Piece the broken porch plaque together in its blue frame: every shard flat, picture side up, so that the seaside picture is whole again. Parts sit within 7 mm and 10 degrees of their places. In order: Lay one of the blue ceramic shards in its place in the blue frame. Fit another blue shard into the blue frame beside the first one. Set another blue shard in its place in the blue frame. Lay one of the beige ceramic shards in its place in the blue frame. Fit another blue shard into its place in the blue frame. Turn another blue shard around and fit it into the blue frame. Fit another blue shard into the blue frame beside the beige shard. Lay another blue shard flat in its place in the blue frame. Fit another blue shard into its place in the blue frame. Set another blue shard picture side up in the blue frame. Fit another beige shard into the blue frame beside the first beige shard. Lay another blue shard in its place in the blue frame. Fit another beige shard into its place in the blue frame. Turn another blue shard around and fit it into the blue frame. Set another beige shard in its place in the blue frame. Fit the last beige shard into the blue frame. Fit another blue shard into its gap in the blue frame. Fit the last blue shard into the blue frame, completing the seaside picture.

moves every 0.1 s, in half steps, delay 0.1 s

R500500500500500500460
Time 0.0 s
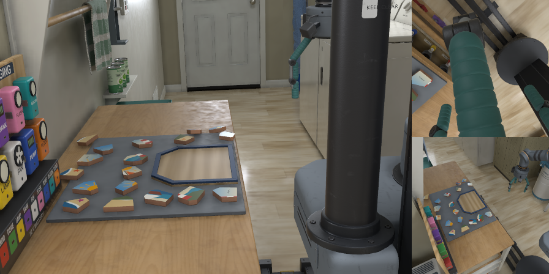C519 R565573525499600500600501501128e583483472

R501498493500500500460
R502494483500500500460
R502488467500500500460
R503482454500500500460
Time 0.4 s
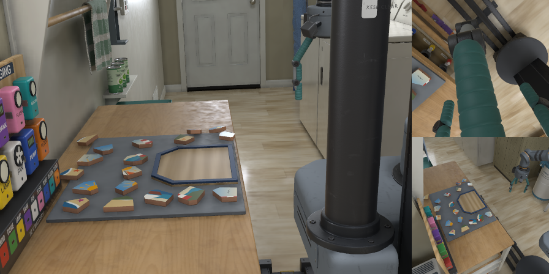C519 R565572523499600500600501501113e584482470

R506476439500500500466
R507472426
R505470419
R507470417
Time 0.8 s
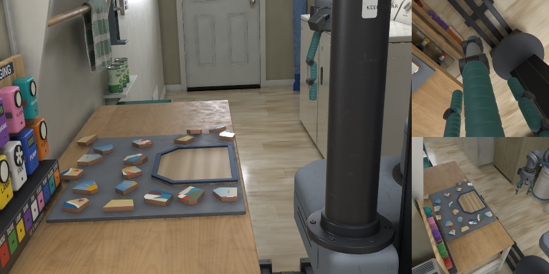C519 R566567509499600501600501501077e587476458

R506472425
R507476434
R506482449
R502488464
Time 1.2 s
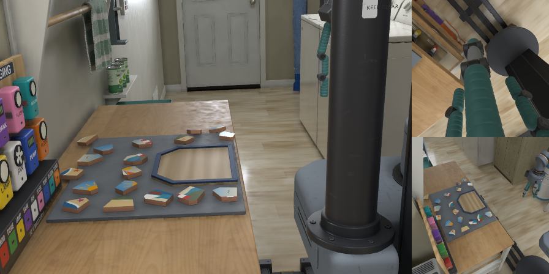C519 R568561493499600501600501501075e593471443

R500494482499500499500
R501498493
hold
R500500500
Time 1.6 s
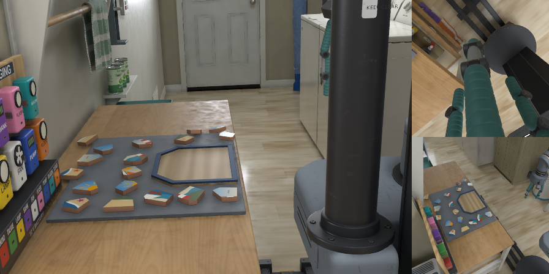C519 R568560490500600501600500501075e595470439

hold
R499506501
R500520500e500520503
R500536500e501538501
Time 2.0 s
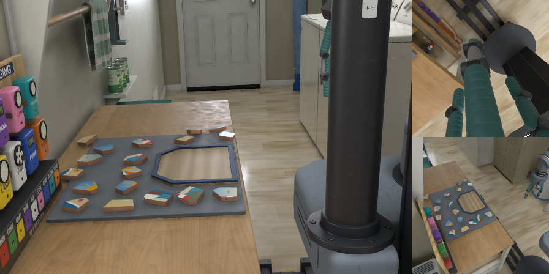C519 R568561490500600500600500501075e595470440

R500544500e501546501
R500544500e500544500
R500538500e501542499
R500522500e501530499
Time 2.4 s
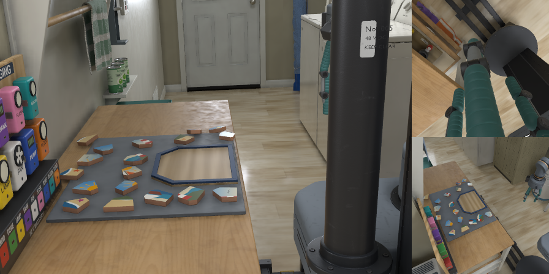C519 R568570490500600500600500501075e595479440

hold
hold
hold
hold
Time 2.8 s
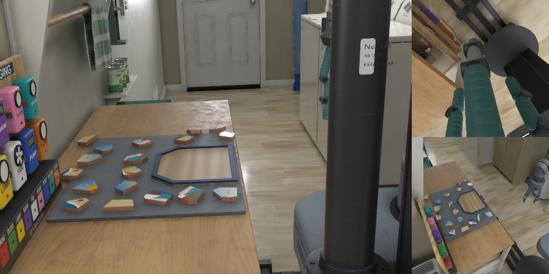C519 R568572490500600500600500501075e595483439

hold
E501509
E504533
E508564
E512588
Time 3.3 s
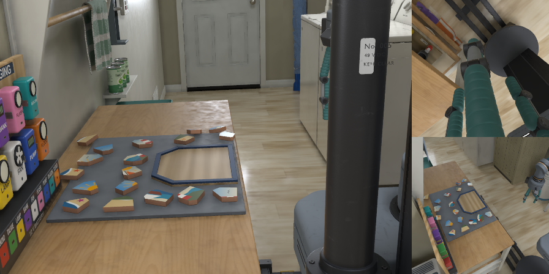C519 R568572490500600500600500501075e595483439

E513594
E510577
hold
hold
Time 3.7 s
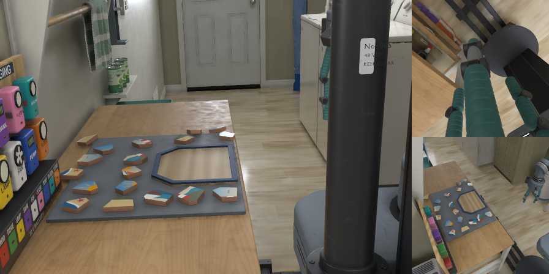C519 R568572490500600500600500501075e595483439

hold
hold
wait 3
B501500500
B506500500
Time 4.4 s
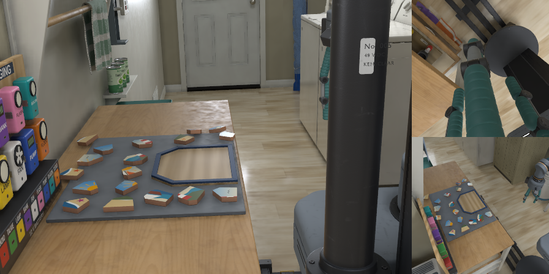C519 R568572490500600500600500501075e595483439

B514500500
B523500500
B531500500
B539500500
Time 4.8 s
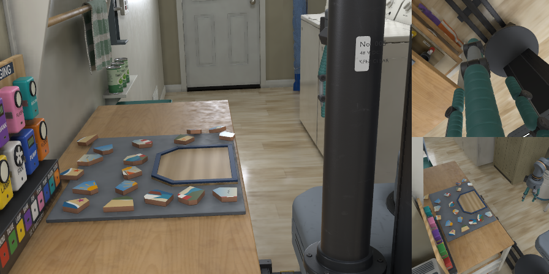C519 R568572495500600500600500501075e595483445

B546500500
R500502503 B552500500
B557500501
B561500501
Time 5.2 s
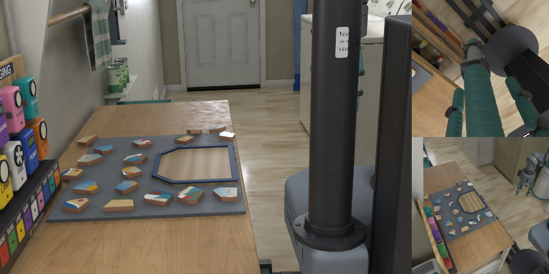C519 R568572514500600500600500501075e595483464

B565500500
B568499500
B570499500
B570500500
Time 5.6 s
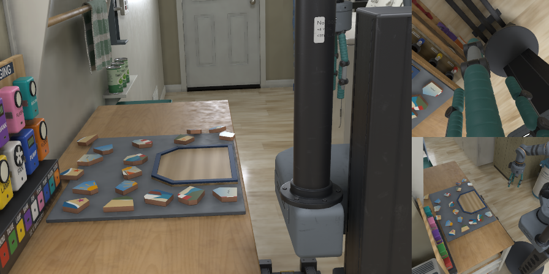C519 R567572542500600500600500501075e594483492

B570500500
B569500501
B567500501
B564500500
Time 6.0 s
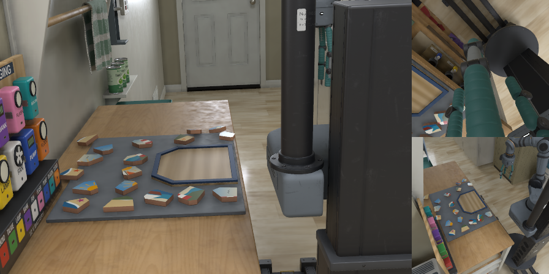C519 R566572573500600500600500501075e594483523

B560500500
B555499500
B549499500
B542500500
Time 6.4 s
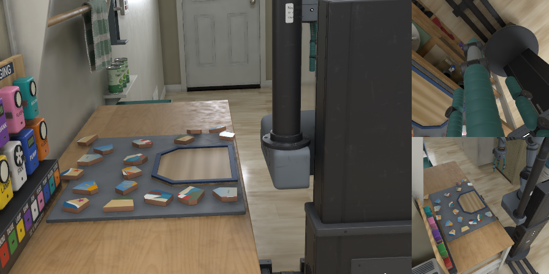C519 R566572599500600500600500501075e593483549

B535500500
B527500500
B519500500
B511500500
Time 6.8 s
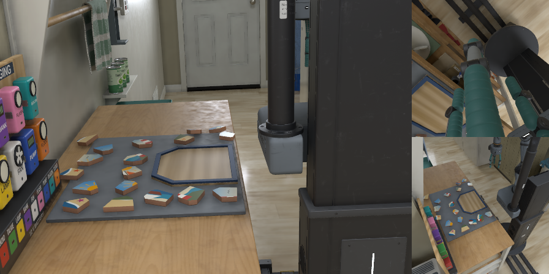C519 R566572615500600500600500501075e593483565

hold
hold
hold
hold
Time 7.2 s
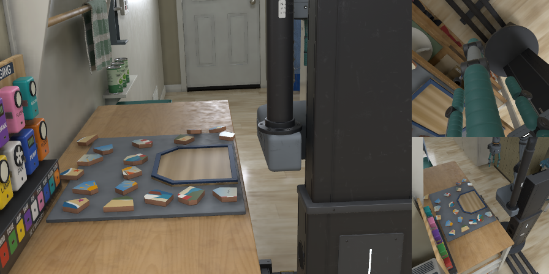C519 R566572618500600500600500501075e593483568

hold
B500500501
B501500505
B503500511
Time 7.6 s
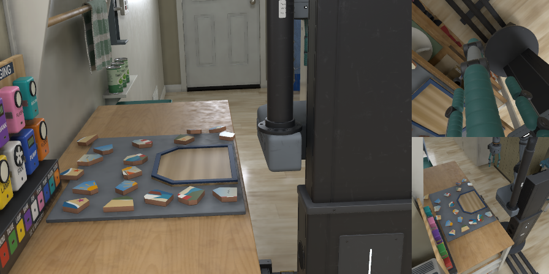C519 R566572618500600500600500501075e593483568

B506500519
B508500526
B509500533
B511499539
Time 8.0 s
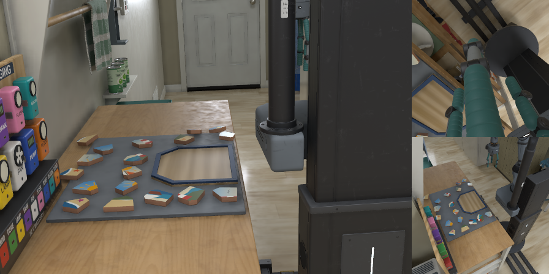C519 R560572619500600500600500507075e590483571

B513499545
B515499550
B517497556
B519496561
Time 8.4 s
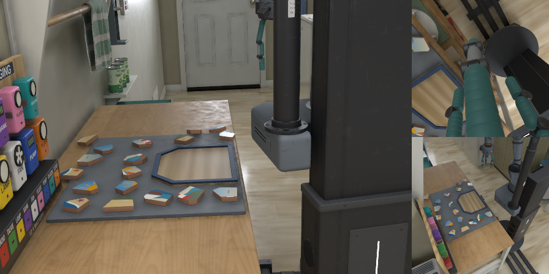C519 R546572622500600500598500520075e582483577

B521495566
B523493570
B525492574
B526490577
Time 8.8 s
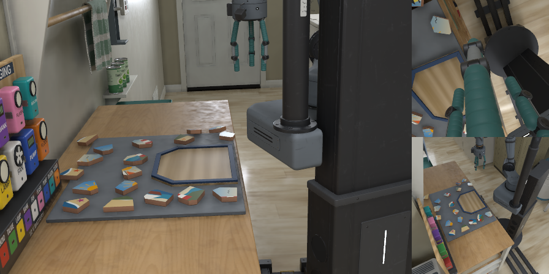C519 R529572623500600500593500536075e570483587

B526487580
B526485581
B526484583
B525482584
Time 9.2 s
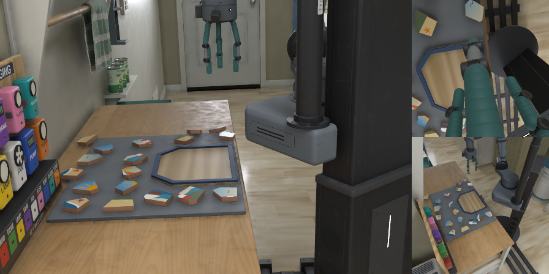C519 R505572621500600500580500559075e556483596

B524480585
B523478585
B521477584
B520476583
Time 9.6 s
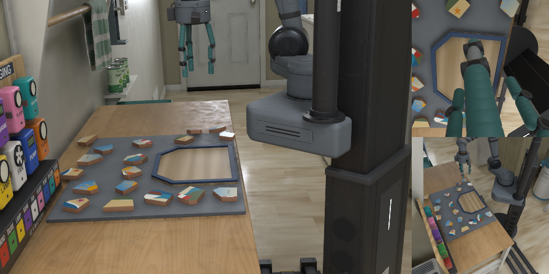C519 R487572614500600500563500578075e542483603

B518476580
B515476578
B512477575
B510478572
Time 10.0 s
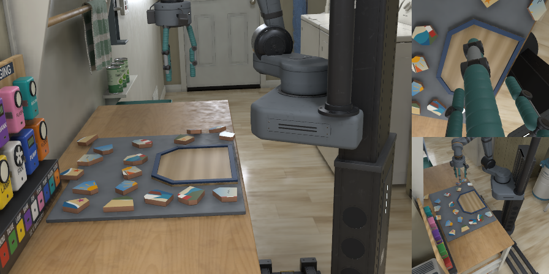C519 R474572603500600500542500591075e531483606

B509479567
B507480563
B505482558
B504484553
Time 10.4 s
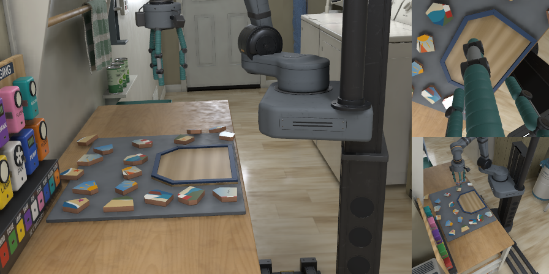C519 R469572592500600500522500598075e524483606

B503486547
B502488541
B501490535
B500492528
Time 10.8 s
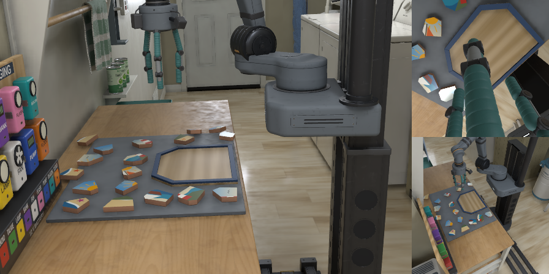C519 R468572583500600500508500600075e520483605

B500494521
B501496515
B500498508
hold
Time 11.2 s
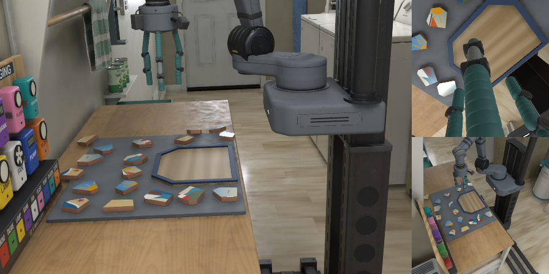C519 R468572578500600500501500600075e519483604

hold
hold
hold
R490510493
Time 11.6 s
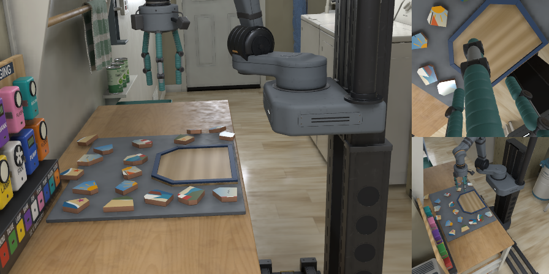C519 R468572578500600500500500600075e519483604

R480520486500502500487
R463536478500504500500
R447550468499506501500
R436564460499506501500
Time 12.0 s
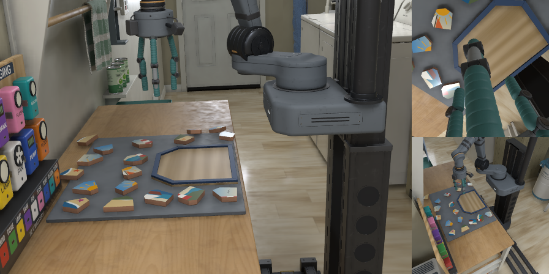C519 R464576575500600500502500600071e513484601

R426572453500506503500
R420576450499506504500
R420578450499508504500
R422578451499508504500
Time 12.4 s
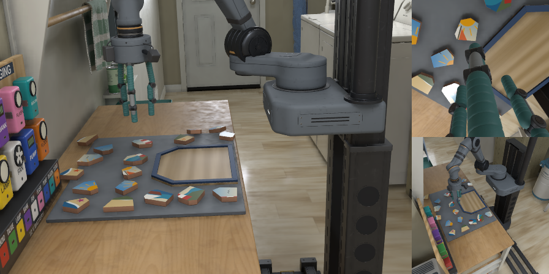C519 R449591565500600500506500600062e496491589

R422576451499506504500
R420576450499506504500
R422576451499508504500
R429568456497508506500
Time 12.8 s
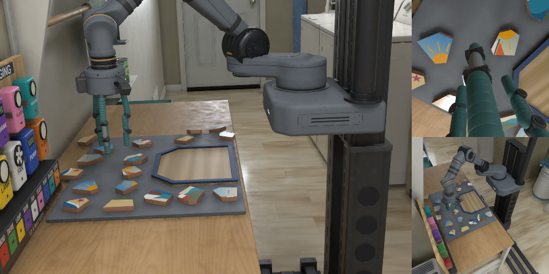C519 R432608555499600500512500599062e478504578

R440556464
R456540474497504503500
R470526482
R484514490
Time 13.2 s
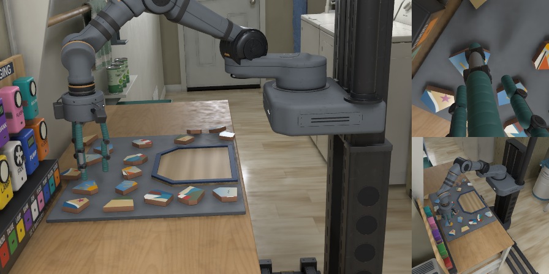C519 R420621547498600499516501599062e467517570

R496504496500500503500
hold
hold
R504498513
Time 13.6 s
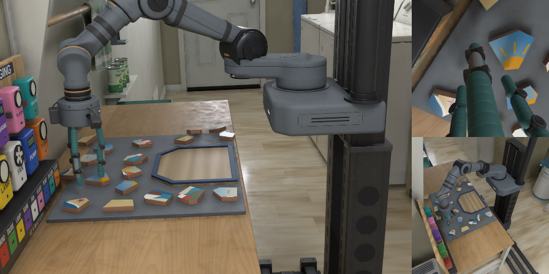C519 R418622545497600499517502599062e466519568

R510496527500502500500
R519498544
R523502553500504500500
R519510546
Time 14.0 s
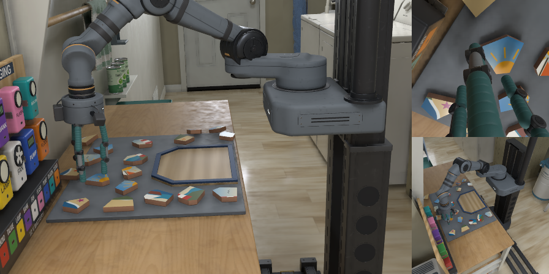C519 R420622551497600499518502598062e467516572

R513514532
R507512515
R501504504500502500500
hold
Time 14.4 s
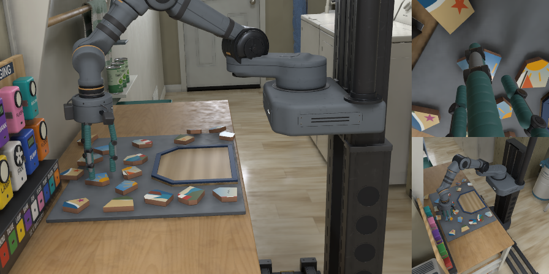C519 R423624558497600499519502598062e468515577

hold
R500508500
R500516500
R500518500
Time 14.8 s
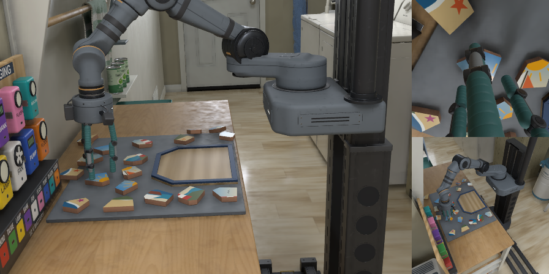C519 R423624558497600499520502598062e468515577

R499516499500500500481
hold
hold
hold
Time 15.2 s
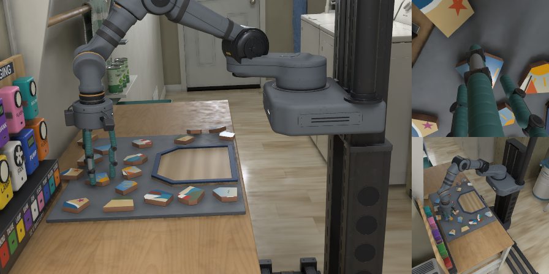C519 R423628558497600499520502598054e467517577

R500500500500498500500
hold
R500498500500500500492
R500484500
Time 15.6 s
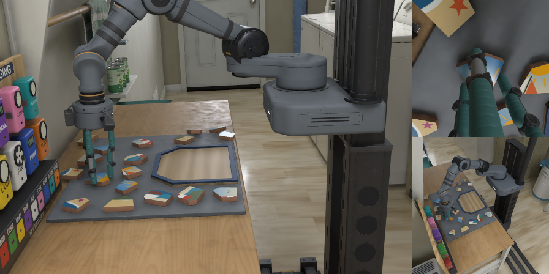C519 R423628558497600499519502598048e467517577

R501470501500498500500
R511462503500490500500
R523464503500482500500
R541472504501468499500
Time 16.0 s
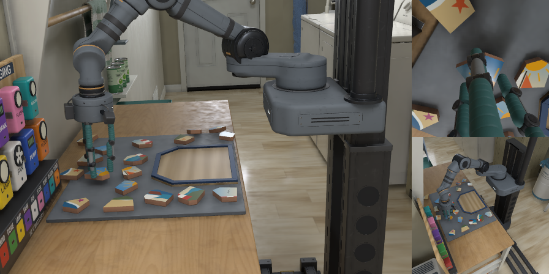C519 R424623558497600499516502599048e469513578

R555482506501456499500
R571490508500444497500e541476521
R581496509500434497500e544476521
R585500510500430497500
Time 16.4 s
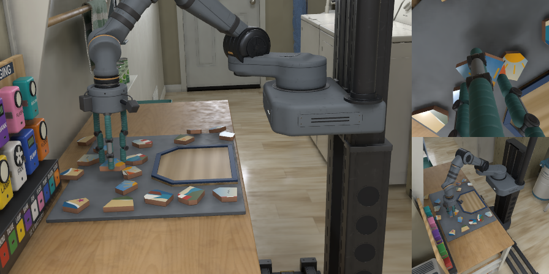C519 R435618559497600498485501599048e478506581

R584500509500430497500
R585500507500430497500
R584500509500432497500
R575502509500438497500
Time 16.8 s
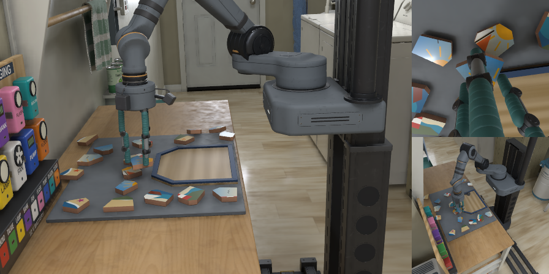C519 R453618562498600497437501577048e488500584

R561506506500448497500
R544514504499462499500
R530520504500476500500
R517514503501488499500
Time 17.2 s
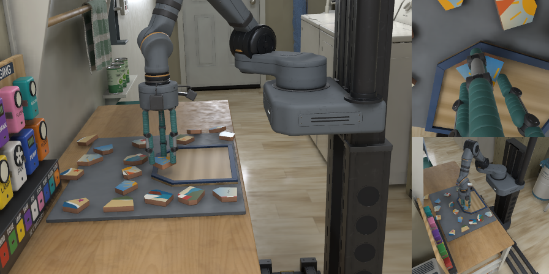C519 R467620563500600496412502547048e494497585

hold
hold
hold
R499502501499502501500
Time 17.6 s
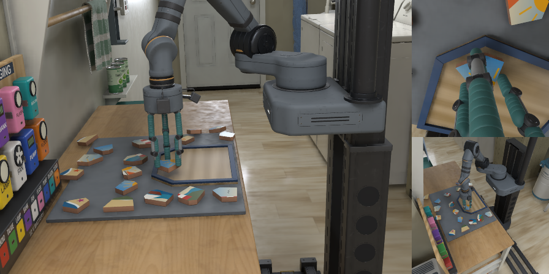C519 R469622564501600497409502542048e494498584

R499506501
R499512501499502501500
R499516501
R497518500
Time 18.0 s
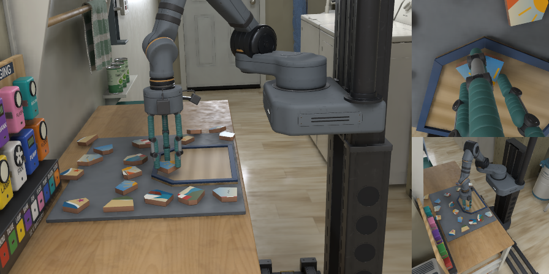C519 R468623564500600496410501543048e493499584

R497516497
R497510497
R499502499500500500510
R500498500500500500508
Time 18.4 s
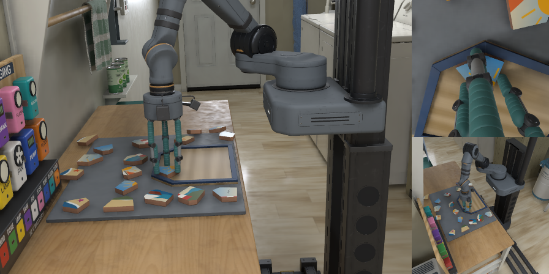C519 R468627564500600496410502543048e491501583

R500500500
hold
R500498500
R500490500
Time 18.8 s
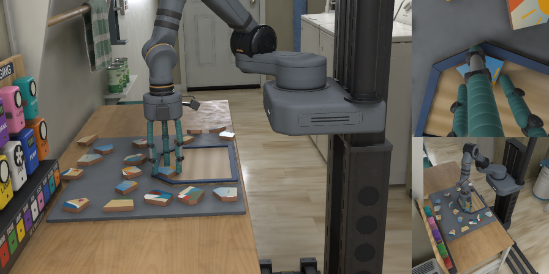C519 R468627564500600496410502543056e491501583

R497482500
R490478493500504500500
R480480486500512500503
R464486474500520500500
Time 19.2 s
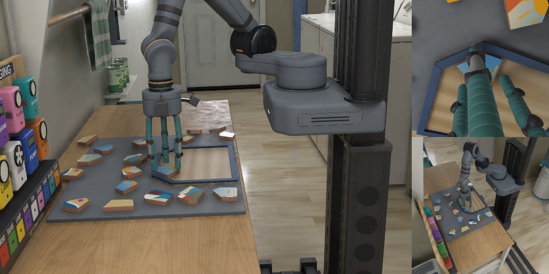C519 R467623563500600496410502544056e492499584

R451492464500526500500
R439496454501532499500
R430500449500536500500
R433504451500534500500
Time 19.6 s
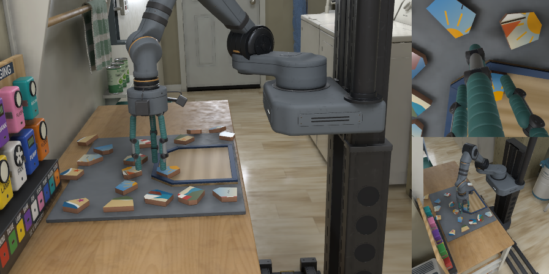C519 R457621556500600496420502560059e488501580

R444508460500530500500
R459514471500522503500
R471518481500514503500
R487512490
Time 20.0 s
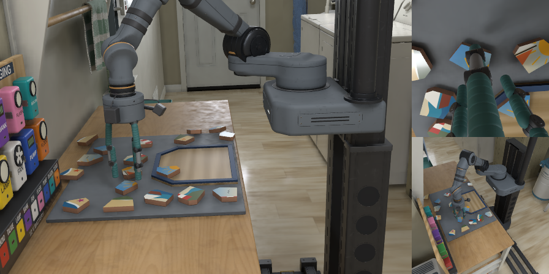C519 R446622547500600497435502576059e480507572

hold
R500500500
hold
R500502500
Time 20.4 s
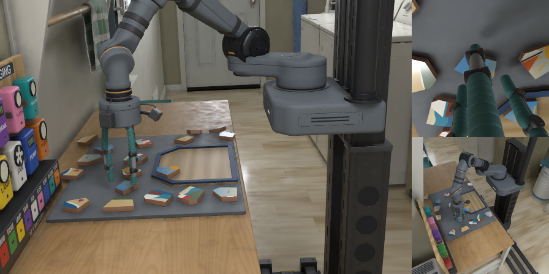C519 R443624545499600497438502578059e479509571

R500508500
R501516501500502500500
R499518501
R500516500500500500480
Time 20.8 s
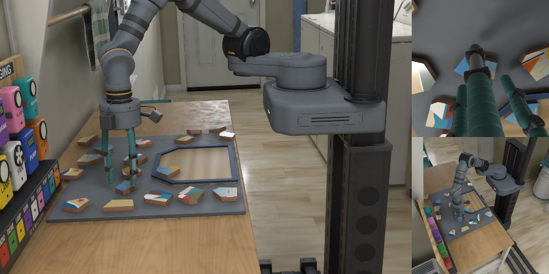C519 R444626545499600497438502579059e478510571

hold
R500502500
hold
hold
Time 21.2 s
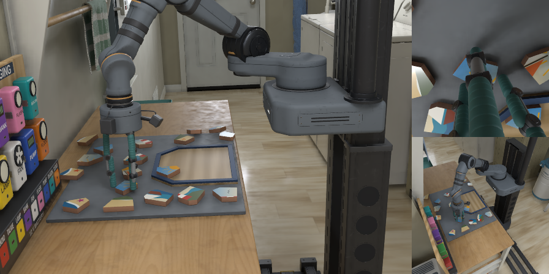C519 R443628545499600497438502579046e477511570

hold
R500498500
R500484500500500500492
R501470501500502500500
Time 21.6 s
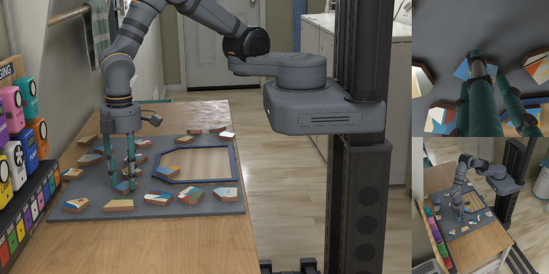C519 R443628545499600497438502579044e477511570

R511464511500508500500
R523466525500520500500
R539474543500534500504
R553482560501548499500
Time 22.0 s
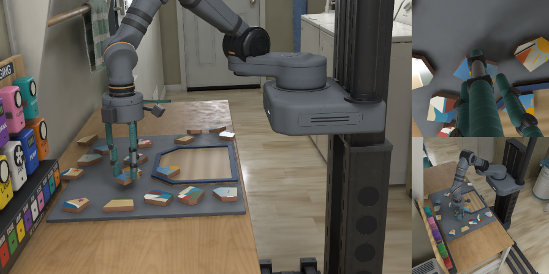C519 R446621548498600497444502583043e481505574

R566490576499562499500
R575496584499568499500e550472560
R572502581500564497500
R560506567501554499500
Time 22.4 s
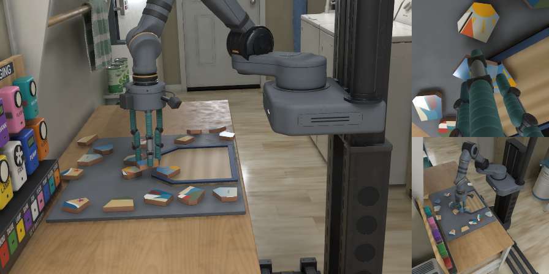C519 R459619564497600497484502599044e491498585

R543514548501540499500
R529518531501528499500
R514512517
R504504507500504500500
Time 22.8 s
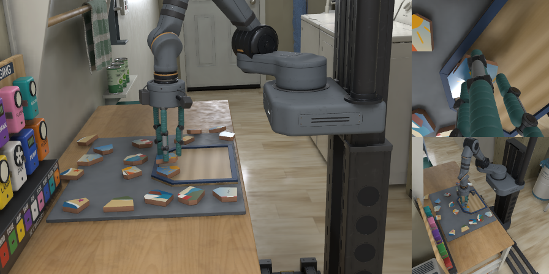C519 R469621575496600499516502599044e496496591

R500500500
hold
hold
hold
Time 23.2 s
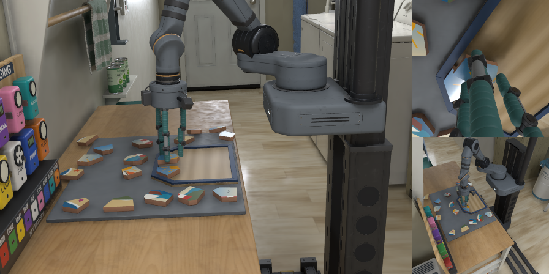C519 R469622576496600499518502598044e496496591

R500502500500500497500
R500506500
R500512500
R500516500
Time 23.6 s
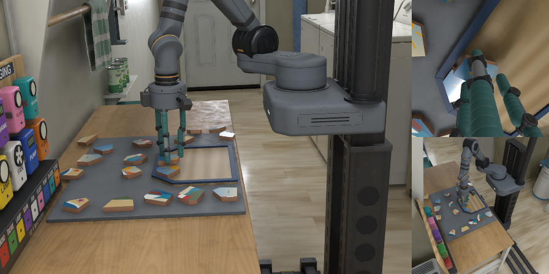C519 R470622576498600499518501598044e495497591

R497516497
R496512496
hold
R499500499500500500510
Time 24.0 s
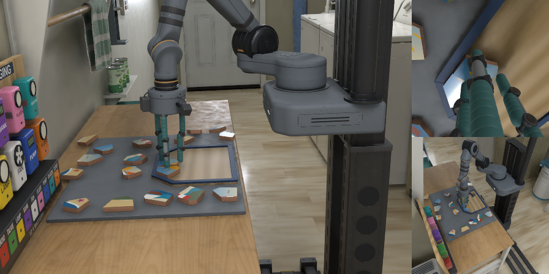C519 R469626575498600499518501598044e493499589

R500500500500500500508
hold
hold
R500498500
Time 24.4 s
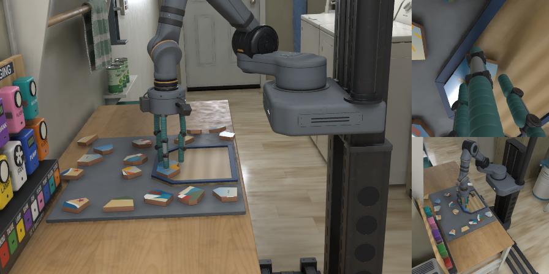C519 R469626575498600499518502598052e492499589

R500490500
R499482501500500500508
R489478511
R475478523500504500500
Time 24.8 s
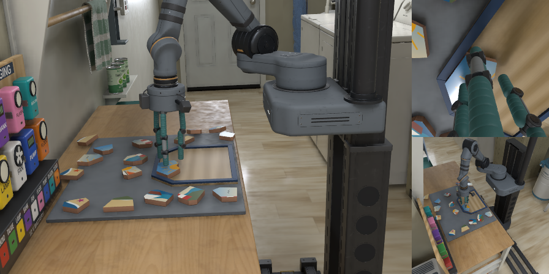C519 R469624575498600499518502598052e494497590

R454482536500506500500
R437488547500508500500
R422494563501512501500
R409498573501514501500
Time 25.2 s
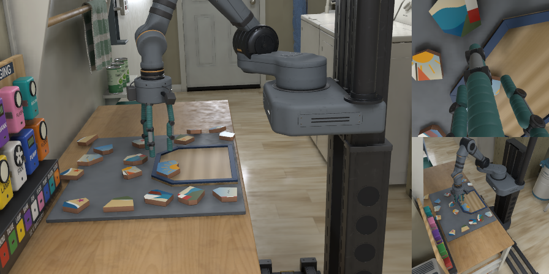C519 R457620584498600499523502597060e492497596

R405500578501514501500
R403502579501514501500
R403502579501514501500
R405502578501514501500
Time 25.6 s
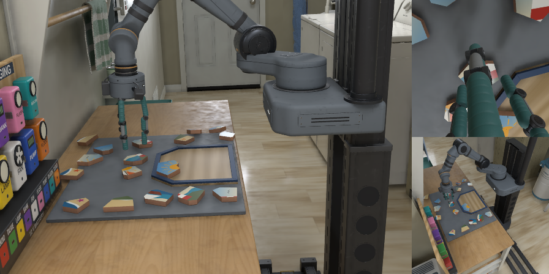C519 R437619600498600499533502594060e481503605

R415506567501512504500
R429510556501510504500
R450520540501508501500
R465526527501506501500
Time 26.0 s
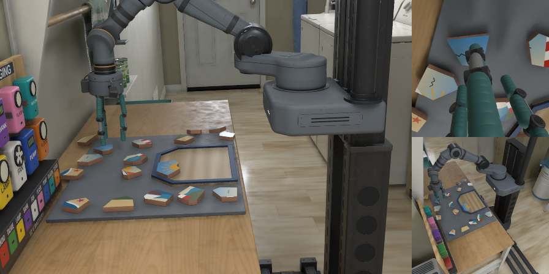C519 R420621614497600499541502591060e471512612

R480520512
hold
R500500500
hold
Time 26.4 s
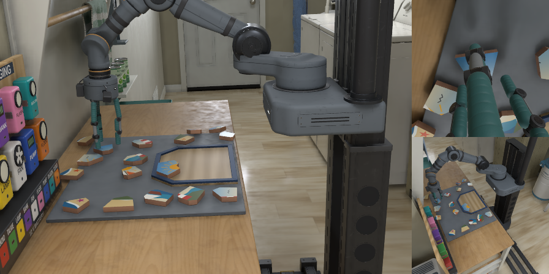C519 R416624616497600499543502590060e467518614

hold
R496508499
R493514499500502500500
R494518500500504500500
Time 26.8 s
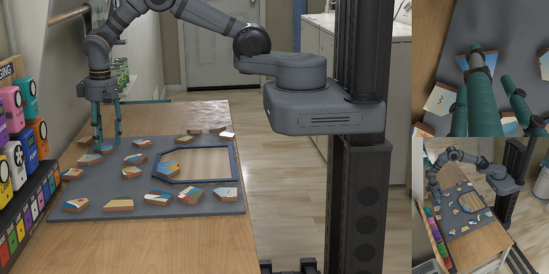C519 R416625616497600499543502590060e467518614

R499516501500502500480
hold
hold
R500500500
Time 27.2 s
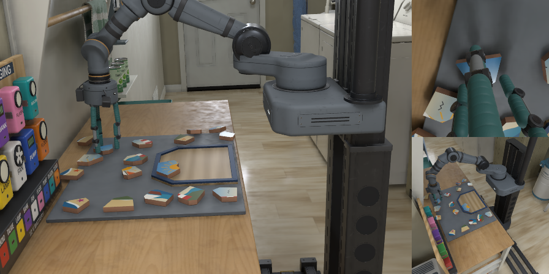C519 R416628616497600500544502590052e466520614

hold
hold
R500498500
R500486500500500500492
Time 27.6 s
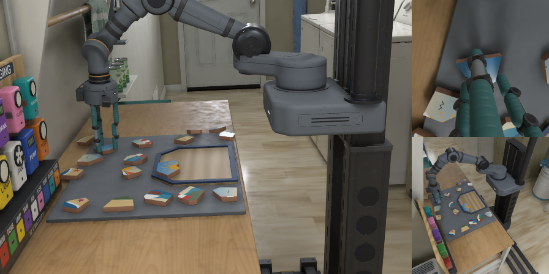C519 R416628616497600500544502590045e466520614

R501470499
R513462493500492500500
R525462486500484500500
R544468473500474500500
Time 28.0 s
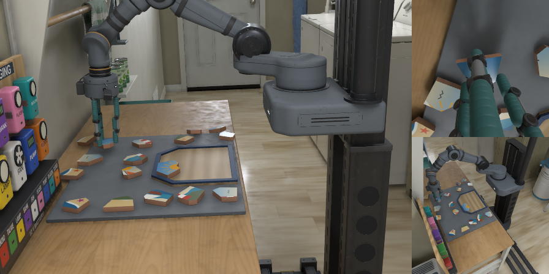C519 R417622615497600499540502592045e468516613

R560478461501464499500
R577490452501454499500
R588498447500448497504e552466484
R594500444499446496500
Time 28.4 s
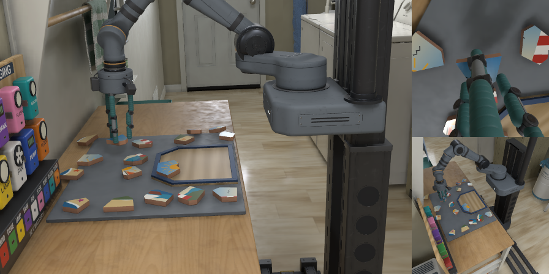C519 R431618607496600500512501599045e477506610

R597500444497444497500
R595500442497444497500
R593500442499444499500
R583502450500450497500
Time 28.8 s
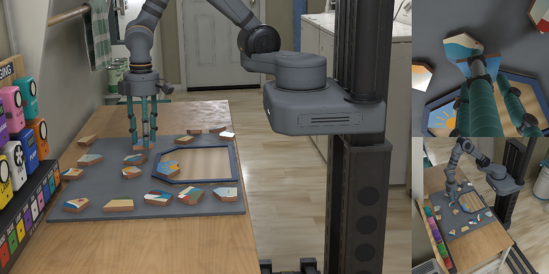C519 R452618595497600498471501596045e489499606

R570508457500460497500
R549518467499470499500
R532522478499480499500
R517514491499490499500
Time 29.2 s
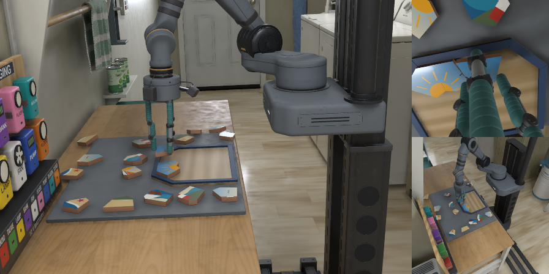C519 R466621587498600497445501584045e496496601

hold
R500500500
hold
hold
hold
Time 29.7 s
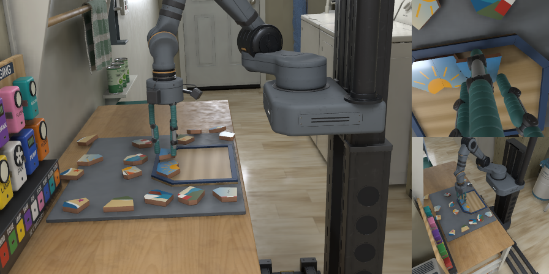C519 R467622586498600497443502582045e495497600

R499502499501502499500
R496506499
R496512499
R500516500
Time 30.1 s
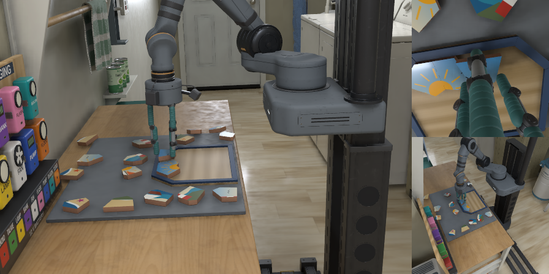C519 R466623586499600498444501583045e494497599

R499514499
R496510499
hold
R499502499500500500510
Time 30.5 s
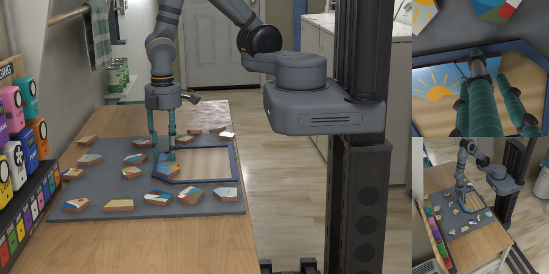C519 R466626586499600498444502583045e492499598

R499500499500500500508
hold
hold
hold
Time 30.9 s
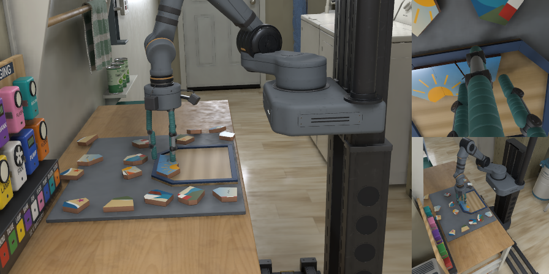C519 R466626585499600498444502583053e492500598

R501492501
R499482501500500500513
R487476499501492501500
R473476493500480503500
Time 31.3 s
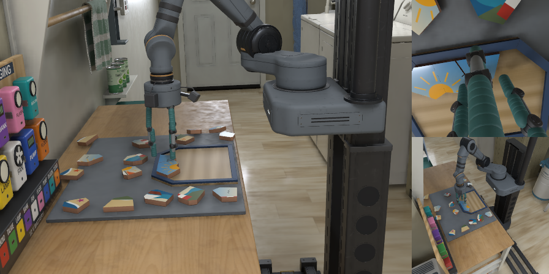C519 R466623586499600498443502582057e493498599

R456482488501464504500
R439490485501452504500
R421494481504438504500
R408498477504428507500
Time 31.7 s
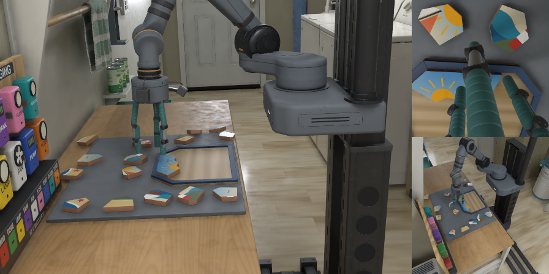C519 R455619583497600498421499562066e491498598

R404498476506426508500
R405498477506424508500
R405498477507424507500
R404498479509424508500
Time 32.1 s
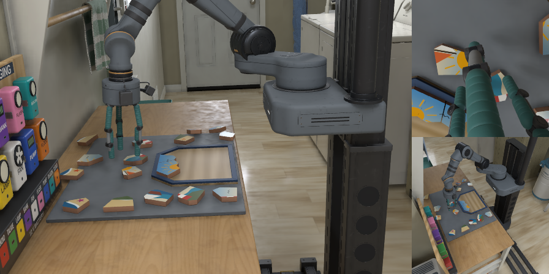C519 R434619578493600498401494510066e481504594

R402498477509424508500
R406500476509426508500
R416504480509434508500
R429510484507446507500
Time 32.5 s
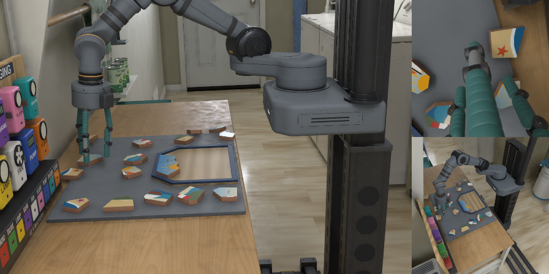C519 R414619572489599499411490456066e470513588

R448520488506460506500
R466528492504472504500
R483520497
R496506499500496503500
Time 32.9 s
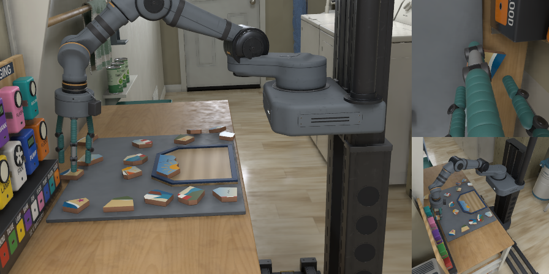C519 R404623570487599500426490434066e463521585

R500500500
hold
hold
R499508499
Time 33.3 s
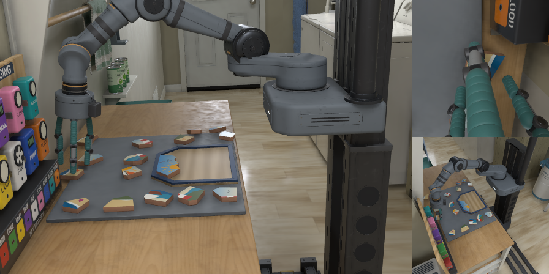C519 R404624570486599500427490433066e463521585

R496516499
R496524499500502500500
R496526499500502500481
R497516500
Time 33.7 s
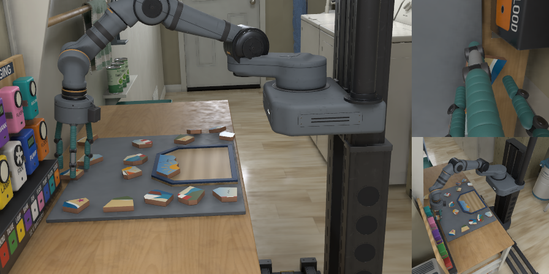C519 R403628569486599500426490433066e462524584

hold
hold
hold
R500498500500498500500
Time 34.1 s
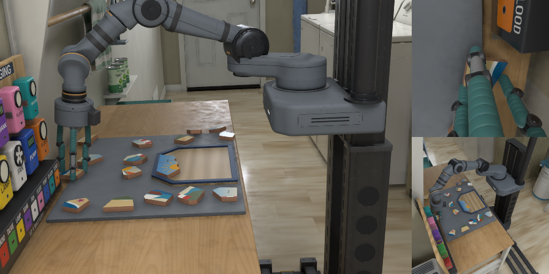C519 R403629570486599500426490433052e461525584

R500496500
R500484500500500500492
R503470500
R516458498
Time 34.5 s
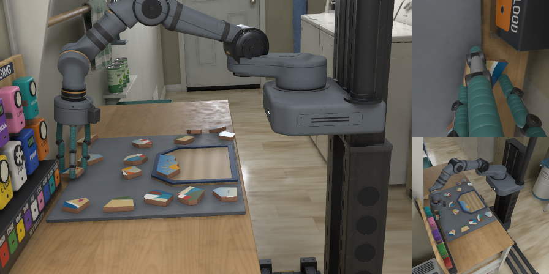C519 R403627570486599500427489433052e462524584

R532454495500498500500
R555460492500496500500
R576472488500494497504e552454509
R596488485500494497500
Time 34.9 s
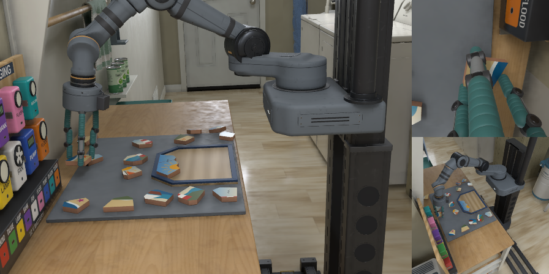C519 R410619569485599499428489432052e468515585

R610496485500492497500
R619500484500492497500
R620500483500492497500
R617500483500492497500
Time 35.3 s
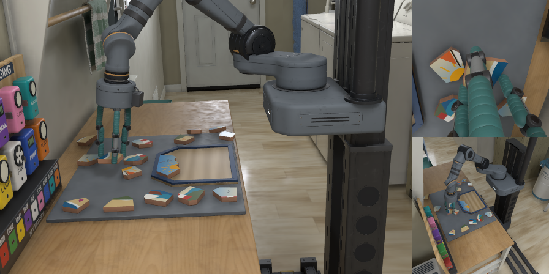C519 R435617565485599499432489427052e482505586

R617500483500492497500
R619500484500492497500
R620500483500492497500
R619500482500492497500
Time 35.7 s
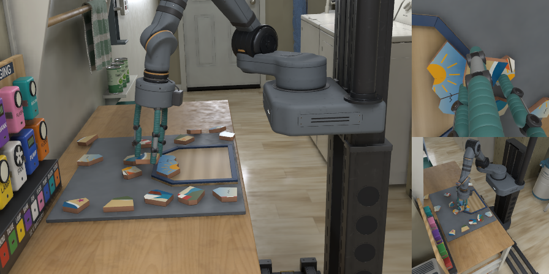C519 R461617562485599498436489424052e497497586

R619502482500492497500e568486496
R619502484500492497500
R619502484499492496500
R604506485499494496500
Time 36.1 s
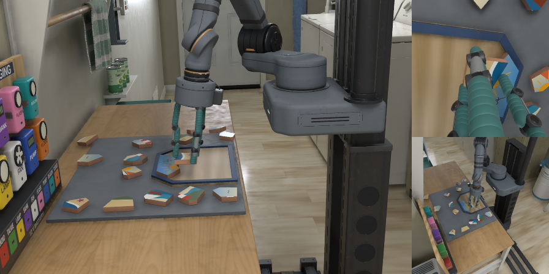C519 R486617559485599497441489420052e512493586

R586514486500494497500
R564526489
R542534494500498497500
R521524496
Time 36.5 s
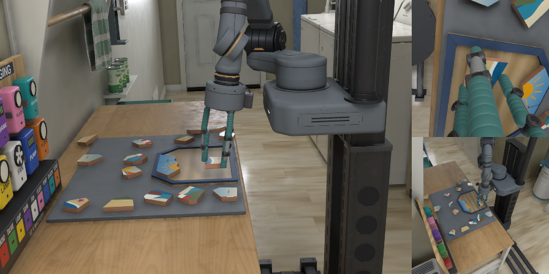C519 R503620557486599497444489418052e523494583

hold
hold
hold
R499504501
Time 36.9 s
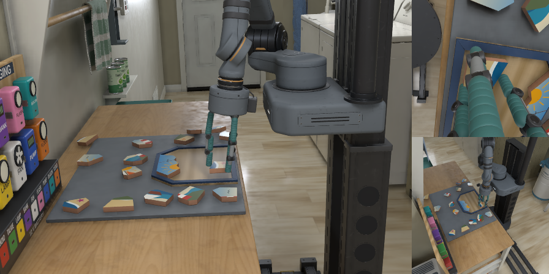C519 R505622557487599497444490418052e524495581

R499508504
R500512503499500501500
R501516501
R501514499
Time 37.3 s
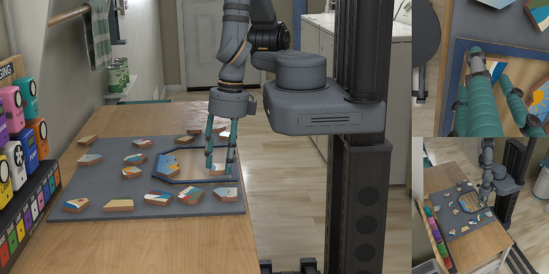C519 R505625557486599496444489418052e524497581

R501510496
hold
R501502501500500500510
R501500501500500500508
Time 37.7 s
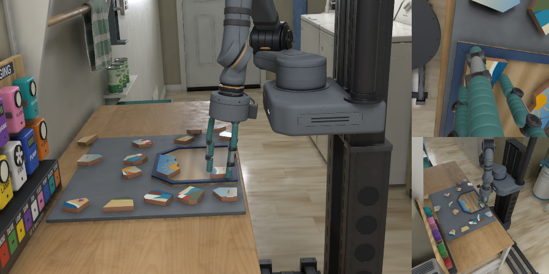C519 R505626556486599496444489418052e525499580

hold
hold
R500498500
R500490500
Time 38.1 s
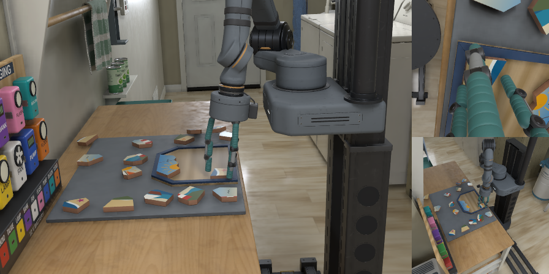C519 R505626557486599496444489418060e525499580

R500482503500502500503
R499472513499508499500
R497466525497518497500
R499472544496534496500
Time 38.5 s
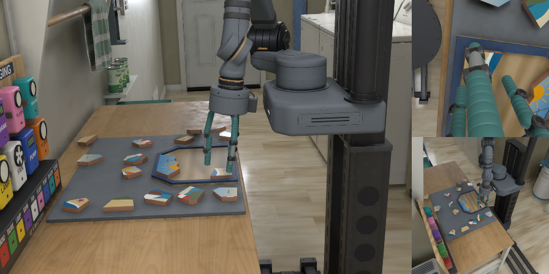C519 R505622558487599496441489420063e525496582

R499482561493546493500
R498492579490558490500e505486564
R497498595490568490500e506492568
R498500599491572489500e505496566
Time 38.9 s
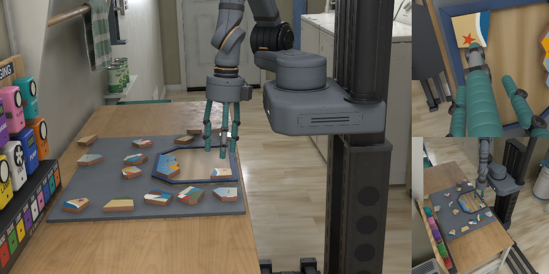C519 R504618573491599494415489449063e525491594

R497502598493572487500e509500568
R498502596493572487500e522504569
R500500598493572487500e523506568
R501500599496572487500e509504562
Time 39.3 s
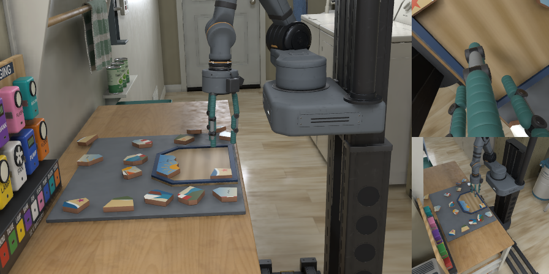C519 R504618594496600491400496501063e528491609

R498502599497572486500e501508559
R497502598498572484500e496508558
R500500598498572484500e492508559
R500500598501572484500e485506561
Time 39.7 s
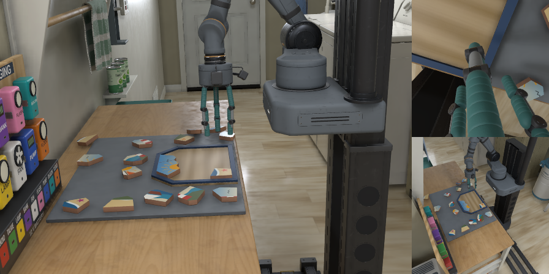C519 R503618615502599488415508553063e529492623

R498500596503572483500
R498500596503572483500
R498498599503570483500
R497498598504570482500
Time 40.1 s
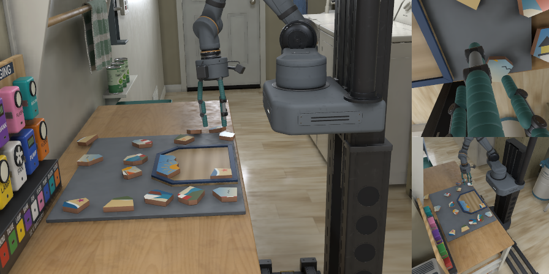C519 R503618636507599484457517588063e527494636

R497500595505570480500
R497508583507562482500
R498518571507552484500
R498536551507538490500
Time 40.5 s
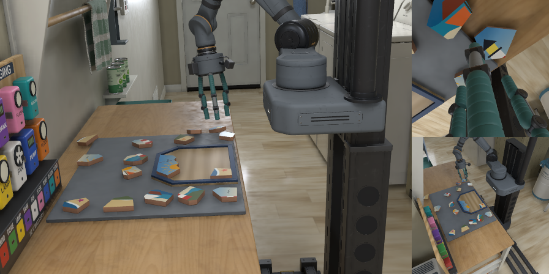C519 R503618655512598482506518598063e524498649

R498548534506524494500
R497534517504510496500
hold
hold
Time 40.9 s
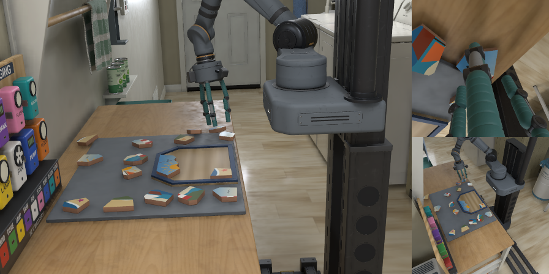C519 R502626662514597482522515596063e519505656

R499500499501500501500
hold
R500500500
R500500500
R499506499
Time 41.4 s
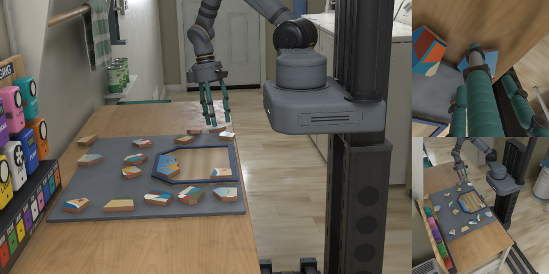C519 R502626662514598482522514596063e519505656

R497512497497500500500
R497516497
R501516499500500500481
hold
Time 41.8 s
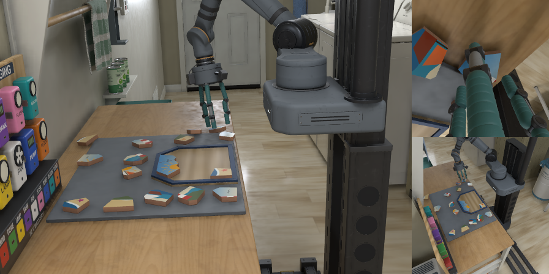C519 R502628661514597481522515596063e518506657

R501502499
hold
hold
hold
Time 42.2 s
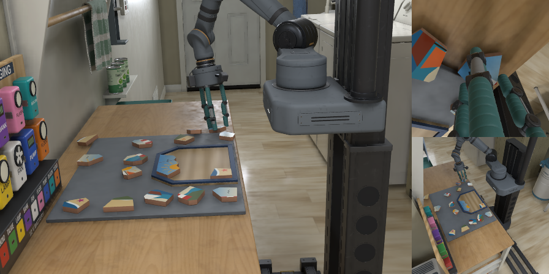C519 R502629661514597482522515596050e517507657

R500496500499498501492
R500480500
R499460499500500500500
R493450487
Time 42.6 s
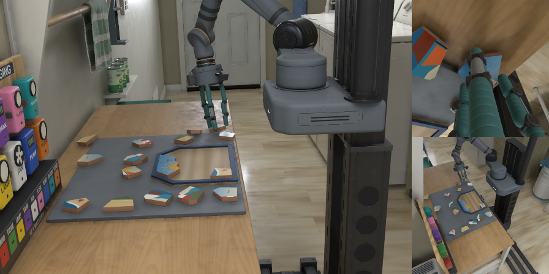C519 R502628661513597481521516596049e518506657

R486450475501500501500
R475462454503500503500
R467476437504498504500
R455490420506498506500e485488444
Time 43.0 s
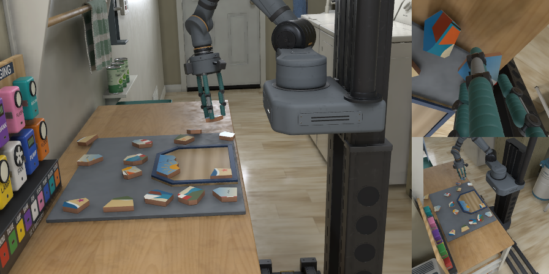C519 R499618656511598483521514597049e521498650

R449498409507498507500e479494438
R448502404507498507500
R447502403506498508500
R447504403506498508500
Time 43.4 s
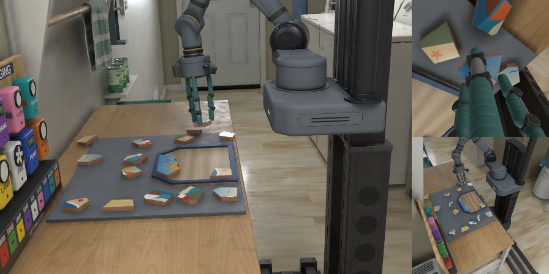C519 R489617637508599489519509598049e517496636

R447504403506496508500
R447502403506496508500
R447502406506498508500
R454506416504498507500
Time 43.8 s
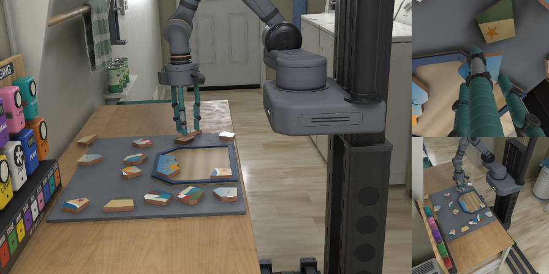C519 R478617616502600495516505599049e510495622

R461510428504498507500
R471518449
R481524465501500504500
R491516483
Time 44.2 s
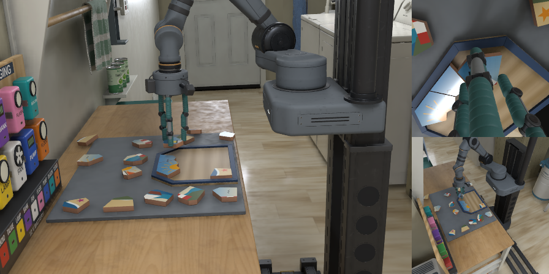C519 R470619601498600498515502599049e503497610

hold
hold
hold
R500502503
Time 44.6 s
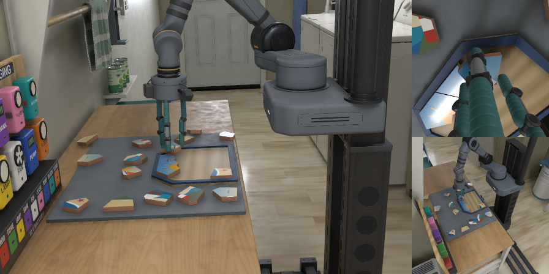C519 R468622598497600499515502599049e501499608

R500506503501500499500
R500512503
R500516500
R497514500
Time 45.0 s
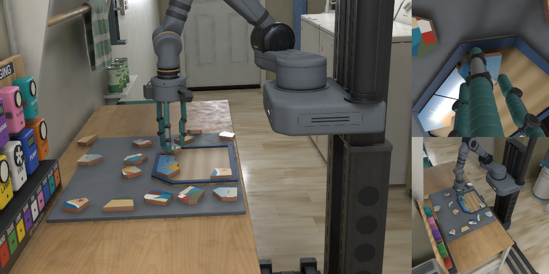C519 R468623598497600499515501599049e500500608

R496510501
R497504500
R499500499500500500510
R499500499500500500508
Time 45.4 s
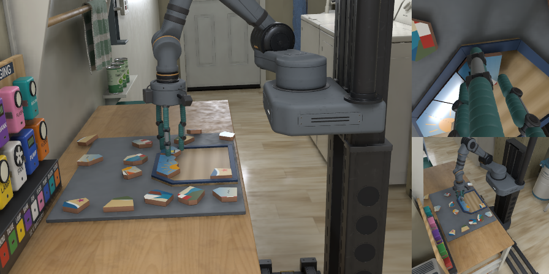C519 R468626598497600499515501599049e499501608

hold
hold
R500498500
R500490500
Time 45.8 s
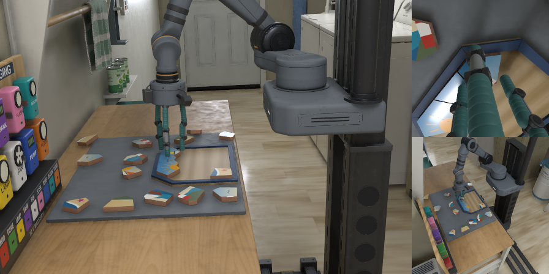C519 R468626598497600499515501599057e498501608

R499482501500500500510e516494507
R486478500500508500500
R472478500500518500500
R448484499499532499500
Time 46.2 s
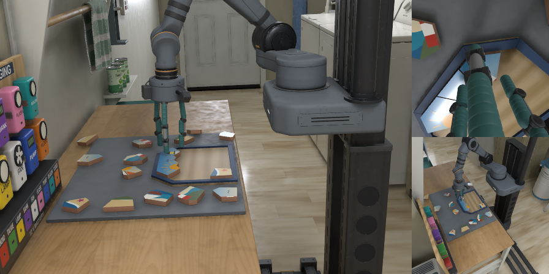C519 R467622598497600499517501599061e500500609

R428490499499544499500
R409496501499556499500
R395500501497562500500
R388502500497566500500
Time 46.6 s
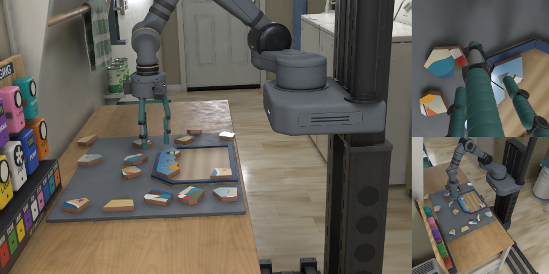C519 R452620598498600499547502588067e492503609

R388500500497568500500
R388500500500568500500
R391502500500566500500
R401506498499558501500
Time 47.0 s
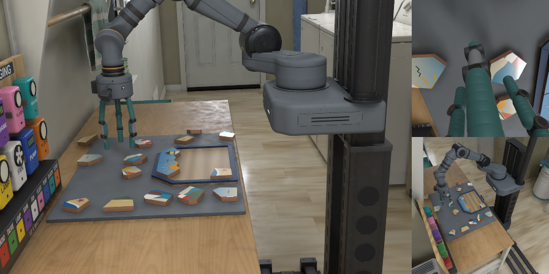C519 R428620598500600497584502554067e476512607

R418510501499550501500
R441518501500536500500
R459526499501524501500
R479520499500512503500
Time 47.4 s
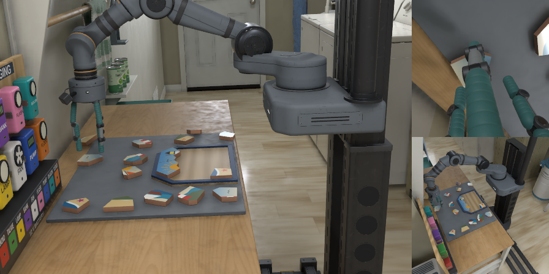C519 R411622597500600496598500520067e464523604

hold
hold
hold
R499508499
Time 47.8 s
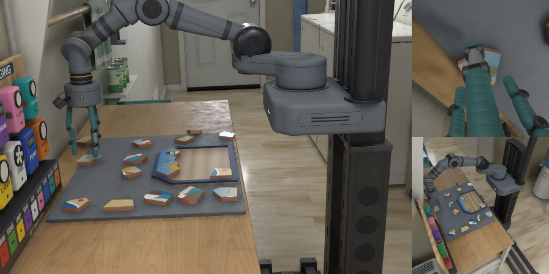C519 R408624597499600496599501514067e462526604

R497516497
R499518499
R499516499500500500481
hold
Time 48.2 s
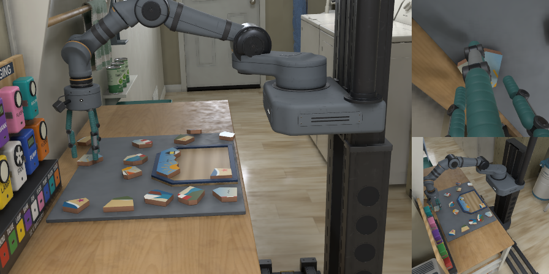C519 R408627597499600496599501514067e461527604

R500502500501498501500
hold
hold
hold
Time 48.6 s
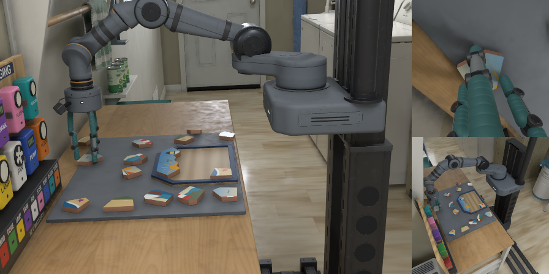C519 R408628597499600497599502515054e461528603

R500498500
R500486500500500500492
R501472499500498500500
R507466496500490500500
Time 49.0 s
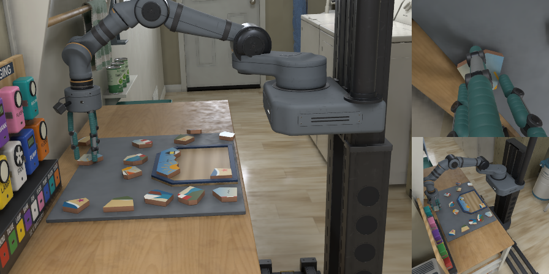C519 R408627597499600497599502515053e461527603

R517468491500480500500e518480501
R532470484501466499500
R546468478501450499500
R549478470501436501500
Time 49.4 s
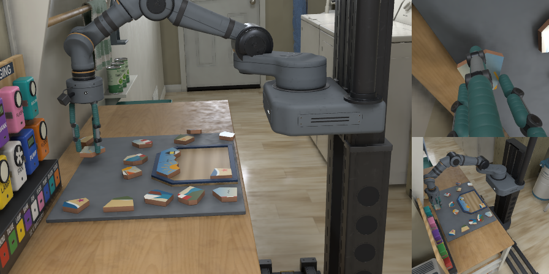C519 R411620595499600497595502530053e466522603

R552492467503428500500
R556500465501424499500
R559500465501422499500
R560500467501422499500
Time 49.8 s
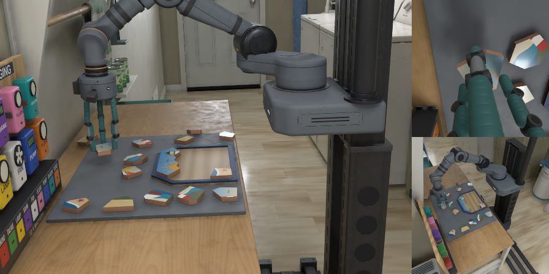C519 R423617588499600498567502574053e473514600

R559500465501422499500
R559500465501424499500
R560500467503424497500
R560500464503422497500
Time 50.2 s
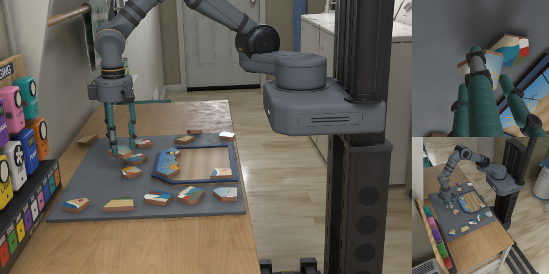C519 R436618581499600499515501599053e481508597

R559500465501422499504e535484484
R560500467501422499500e535486484
R560498467501422496500e529486481
R559498465501424496500e529486481
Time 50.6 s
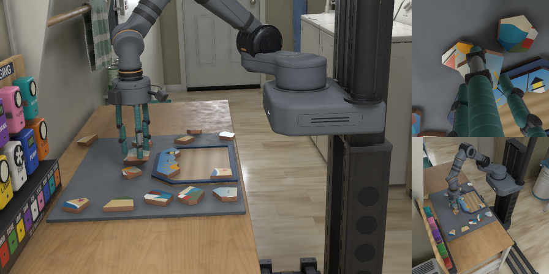C519 R449618574499600501458499591053e489504593

R559500465501424496500
R559498465500422497500
R560498464500422497500
R560500464503424497500
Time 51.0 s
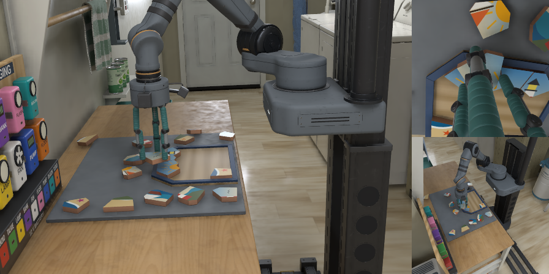C519 R462617567500600502415499552053e495501589

R559500465503426497500
R551502471501434496500
R544508475500442494500
R532520481500458497500
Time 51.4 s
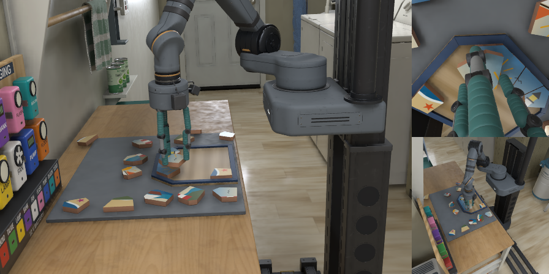C519 R474618559500600503400500500053e501498583

R522526488499472499500
R511516494
R503504500500498500500
hold
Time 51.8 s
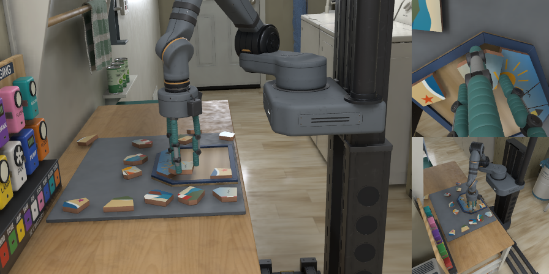C519 R480622557501600503403502477053e502500580

R500500500
hold
R501502501500498500500
R501504501500496497500
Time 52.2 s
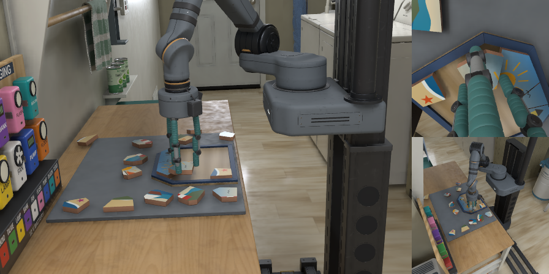C519 R479622557501600503403501477053e502500580

R503512500
R500516500500498500500
R496516499
R494510497
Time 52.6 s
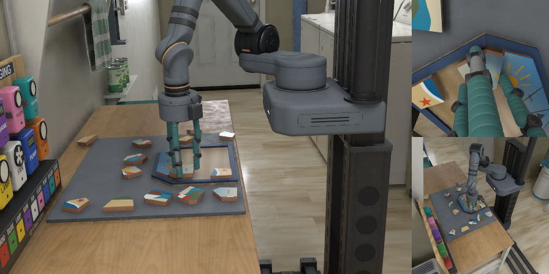C519 R480625557502600503403502474053e501501578

R494506497
R499502499500500500510
R500500500500500500508
R500500500
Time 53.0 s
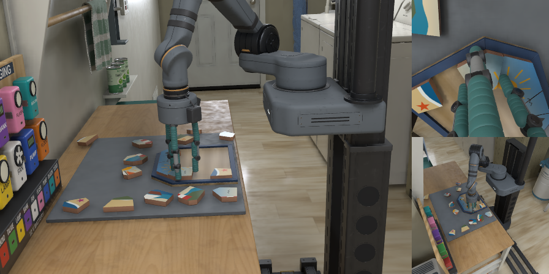C519 R479626556501600503403502475055e499502578

hold
R500498500
R500490500
R499482499500500500510
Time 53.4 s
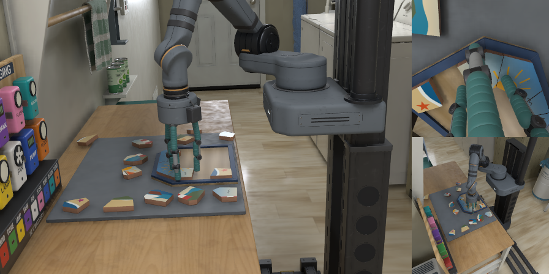C519 R479625556502600503403502475061e499502578

R494480489500498500500
R487484476499494499500
R478490456497488500500
R471494444497484500500
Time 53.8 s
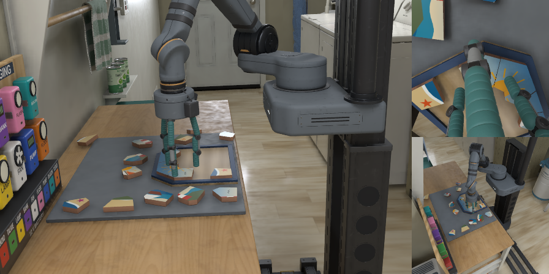C519 R477622553502600503404503472071e500501578

R462498427496480499500
R458500417496478499500
R461504423496478499500e473528456
R468508435496482499500e476528462
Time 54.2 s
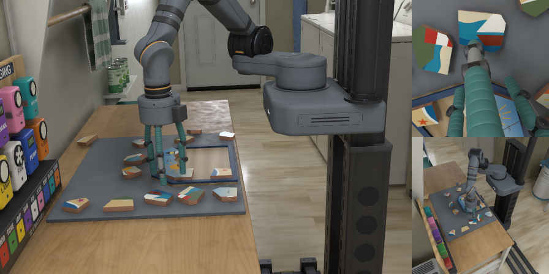C519 R469621537503600500410503457071e494504569

R475514454496488501500e481526471
R484520468496492501500e486520478
R491514483e493512490
Re499504499
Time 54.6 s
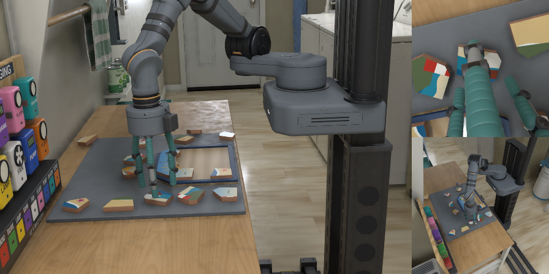C519 R465624527504600498414502449071e490510562

hold
hold
hold
hold
R503508500
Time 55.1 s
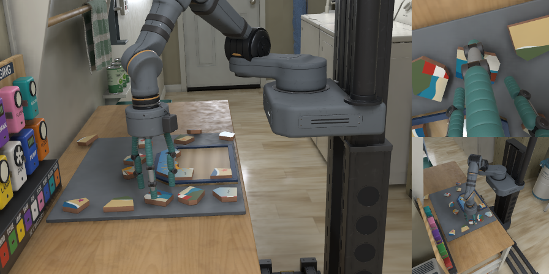C519 R464624527503600498414502450071e490510562

R504516499
R504518499
R503516500500500500481
hold
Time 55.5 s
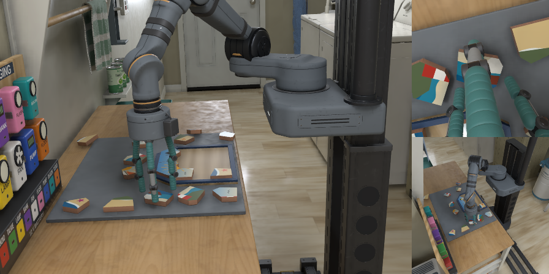C519 R465627527503600498414502450071e489512561

R500502500500498500500
hold
hold
hold
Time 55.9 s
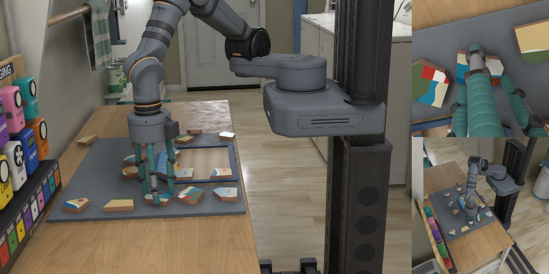C519 R465628527503600498414502449057e489512560

R499498499500500500492
R500484500
R501470501500502500500
R506464508500508500500
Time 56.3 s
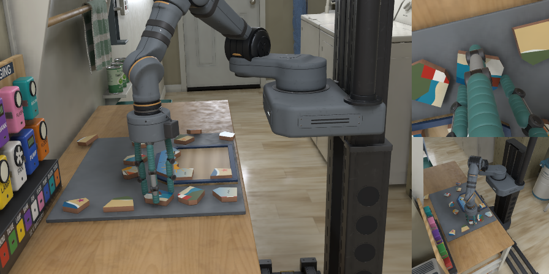C519 R465627527503600498414502449057e489512561

R513464515501518501504
R523472528501530501500
R534482539501540499500
R543490550500552497500
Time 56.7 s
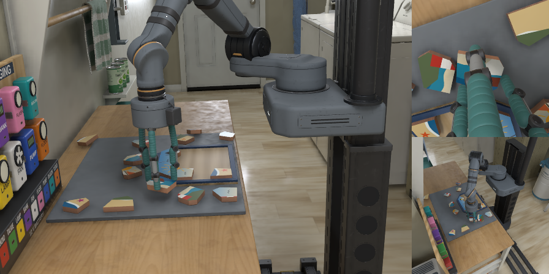C519 R468620530502600498408501461057e494506565

R547496557500560500500
R550500560500564500500
R553500560501564499500
R553500560500564497500e540484545
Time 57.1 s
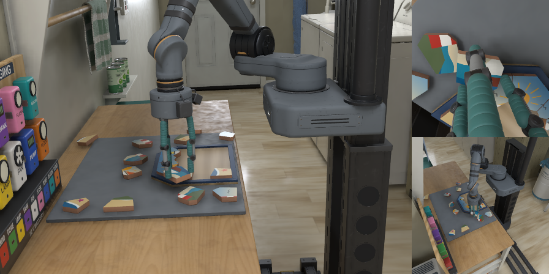C519 R478619542501600497400501503057e501500575

R550500560499562499500e542484546
R546502553499556499500e534488536
R537506545500548497500
R526512531501534499500
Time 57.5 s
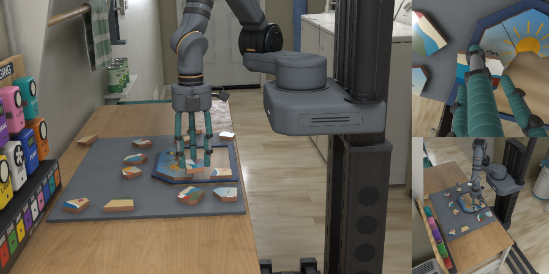C519 R488619555499600496411501546057e510497584

R519518521501522499500
R510514510501512499500
R503504503
hold
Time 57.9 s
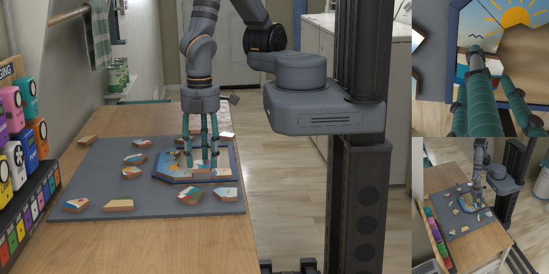C519 R492622560500600497422502562057e512497585

hold
R499502501499502501500
R499504501499504501500
R500510500
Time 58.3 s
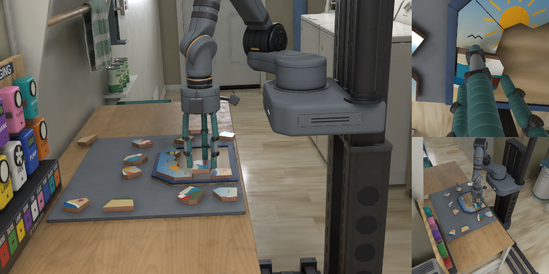C519 R492622560499600497423502563057e512497585

R500516500
R499516496
R497512492
R499506493
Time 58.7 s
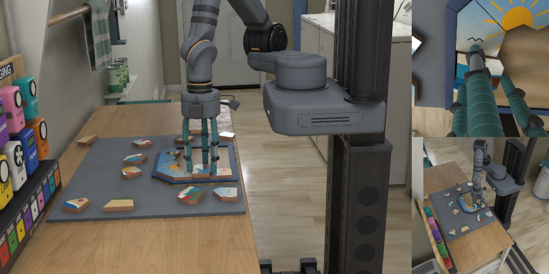C519 R492625560499600496423502564057e510499584

R499502496500500500510
R499500499500500500508
hold
hold
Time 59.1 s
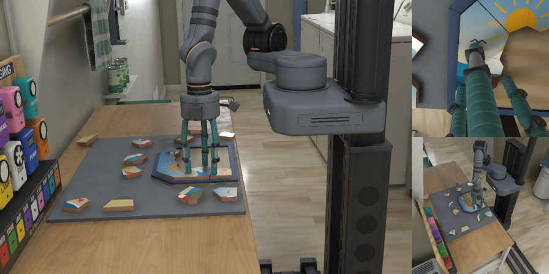C519 R492626559499600497423502564065e510500583

R500498500
R500490500
R501482499
R506480489500496500500
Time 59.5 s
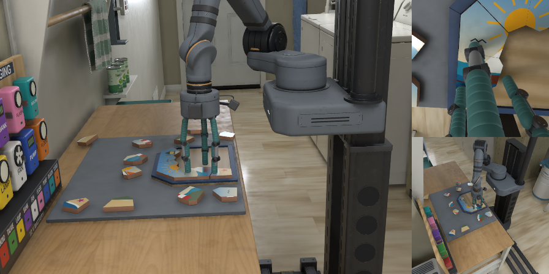C519 R492624559499600496423502564065e510499583

R514484474501492501500
R521488453503488503500
R528494437504482501500
R536498420504478501500
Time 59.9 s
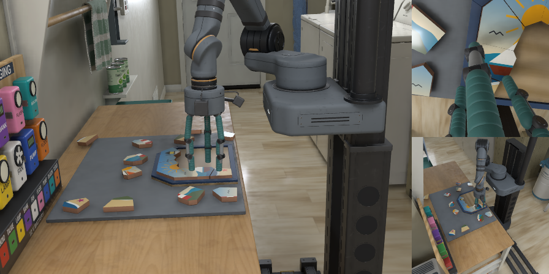C519 R495621552498600498419500558065e513497581

R541500412504474501500
R539502418504476501500
R533508429501480501500
R523516450500486500500
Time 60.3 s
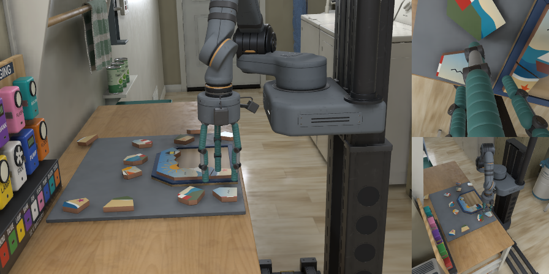C519 R504621534497600501410497543065e516499568

R515518467500490500500
R508512483
hold
R500500500
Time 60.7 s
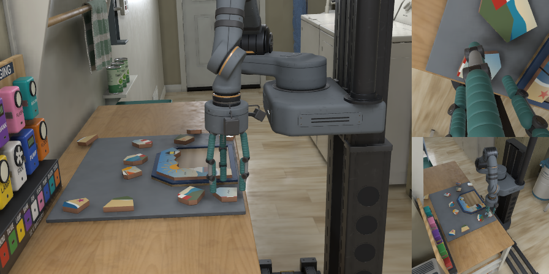C519 R507624528497600502407496537065e517503561

hold
R499502501
R500508503
R500516503
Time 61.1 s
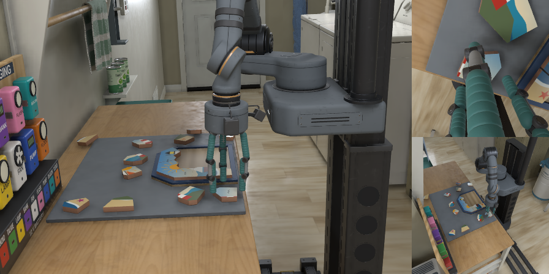C519 R507625528497600501407497537065e517503561

R501518501
R501514501500500500482
R500508500
hold
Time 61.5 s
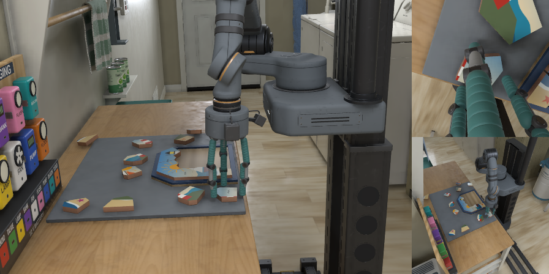C519 R507628529497600501407497537061e517505559

hold
hold
R500500500500500500492
R500498500
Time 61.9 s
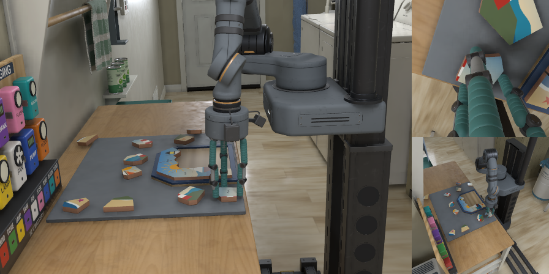C519 R507628529497600501407497537051e517505559

R500484500
R497468503
R495460514
R490458533500498500500
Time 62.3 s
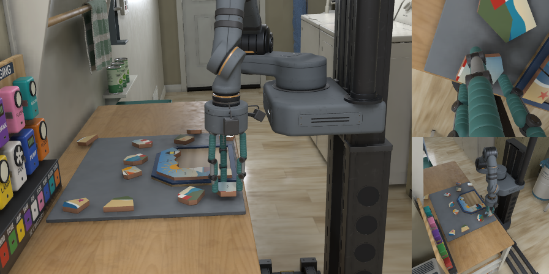C519 R507624529497600501407497537051e517503561

R481466557e502474558
R473476577503496500500
R466488598
R459498611500496500500
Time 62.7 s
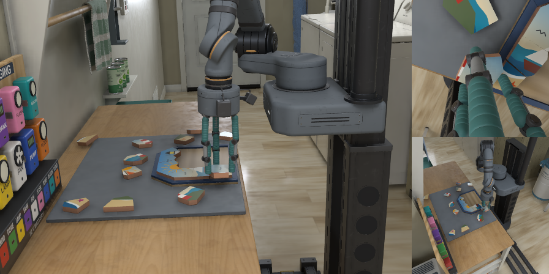C519 R502617542497600501406497535051e517497573

R458500618500494500500
R460500621503494500500
R459500619503496500500
R458500618503496500500
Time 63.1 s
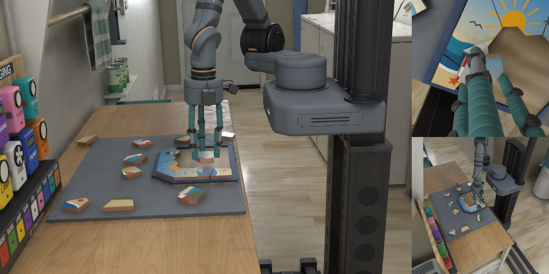C519 R493617568497600500405497531051e514493588

R459500619503494500500
R459500616503494503500
R462504605503496503500e492504562
R467508588501496501500e489512551
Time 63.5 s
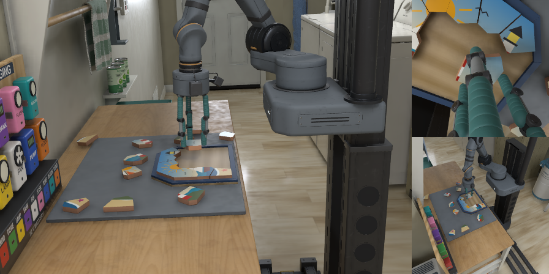C519 R484617593497600500404497528051e511492604

R475518565
R482526541
R489518520
hold
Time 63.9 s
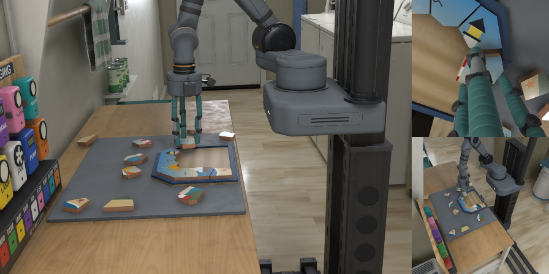C519 R479621605497600500404497526051e507495612

R500500500
hold
hold
R499502499500498500500
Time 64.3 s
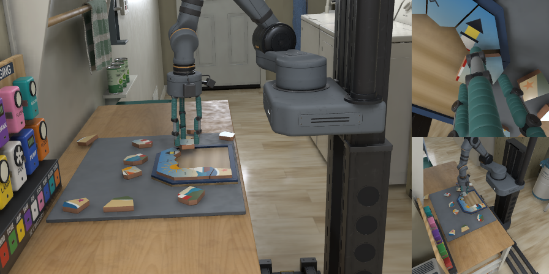C519 R479622606497600500404497526051e507495612

R500504497
R500510497
R499516499
R494516503
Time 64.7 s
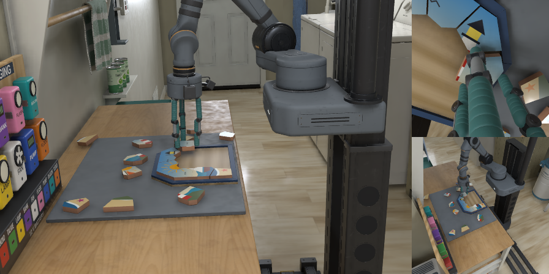C519 R479624605497600500403497525051e506496612

R492512503
hold
R499502501500500500510
R500500500500500500508
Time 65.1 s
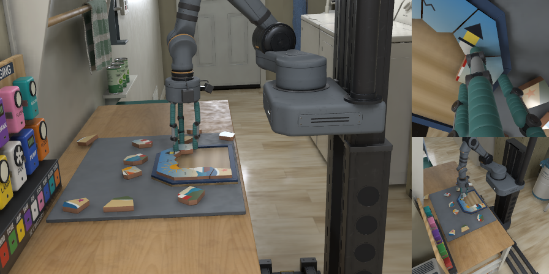C519 R478626606497600500403497525051e503498611

hold
hold
R500498500
R500490500
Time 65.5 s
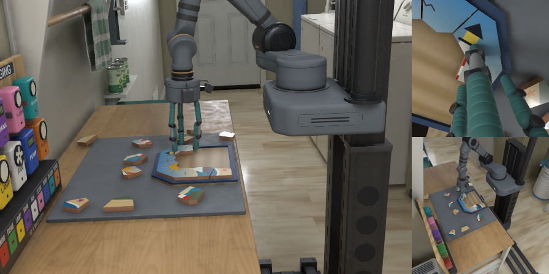C519 R478626606497600500403497525059e503498611

R499482501500500500506
R487480510
R473482519
R454488530500502500500
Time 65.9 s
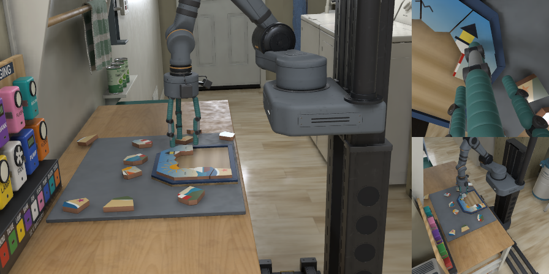C519 R476622607497600500403497525065e505496613

R435492543500504500500
R417496556
R407500563503504500500
R413506560
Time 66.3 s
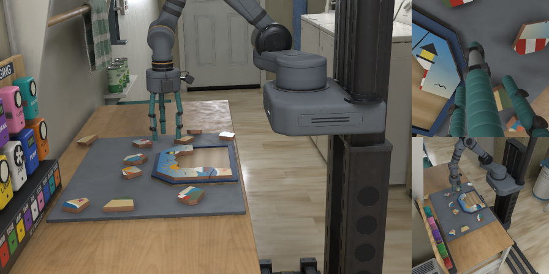C519 R461620617497600500404498527065e499498618

R426510550501504501500
R447516537
R465520524503502503500
R483514512
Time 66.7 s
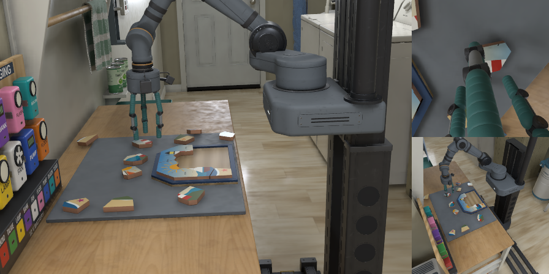C519 R446623626498600500405498530065e489505624

R494504503
hold
R500500500
hold
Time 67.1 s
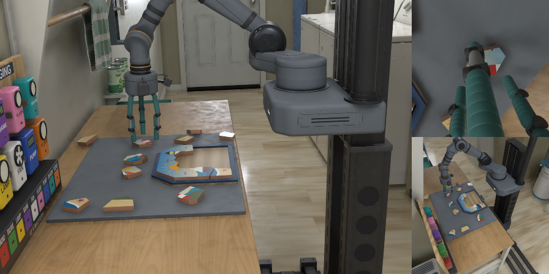C519 R445624627497600501405497530065e487507624

R497500500501500493500
R496500499503502489500
R494508497503502491500
R499516499
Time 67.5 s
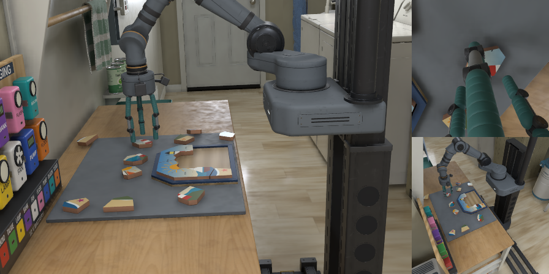C519 R444625627502600502405501531065e484508623

R501518501
R501514501500500500481
R500508500
hold
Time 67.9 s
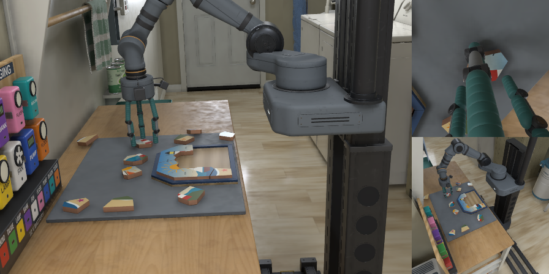C519 R444628627503600503405502531061e482510623

hold
hold
hold
R500496500500500500492
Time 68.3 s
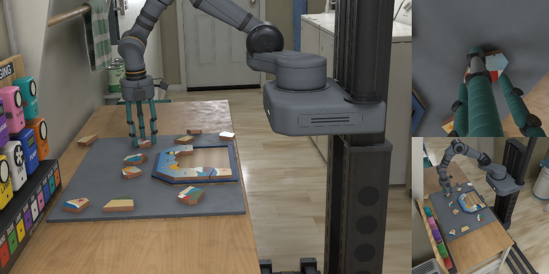C519 R444628627503600503405502531052e482511623

R500484500
R501470499500498500500
R510464490500492500500
R524464479500484500500
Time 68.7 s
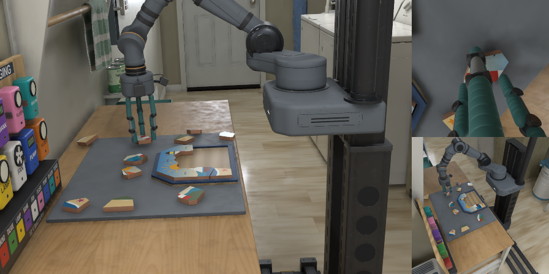C519 R445624627502600503404502529051e483509623

R539472463500472500500
R553480448499460499500
R567490434499450499500e549472470
R580496424499442499500
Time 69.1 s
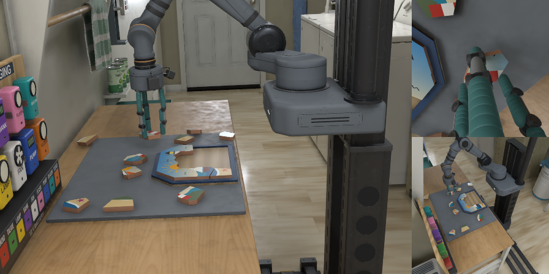C519 R454618618501600503400501506051e491501618

R584500420499440499500
R583500421499442499500
R573504428500446497500
R562508440500454497500
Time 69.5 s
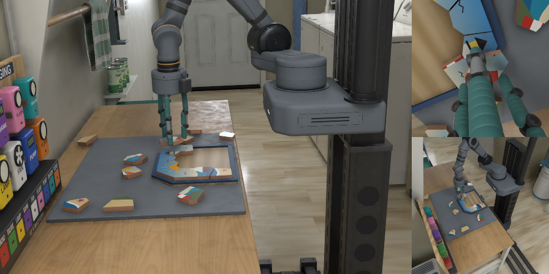C519 R472618601499600504407501462051e502496610

R545516457500468497500
R529520473499480499500
R514514486499488499500
R506504494499496499500
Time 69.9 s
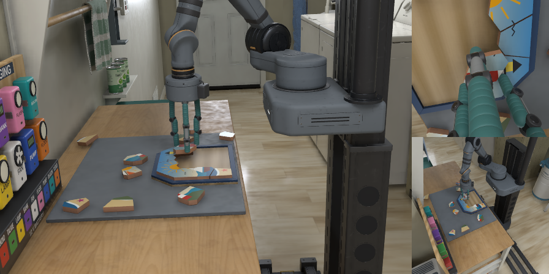C519 R481622593499600504418502443051e505495602

hold
hold
R499502501
R499506501
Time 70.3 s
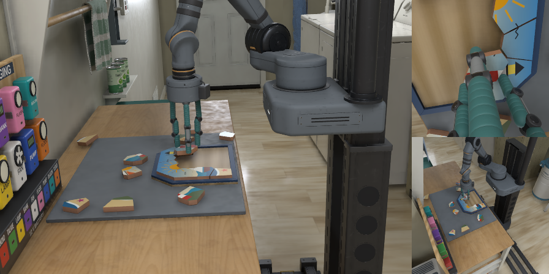C519 R481622593500600504418502442051e505495602

R500512503
R499518501
R497516503
R494510506
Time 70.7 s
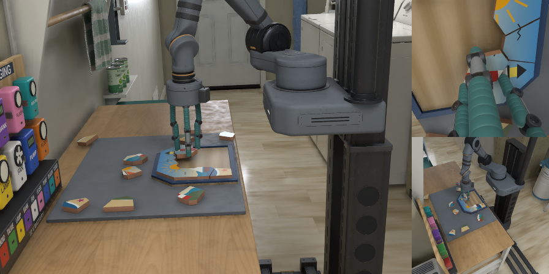C519 R481625593500600504418502442051e503497601

R494504506
R497502503500502500510
R500500500500502500508
hold
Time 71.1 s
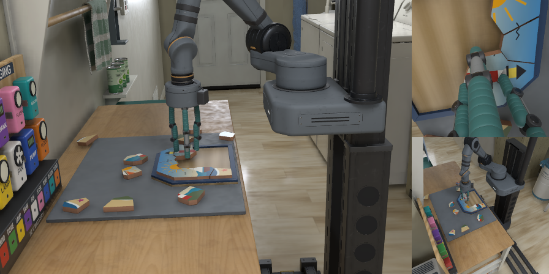C519 R480626594500600503418502443054e501498602

hold
R500498500
R500490500
R500482500500500500504
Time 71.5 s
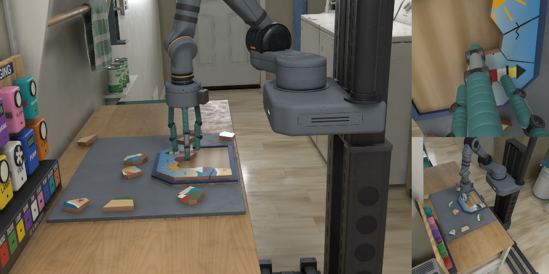C519 R480625594500600503418502443060e501498602

R493480496500508500500
R484482490500520500500
R473486482499534501500
R461490474500546503500
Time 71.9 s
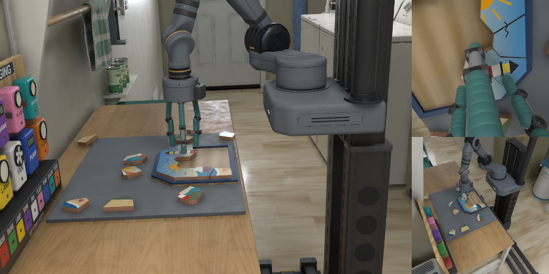C519 R478621592500600503412502452063e503496602

R452496469500560503500
R446500464500568503500
R442502463499572504500
R442500463499572504500
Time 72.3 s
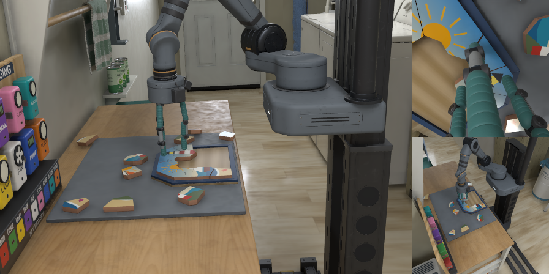C519 R467620585500600503400500496063e498498599

R442500463499572504500e470524479
R443500461499574504500e473524479
R443500461499574504500
R443500464499570504500
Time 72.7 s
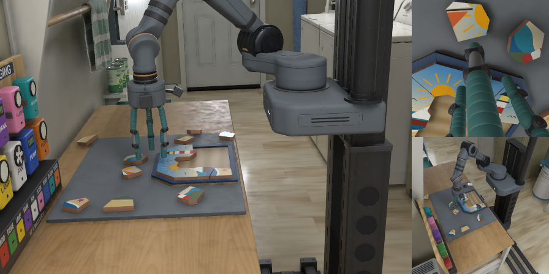C519 R455620577499600503413498549063e491502594

R449504467499562504500
R457510472499554504500
R470518479499540504500
R480522486500526503500
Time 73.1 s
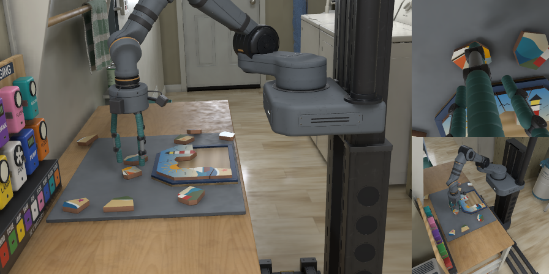C519 R445622570499600503443497582063e484507588

R490514493499512501500
hold
hold
hold
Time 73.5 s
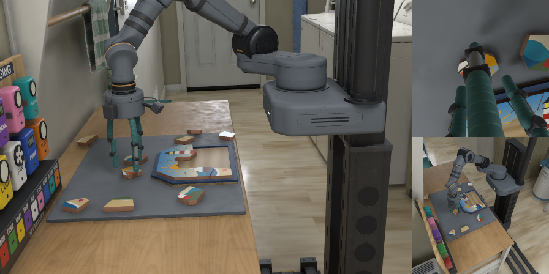C519 R443624569499600503450497586063e482510587

R499508501
R499516501
R499518501
R500516500500502500481
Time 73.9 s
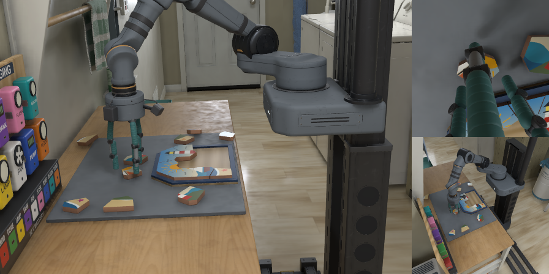C519 R443626569499600503449497586063e481511587

R499508499501500501500
hold
R500500500
hold
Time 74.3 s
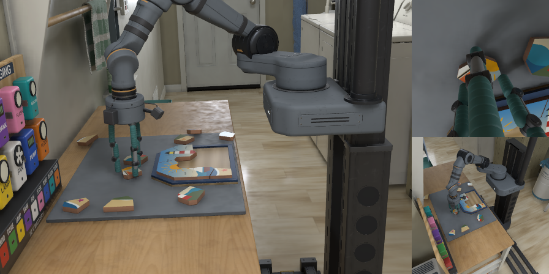C519 R443628569498600503449496586050e480512586

hold
R501498501
R501486501500500500492
R503470500500498500500
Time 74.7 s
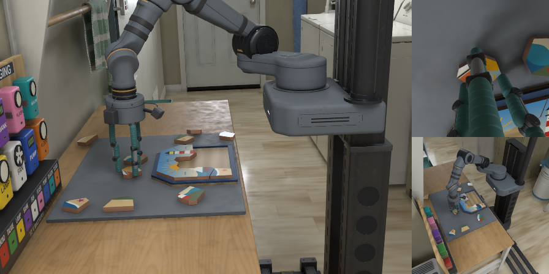C519 R443628569498600503449496586049e480512586

R511464500500490500500
R524466501499480499500
R541474504499466499504
R557482505501452499500
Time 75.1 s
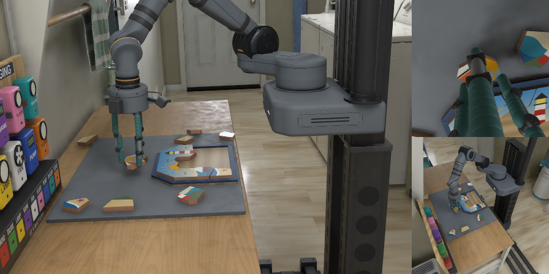C519 R446620569498600502440497580049e485507588

R574490505501438499500
R588496505500430497500
R592500506499426499500
R589500506499426499500
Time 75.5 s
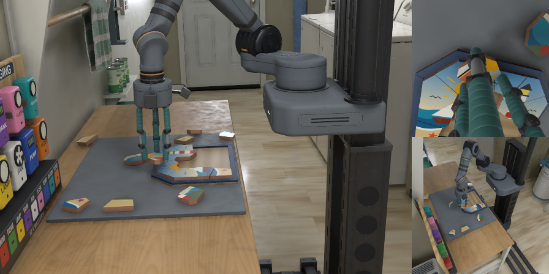C519 R463619570497600501410496544049e495500590

R581502506501434499500
R568506505501446499500e538492504
R548514502500460497500
R531518502500474497500
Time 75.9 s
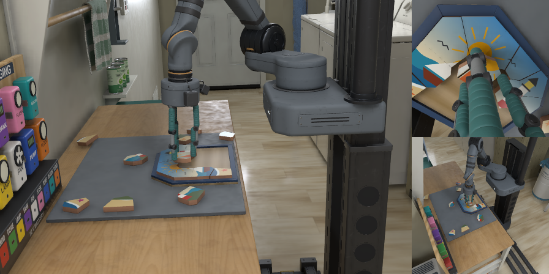C519 R479620572496600500400496499049e505496592

R516514501501486499500
hold
hold
hold
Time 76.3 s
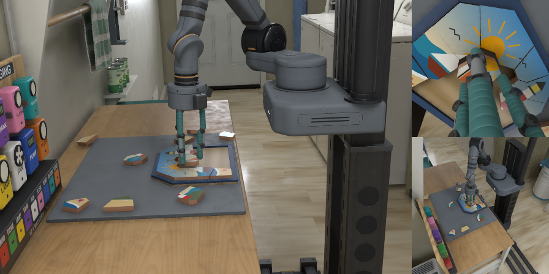C519 R482622572497600500401497489049e506496591

R499500501497502500500
R496504501
R499510501499502501500
R499516499
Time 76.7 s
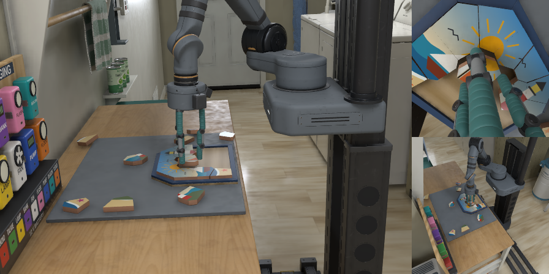C519 R482623572496600499401496491049e506497591

R497516494
R493512490
hold
R499502499500500500510
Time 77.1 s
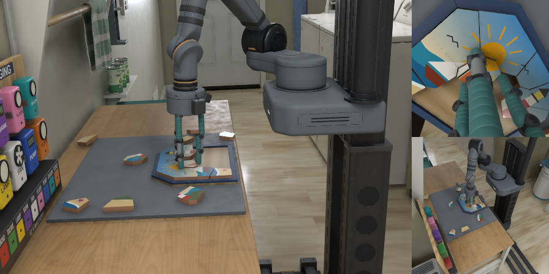C519 R481626571496600499401496491049e504499589

R500500500500500500507
hold
hold
R500498500
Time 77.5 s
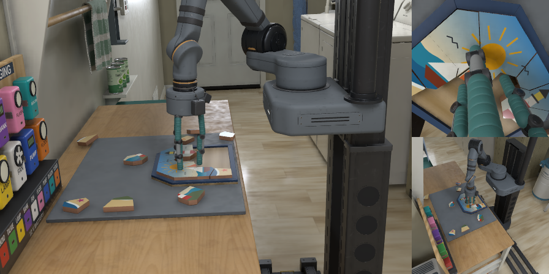C519 R481626571496600499400496491056e504499589

R500490500
R499482501
R487476510501498501500
R475474523503498503460
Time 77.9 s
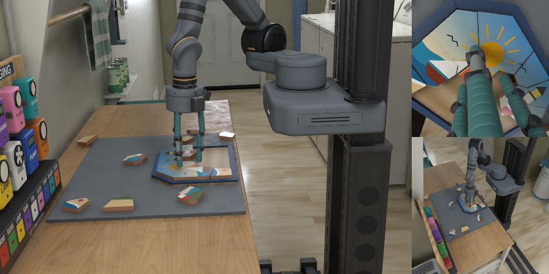C519 R480623571496600499401496491056e505498590

R457480536504496504460
R440488550506494506460
R424496566507492507460
R412498576507490510464
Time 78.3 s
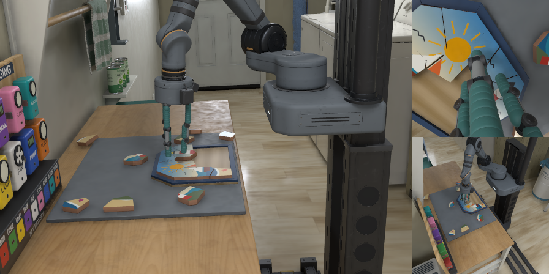C519 R470619580493600502401493487039e503496595

R408498580510490510500
R405498580511490511500
R405498580511490511500
R406498582510490510500
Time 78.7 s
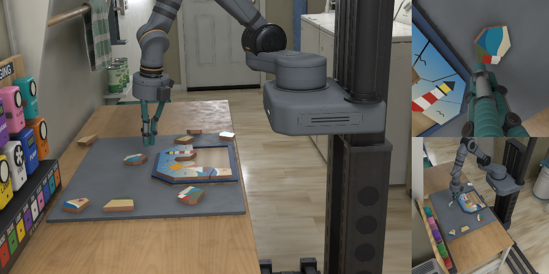C519 R450619597486599507403488479004e495499603

R405498580510490510500
R405498580511490511500e465534533
R405498580511490511500
R406498582511490511500
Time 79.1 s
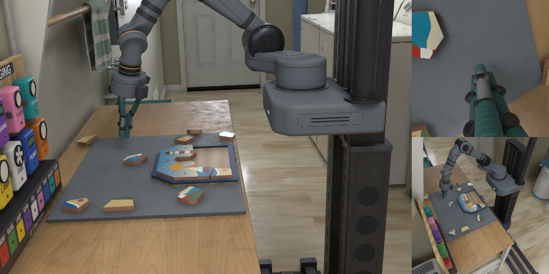C519 R429619614479597512406484471004e487504610

R403500582513490510500
R405500580513490510500
R405498580513490510500
R406498579511492511500
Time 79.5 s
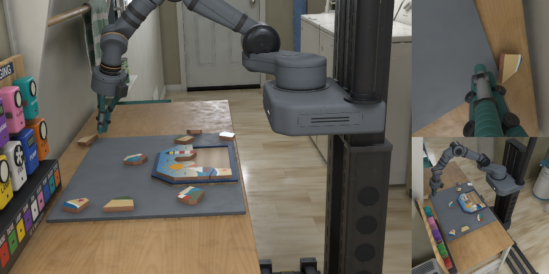C519 R409618631473595518409481462004e478512617

R415504570510492510500
R429510559510492507500
R447518543509494506500
R465526527506496506500
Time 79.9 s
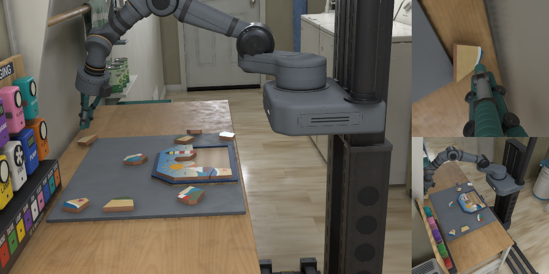C519 R393620645468592522413480456004e469522622

R482520513
R493506504
hold
hold
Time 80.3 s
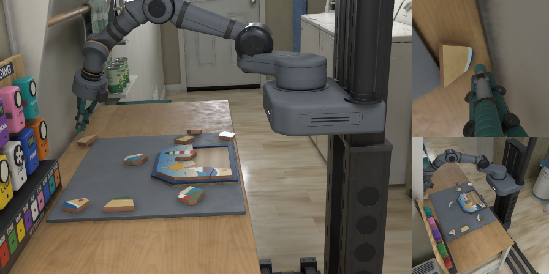C519 R389623648466591523413479455004e466527623

hold
hold
R493514504
R487528507
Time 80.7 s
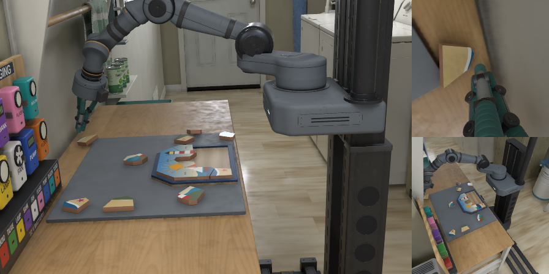C519 R389623648465591523414479454004e466527623

R485534507
R486530509
R492522506
R497514503
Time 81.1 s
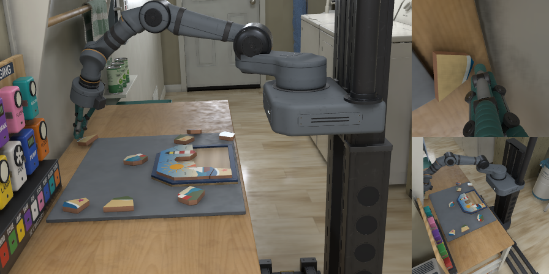C519 R386630650466591523413479454004e463533624

R504506496
R515502490
R520498486
R524498484
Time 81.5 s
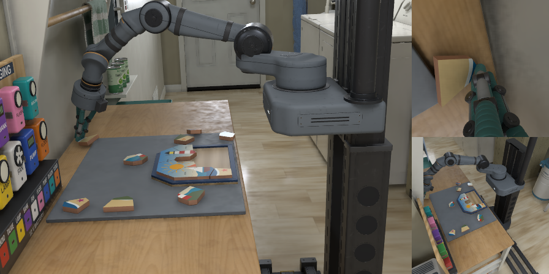C519 R388631649465591524414479454004e463534623

R521500484
R521500484
R521498484
R522494486
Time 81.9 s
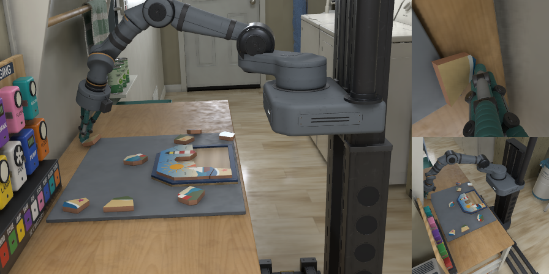C519 R392631645465591524414479454004e465530622

R521492487
R521492487
R521496484
R521500484e517496497
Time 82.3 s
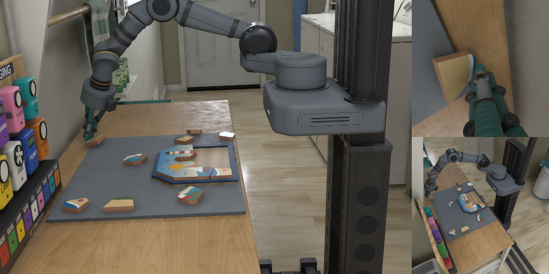C519 R397629643465591524414478454004e468526621

R521502484e517498497
R521500487e513490496
R513494493
R504488496
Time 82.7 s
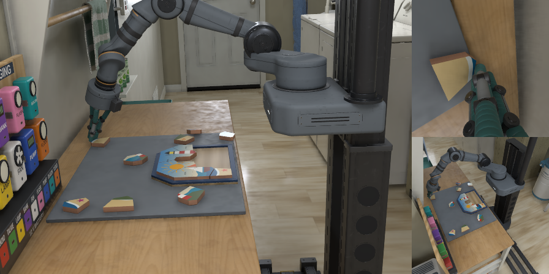C519 R401629640465591524414479454004e472524620

R508478494
R514468491500502500540
R513464493496506499540
R506464494491514497540
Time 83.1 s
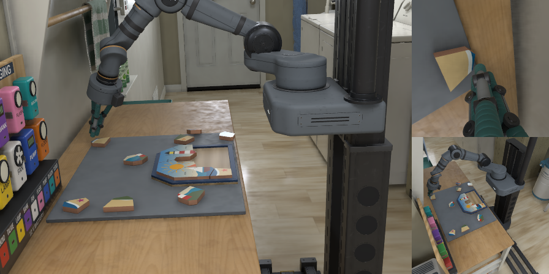C519 R403623638465591524413478455005e474520620

R503476497484524496540
R506486494479534493540
R508498494476544490536
R508506491473550488500
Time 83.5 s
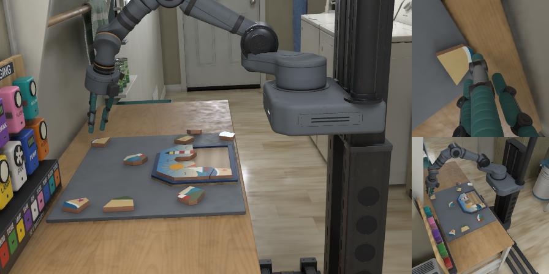C519 R404618637473595518405478477037e474516620

R508512491474554486500
R508512491476554485500
R508512491480548486500
R507512496484540487500
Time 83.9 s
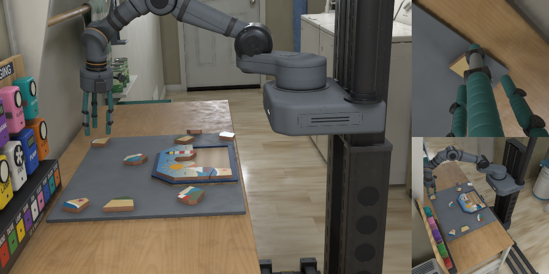C519 R406620635489599507403488519060e468521622

R506514497490530490500
R504514499493520493500
R501508499497510497500
R500502500
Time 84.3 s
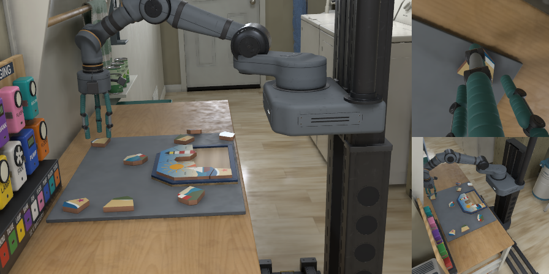C519 R407623634497600501408497539060e463527623

R500500500
hold
hold
R500500500500492500500
R503502500500480500500
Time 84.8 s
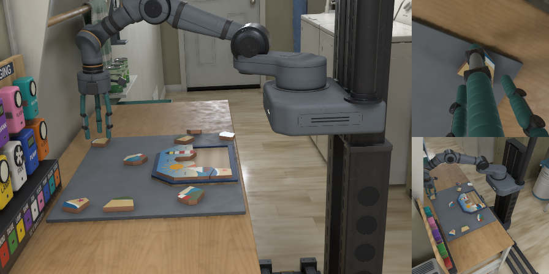C519 R407623634497600501408496539060e463527623

R503504500500466500500
R503504500500458500500
R503502500500464500500
R501502499500476500500
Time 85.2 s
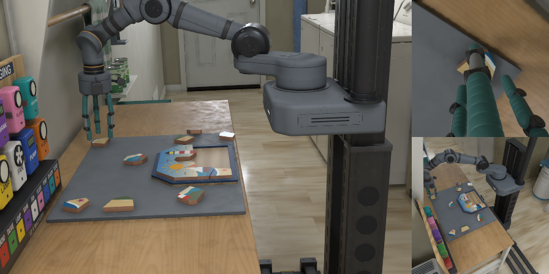C519 R408624634496600500402496518060e464527623

R499510499500488500500
R497516500
R497518500
R499516501500502500481
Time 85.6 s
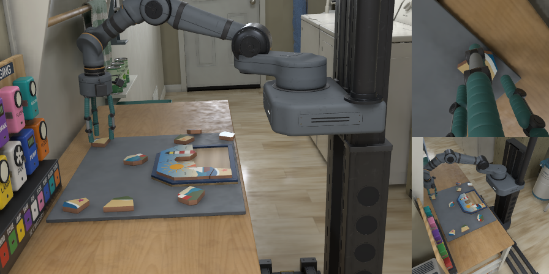C519 R408626634496600500400496506060e463528624

R500508500500500500500
R500502500
hold
hold
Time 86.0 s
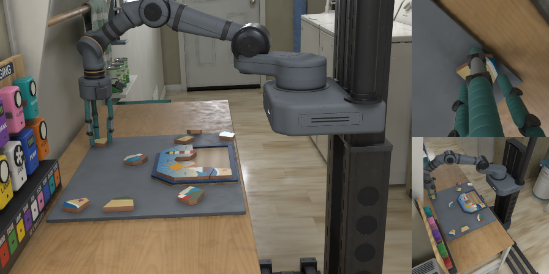C519 R408628634496600500400496506047e463530624

hold
R500498500500500500492
R500484500
R501470499
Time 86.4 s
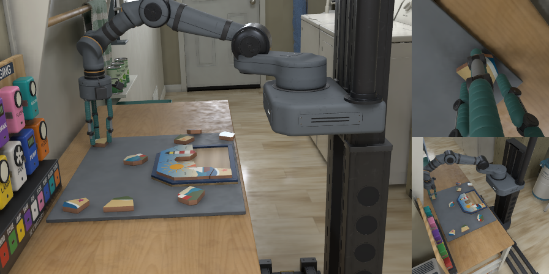C519 R408628634496600500400496506046e463530624

R514460491
R527460481
R545466468500498500500
R565476457e548446488
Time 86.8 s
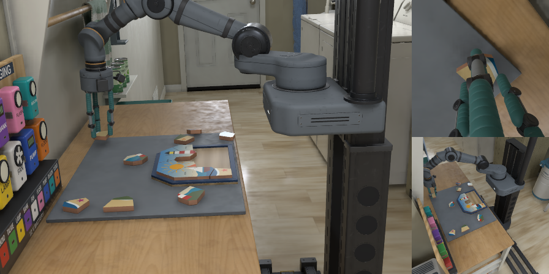C519 R410620632496600500400496506046e466522623

R583488444500498497500
R594496435499496499500
R598500431499496499500
R600500430
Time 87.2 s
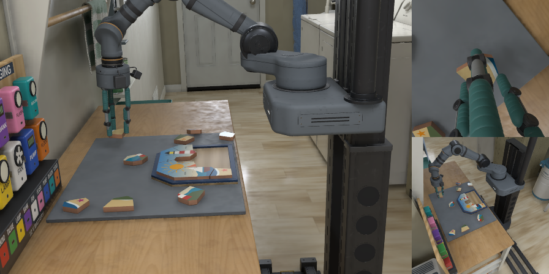C519 R427617621495600501400495504046e479510619

R600500432499498496500
R600500432499496496500
R600500432
R598500431499496499500
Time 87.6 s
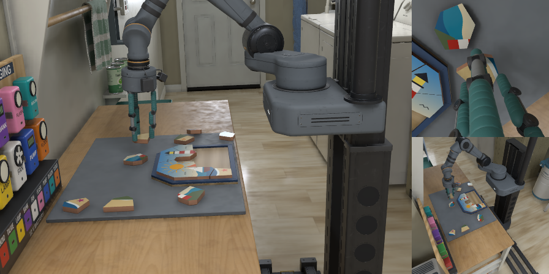C519 R448617607495600501400495502046e491500612

R598500431
R600500432499496496500
R598500431
R598500431499496496500
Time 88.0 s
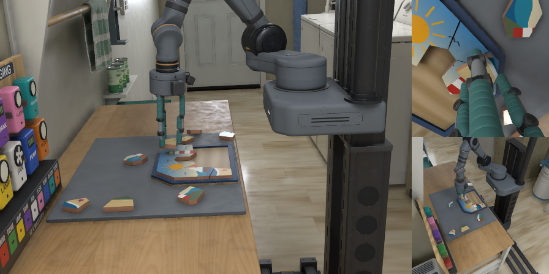C519 R470617592495600500400495500046e503494604

R600500430e562494468
R597500432499498499500e568502474
R590504440497498497500e551500471
R573510448e529504467
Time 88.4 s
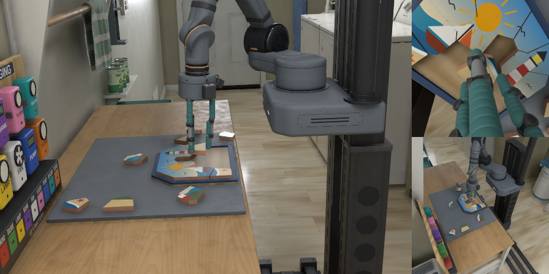C519 R491617578495600501400495498046e516492597

R550522460499498496500
R534526474
R518518487
hold
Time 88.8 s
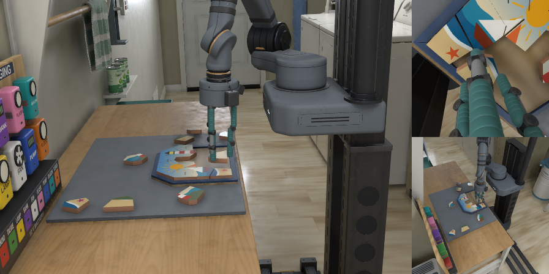C519 R504621569496600500400496496046e520493589

hold
hold
hold
R500504500501498501500
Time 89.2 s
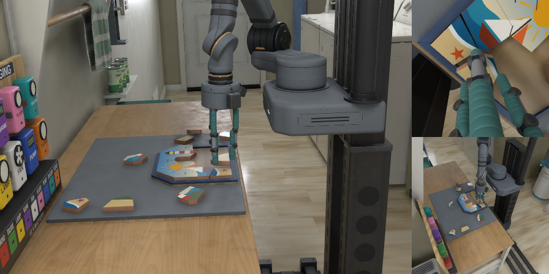C519 R504622569497600500400497496046e520494589

R500508500503498503500
R500512500
R501516499
R503516494
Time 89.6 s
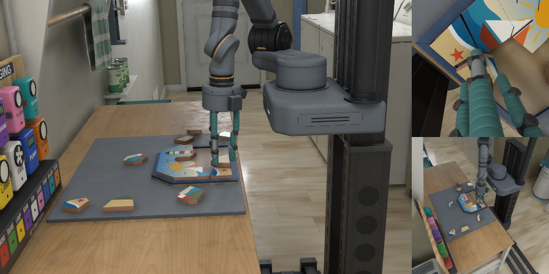C519 R504623569496600501400496495046e520495587

R503510491
R501504493
R500500497500500500510
R500500500500500500508
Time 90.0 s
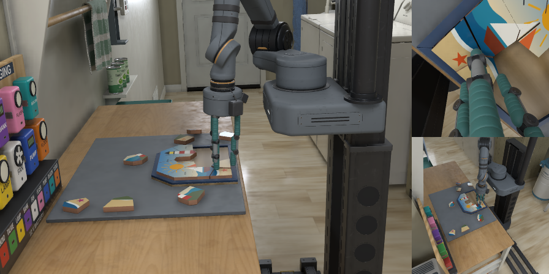C519 R505626568495600501400496496046e520497585

hold
hold
R500498500
R500490500
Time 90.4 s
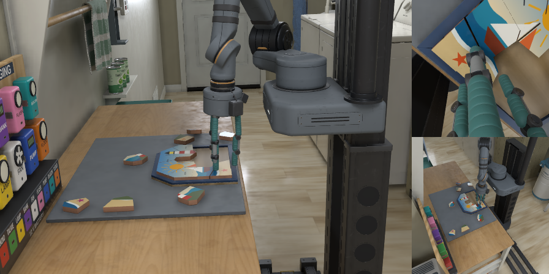C519 R505626568495600501400496495054e520497585

R500482497500500500519
R494480489
R487480476
R478486456
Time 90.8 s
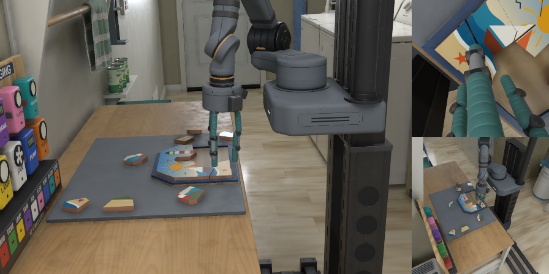C519 R504622566495600501400496496063e520495586

R470492440
R461496423
R455498411
R454502407497500500500
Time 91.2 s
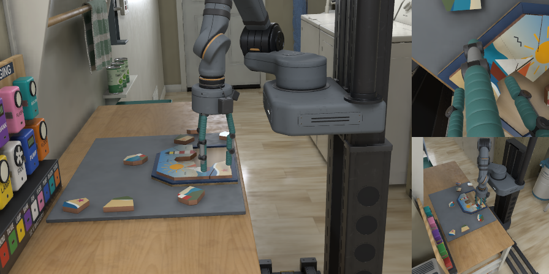C519 R497620552496600501400496495073e516496580

R455502409497500500500
R459504418
R465508433
R475518451
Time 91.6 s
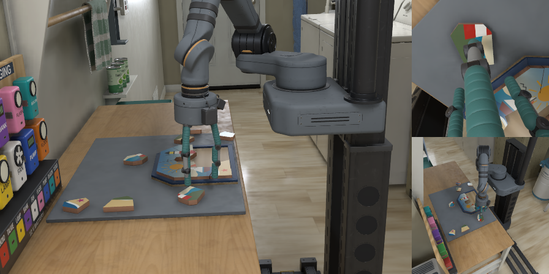C519 R489621535497600501400497496073e509502568

R484522468
R493516485
hold
hold
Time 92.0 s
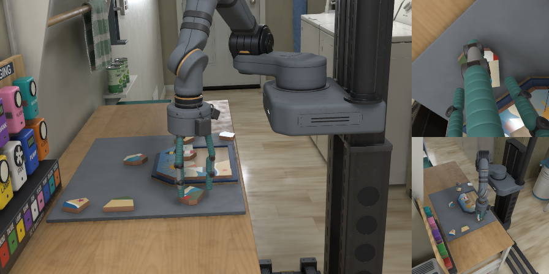C519 R485625527497600501400497496073e505506561

hold
R497508503
R496516501
R497518503499502499500e497516503
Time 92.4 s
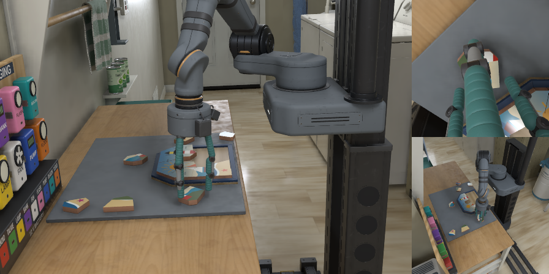C519 R485626527496600500400496495073e505506561

R499516501499502499481
R500508500
hold
hold
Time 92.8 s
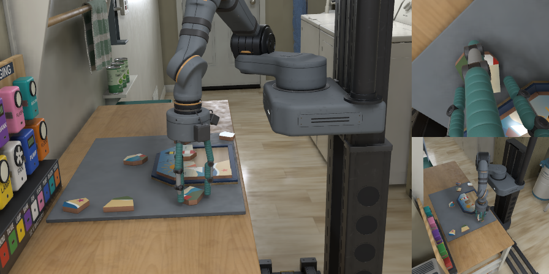C519 R485628528497600500400497496069e504509561

hold
hold
R500498500
R500484500500500500492
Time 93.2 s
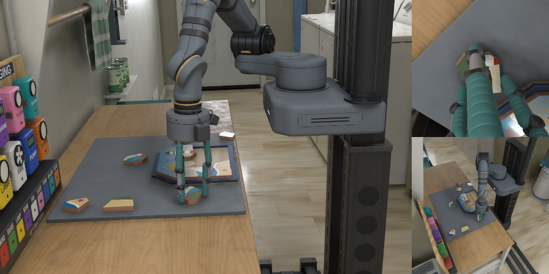C519 R485628527497600500400497496059e504509561

R500470503
R502460516501496501500
R503458531501492501500
R506466554500486500500
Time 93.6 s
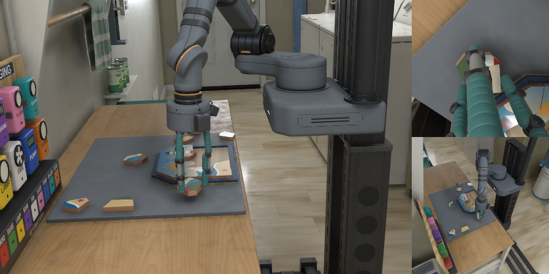C519 R485621529496600499400496494059e506505564

R508476575501482499500
R510488596501478499500
R511496609501474499500
R513500616501472499500
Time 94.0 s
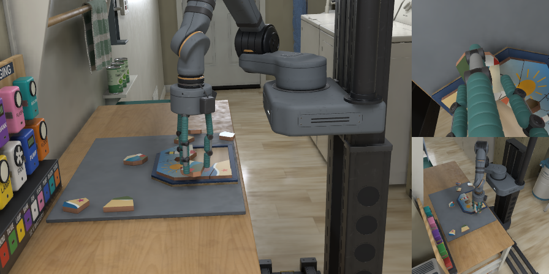C519 R486617544496600499402496482059e509498576

R514500617501472499500
R513500616501472499500
R511500614503474500500
R513500616503472500500e529492573
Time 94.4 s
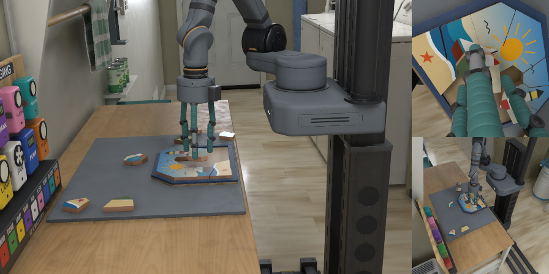C519 R489617572497600498409496459059e512493592

R513500616503472500500e536500575
R513502602500476500500e529502565
R508508583500480500500e516508549
R505520561503484500500e505512530
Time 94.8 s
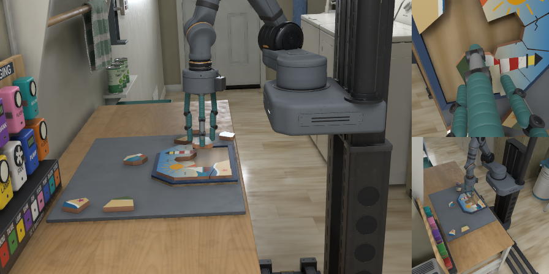C519 R491618595497600497418496443059e518492608

R505526541503488500500e486514514
R503518520e487510504
hold
R500500500
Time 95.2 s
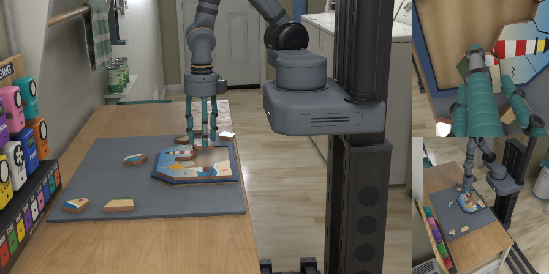C519 R492622603498600497422497438059e517495613

hold
hold
hold
R500504500
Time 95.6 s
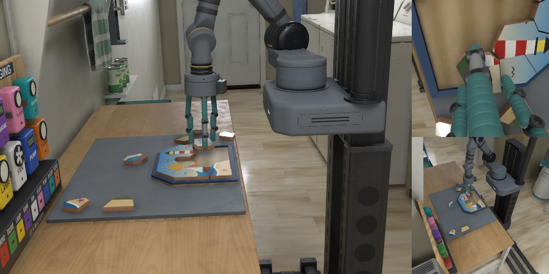C519 R492622603498600498422497438059e517495612

R500510500
R499516501
R494516503
R492512503
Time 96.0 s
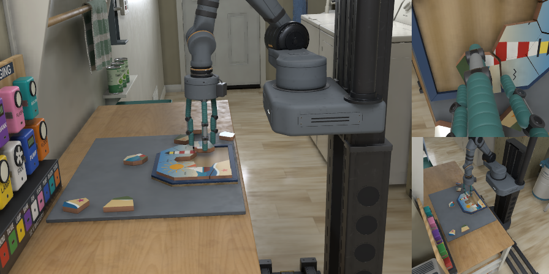C519 R492625603498600498422497438059e515496612

R493506501
R497502500500500503510
R500500500499500501508
R500500500500500500500
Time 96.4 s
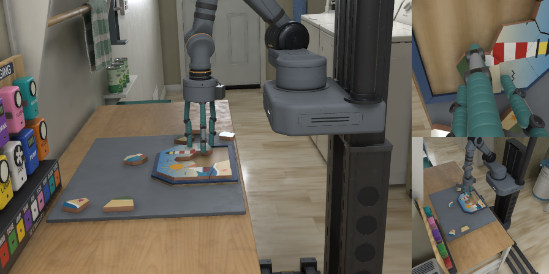C519 R490626603497600498422496438061e514497612

hold
R500498500
R501490501
R501482501500502500500
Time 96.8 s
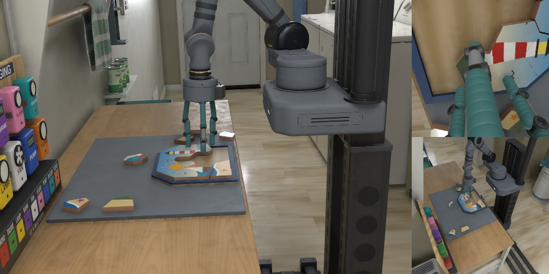C519 R490625603497600498422496438067e514497612

R497480506500508500500
R494482511500520500500
R488488521499534499500
R485494530500548497500
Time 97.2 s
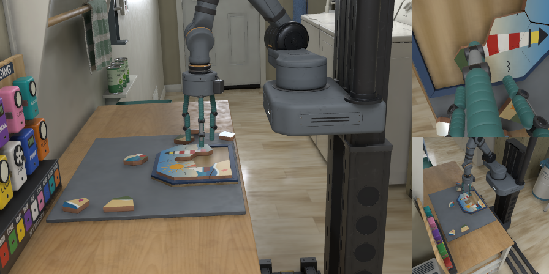C519 R490621605497600498416496446067e517495613

R481498537501560499500
R478498543501568499500
R479500544501574499500
R477500547500574500500e497514523
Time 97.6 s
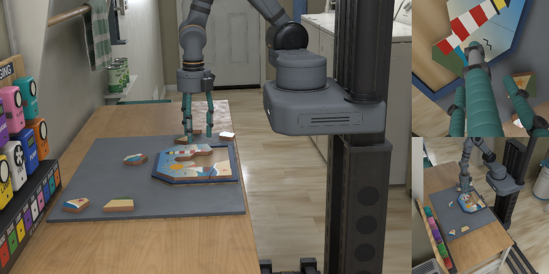C519 R485621613498600499401498490067e515495618

R477500547501574501500
R478500546501574501500
R476500544501574501500
R476502544501572501500
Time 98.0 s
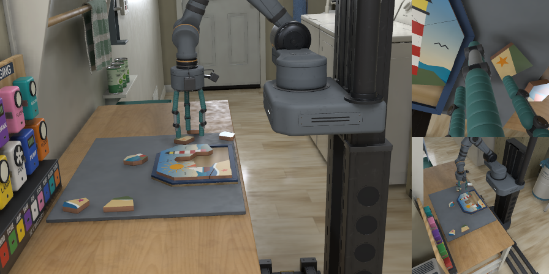C519 R480621623498600501411498545067e514497623

R481504540501564501500
R485506533501554501500
R489514523501540501500
R492518517501526501500
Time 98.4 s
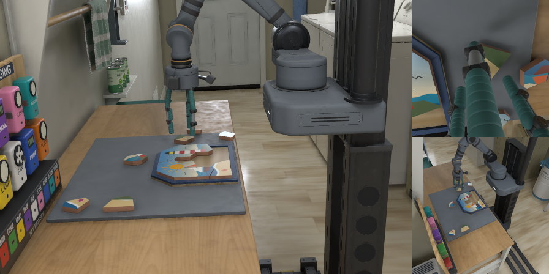C519 R476622631498600502439497579067e511500628

R496514510501512501500
R500504503500504500500
hold
R499500499
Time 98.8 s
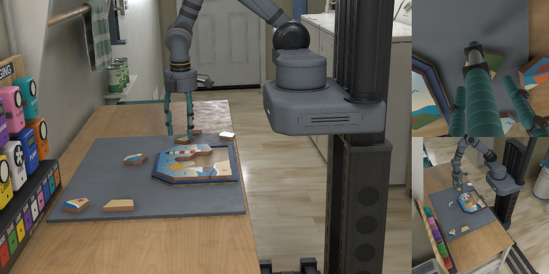C519 R476624633499600503446497584067e509502629

hold
R497508500
R497516500
R497518500
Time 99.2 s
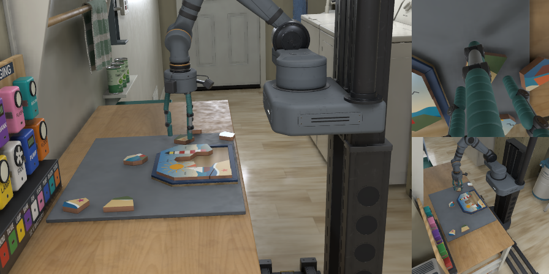C519 R475626633499600503446497584067e509502629

R499514501501502501481
R500508500
R500502500500500500500
R500500500
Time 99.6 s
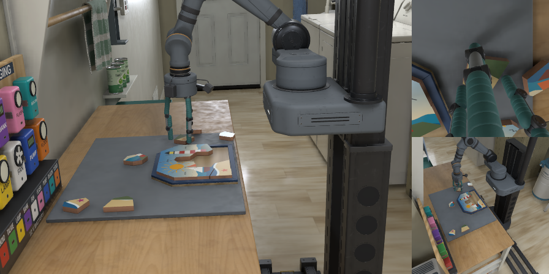C519 R475628633498600503447496585058e507504629

hold
hold
R500498500
R500484500500498500492
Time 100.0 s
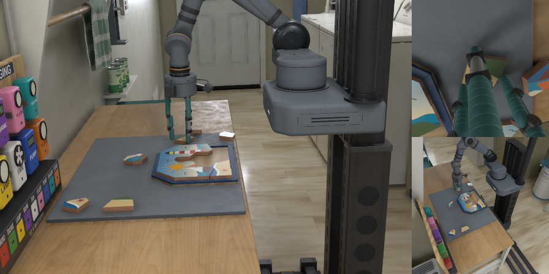C519 R475628633498600503447496585053e507504629

R501470499
R513464490500494500500
R525466477500484500500
R539472460500472500500
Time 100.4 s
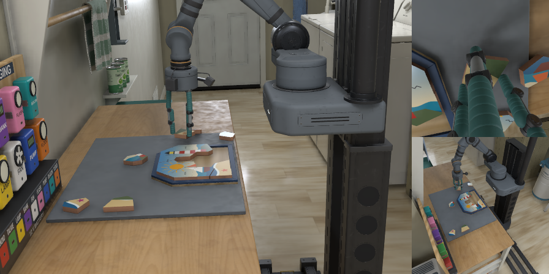C519 R477622631498600503443496582053e510500628

R556482446499464499500
R571492430499454499500e549476464
R581498420499448499500e549480458
R578502426499450499500e536488460
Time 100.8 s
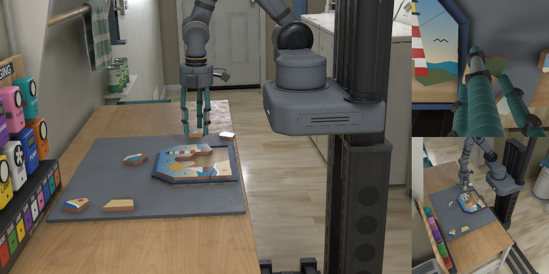C519 R490619619496600503422496562053e520494622

R566508438500458497500e529492464
R548514454499468496500e517506472
R532518467497480497500
R515514481497490500500
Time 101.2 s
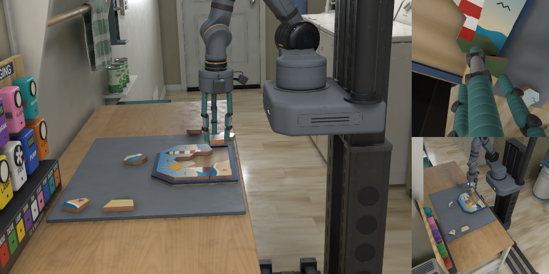C519 R502621607497600502407496537053e528493614

hold
R500500500
hold
hold
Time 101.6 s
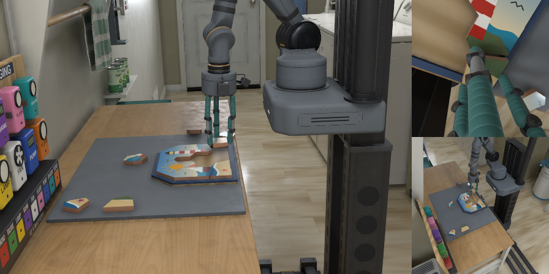C519 R504622605497600501406496535053e527493612

R500502500
R500506503
R500512503
R500516500500502500500
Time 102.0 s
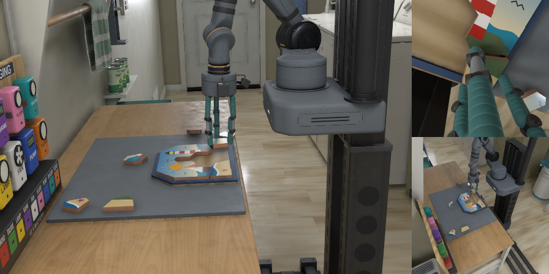C519 R504623606497600501406496535053e527494612

R500516500
R499510501500500500500
R500504503
R501502501500500500510
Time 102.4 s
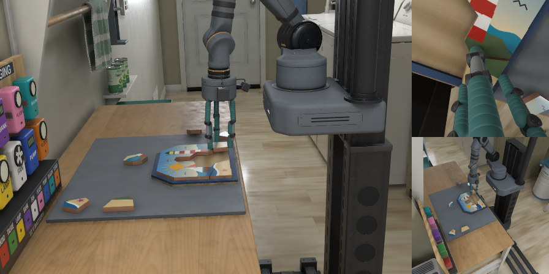C519 R504626606497600501406497535053e525496611

R500500500500500500508
hold
hold
R500498500
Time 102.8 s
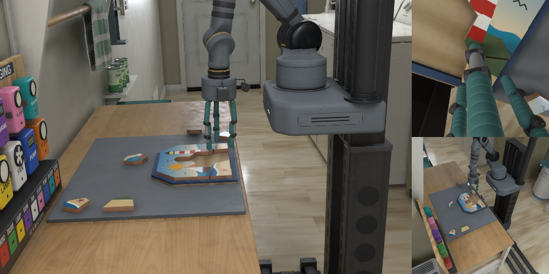C519 R504626606497600501406497535061e524496611

R500490500
R500482503500500500503
R496480516499500499500
R489480534496500499500
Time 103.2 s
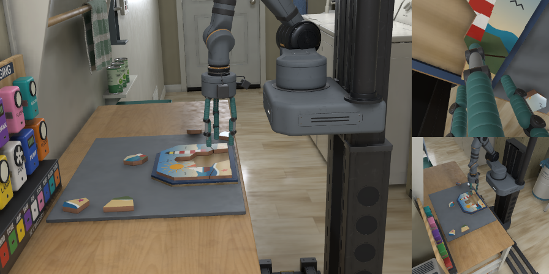C519 R503623607497600501406497535062e526495612

R477484558493500496500
R470488580490500496500
R463492601487500496500e497512578
R459494616486500495500e490524588
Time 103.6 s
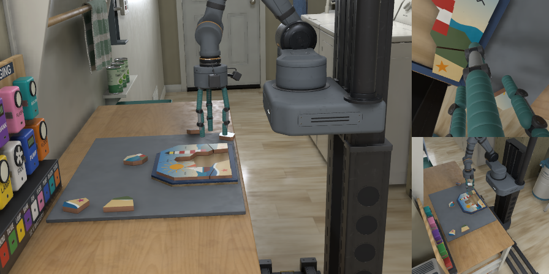C519 R498620620500600494407502536064e525493623

R455494624486500495500e480530589
R453496622487500496500e474538587
R460504609487500496500
R470514591490500496500
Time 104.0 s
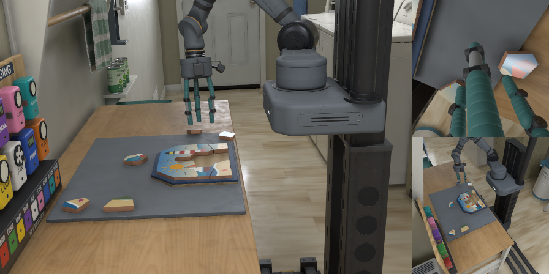C519 R488618646504598481407510536064e521499642

R475530565494500497500
R482542541497500500500
R492530520
R499512507
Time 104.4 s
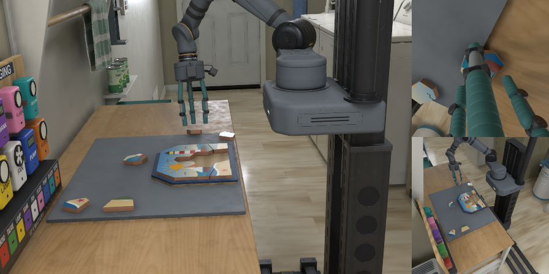C519 R483625658505597475407514535064e514509655

hold
hold
R497508497497498503500
R497516497494498503500
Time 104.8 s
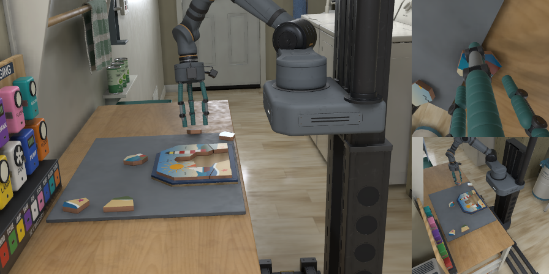C519 R483625659505597476407513535064e513510656

R499518496494500503500
R499516496499502501481
hold
R501502499500500500500
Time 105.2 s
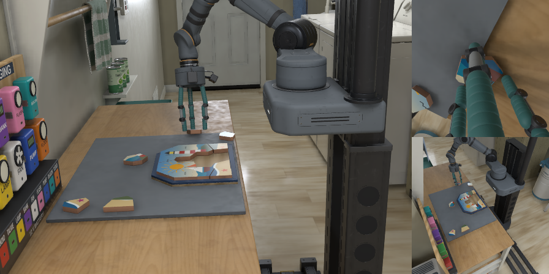C519 R483629658503596473407513535060e512513657

hold
hold
hold
R500498500500500500492
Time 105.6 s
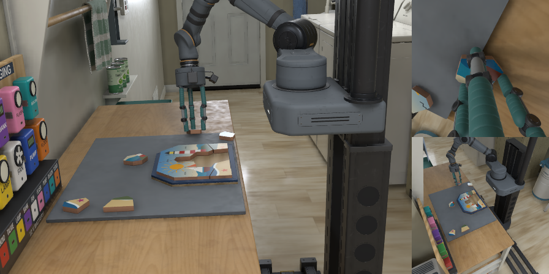C519 R483629658503596473407513534050e512513657

R500482500
R500464500
R501450490500508497500
R503446480503520494500
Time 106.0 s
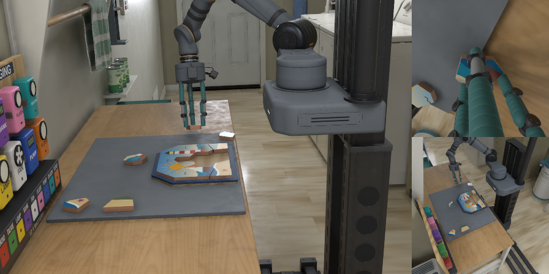C519 R483624658503596473407512535050e514510656

R502456466503532491500
R504470453503544489500
R505486441505558486500
R506498433507566484500
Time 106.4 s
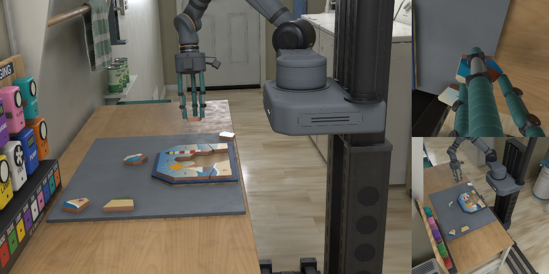C519 R484616650502597476422517560050e518502650

R506502428507570484500
R506500428505572486500
R506500431505572486500e504486456
R508500432504572487500
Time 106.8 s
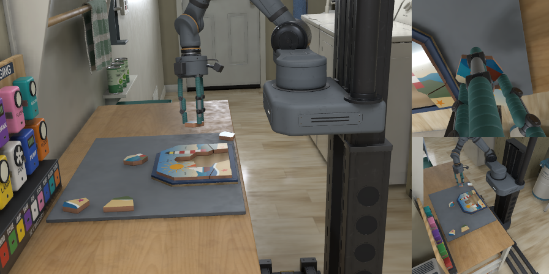C519 R485616634502598480465519592050e518497639

R508500429506574489500
R506502428506574489500
R506502428506574489500
R508500429504574490500
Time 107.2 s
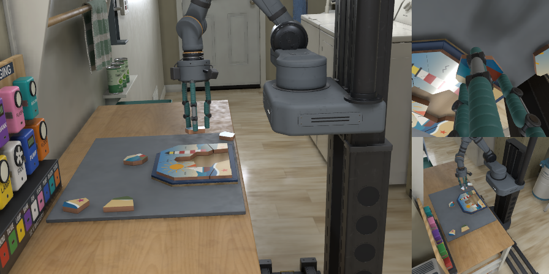C519 R487616619501599485519515597050e518494629

R508500429504572493500
R508500429504572493500e501494453
R506502428504574493500
R508502429504576493500e505502452
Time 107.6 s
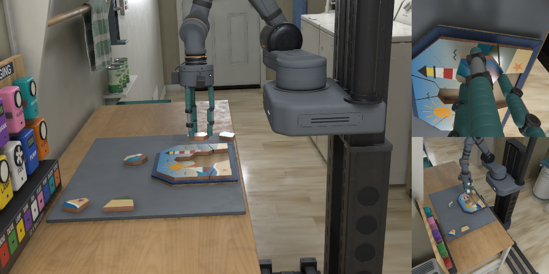C519 R489617603499599489567509573050e517491619

R506500431504576493500e512508456
R508500429503574494500e509510456
R508500429503574497500e501504453
R505502429503574497500
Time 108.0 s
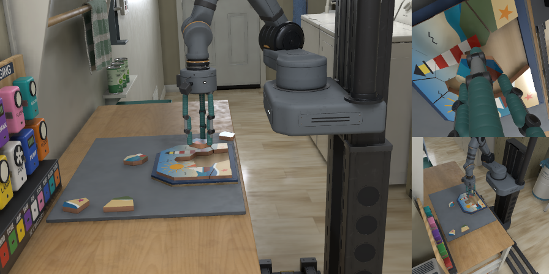C519 R491617588499600494596503527050e518493608

R503506436501566499500
R506510448501556499500
R507518462500540500500
R503526475500528500500
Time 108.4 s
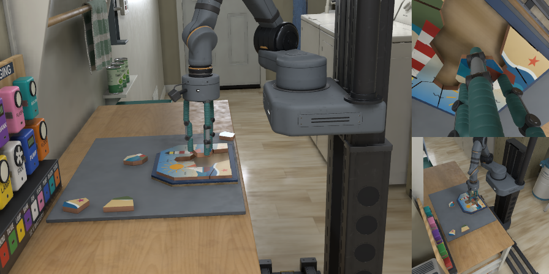C519 R492619576498600497598502482050e517494598

R501518487
R500506497
hold
R501500501500502500500
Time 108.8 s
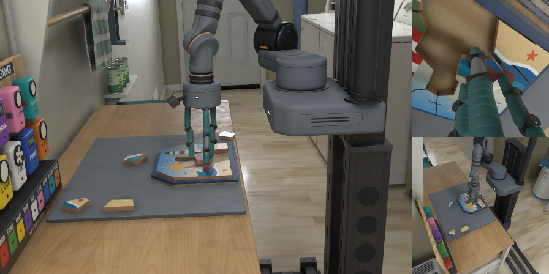C519 R492622573498600497597502474050e516497594

hold
hold
R500502500
R500504500
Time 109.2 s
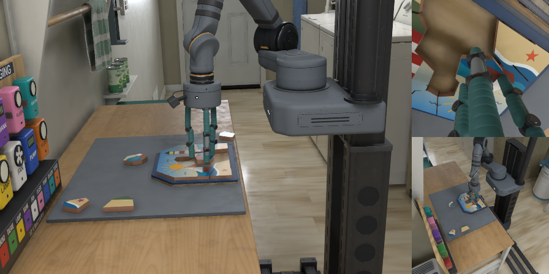C519 R493622573498600497596502473050e516497594

R500512500
R500516500
R501514496
R503508491
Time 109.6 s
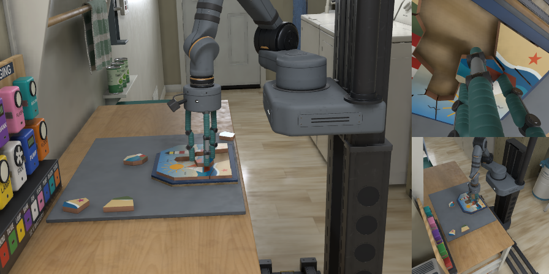C519 R493625573498600497596502473050e514498593

R501504493
R500502497501498499510
R500500500501500499508
R500500500500500500500
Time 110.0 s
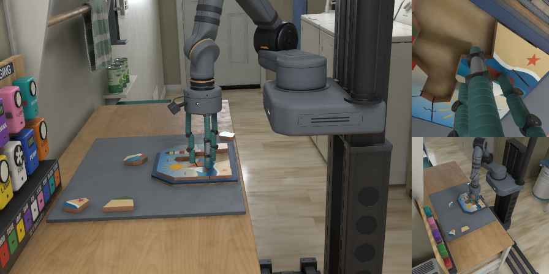C519 R493626572498600498596501474054e514499592

hold
R500498500
R500490500
R499482499500498500500
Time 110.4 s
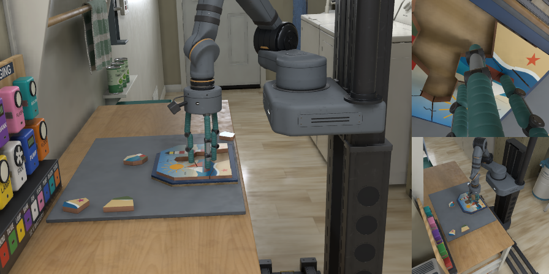C519 R493625572498600498596501474058e514499592

R493476496500490500500
R481474487500480500500
R470480479501464501500
R457488472503450500500
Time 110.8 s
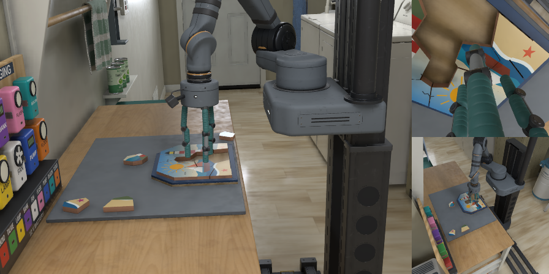C519 R490620570498600497599502484058e515496593

R446494464503436500500
R439500460501428501500
R434502458501424501500
R436500457503422503500
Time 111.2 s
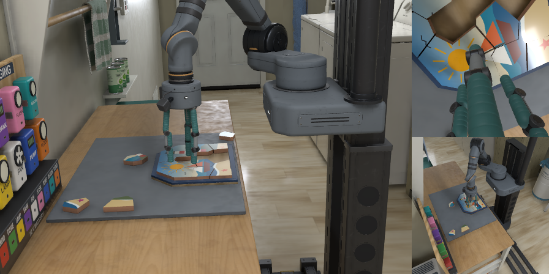C519 R479619562499600498594502533058e507498589

R436500457503420503500
R436500457501420501500
R434502458501422501500
R433502457500422503500
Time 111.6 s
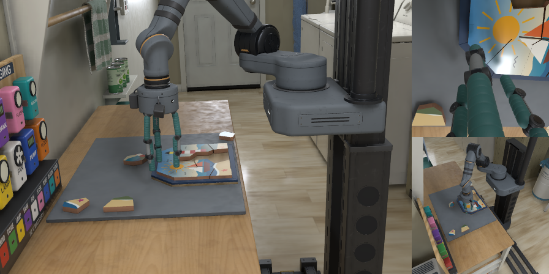C519 R465619553500600499560501580058e497502582

R434500456500422503500
R436500457501422501500
R436500457501420501500
R434500458501422501500
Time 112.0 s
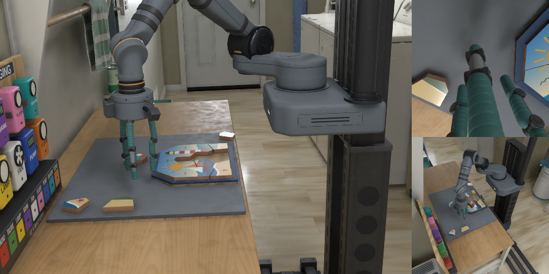C519 R451619543500600499505501600058e487507574

R434500458501422501500
R436502457500420503500
R434502456500420503500
R434500458501422501500
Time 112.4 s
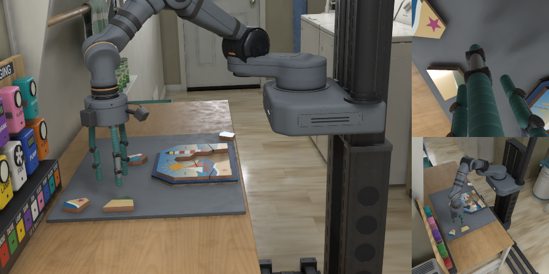C519 R437619534500600499449501586058e478514566

R434500458501422501500
R436502457501424501500
R443506461500432500500
R453510468500442500500
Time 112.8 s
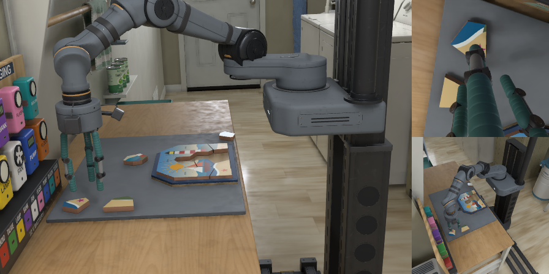C519 R423620524501600500411501545058e469523556

R466520478500456503500
R476526485500470503500
R487518493
R494506497499496501500
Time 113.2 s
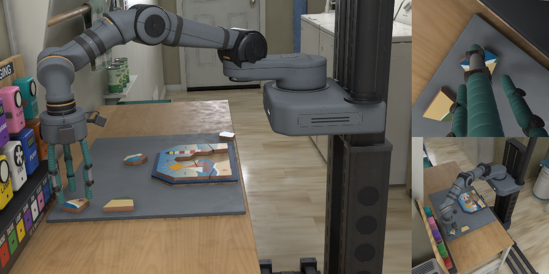C519 R417624520501600500401501517058e464532550

hold
hold
R503508500
R504516499
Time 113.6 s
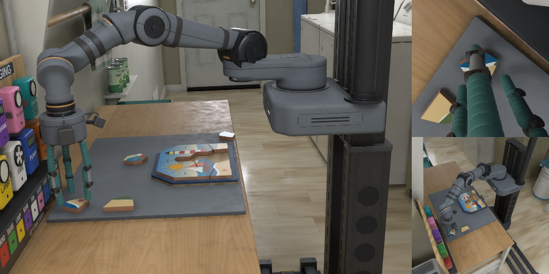C519 R416624520500600500401500516058e463532550

R501518499500502500500
R501516499500502500482
hold
R500502500
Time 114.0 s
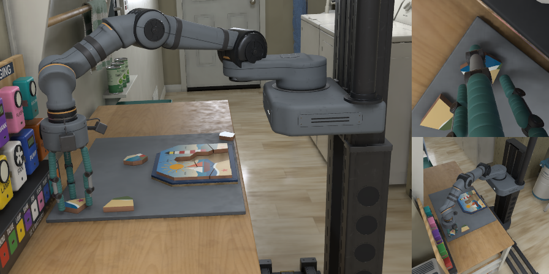C519 R417628519500600500402500517054e463534550

hold
hold
hold
R500498500500498500492
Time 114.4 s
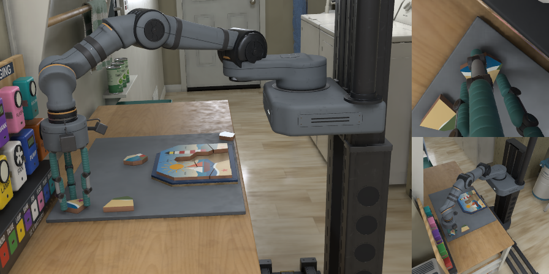C519 R417628520500600500402500517045e463534550

R500484500
R501470501500500500500
R513460510500504500500
R529462519500506500500e519460524
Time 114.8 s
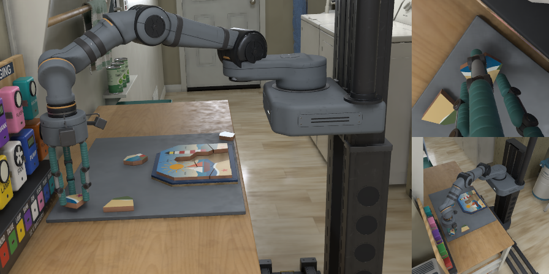C519 R417624520500600500401500517044e464532550

R546468533500510500500e530450538
R564478546501514499500e542444546
R583488556500518497500e550444557
R594496564500520497500e557444562
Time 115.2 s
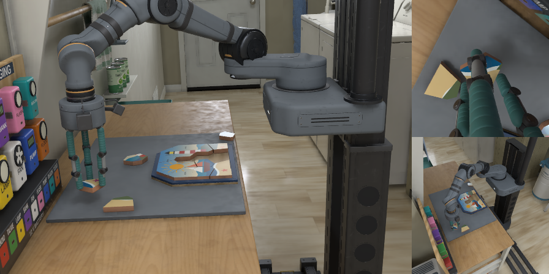C519 R428618528499600500403499526044e470521558

R600498570500522497500
R601500571500522497500
R600500570500522497500
R600500570500522497500
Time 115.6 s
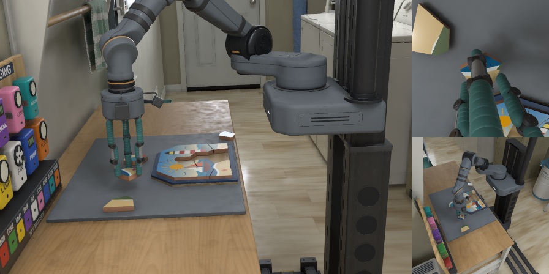C519 R449618543499600500409499541044e484509571

R600500570500522497500
R600500570501522496500
R600498570501522496500
R600500570500522497500
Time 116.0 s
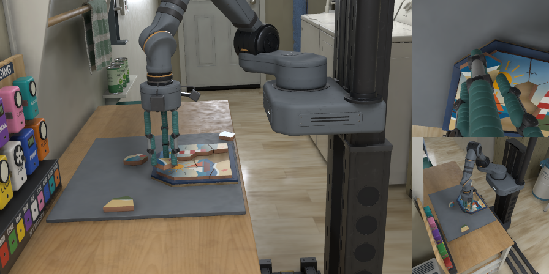C519 R470618558499600499417500556044e498500583

R600500570501522499500
R598500568501522499500
R587504560501518496500
R573508551501516496500e544494529
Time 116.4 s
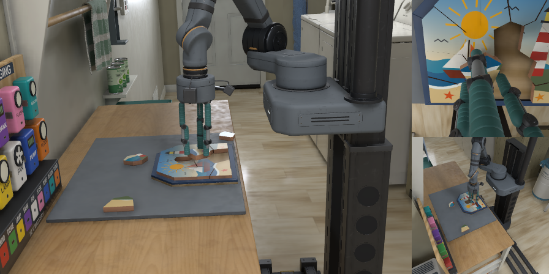C519 R491618573498600500427499569044e512493593

R551518536500512497500e534508519
R536524524500508497500
R519516513
hold
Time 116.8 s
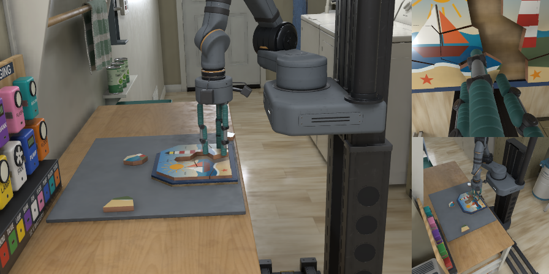C519 R502621581500600500433500574044e519493597

R499500499500500500500
hold
R500500500
hold
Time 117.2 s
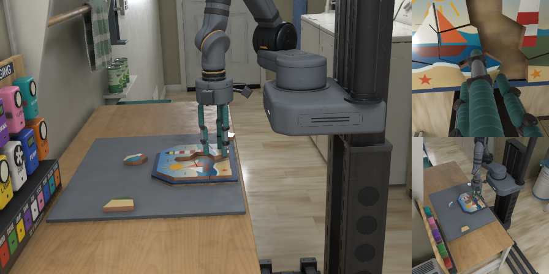C519 R502622581500600500433500574044e519494596

R500502500
R500504500
R499510499
R499516499500502500500
R500516494
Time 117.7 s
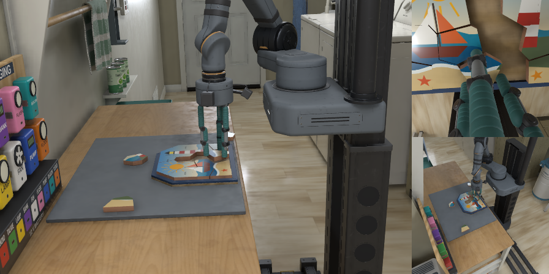C519 R502623581500600500433500574044e518494596

R503512491
R501506493
R500502497500500500510
R500500500500500500508
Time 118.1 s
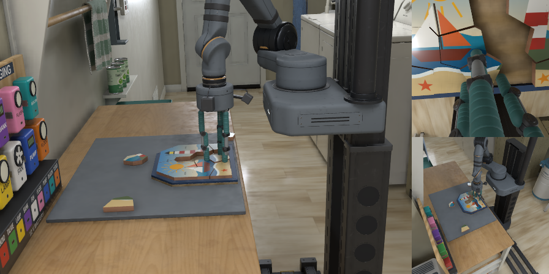C519 R502626579500600500434500575044e516496593

hold
hold
R500498500
R500490500
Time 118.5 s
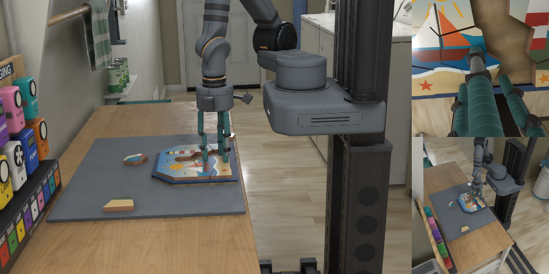C519 R502626579500600500434500575053e516496593

R499482499500500500517
R489478489500502500500
R476478476500504500500
R457482458500508500500
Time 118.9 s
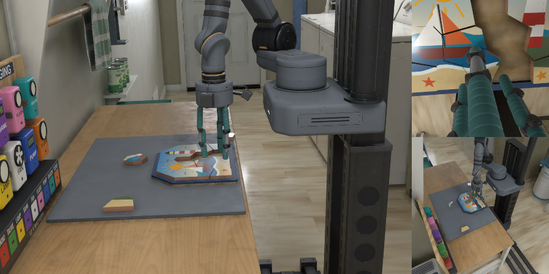C519 R501622578500600500434500575056e518494595

R441488440501512501500
R427494426501516501500
R416498415501516501500
R410500409501518501500
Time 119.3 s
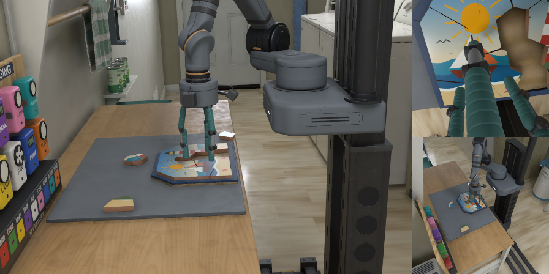C519 R489619566500600501441500581070e512496589

R410500409501518501500
R410500409500518503500
R410500409501518504500
R410500409501518504500
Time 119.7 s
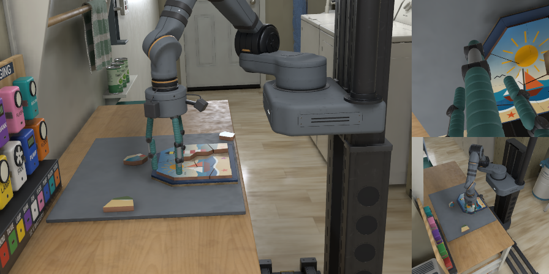C519 R470619546501600502452499588070e498504576

R411502411501516504500
R421506420500516503500
R436512434499514504500
R453522454499508504500
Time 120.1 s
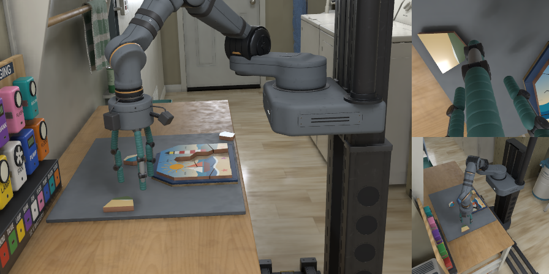C519 R454619529500600504462497593070e485513561

R467528468499506504500
R481520485
hold
R500500503
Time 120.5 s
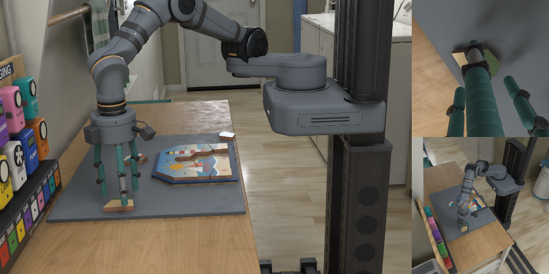C519 R445624519500600504469496595070e480520554

R501500501
R500502500
R499508501e499510501
R500516503e497516500
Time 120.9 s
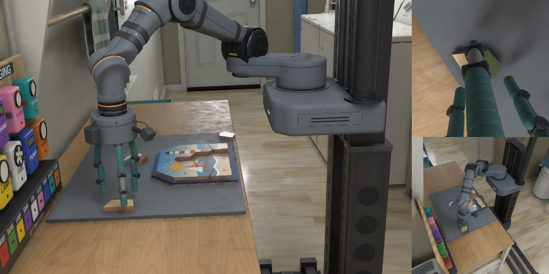C519 R445624520499600503469497595070e480520554

R500518503e497514500
R501516501500500500481
hold
R500502500
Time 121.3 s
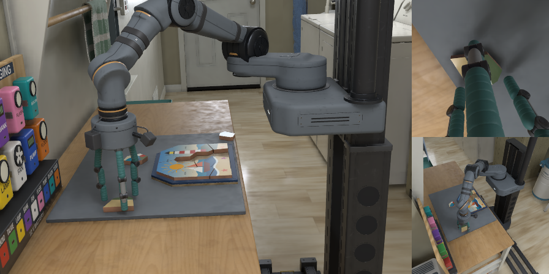C519 R445628520499600503469496595069e480523554

hold
hold
hold
R500498500500500500492
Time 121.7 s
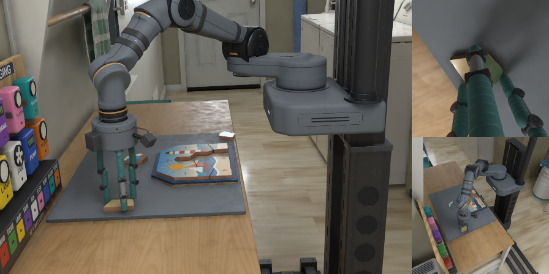C519 R445628520499600503469497595055e480523554

R500484500
R501470501500498500500
R510460513500492500504
R522458527500484500500
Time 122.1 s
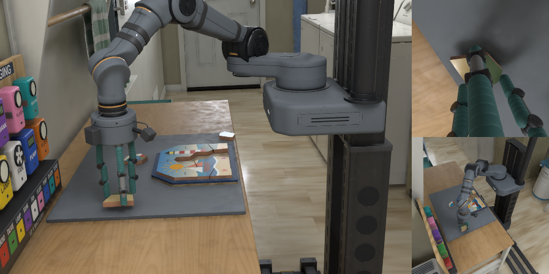C519 R445624521499600503468497595055e480521555

R537466545500472500500
R552476562500462497500
R565488577500454497500
R575496590500446497500
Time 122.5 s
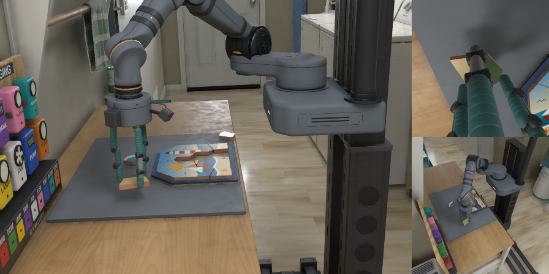C519 R454617531498600502446497584055e487512564

R579500597501442499500
R580500595503442497500
R579500594501442496500
R579500594501442496500
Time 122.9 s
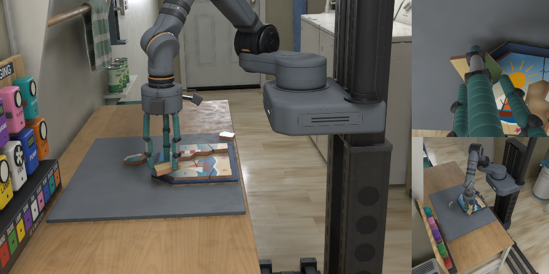C519 R470617552497600501416497554055e499502579

R579500597501442499500
R579498597501442499500
R580498595501442499500e557476562
R577500592501442499500e563486561
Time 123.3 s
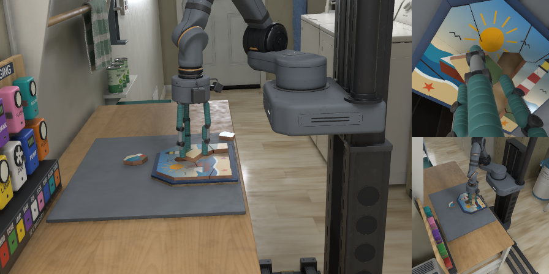C519 R487617573496600499401496513055e511494593

R569504584501448499500e553492552
R557510570501458499500e547500540
R542520549503470500500e530508521
R529524534503478500500e509516506
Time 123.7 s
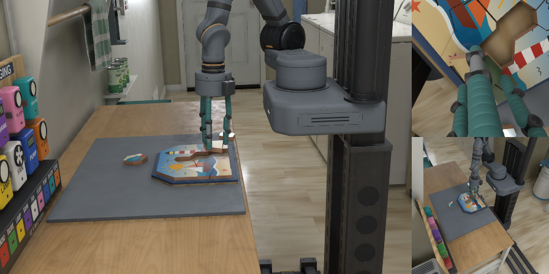C519 R501619590496600498403496478055e524492604

R514516517501488499500e501510501
hold
R500500500
hold
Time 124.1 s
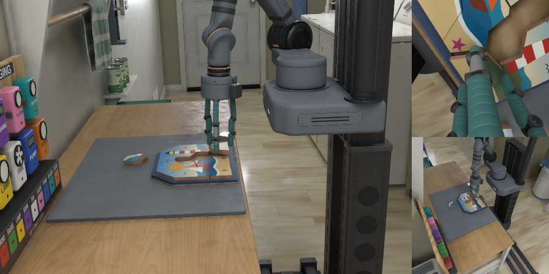C519 R503622593497600499405496470055e525493605

hold
R499502501500504500500
R499504501
R500510500499504501500
R500516500
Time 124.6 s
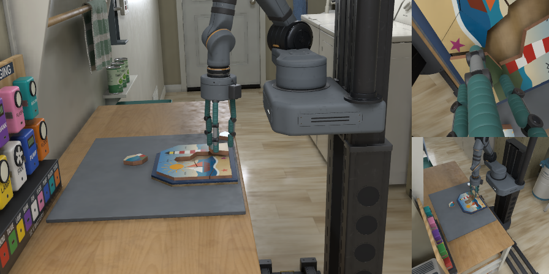C519 R503623593497600499404496472055e524494605

R503516500500500500500
R503512500
R500506500
R500502500500500500510
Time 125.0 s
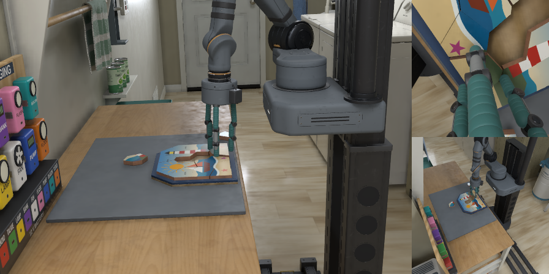C519 R504626593496600499404496473055e523496604

R500500500500500500507
hold
hold
R500498500
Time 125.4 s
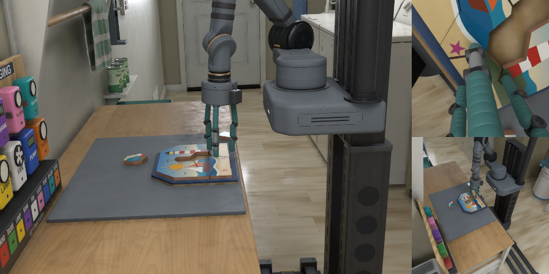C519 R503626593496600499404496473062e522496604

R500490500
R501482501
R502480513500498500500
R503482528501494499500e520490525
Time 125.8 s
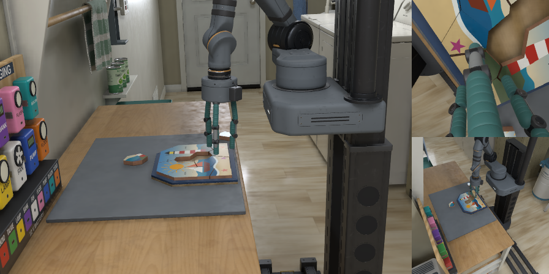C519 R504623593496600499404496472062e524494605

R506486548501490499500e524492535
R511490566501486499500e522490544
R515496585501484499500e518496551
R517500597501480499500e519496558
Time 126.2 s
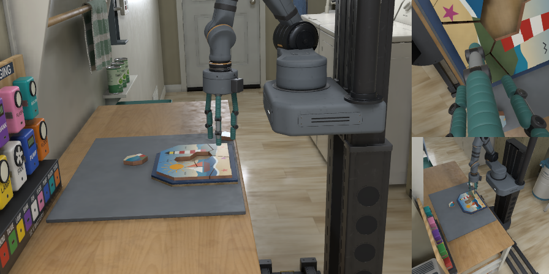C519 R505620605497600499407497464062e528492612

R518502604503478497500e515500559
R517502603503480497500
R514504592503482497500
R511508578504484499500
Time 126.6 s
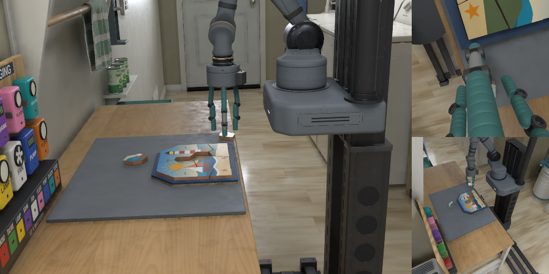C519 R509621627499600498413499451062e531492625

R509516556504488499500
R505520538503492500500
R500514520
hold
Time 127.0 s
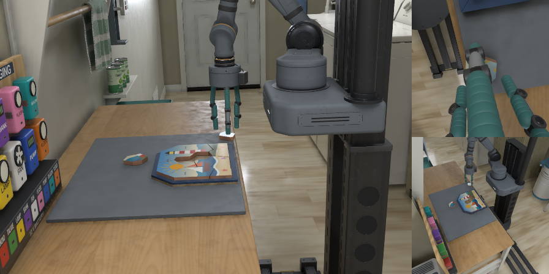C519 R510624637500600499417500444062e530494633

hold
hold
R499508499
R499516499500498500500
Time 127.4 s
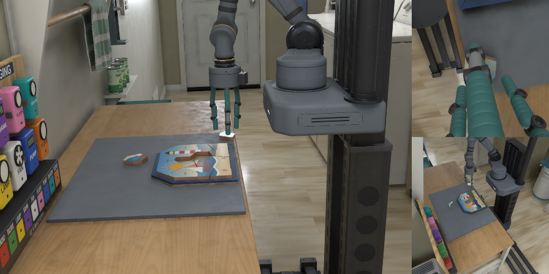C519 R510624638500600500417500444062e530495633

R499518499
R499516499500500500481
hold
R500502500
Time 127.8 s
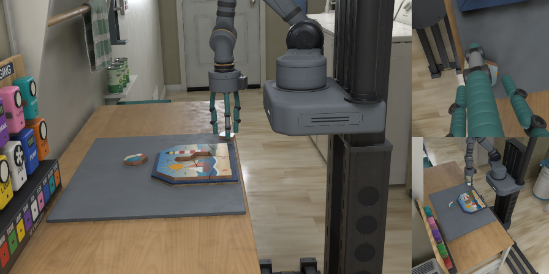C519 R510628637500600500417500444062e526497634

hold
hold
hold
R500498500
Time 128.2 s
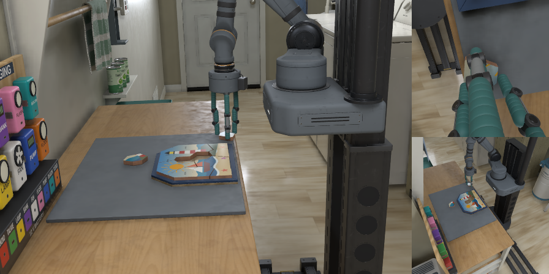C519 R510628637500600500417500444048e526497634

R500484500500500500492
R500470497500498500500
R493462487500494500500
R484462473500490500500
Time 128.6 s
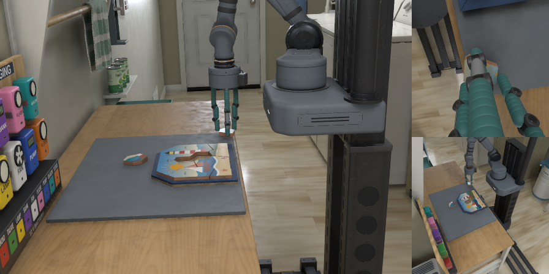C519 R510625637500600500418500443047e529495633

R471470452500484500500
R461482434500476500500
R449492414500470500504
R442498402499466499500e460508447
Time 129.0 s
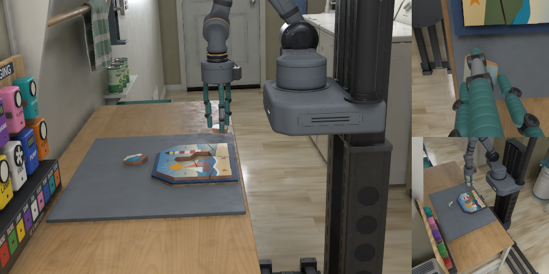C519 R503618625500600501427500432047e530491626

R441500397499462499500
R441500397497462500500
R441500397499464501500
R442500399499464501500
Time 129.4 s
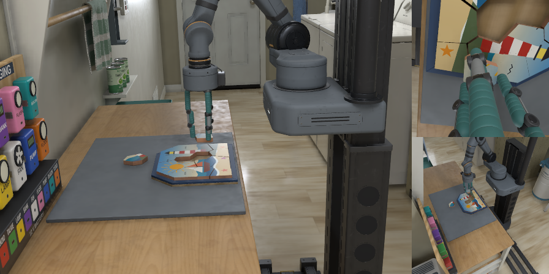C519 R491618603501600501448501414047e520493614

R449504409499468501500
R457508424499474501500
R467516445499480501500
R478520465499486501500
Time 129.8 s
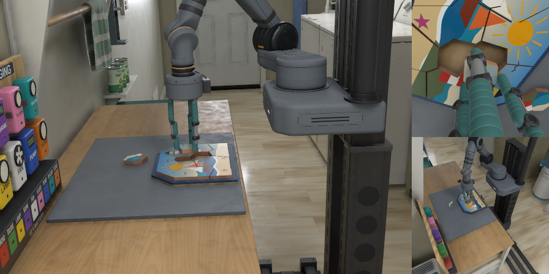C519 R480619585500600501469501405047e510496602

R488514483
hold
hold
R501500501
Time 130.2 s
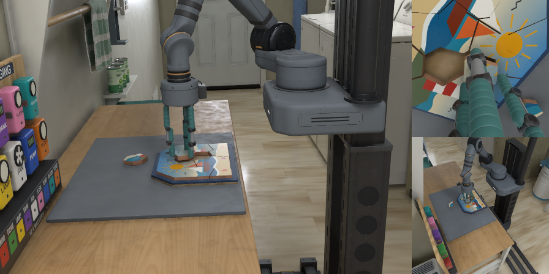C519 R478622581500600500473500404047e506499598

hold
R503502500500498500500
R504504501500496500500
hold
R500504500
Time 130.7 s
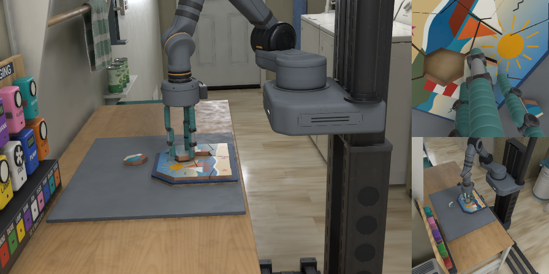C519 R479622581500600500474500403047e507499598

R500508500
R500510500
R500506500
hold
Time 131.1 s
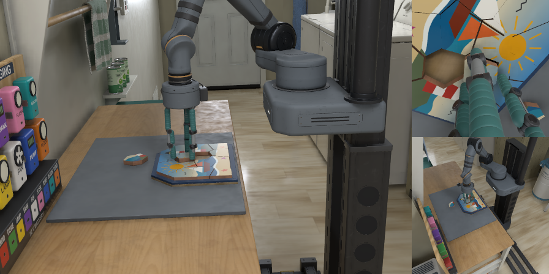C519 R479624581500600500474500403047e506500598

hold
R499506499e499508499
R499512496e499512496
hold
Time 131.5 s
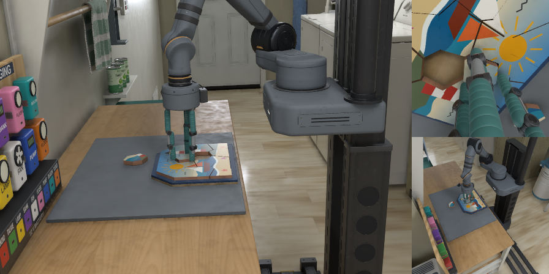C519 R479625581500600500474500403047e505500598

R499502499500500500510
R500500500499500499508
hold
hold
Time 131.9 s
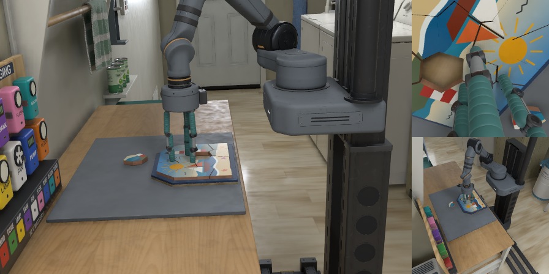C519 R479626581500600500474500403056e505502597

hold
R500492500
R497482503500502500515
R486480506500506500500
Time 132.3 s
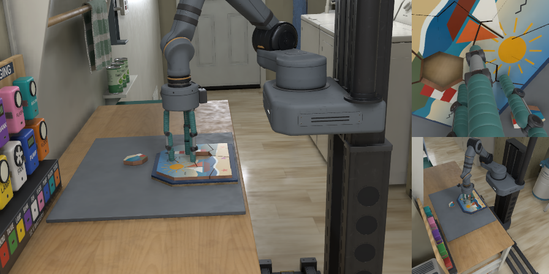C519 R479624581500600500474500403056e505501597

R470486510500512500500
R448492519500520500500
R430494526500528500500
R410496532501536501500
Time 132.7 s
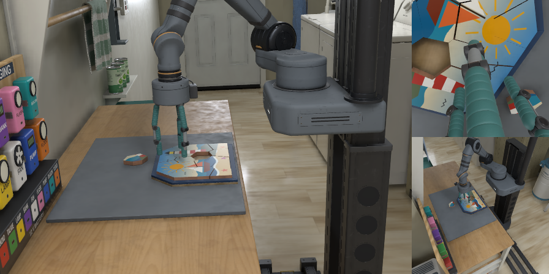C519 R470621584501600499463500407071e503500600

R397500537501542501500
R401504535501540501500
R417508531501532501500
R442514522501524501500
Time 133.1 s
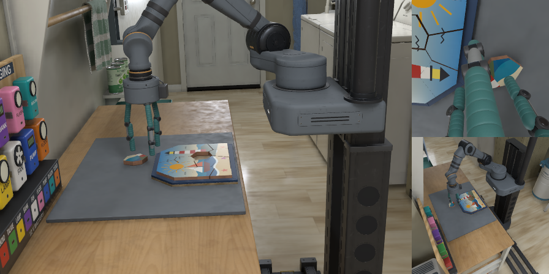C519 R450622591501600500438500421071e491506604

R462518513500516503500
R480512506
hold
R500500500501500501500
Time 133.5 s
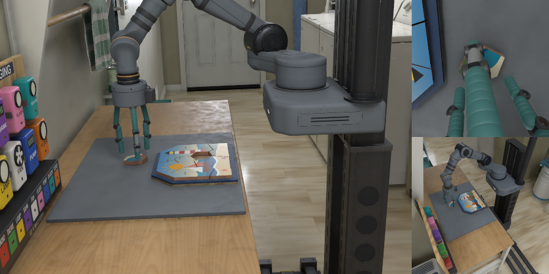C519 R443624594500600500431500428071e484510605

hold
hold
R500508497
R500516497e499514499
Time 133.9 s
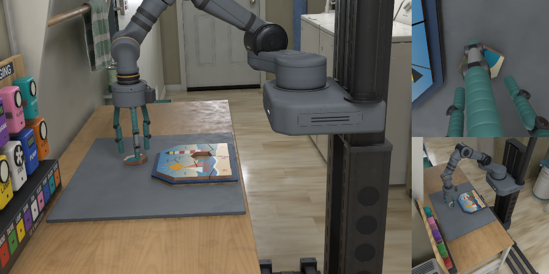C519 R443624593500600500431500428071e484510605

R499518496
R499514499500500500481
hold
R500502500
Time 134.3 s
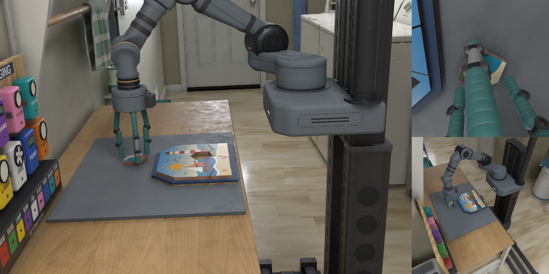C519 R443628593500600500431500428068e484513604

hold
hold
hold
R500498500500500500492
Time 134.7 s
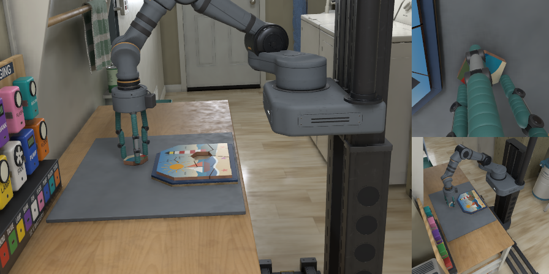C519 R443628593500600500431500428057e483513604

R500486500
R503470500
R514464500500494500500
R530466498500488500500
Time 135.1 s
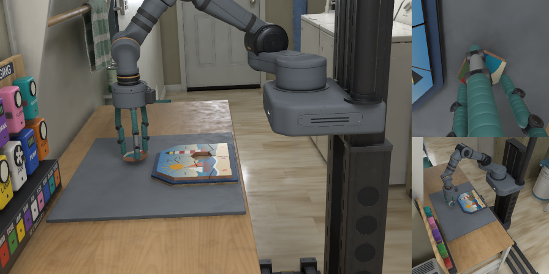C519 R443624593500600500431500427056e485511604

R551472494499478499500
R572480492499472499500
R592490489501464499500
R606498489501458499500
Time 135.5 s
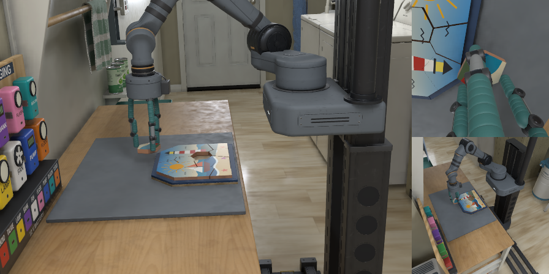C519 R455619592499600500445499416056e494504605

R610500487500456497500
R609500489500456497500
R597502492500460497500e557482497
R581506492500468497500e548490497
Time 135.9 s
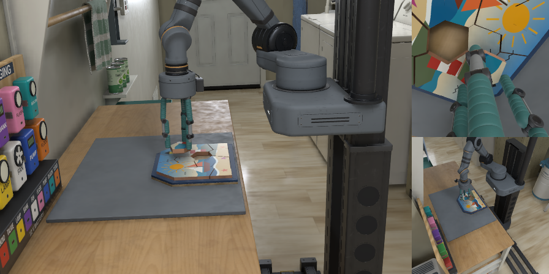C519 R479619590499600501475500403056e508497604

R561514492499478496500e525498494
R538518495499484499500e506500491
R518512498499492499500e497502494
Re500500500
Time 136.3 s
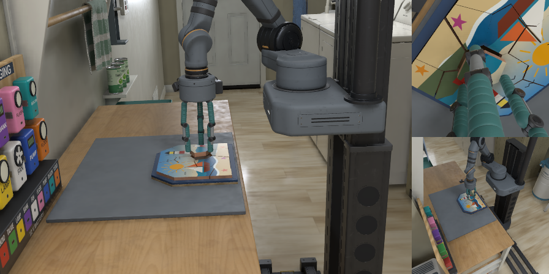C519 R490622589500600500491500400056e515496603

hold
hold
hold
hold
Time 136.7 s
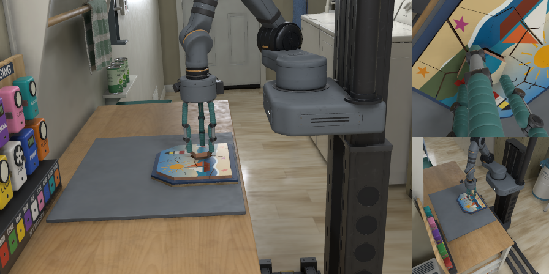C519 R491622589500600500491500400056e515496603

R500502500
R497504500
R497504500
R499504501
R500508500
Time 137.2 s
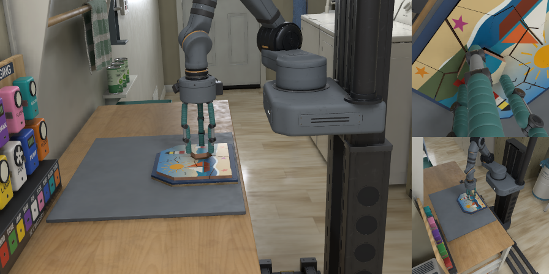C519 R490622589500600500491500400056e514496603

R500512500
hold
hold
hold
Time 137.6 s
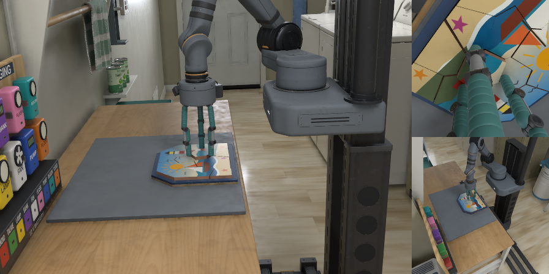C519 R490624589500600500491500400056e513497602

R501506501
R500512500
hold
R500502500500498500510
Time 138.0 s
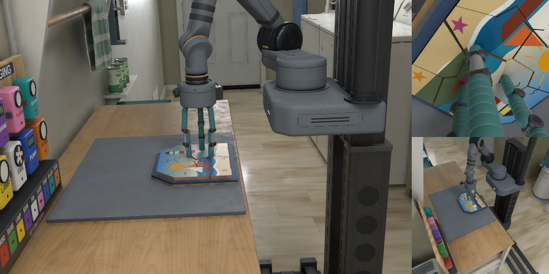C519 R490626589500600500491500400056e512498601

R500500500500498500508
hold
hold
R500498500
R500490500
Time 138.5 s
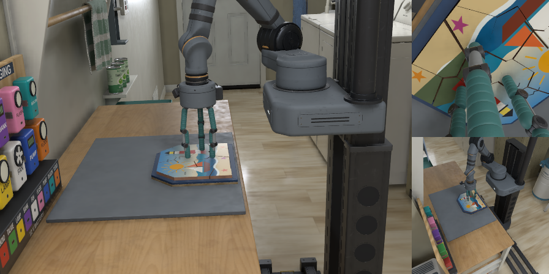C519 R490626589500600500492500400065e511498601

R500480500500500500540
R494470503500500500540
R486460506500500500540
R475448512500502500538
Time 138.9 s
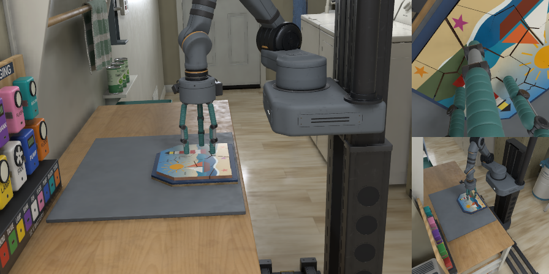C519 R490622589500600500492500400072e514496603

R465436516
R456416519
R451402522
R454404522
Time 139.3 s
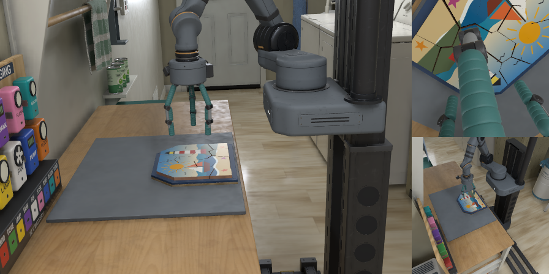C519 R483607592500600499491499400106e518490609

R461420517
R470442513503500500500
R480462509
R490480504
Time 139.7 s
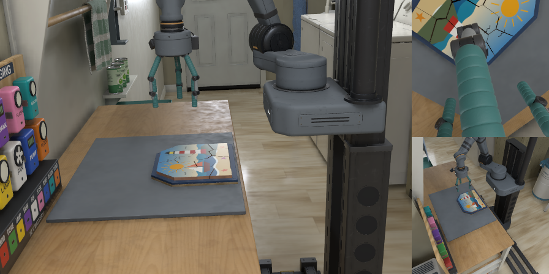C519 R474590595500600499491499400110e522486614

R496494501
hold
hold
hold
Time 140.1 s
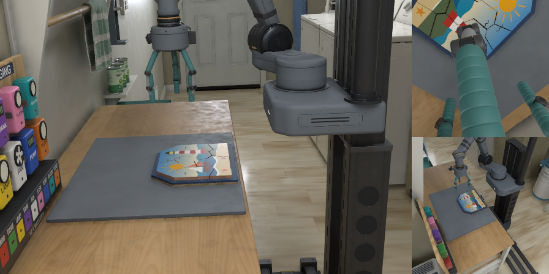C519 R473587596500600500491500400110e522486614

hold
hold
hold
hold
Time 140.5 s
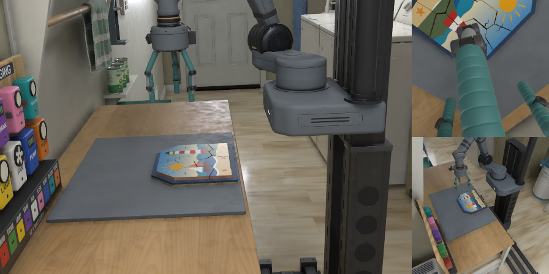C519 R473587596500600500491500400110e522486614

hold
hold
hold
hold
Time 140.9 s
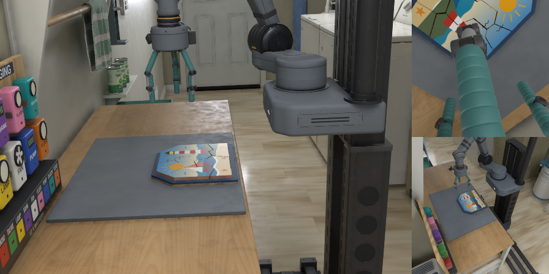C519 R473587596500600500491500400110e522486614

done
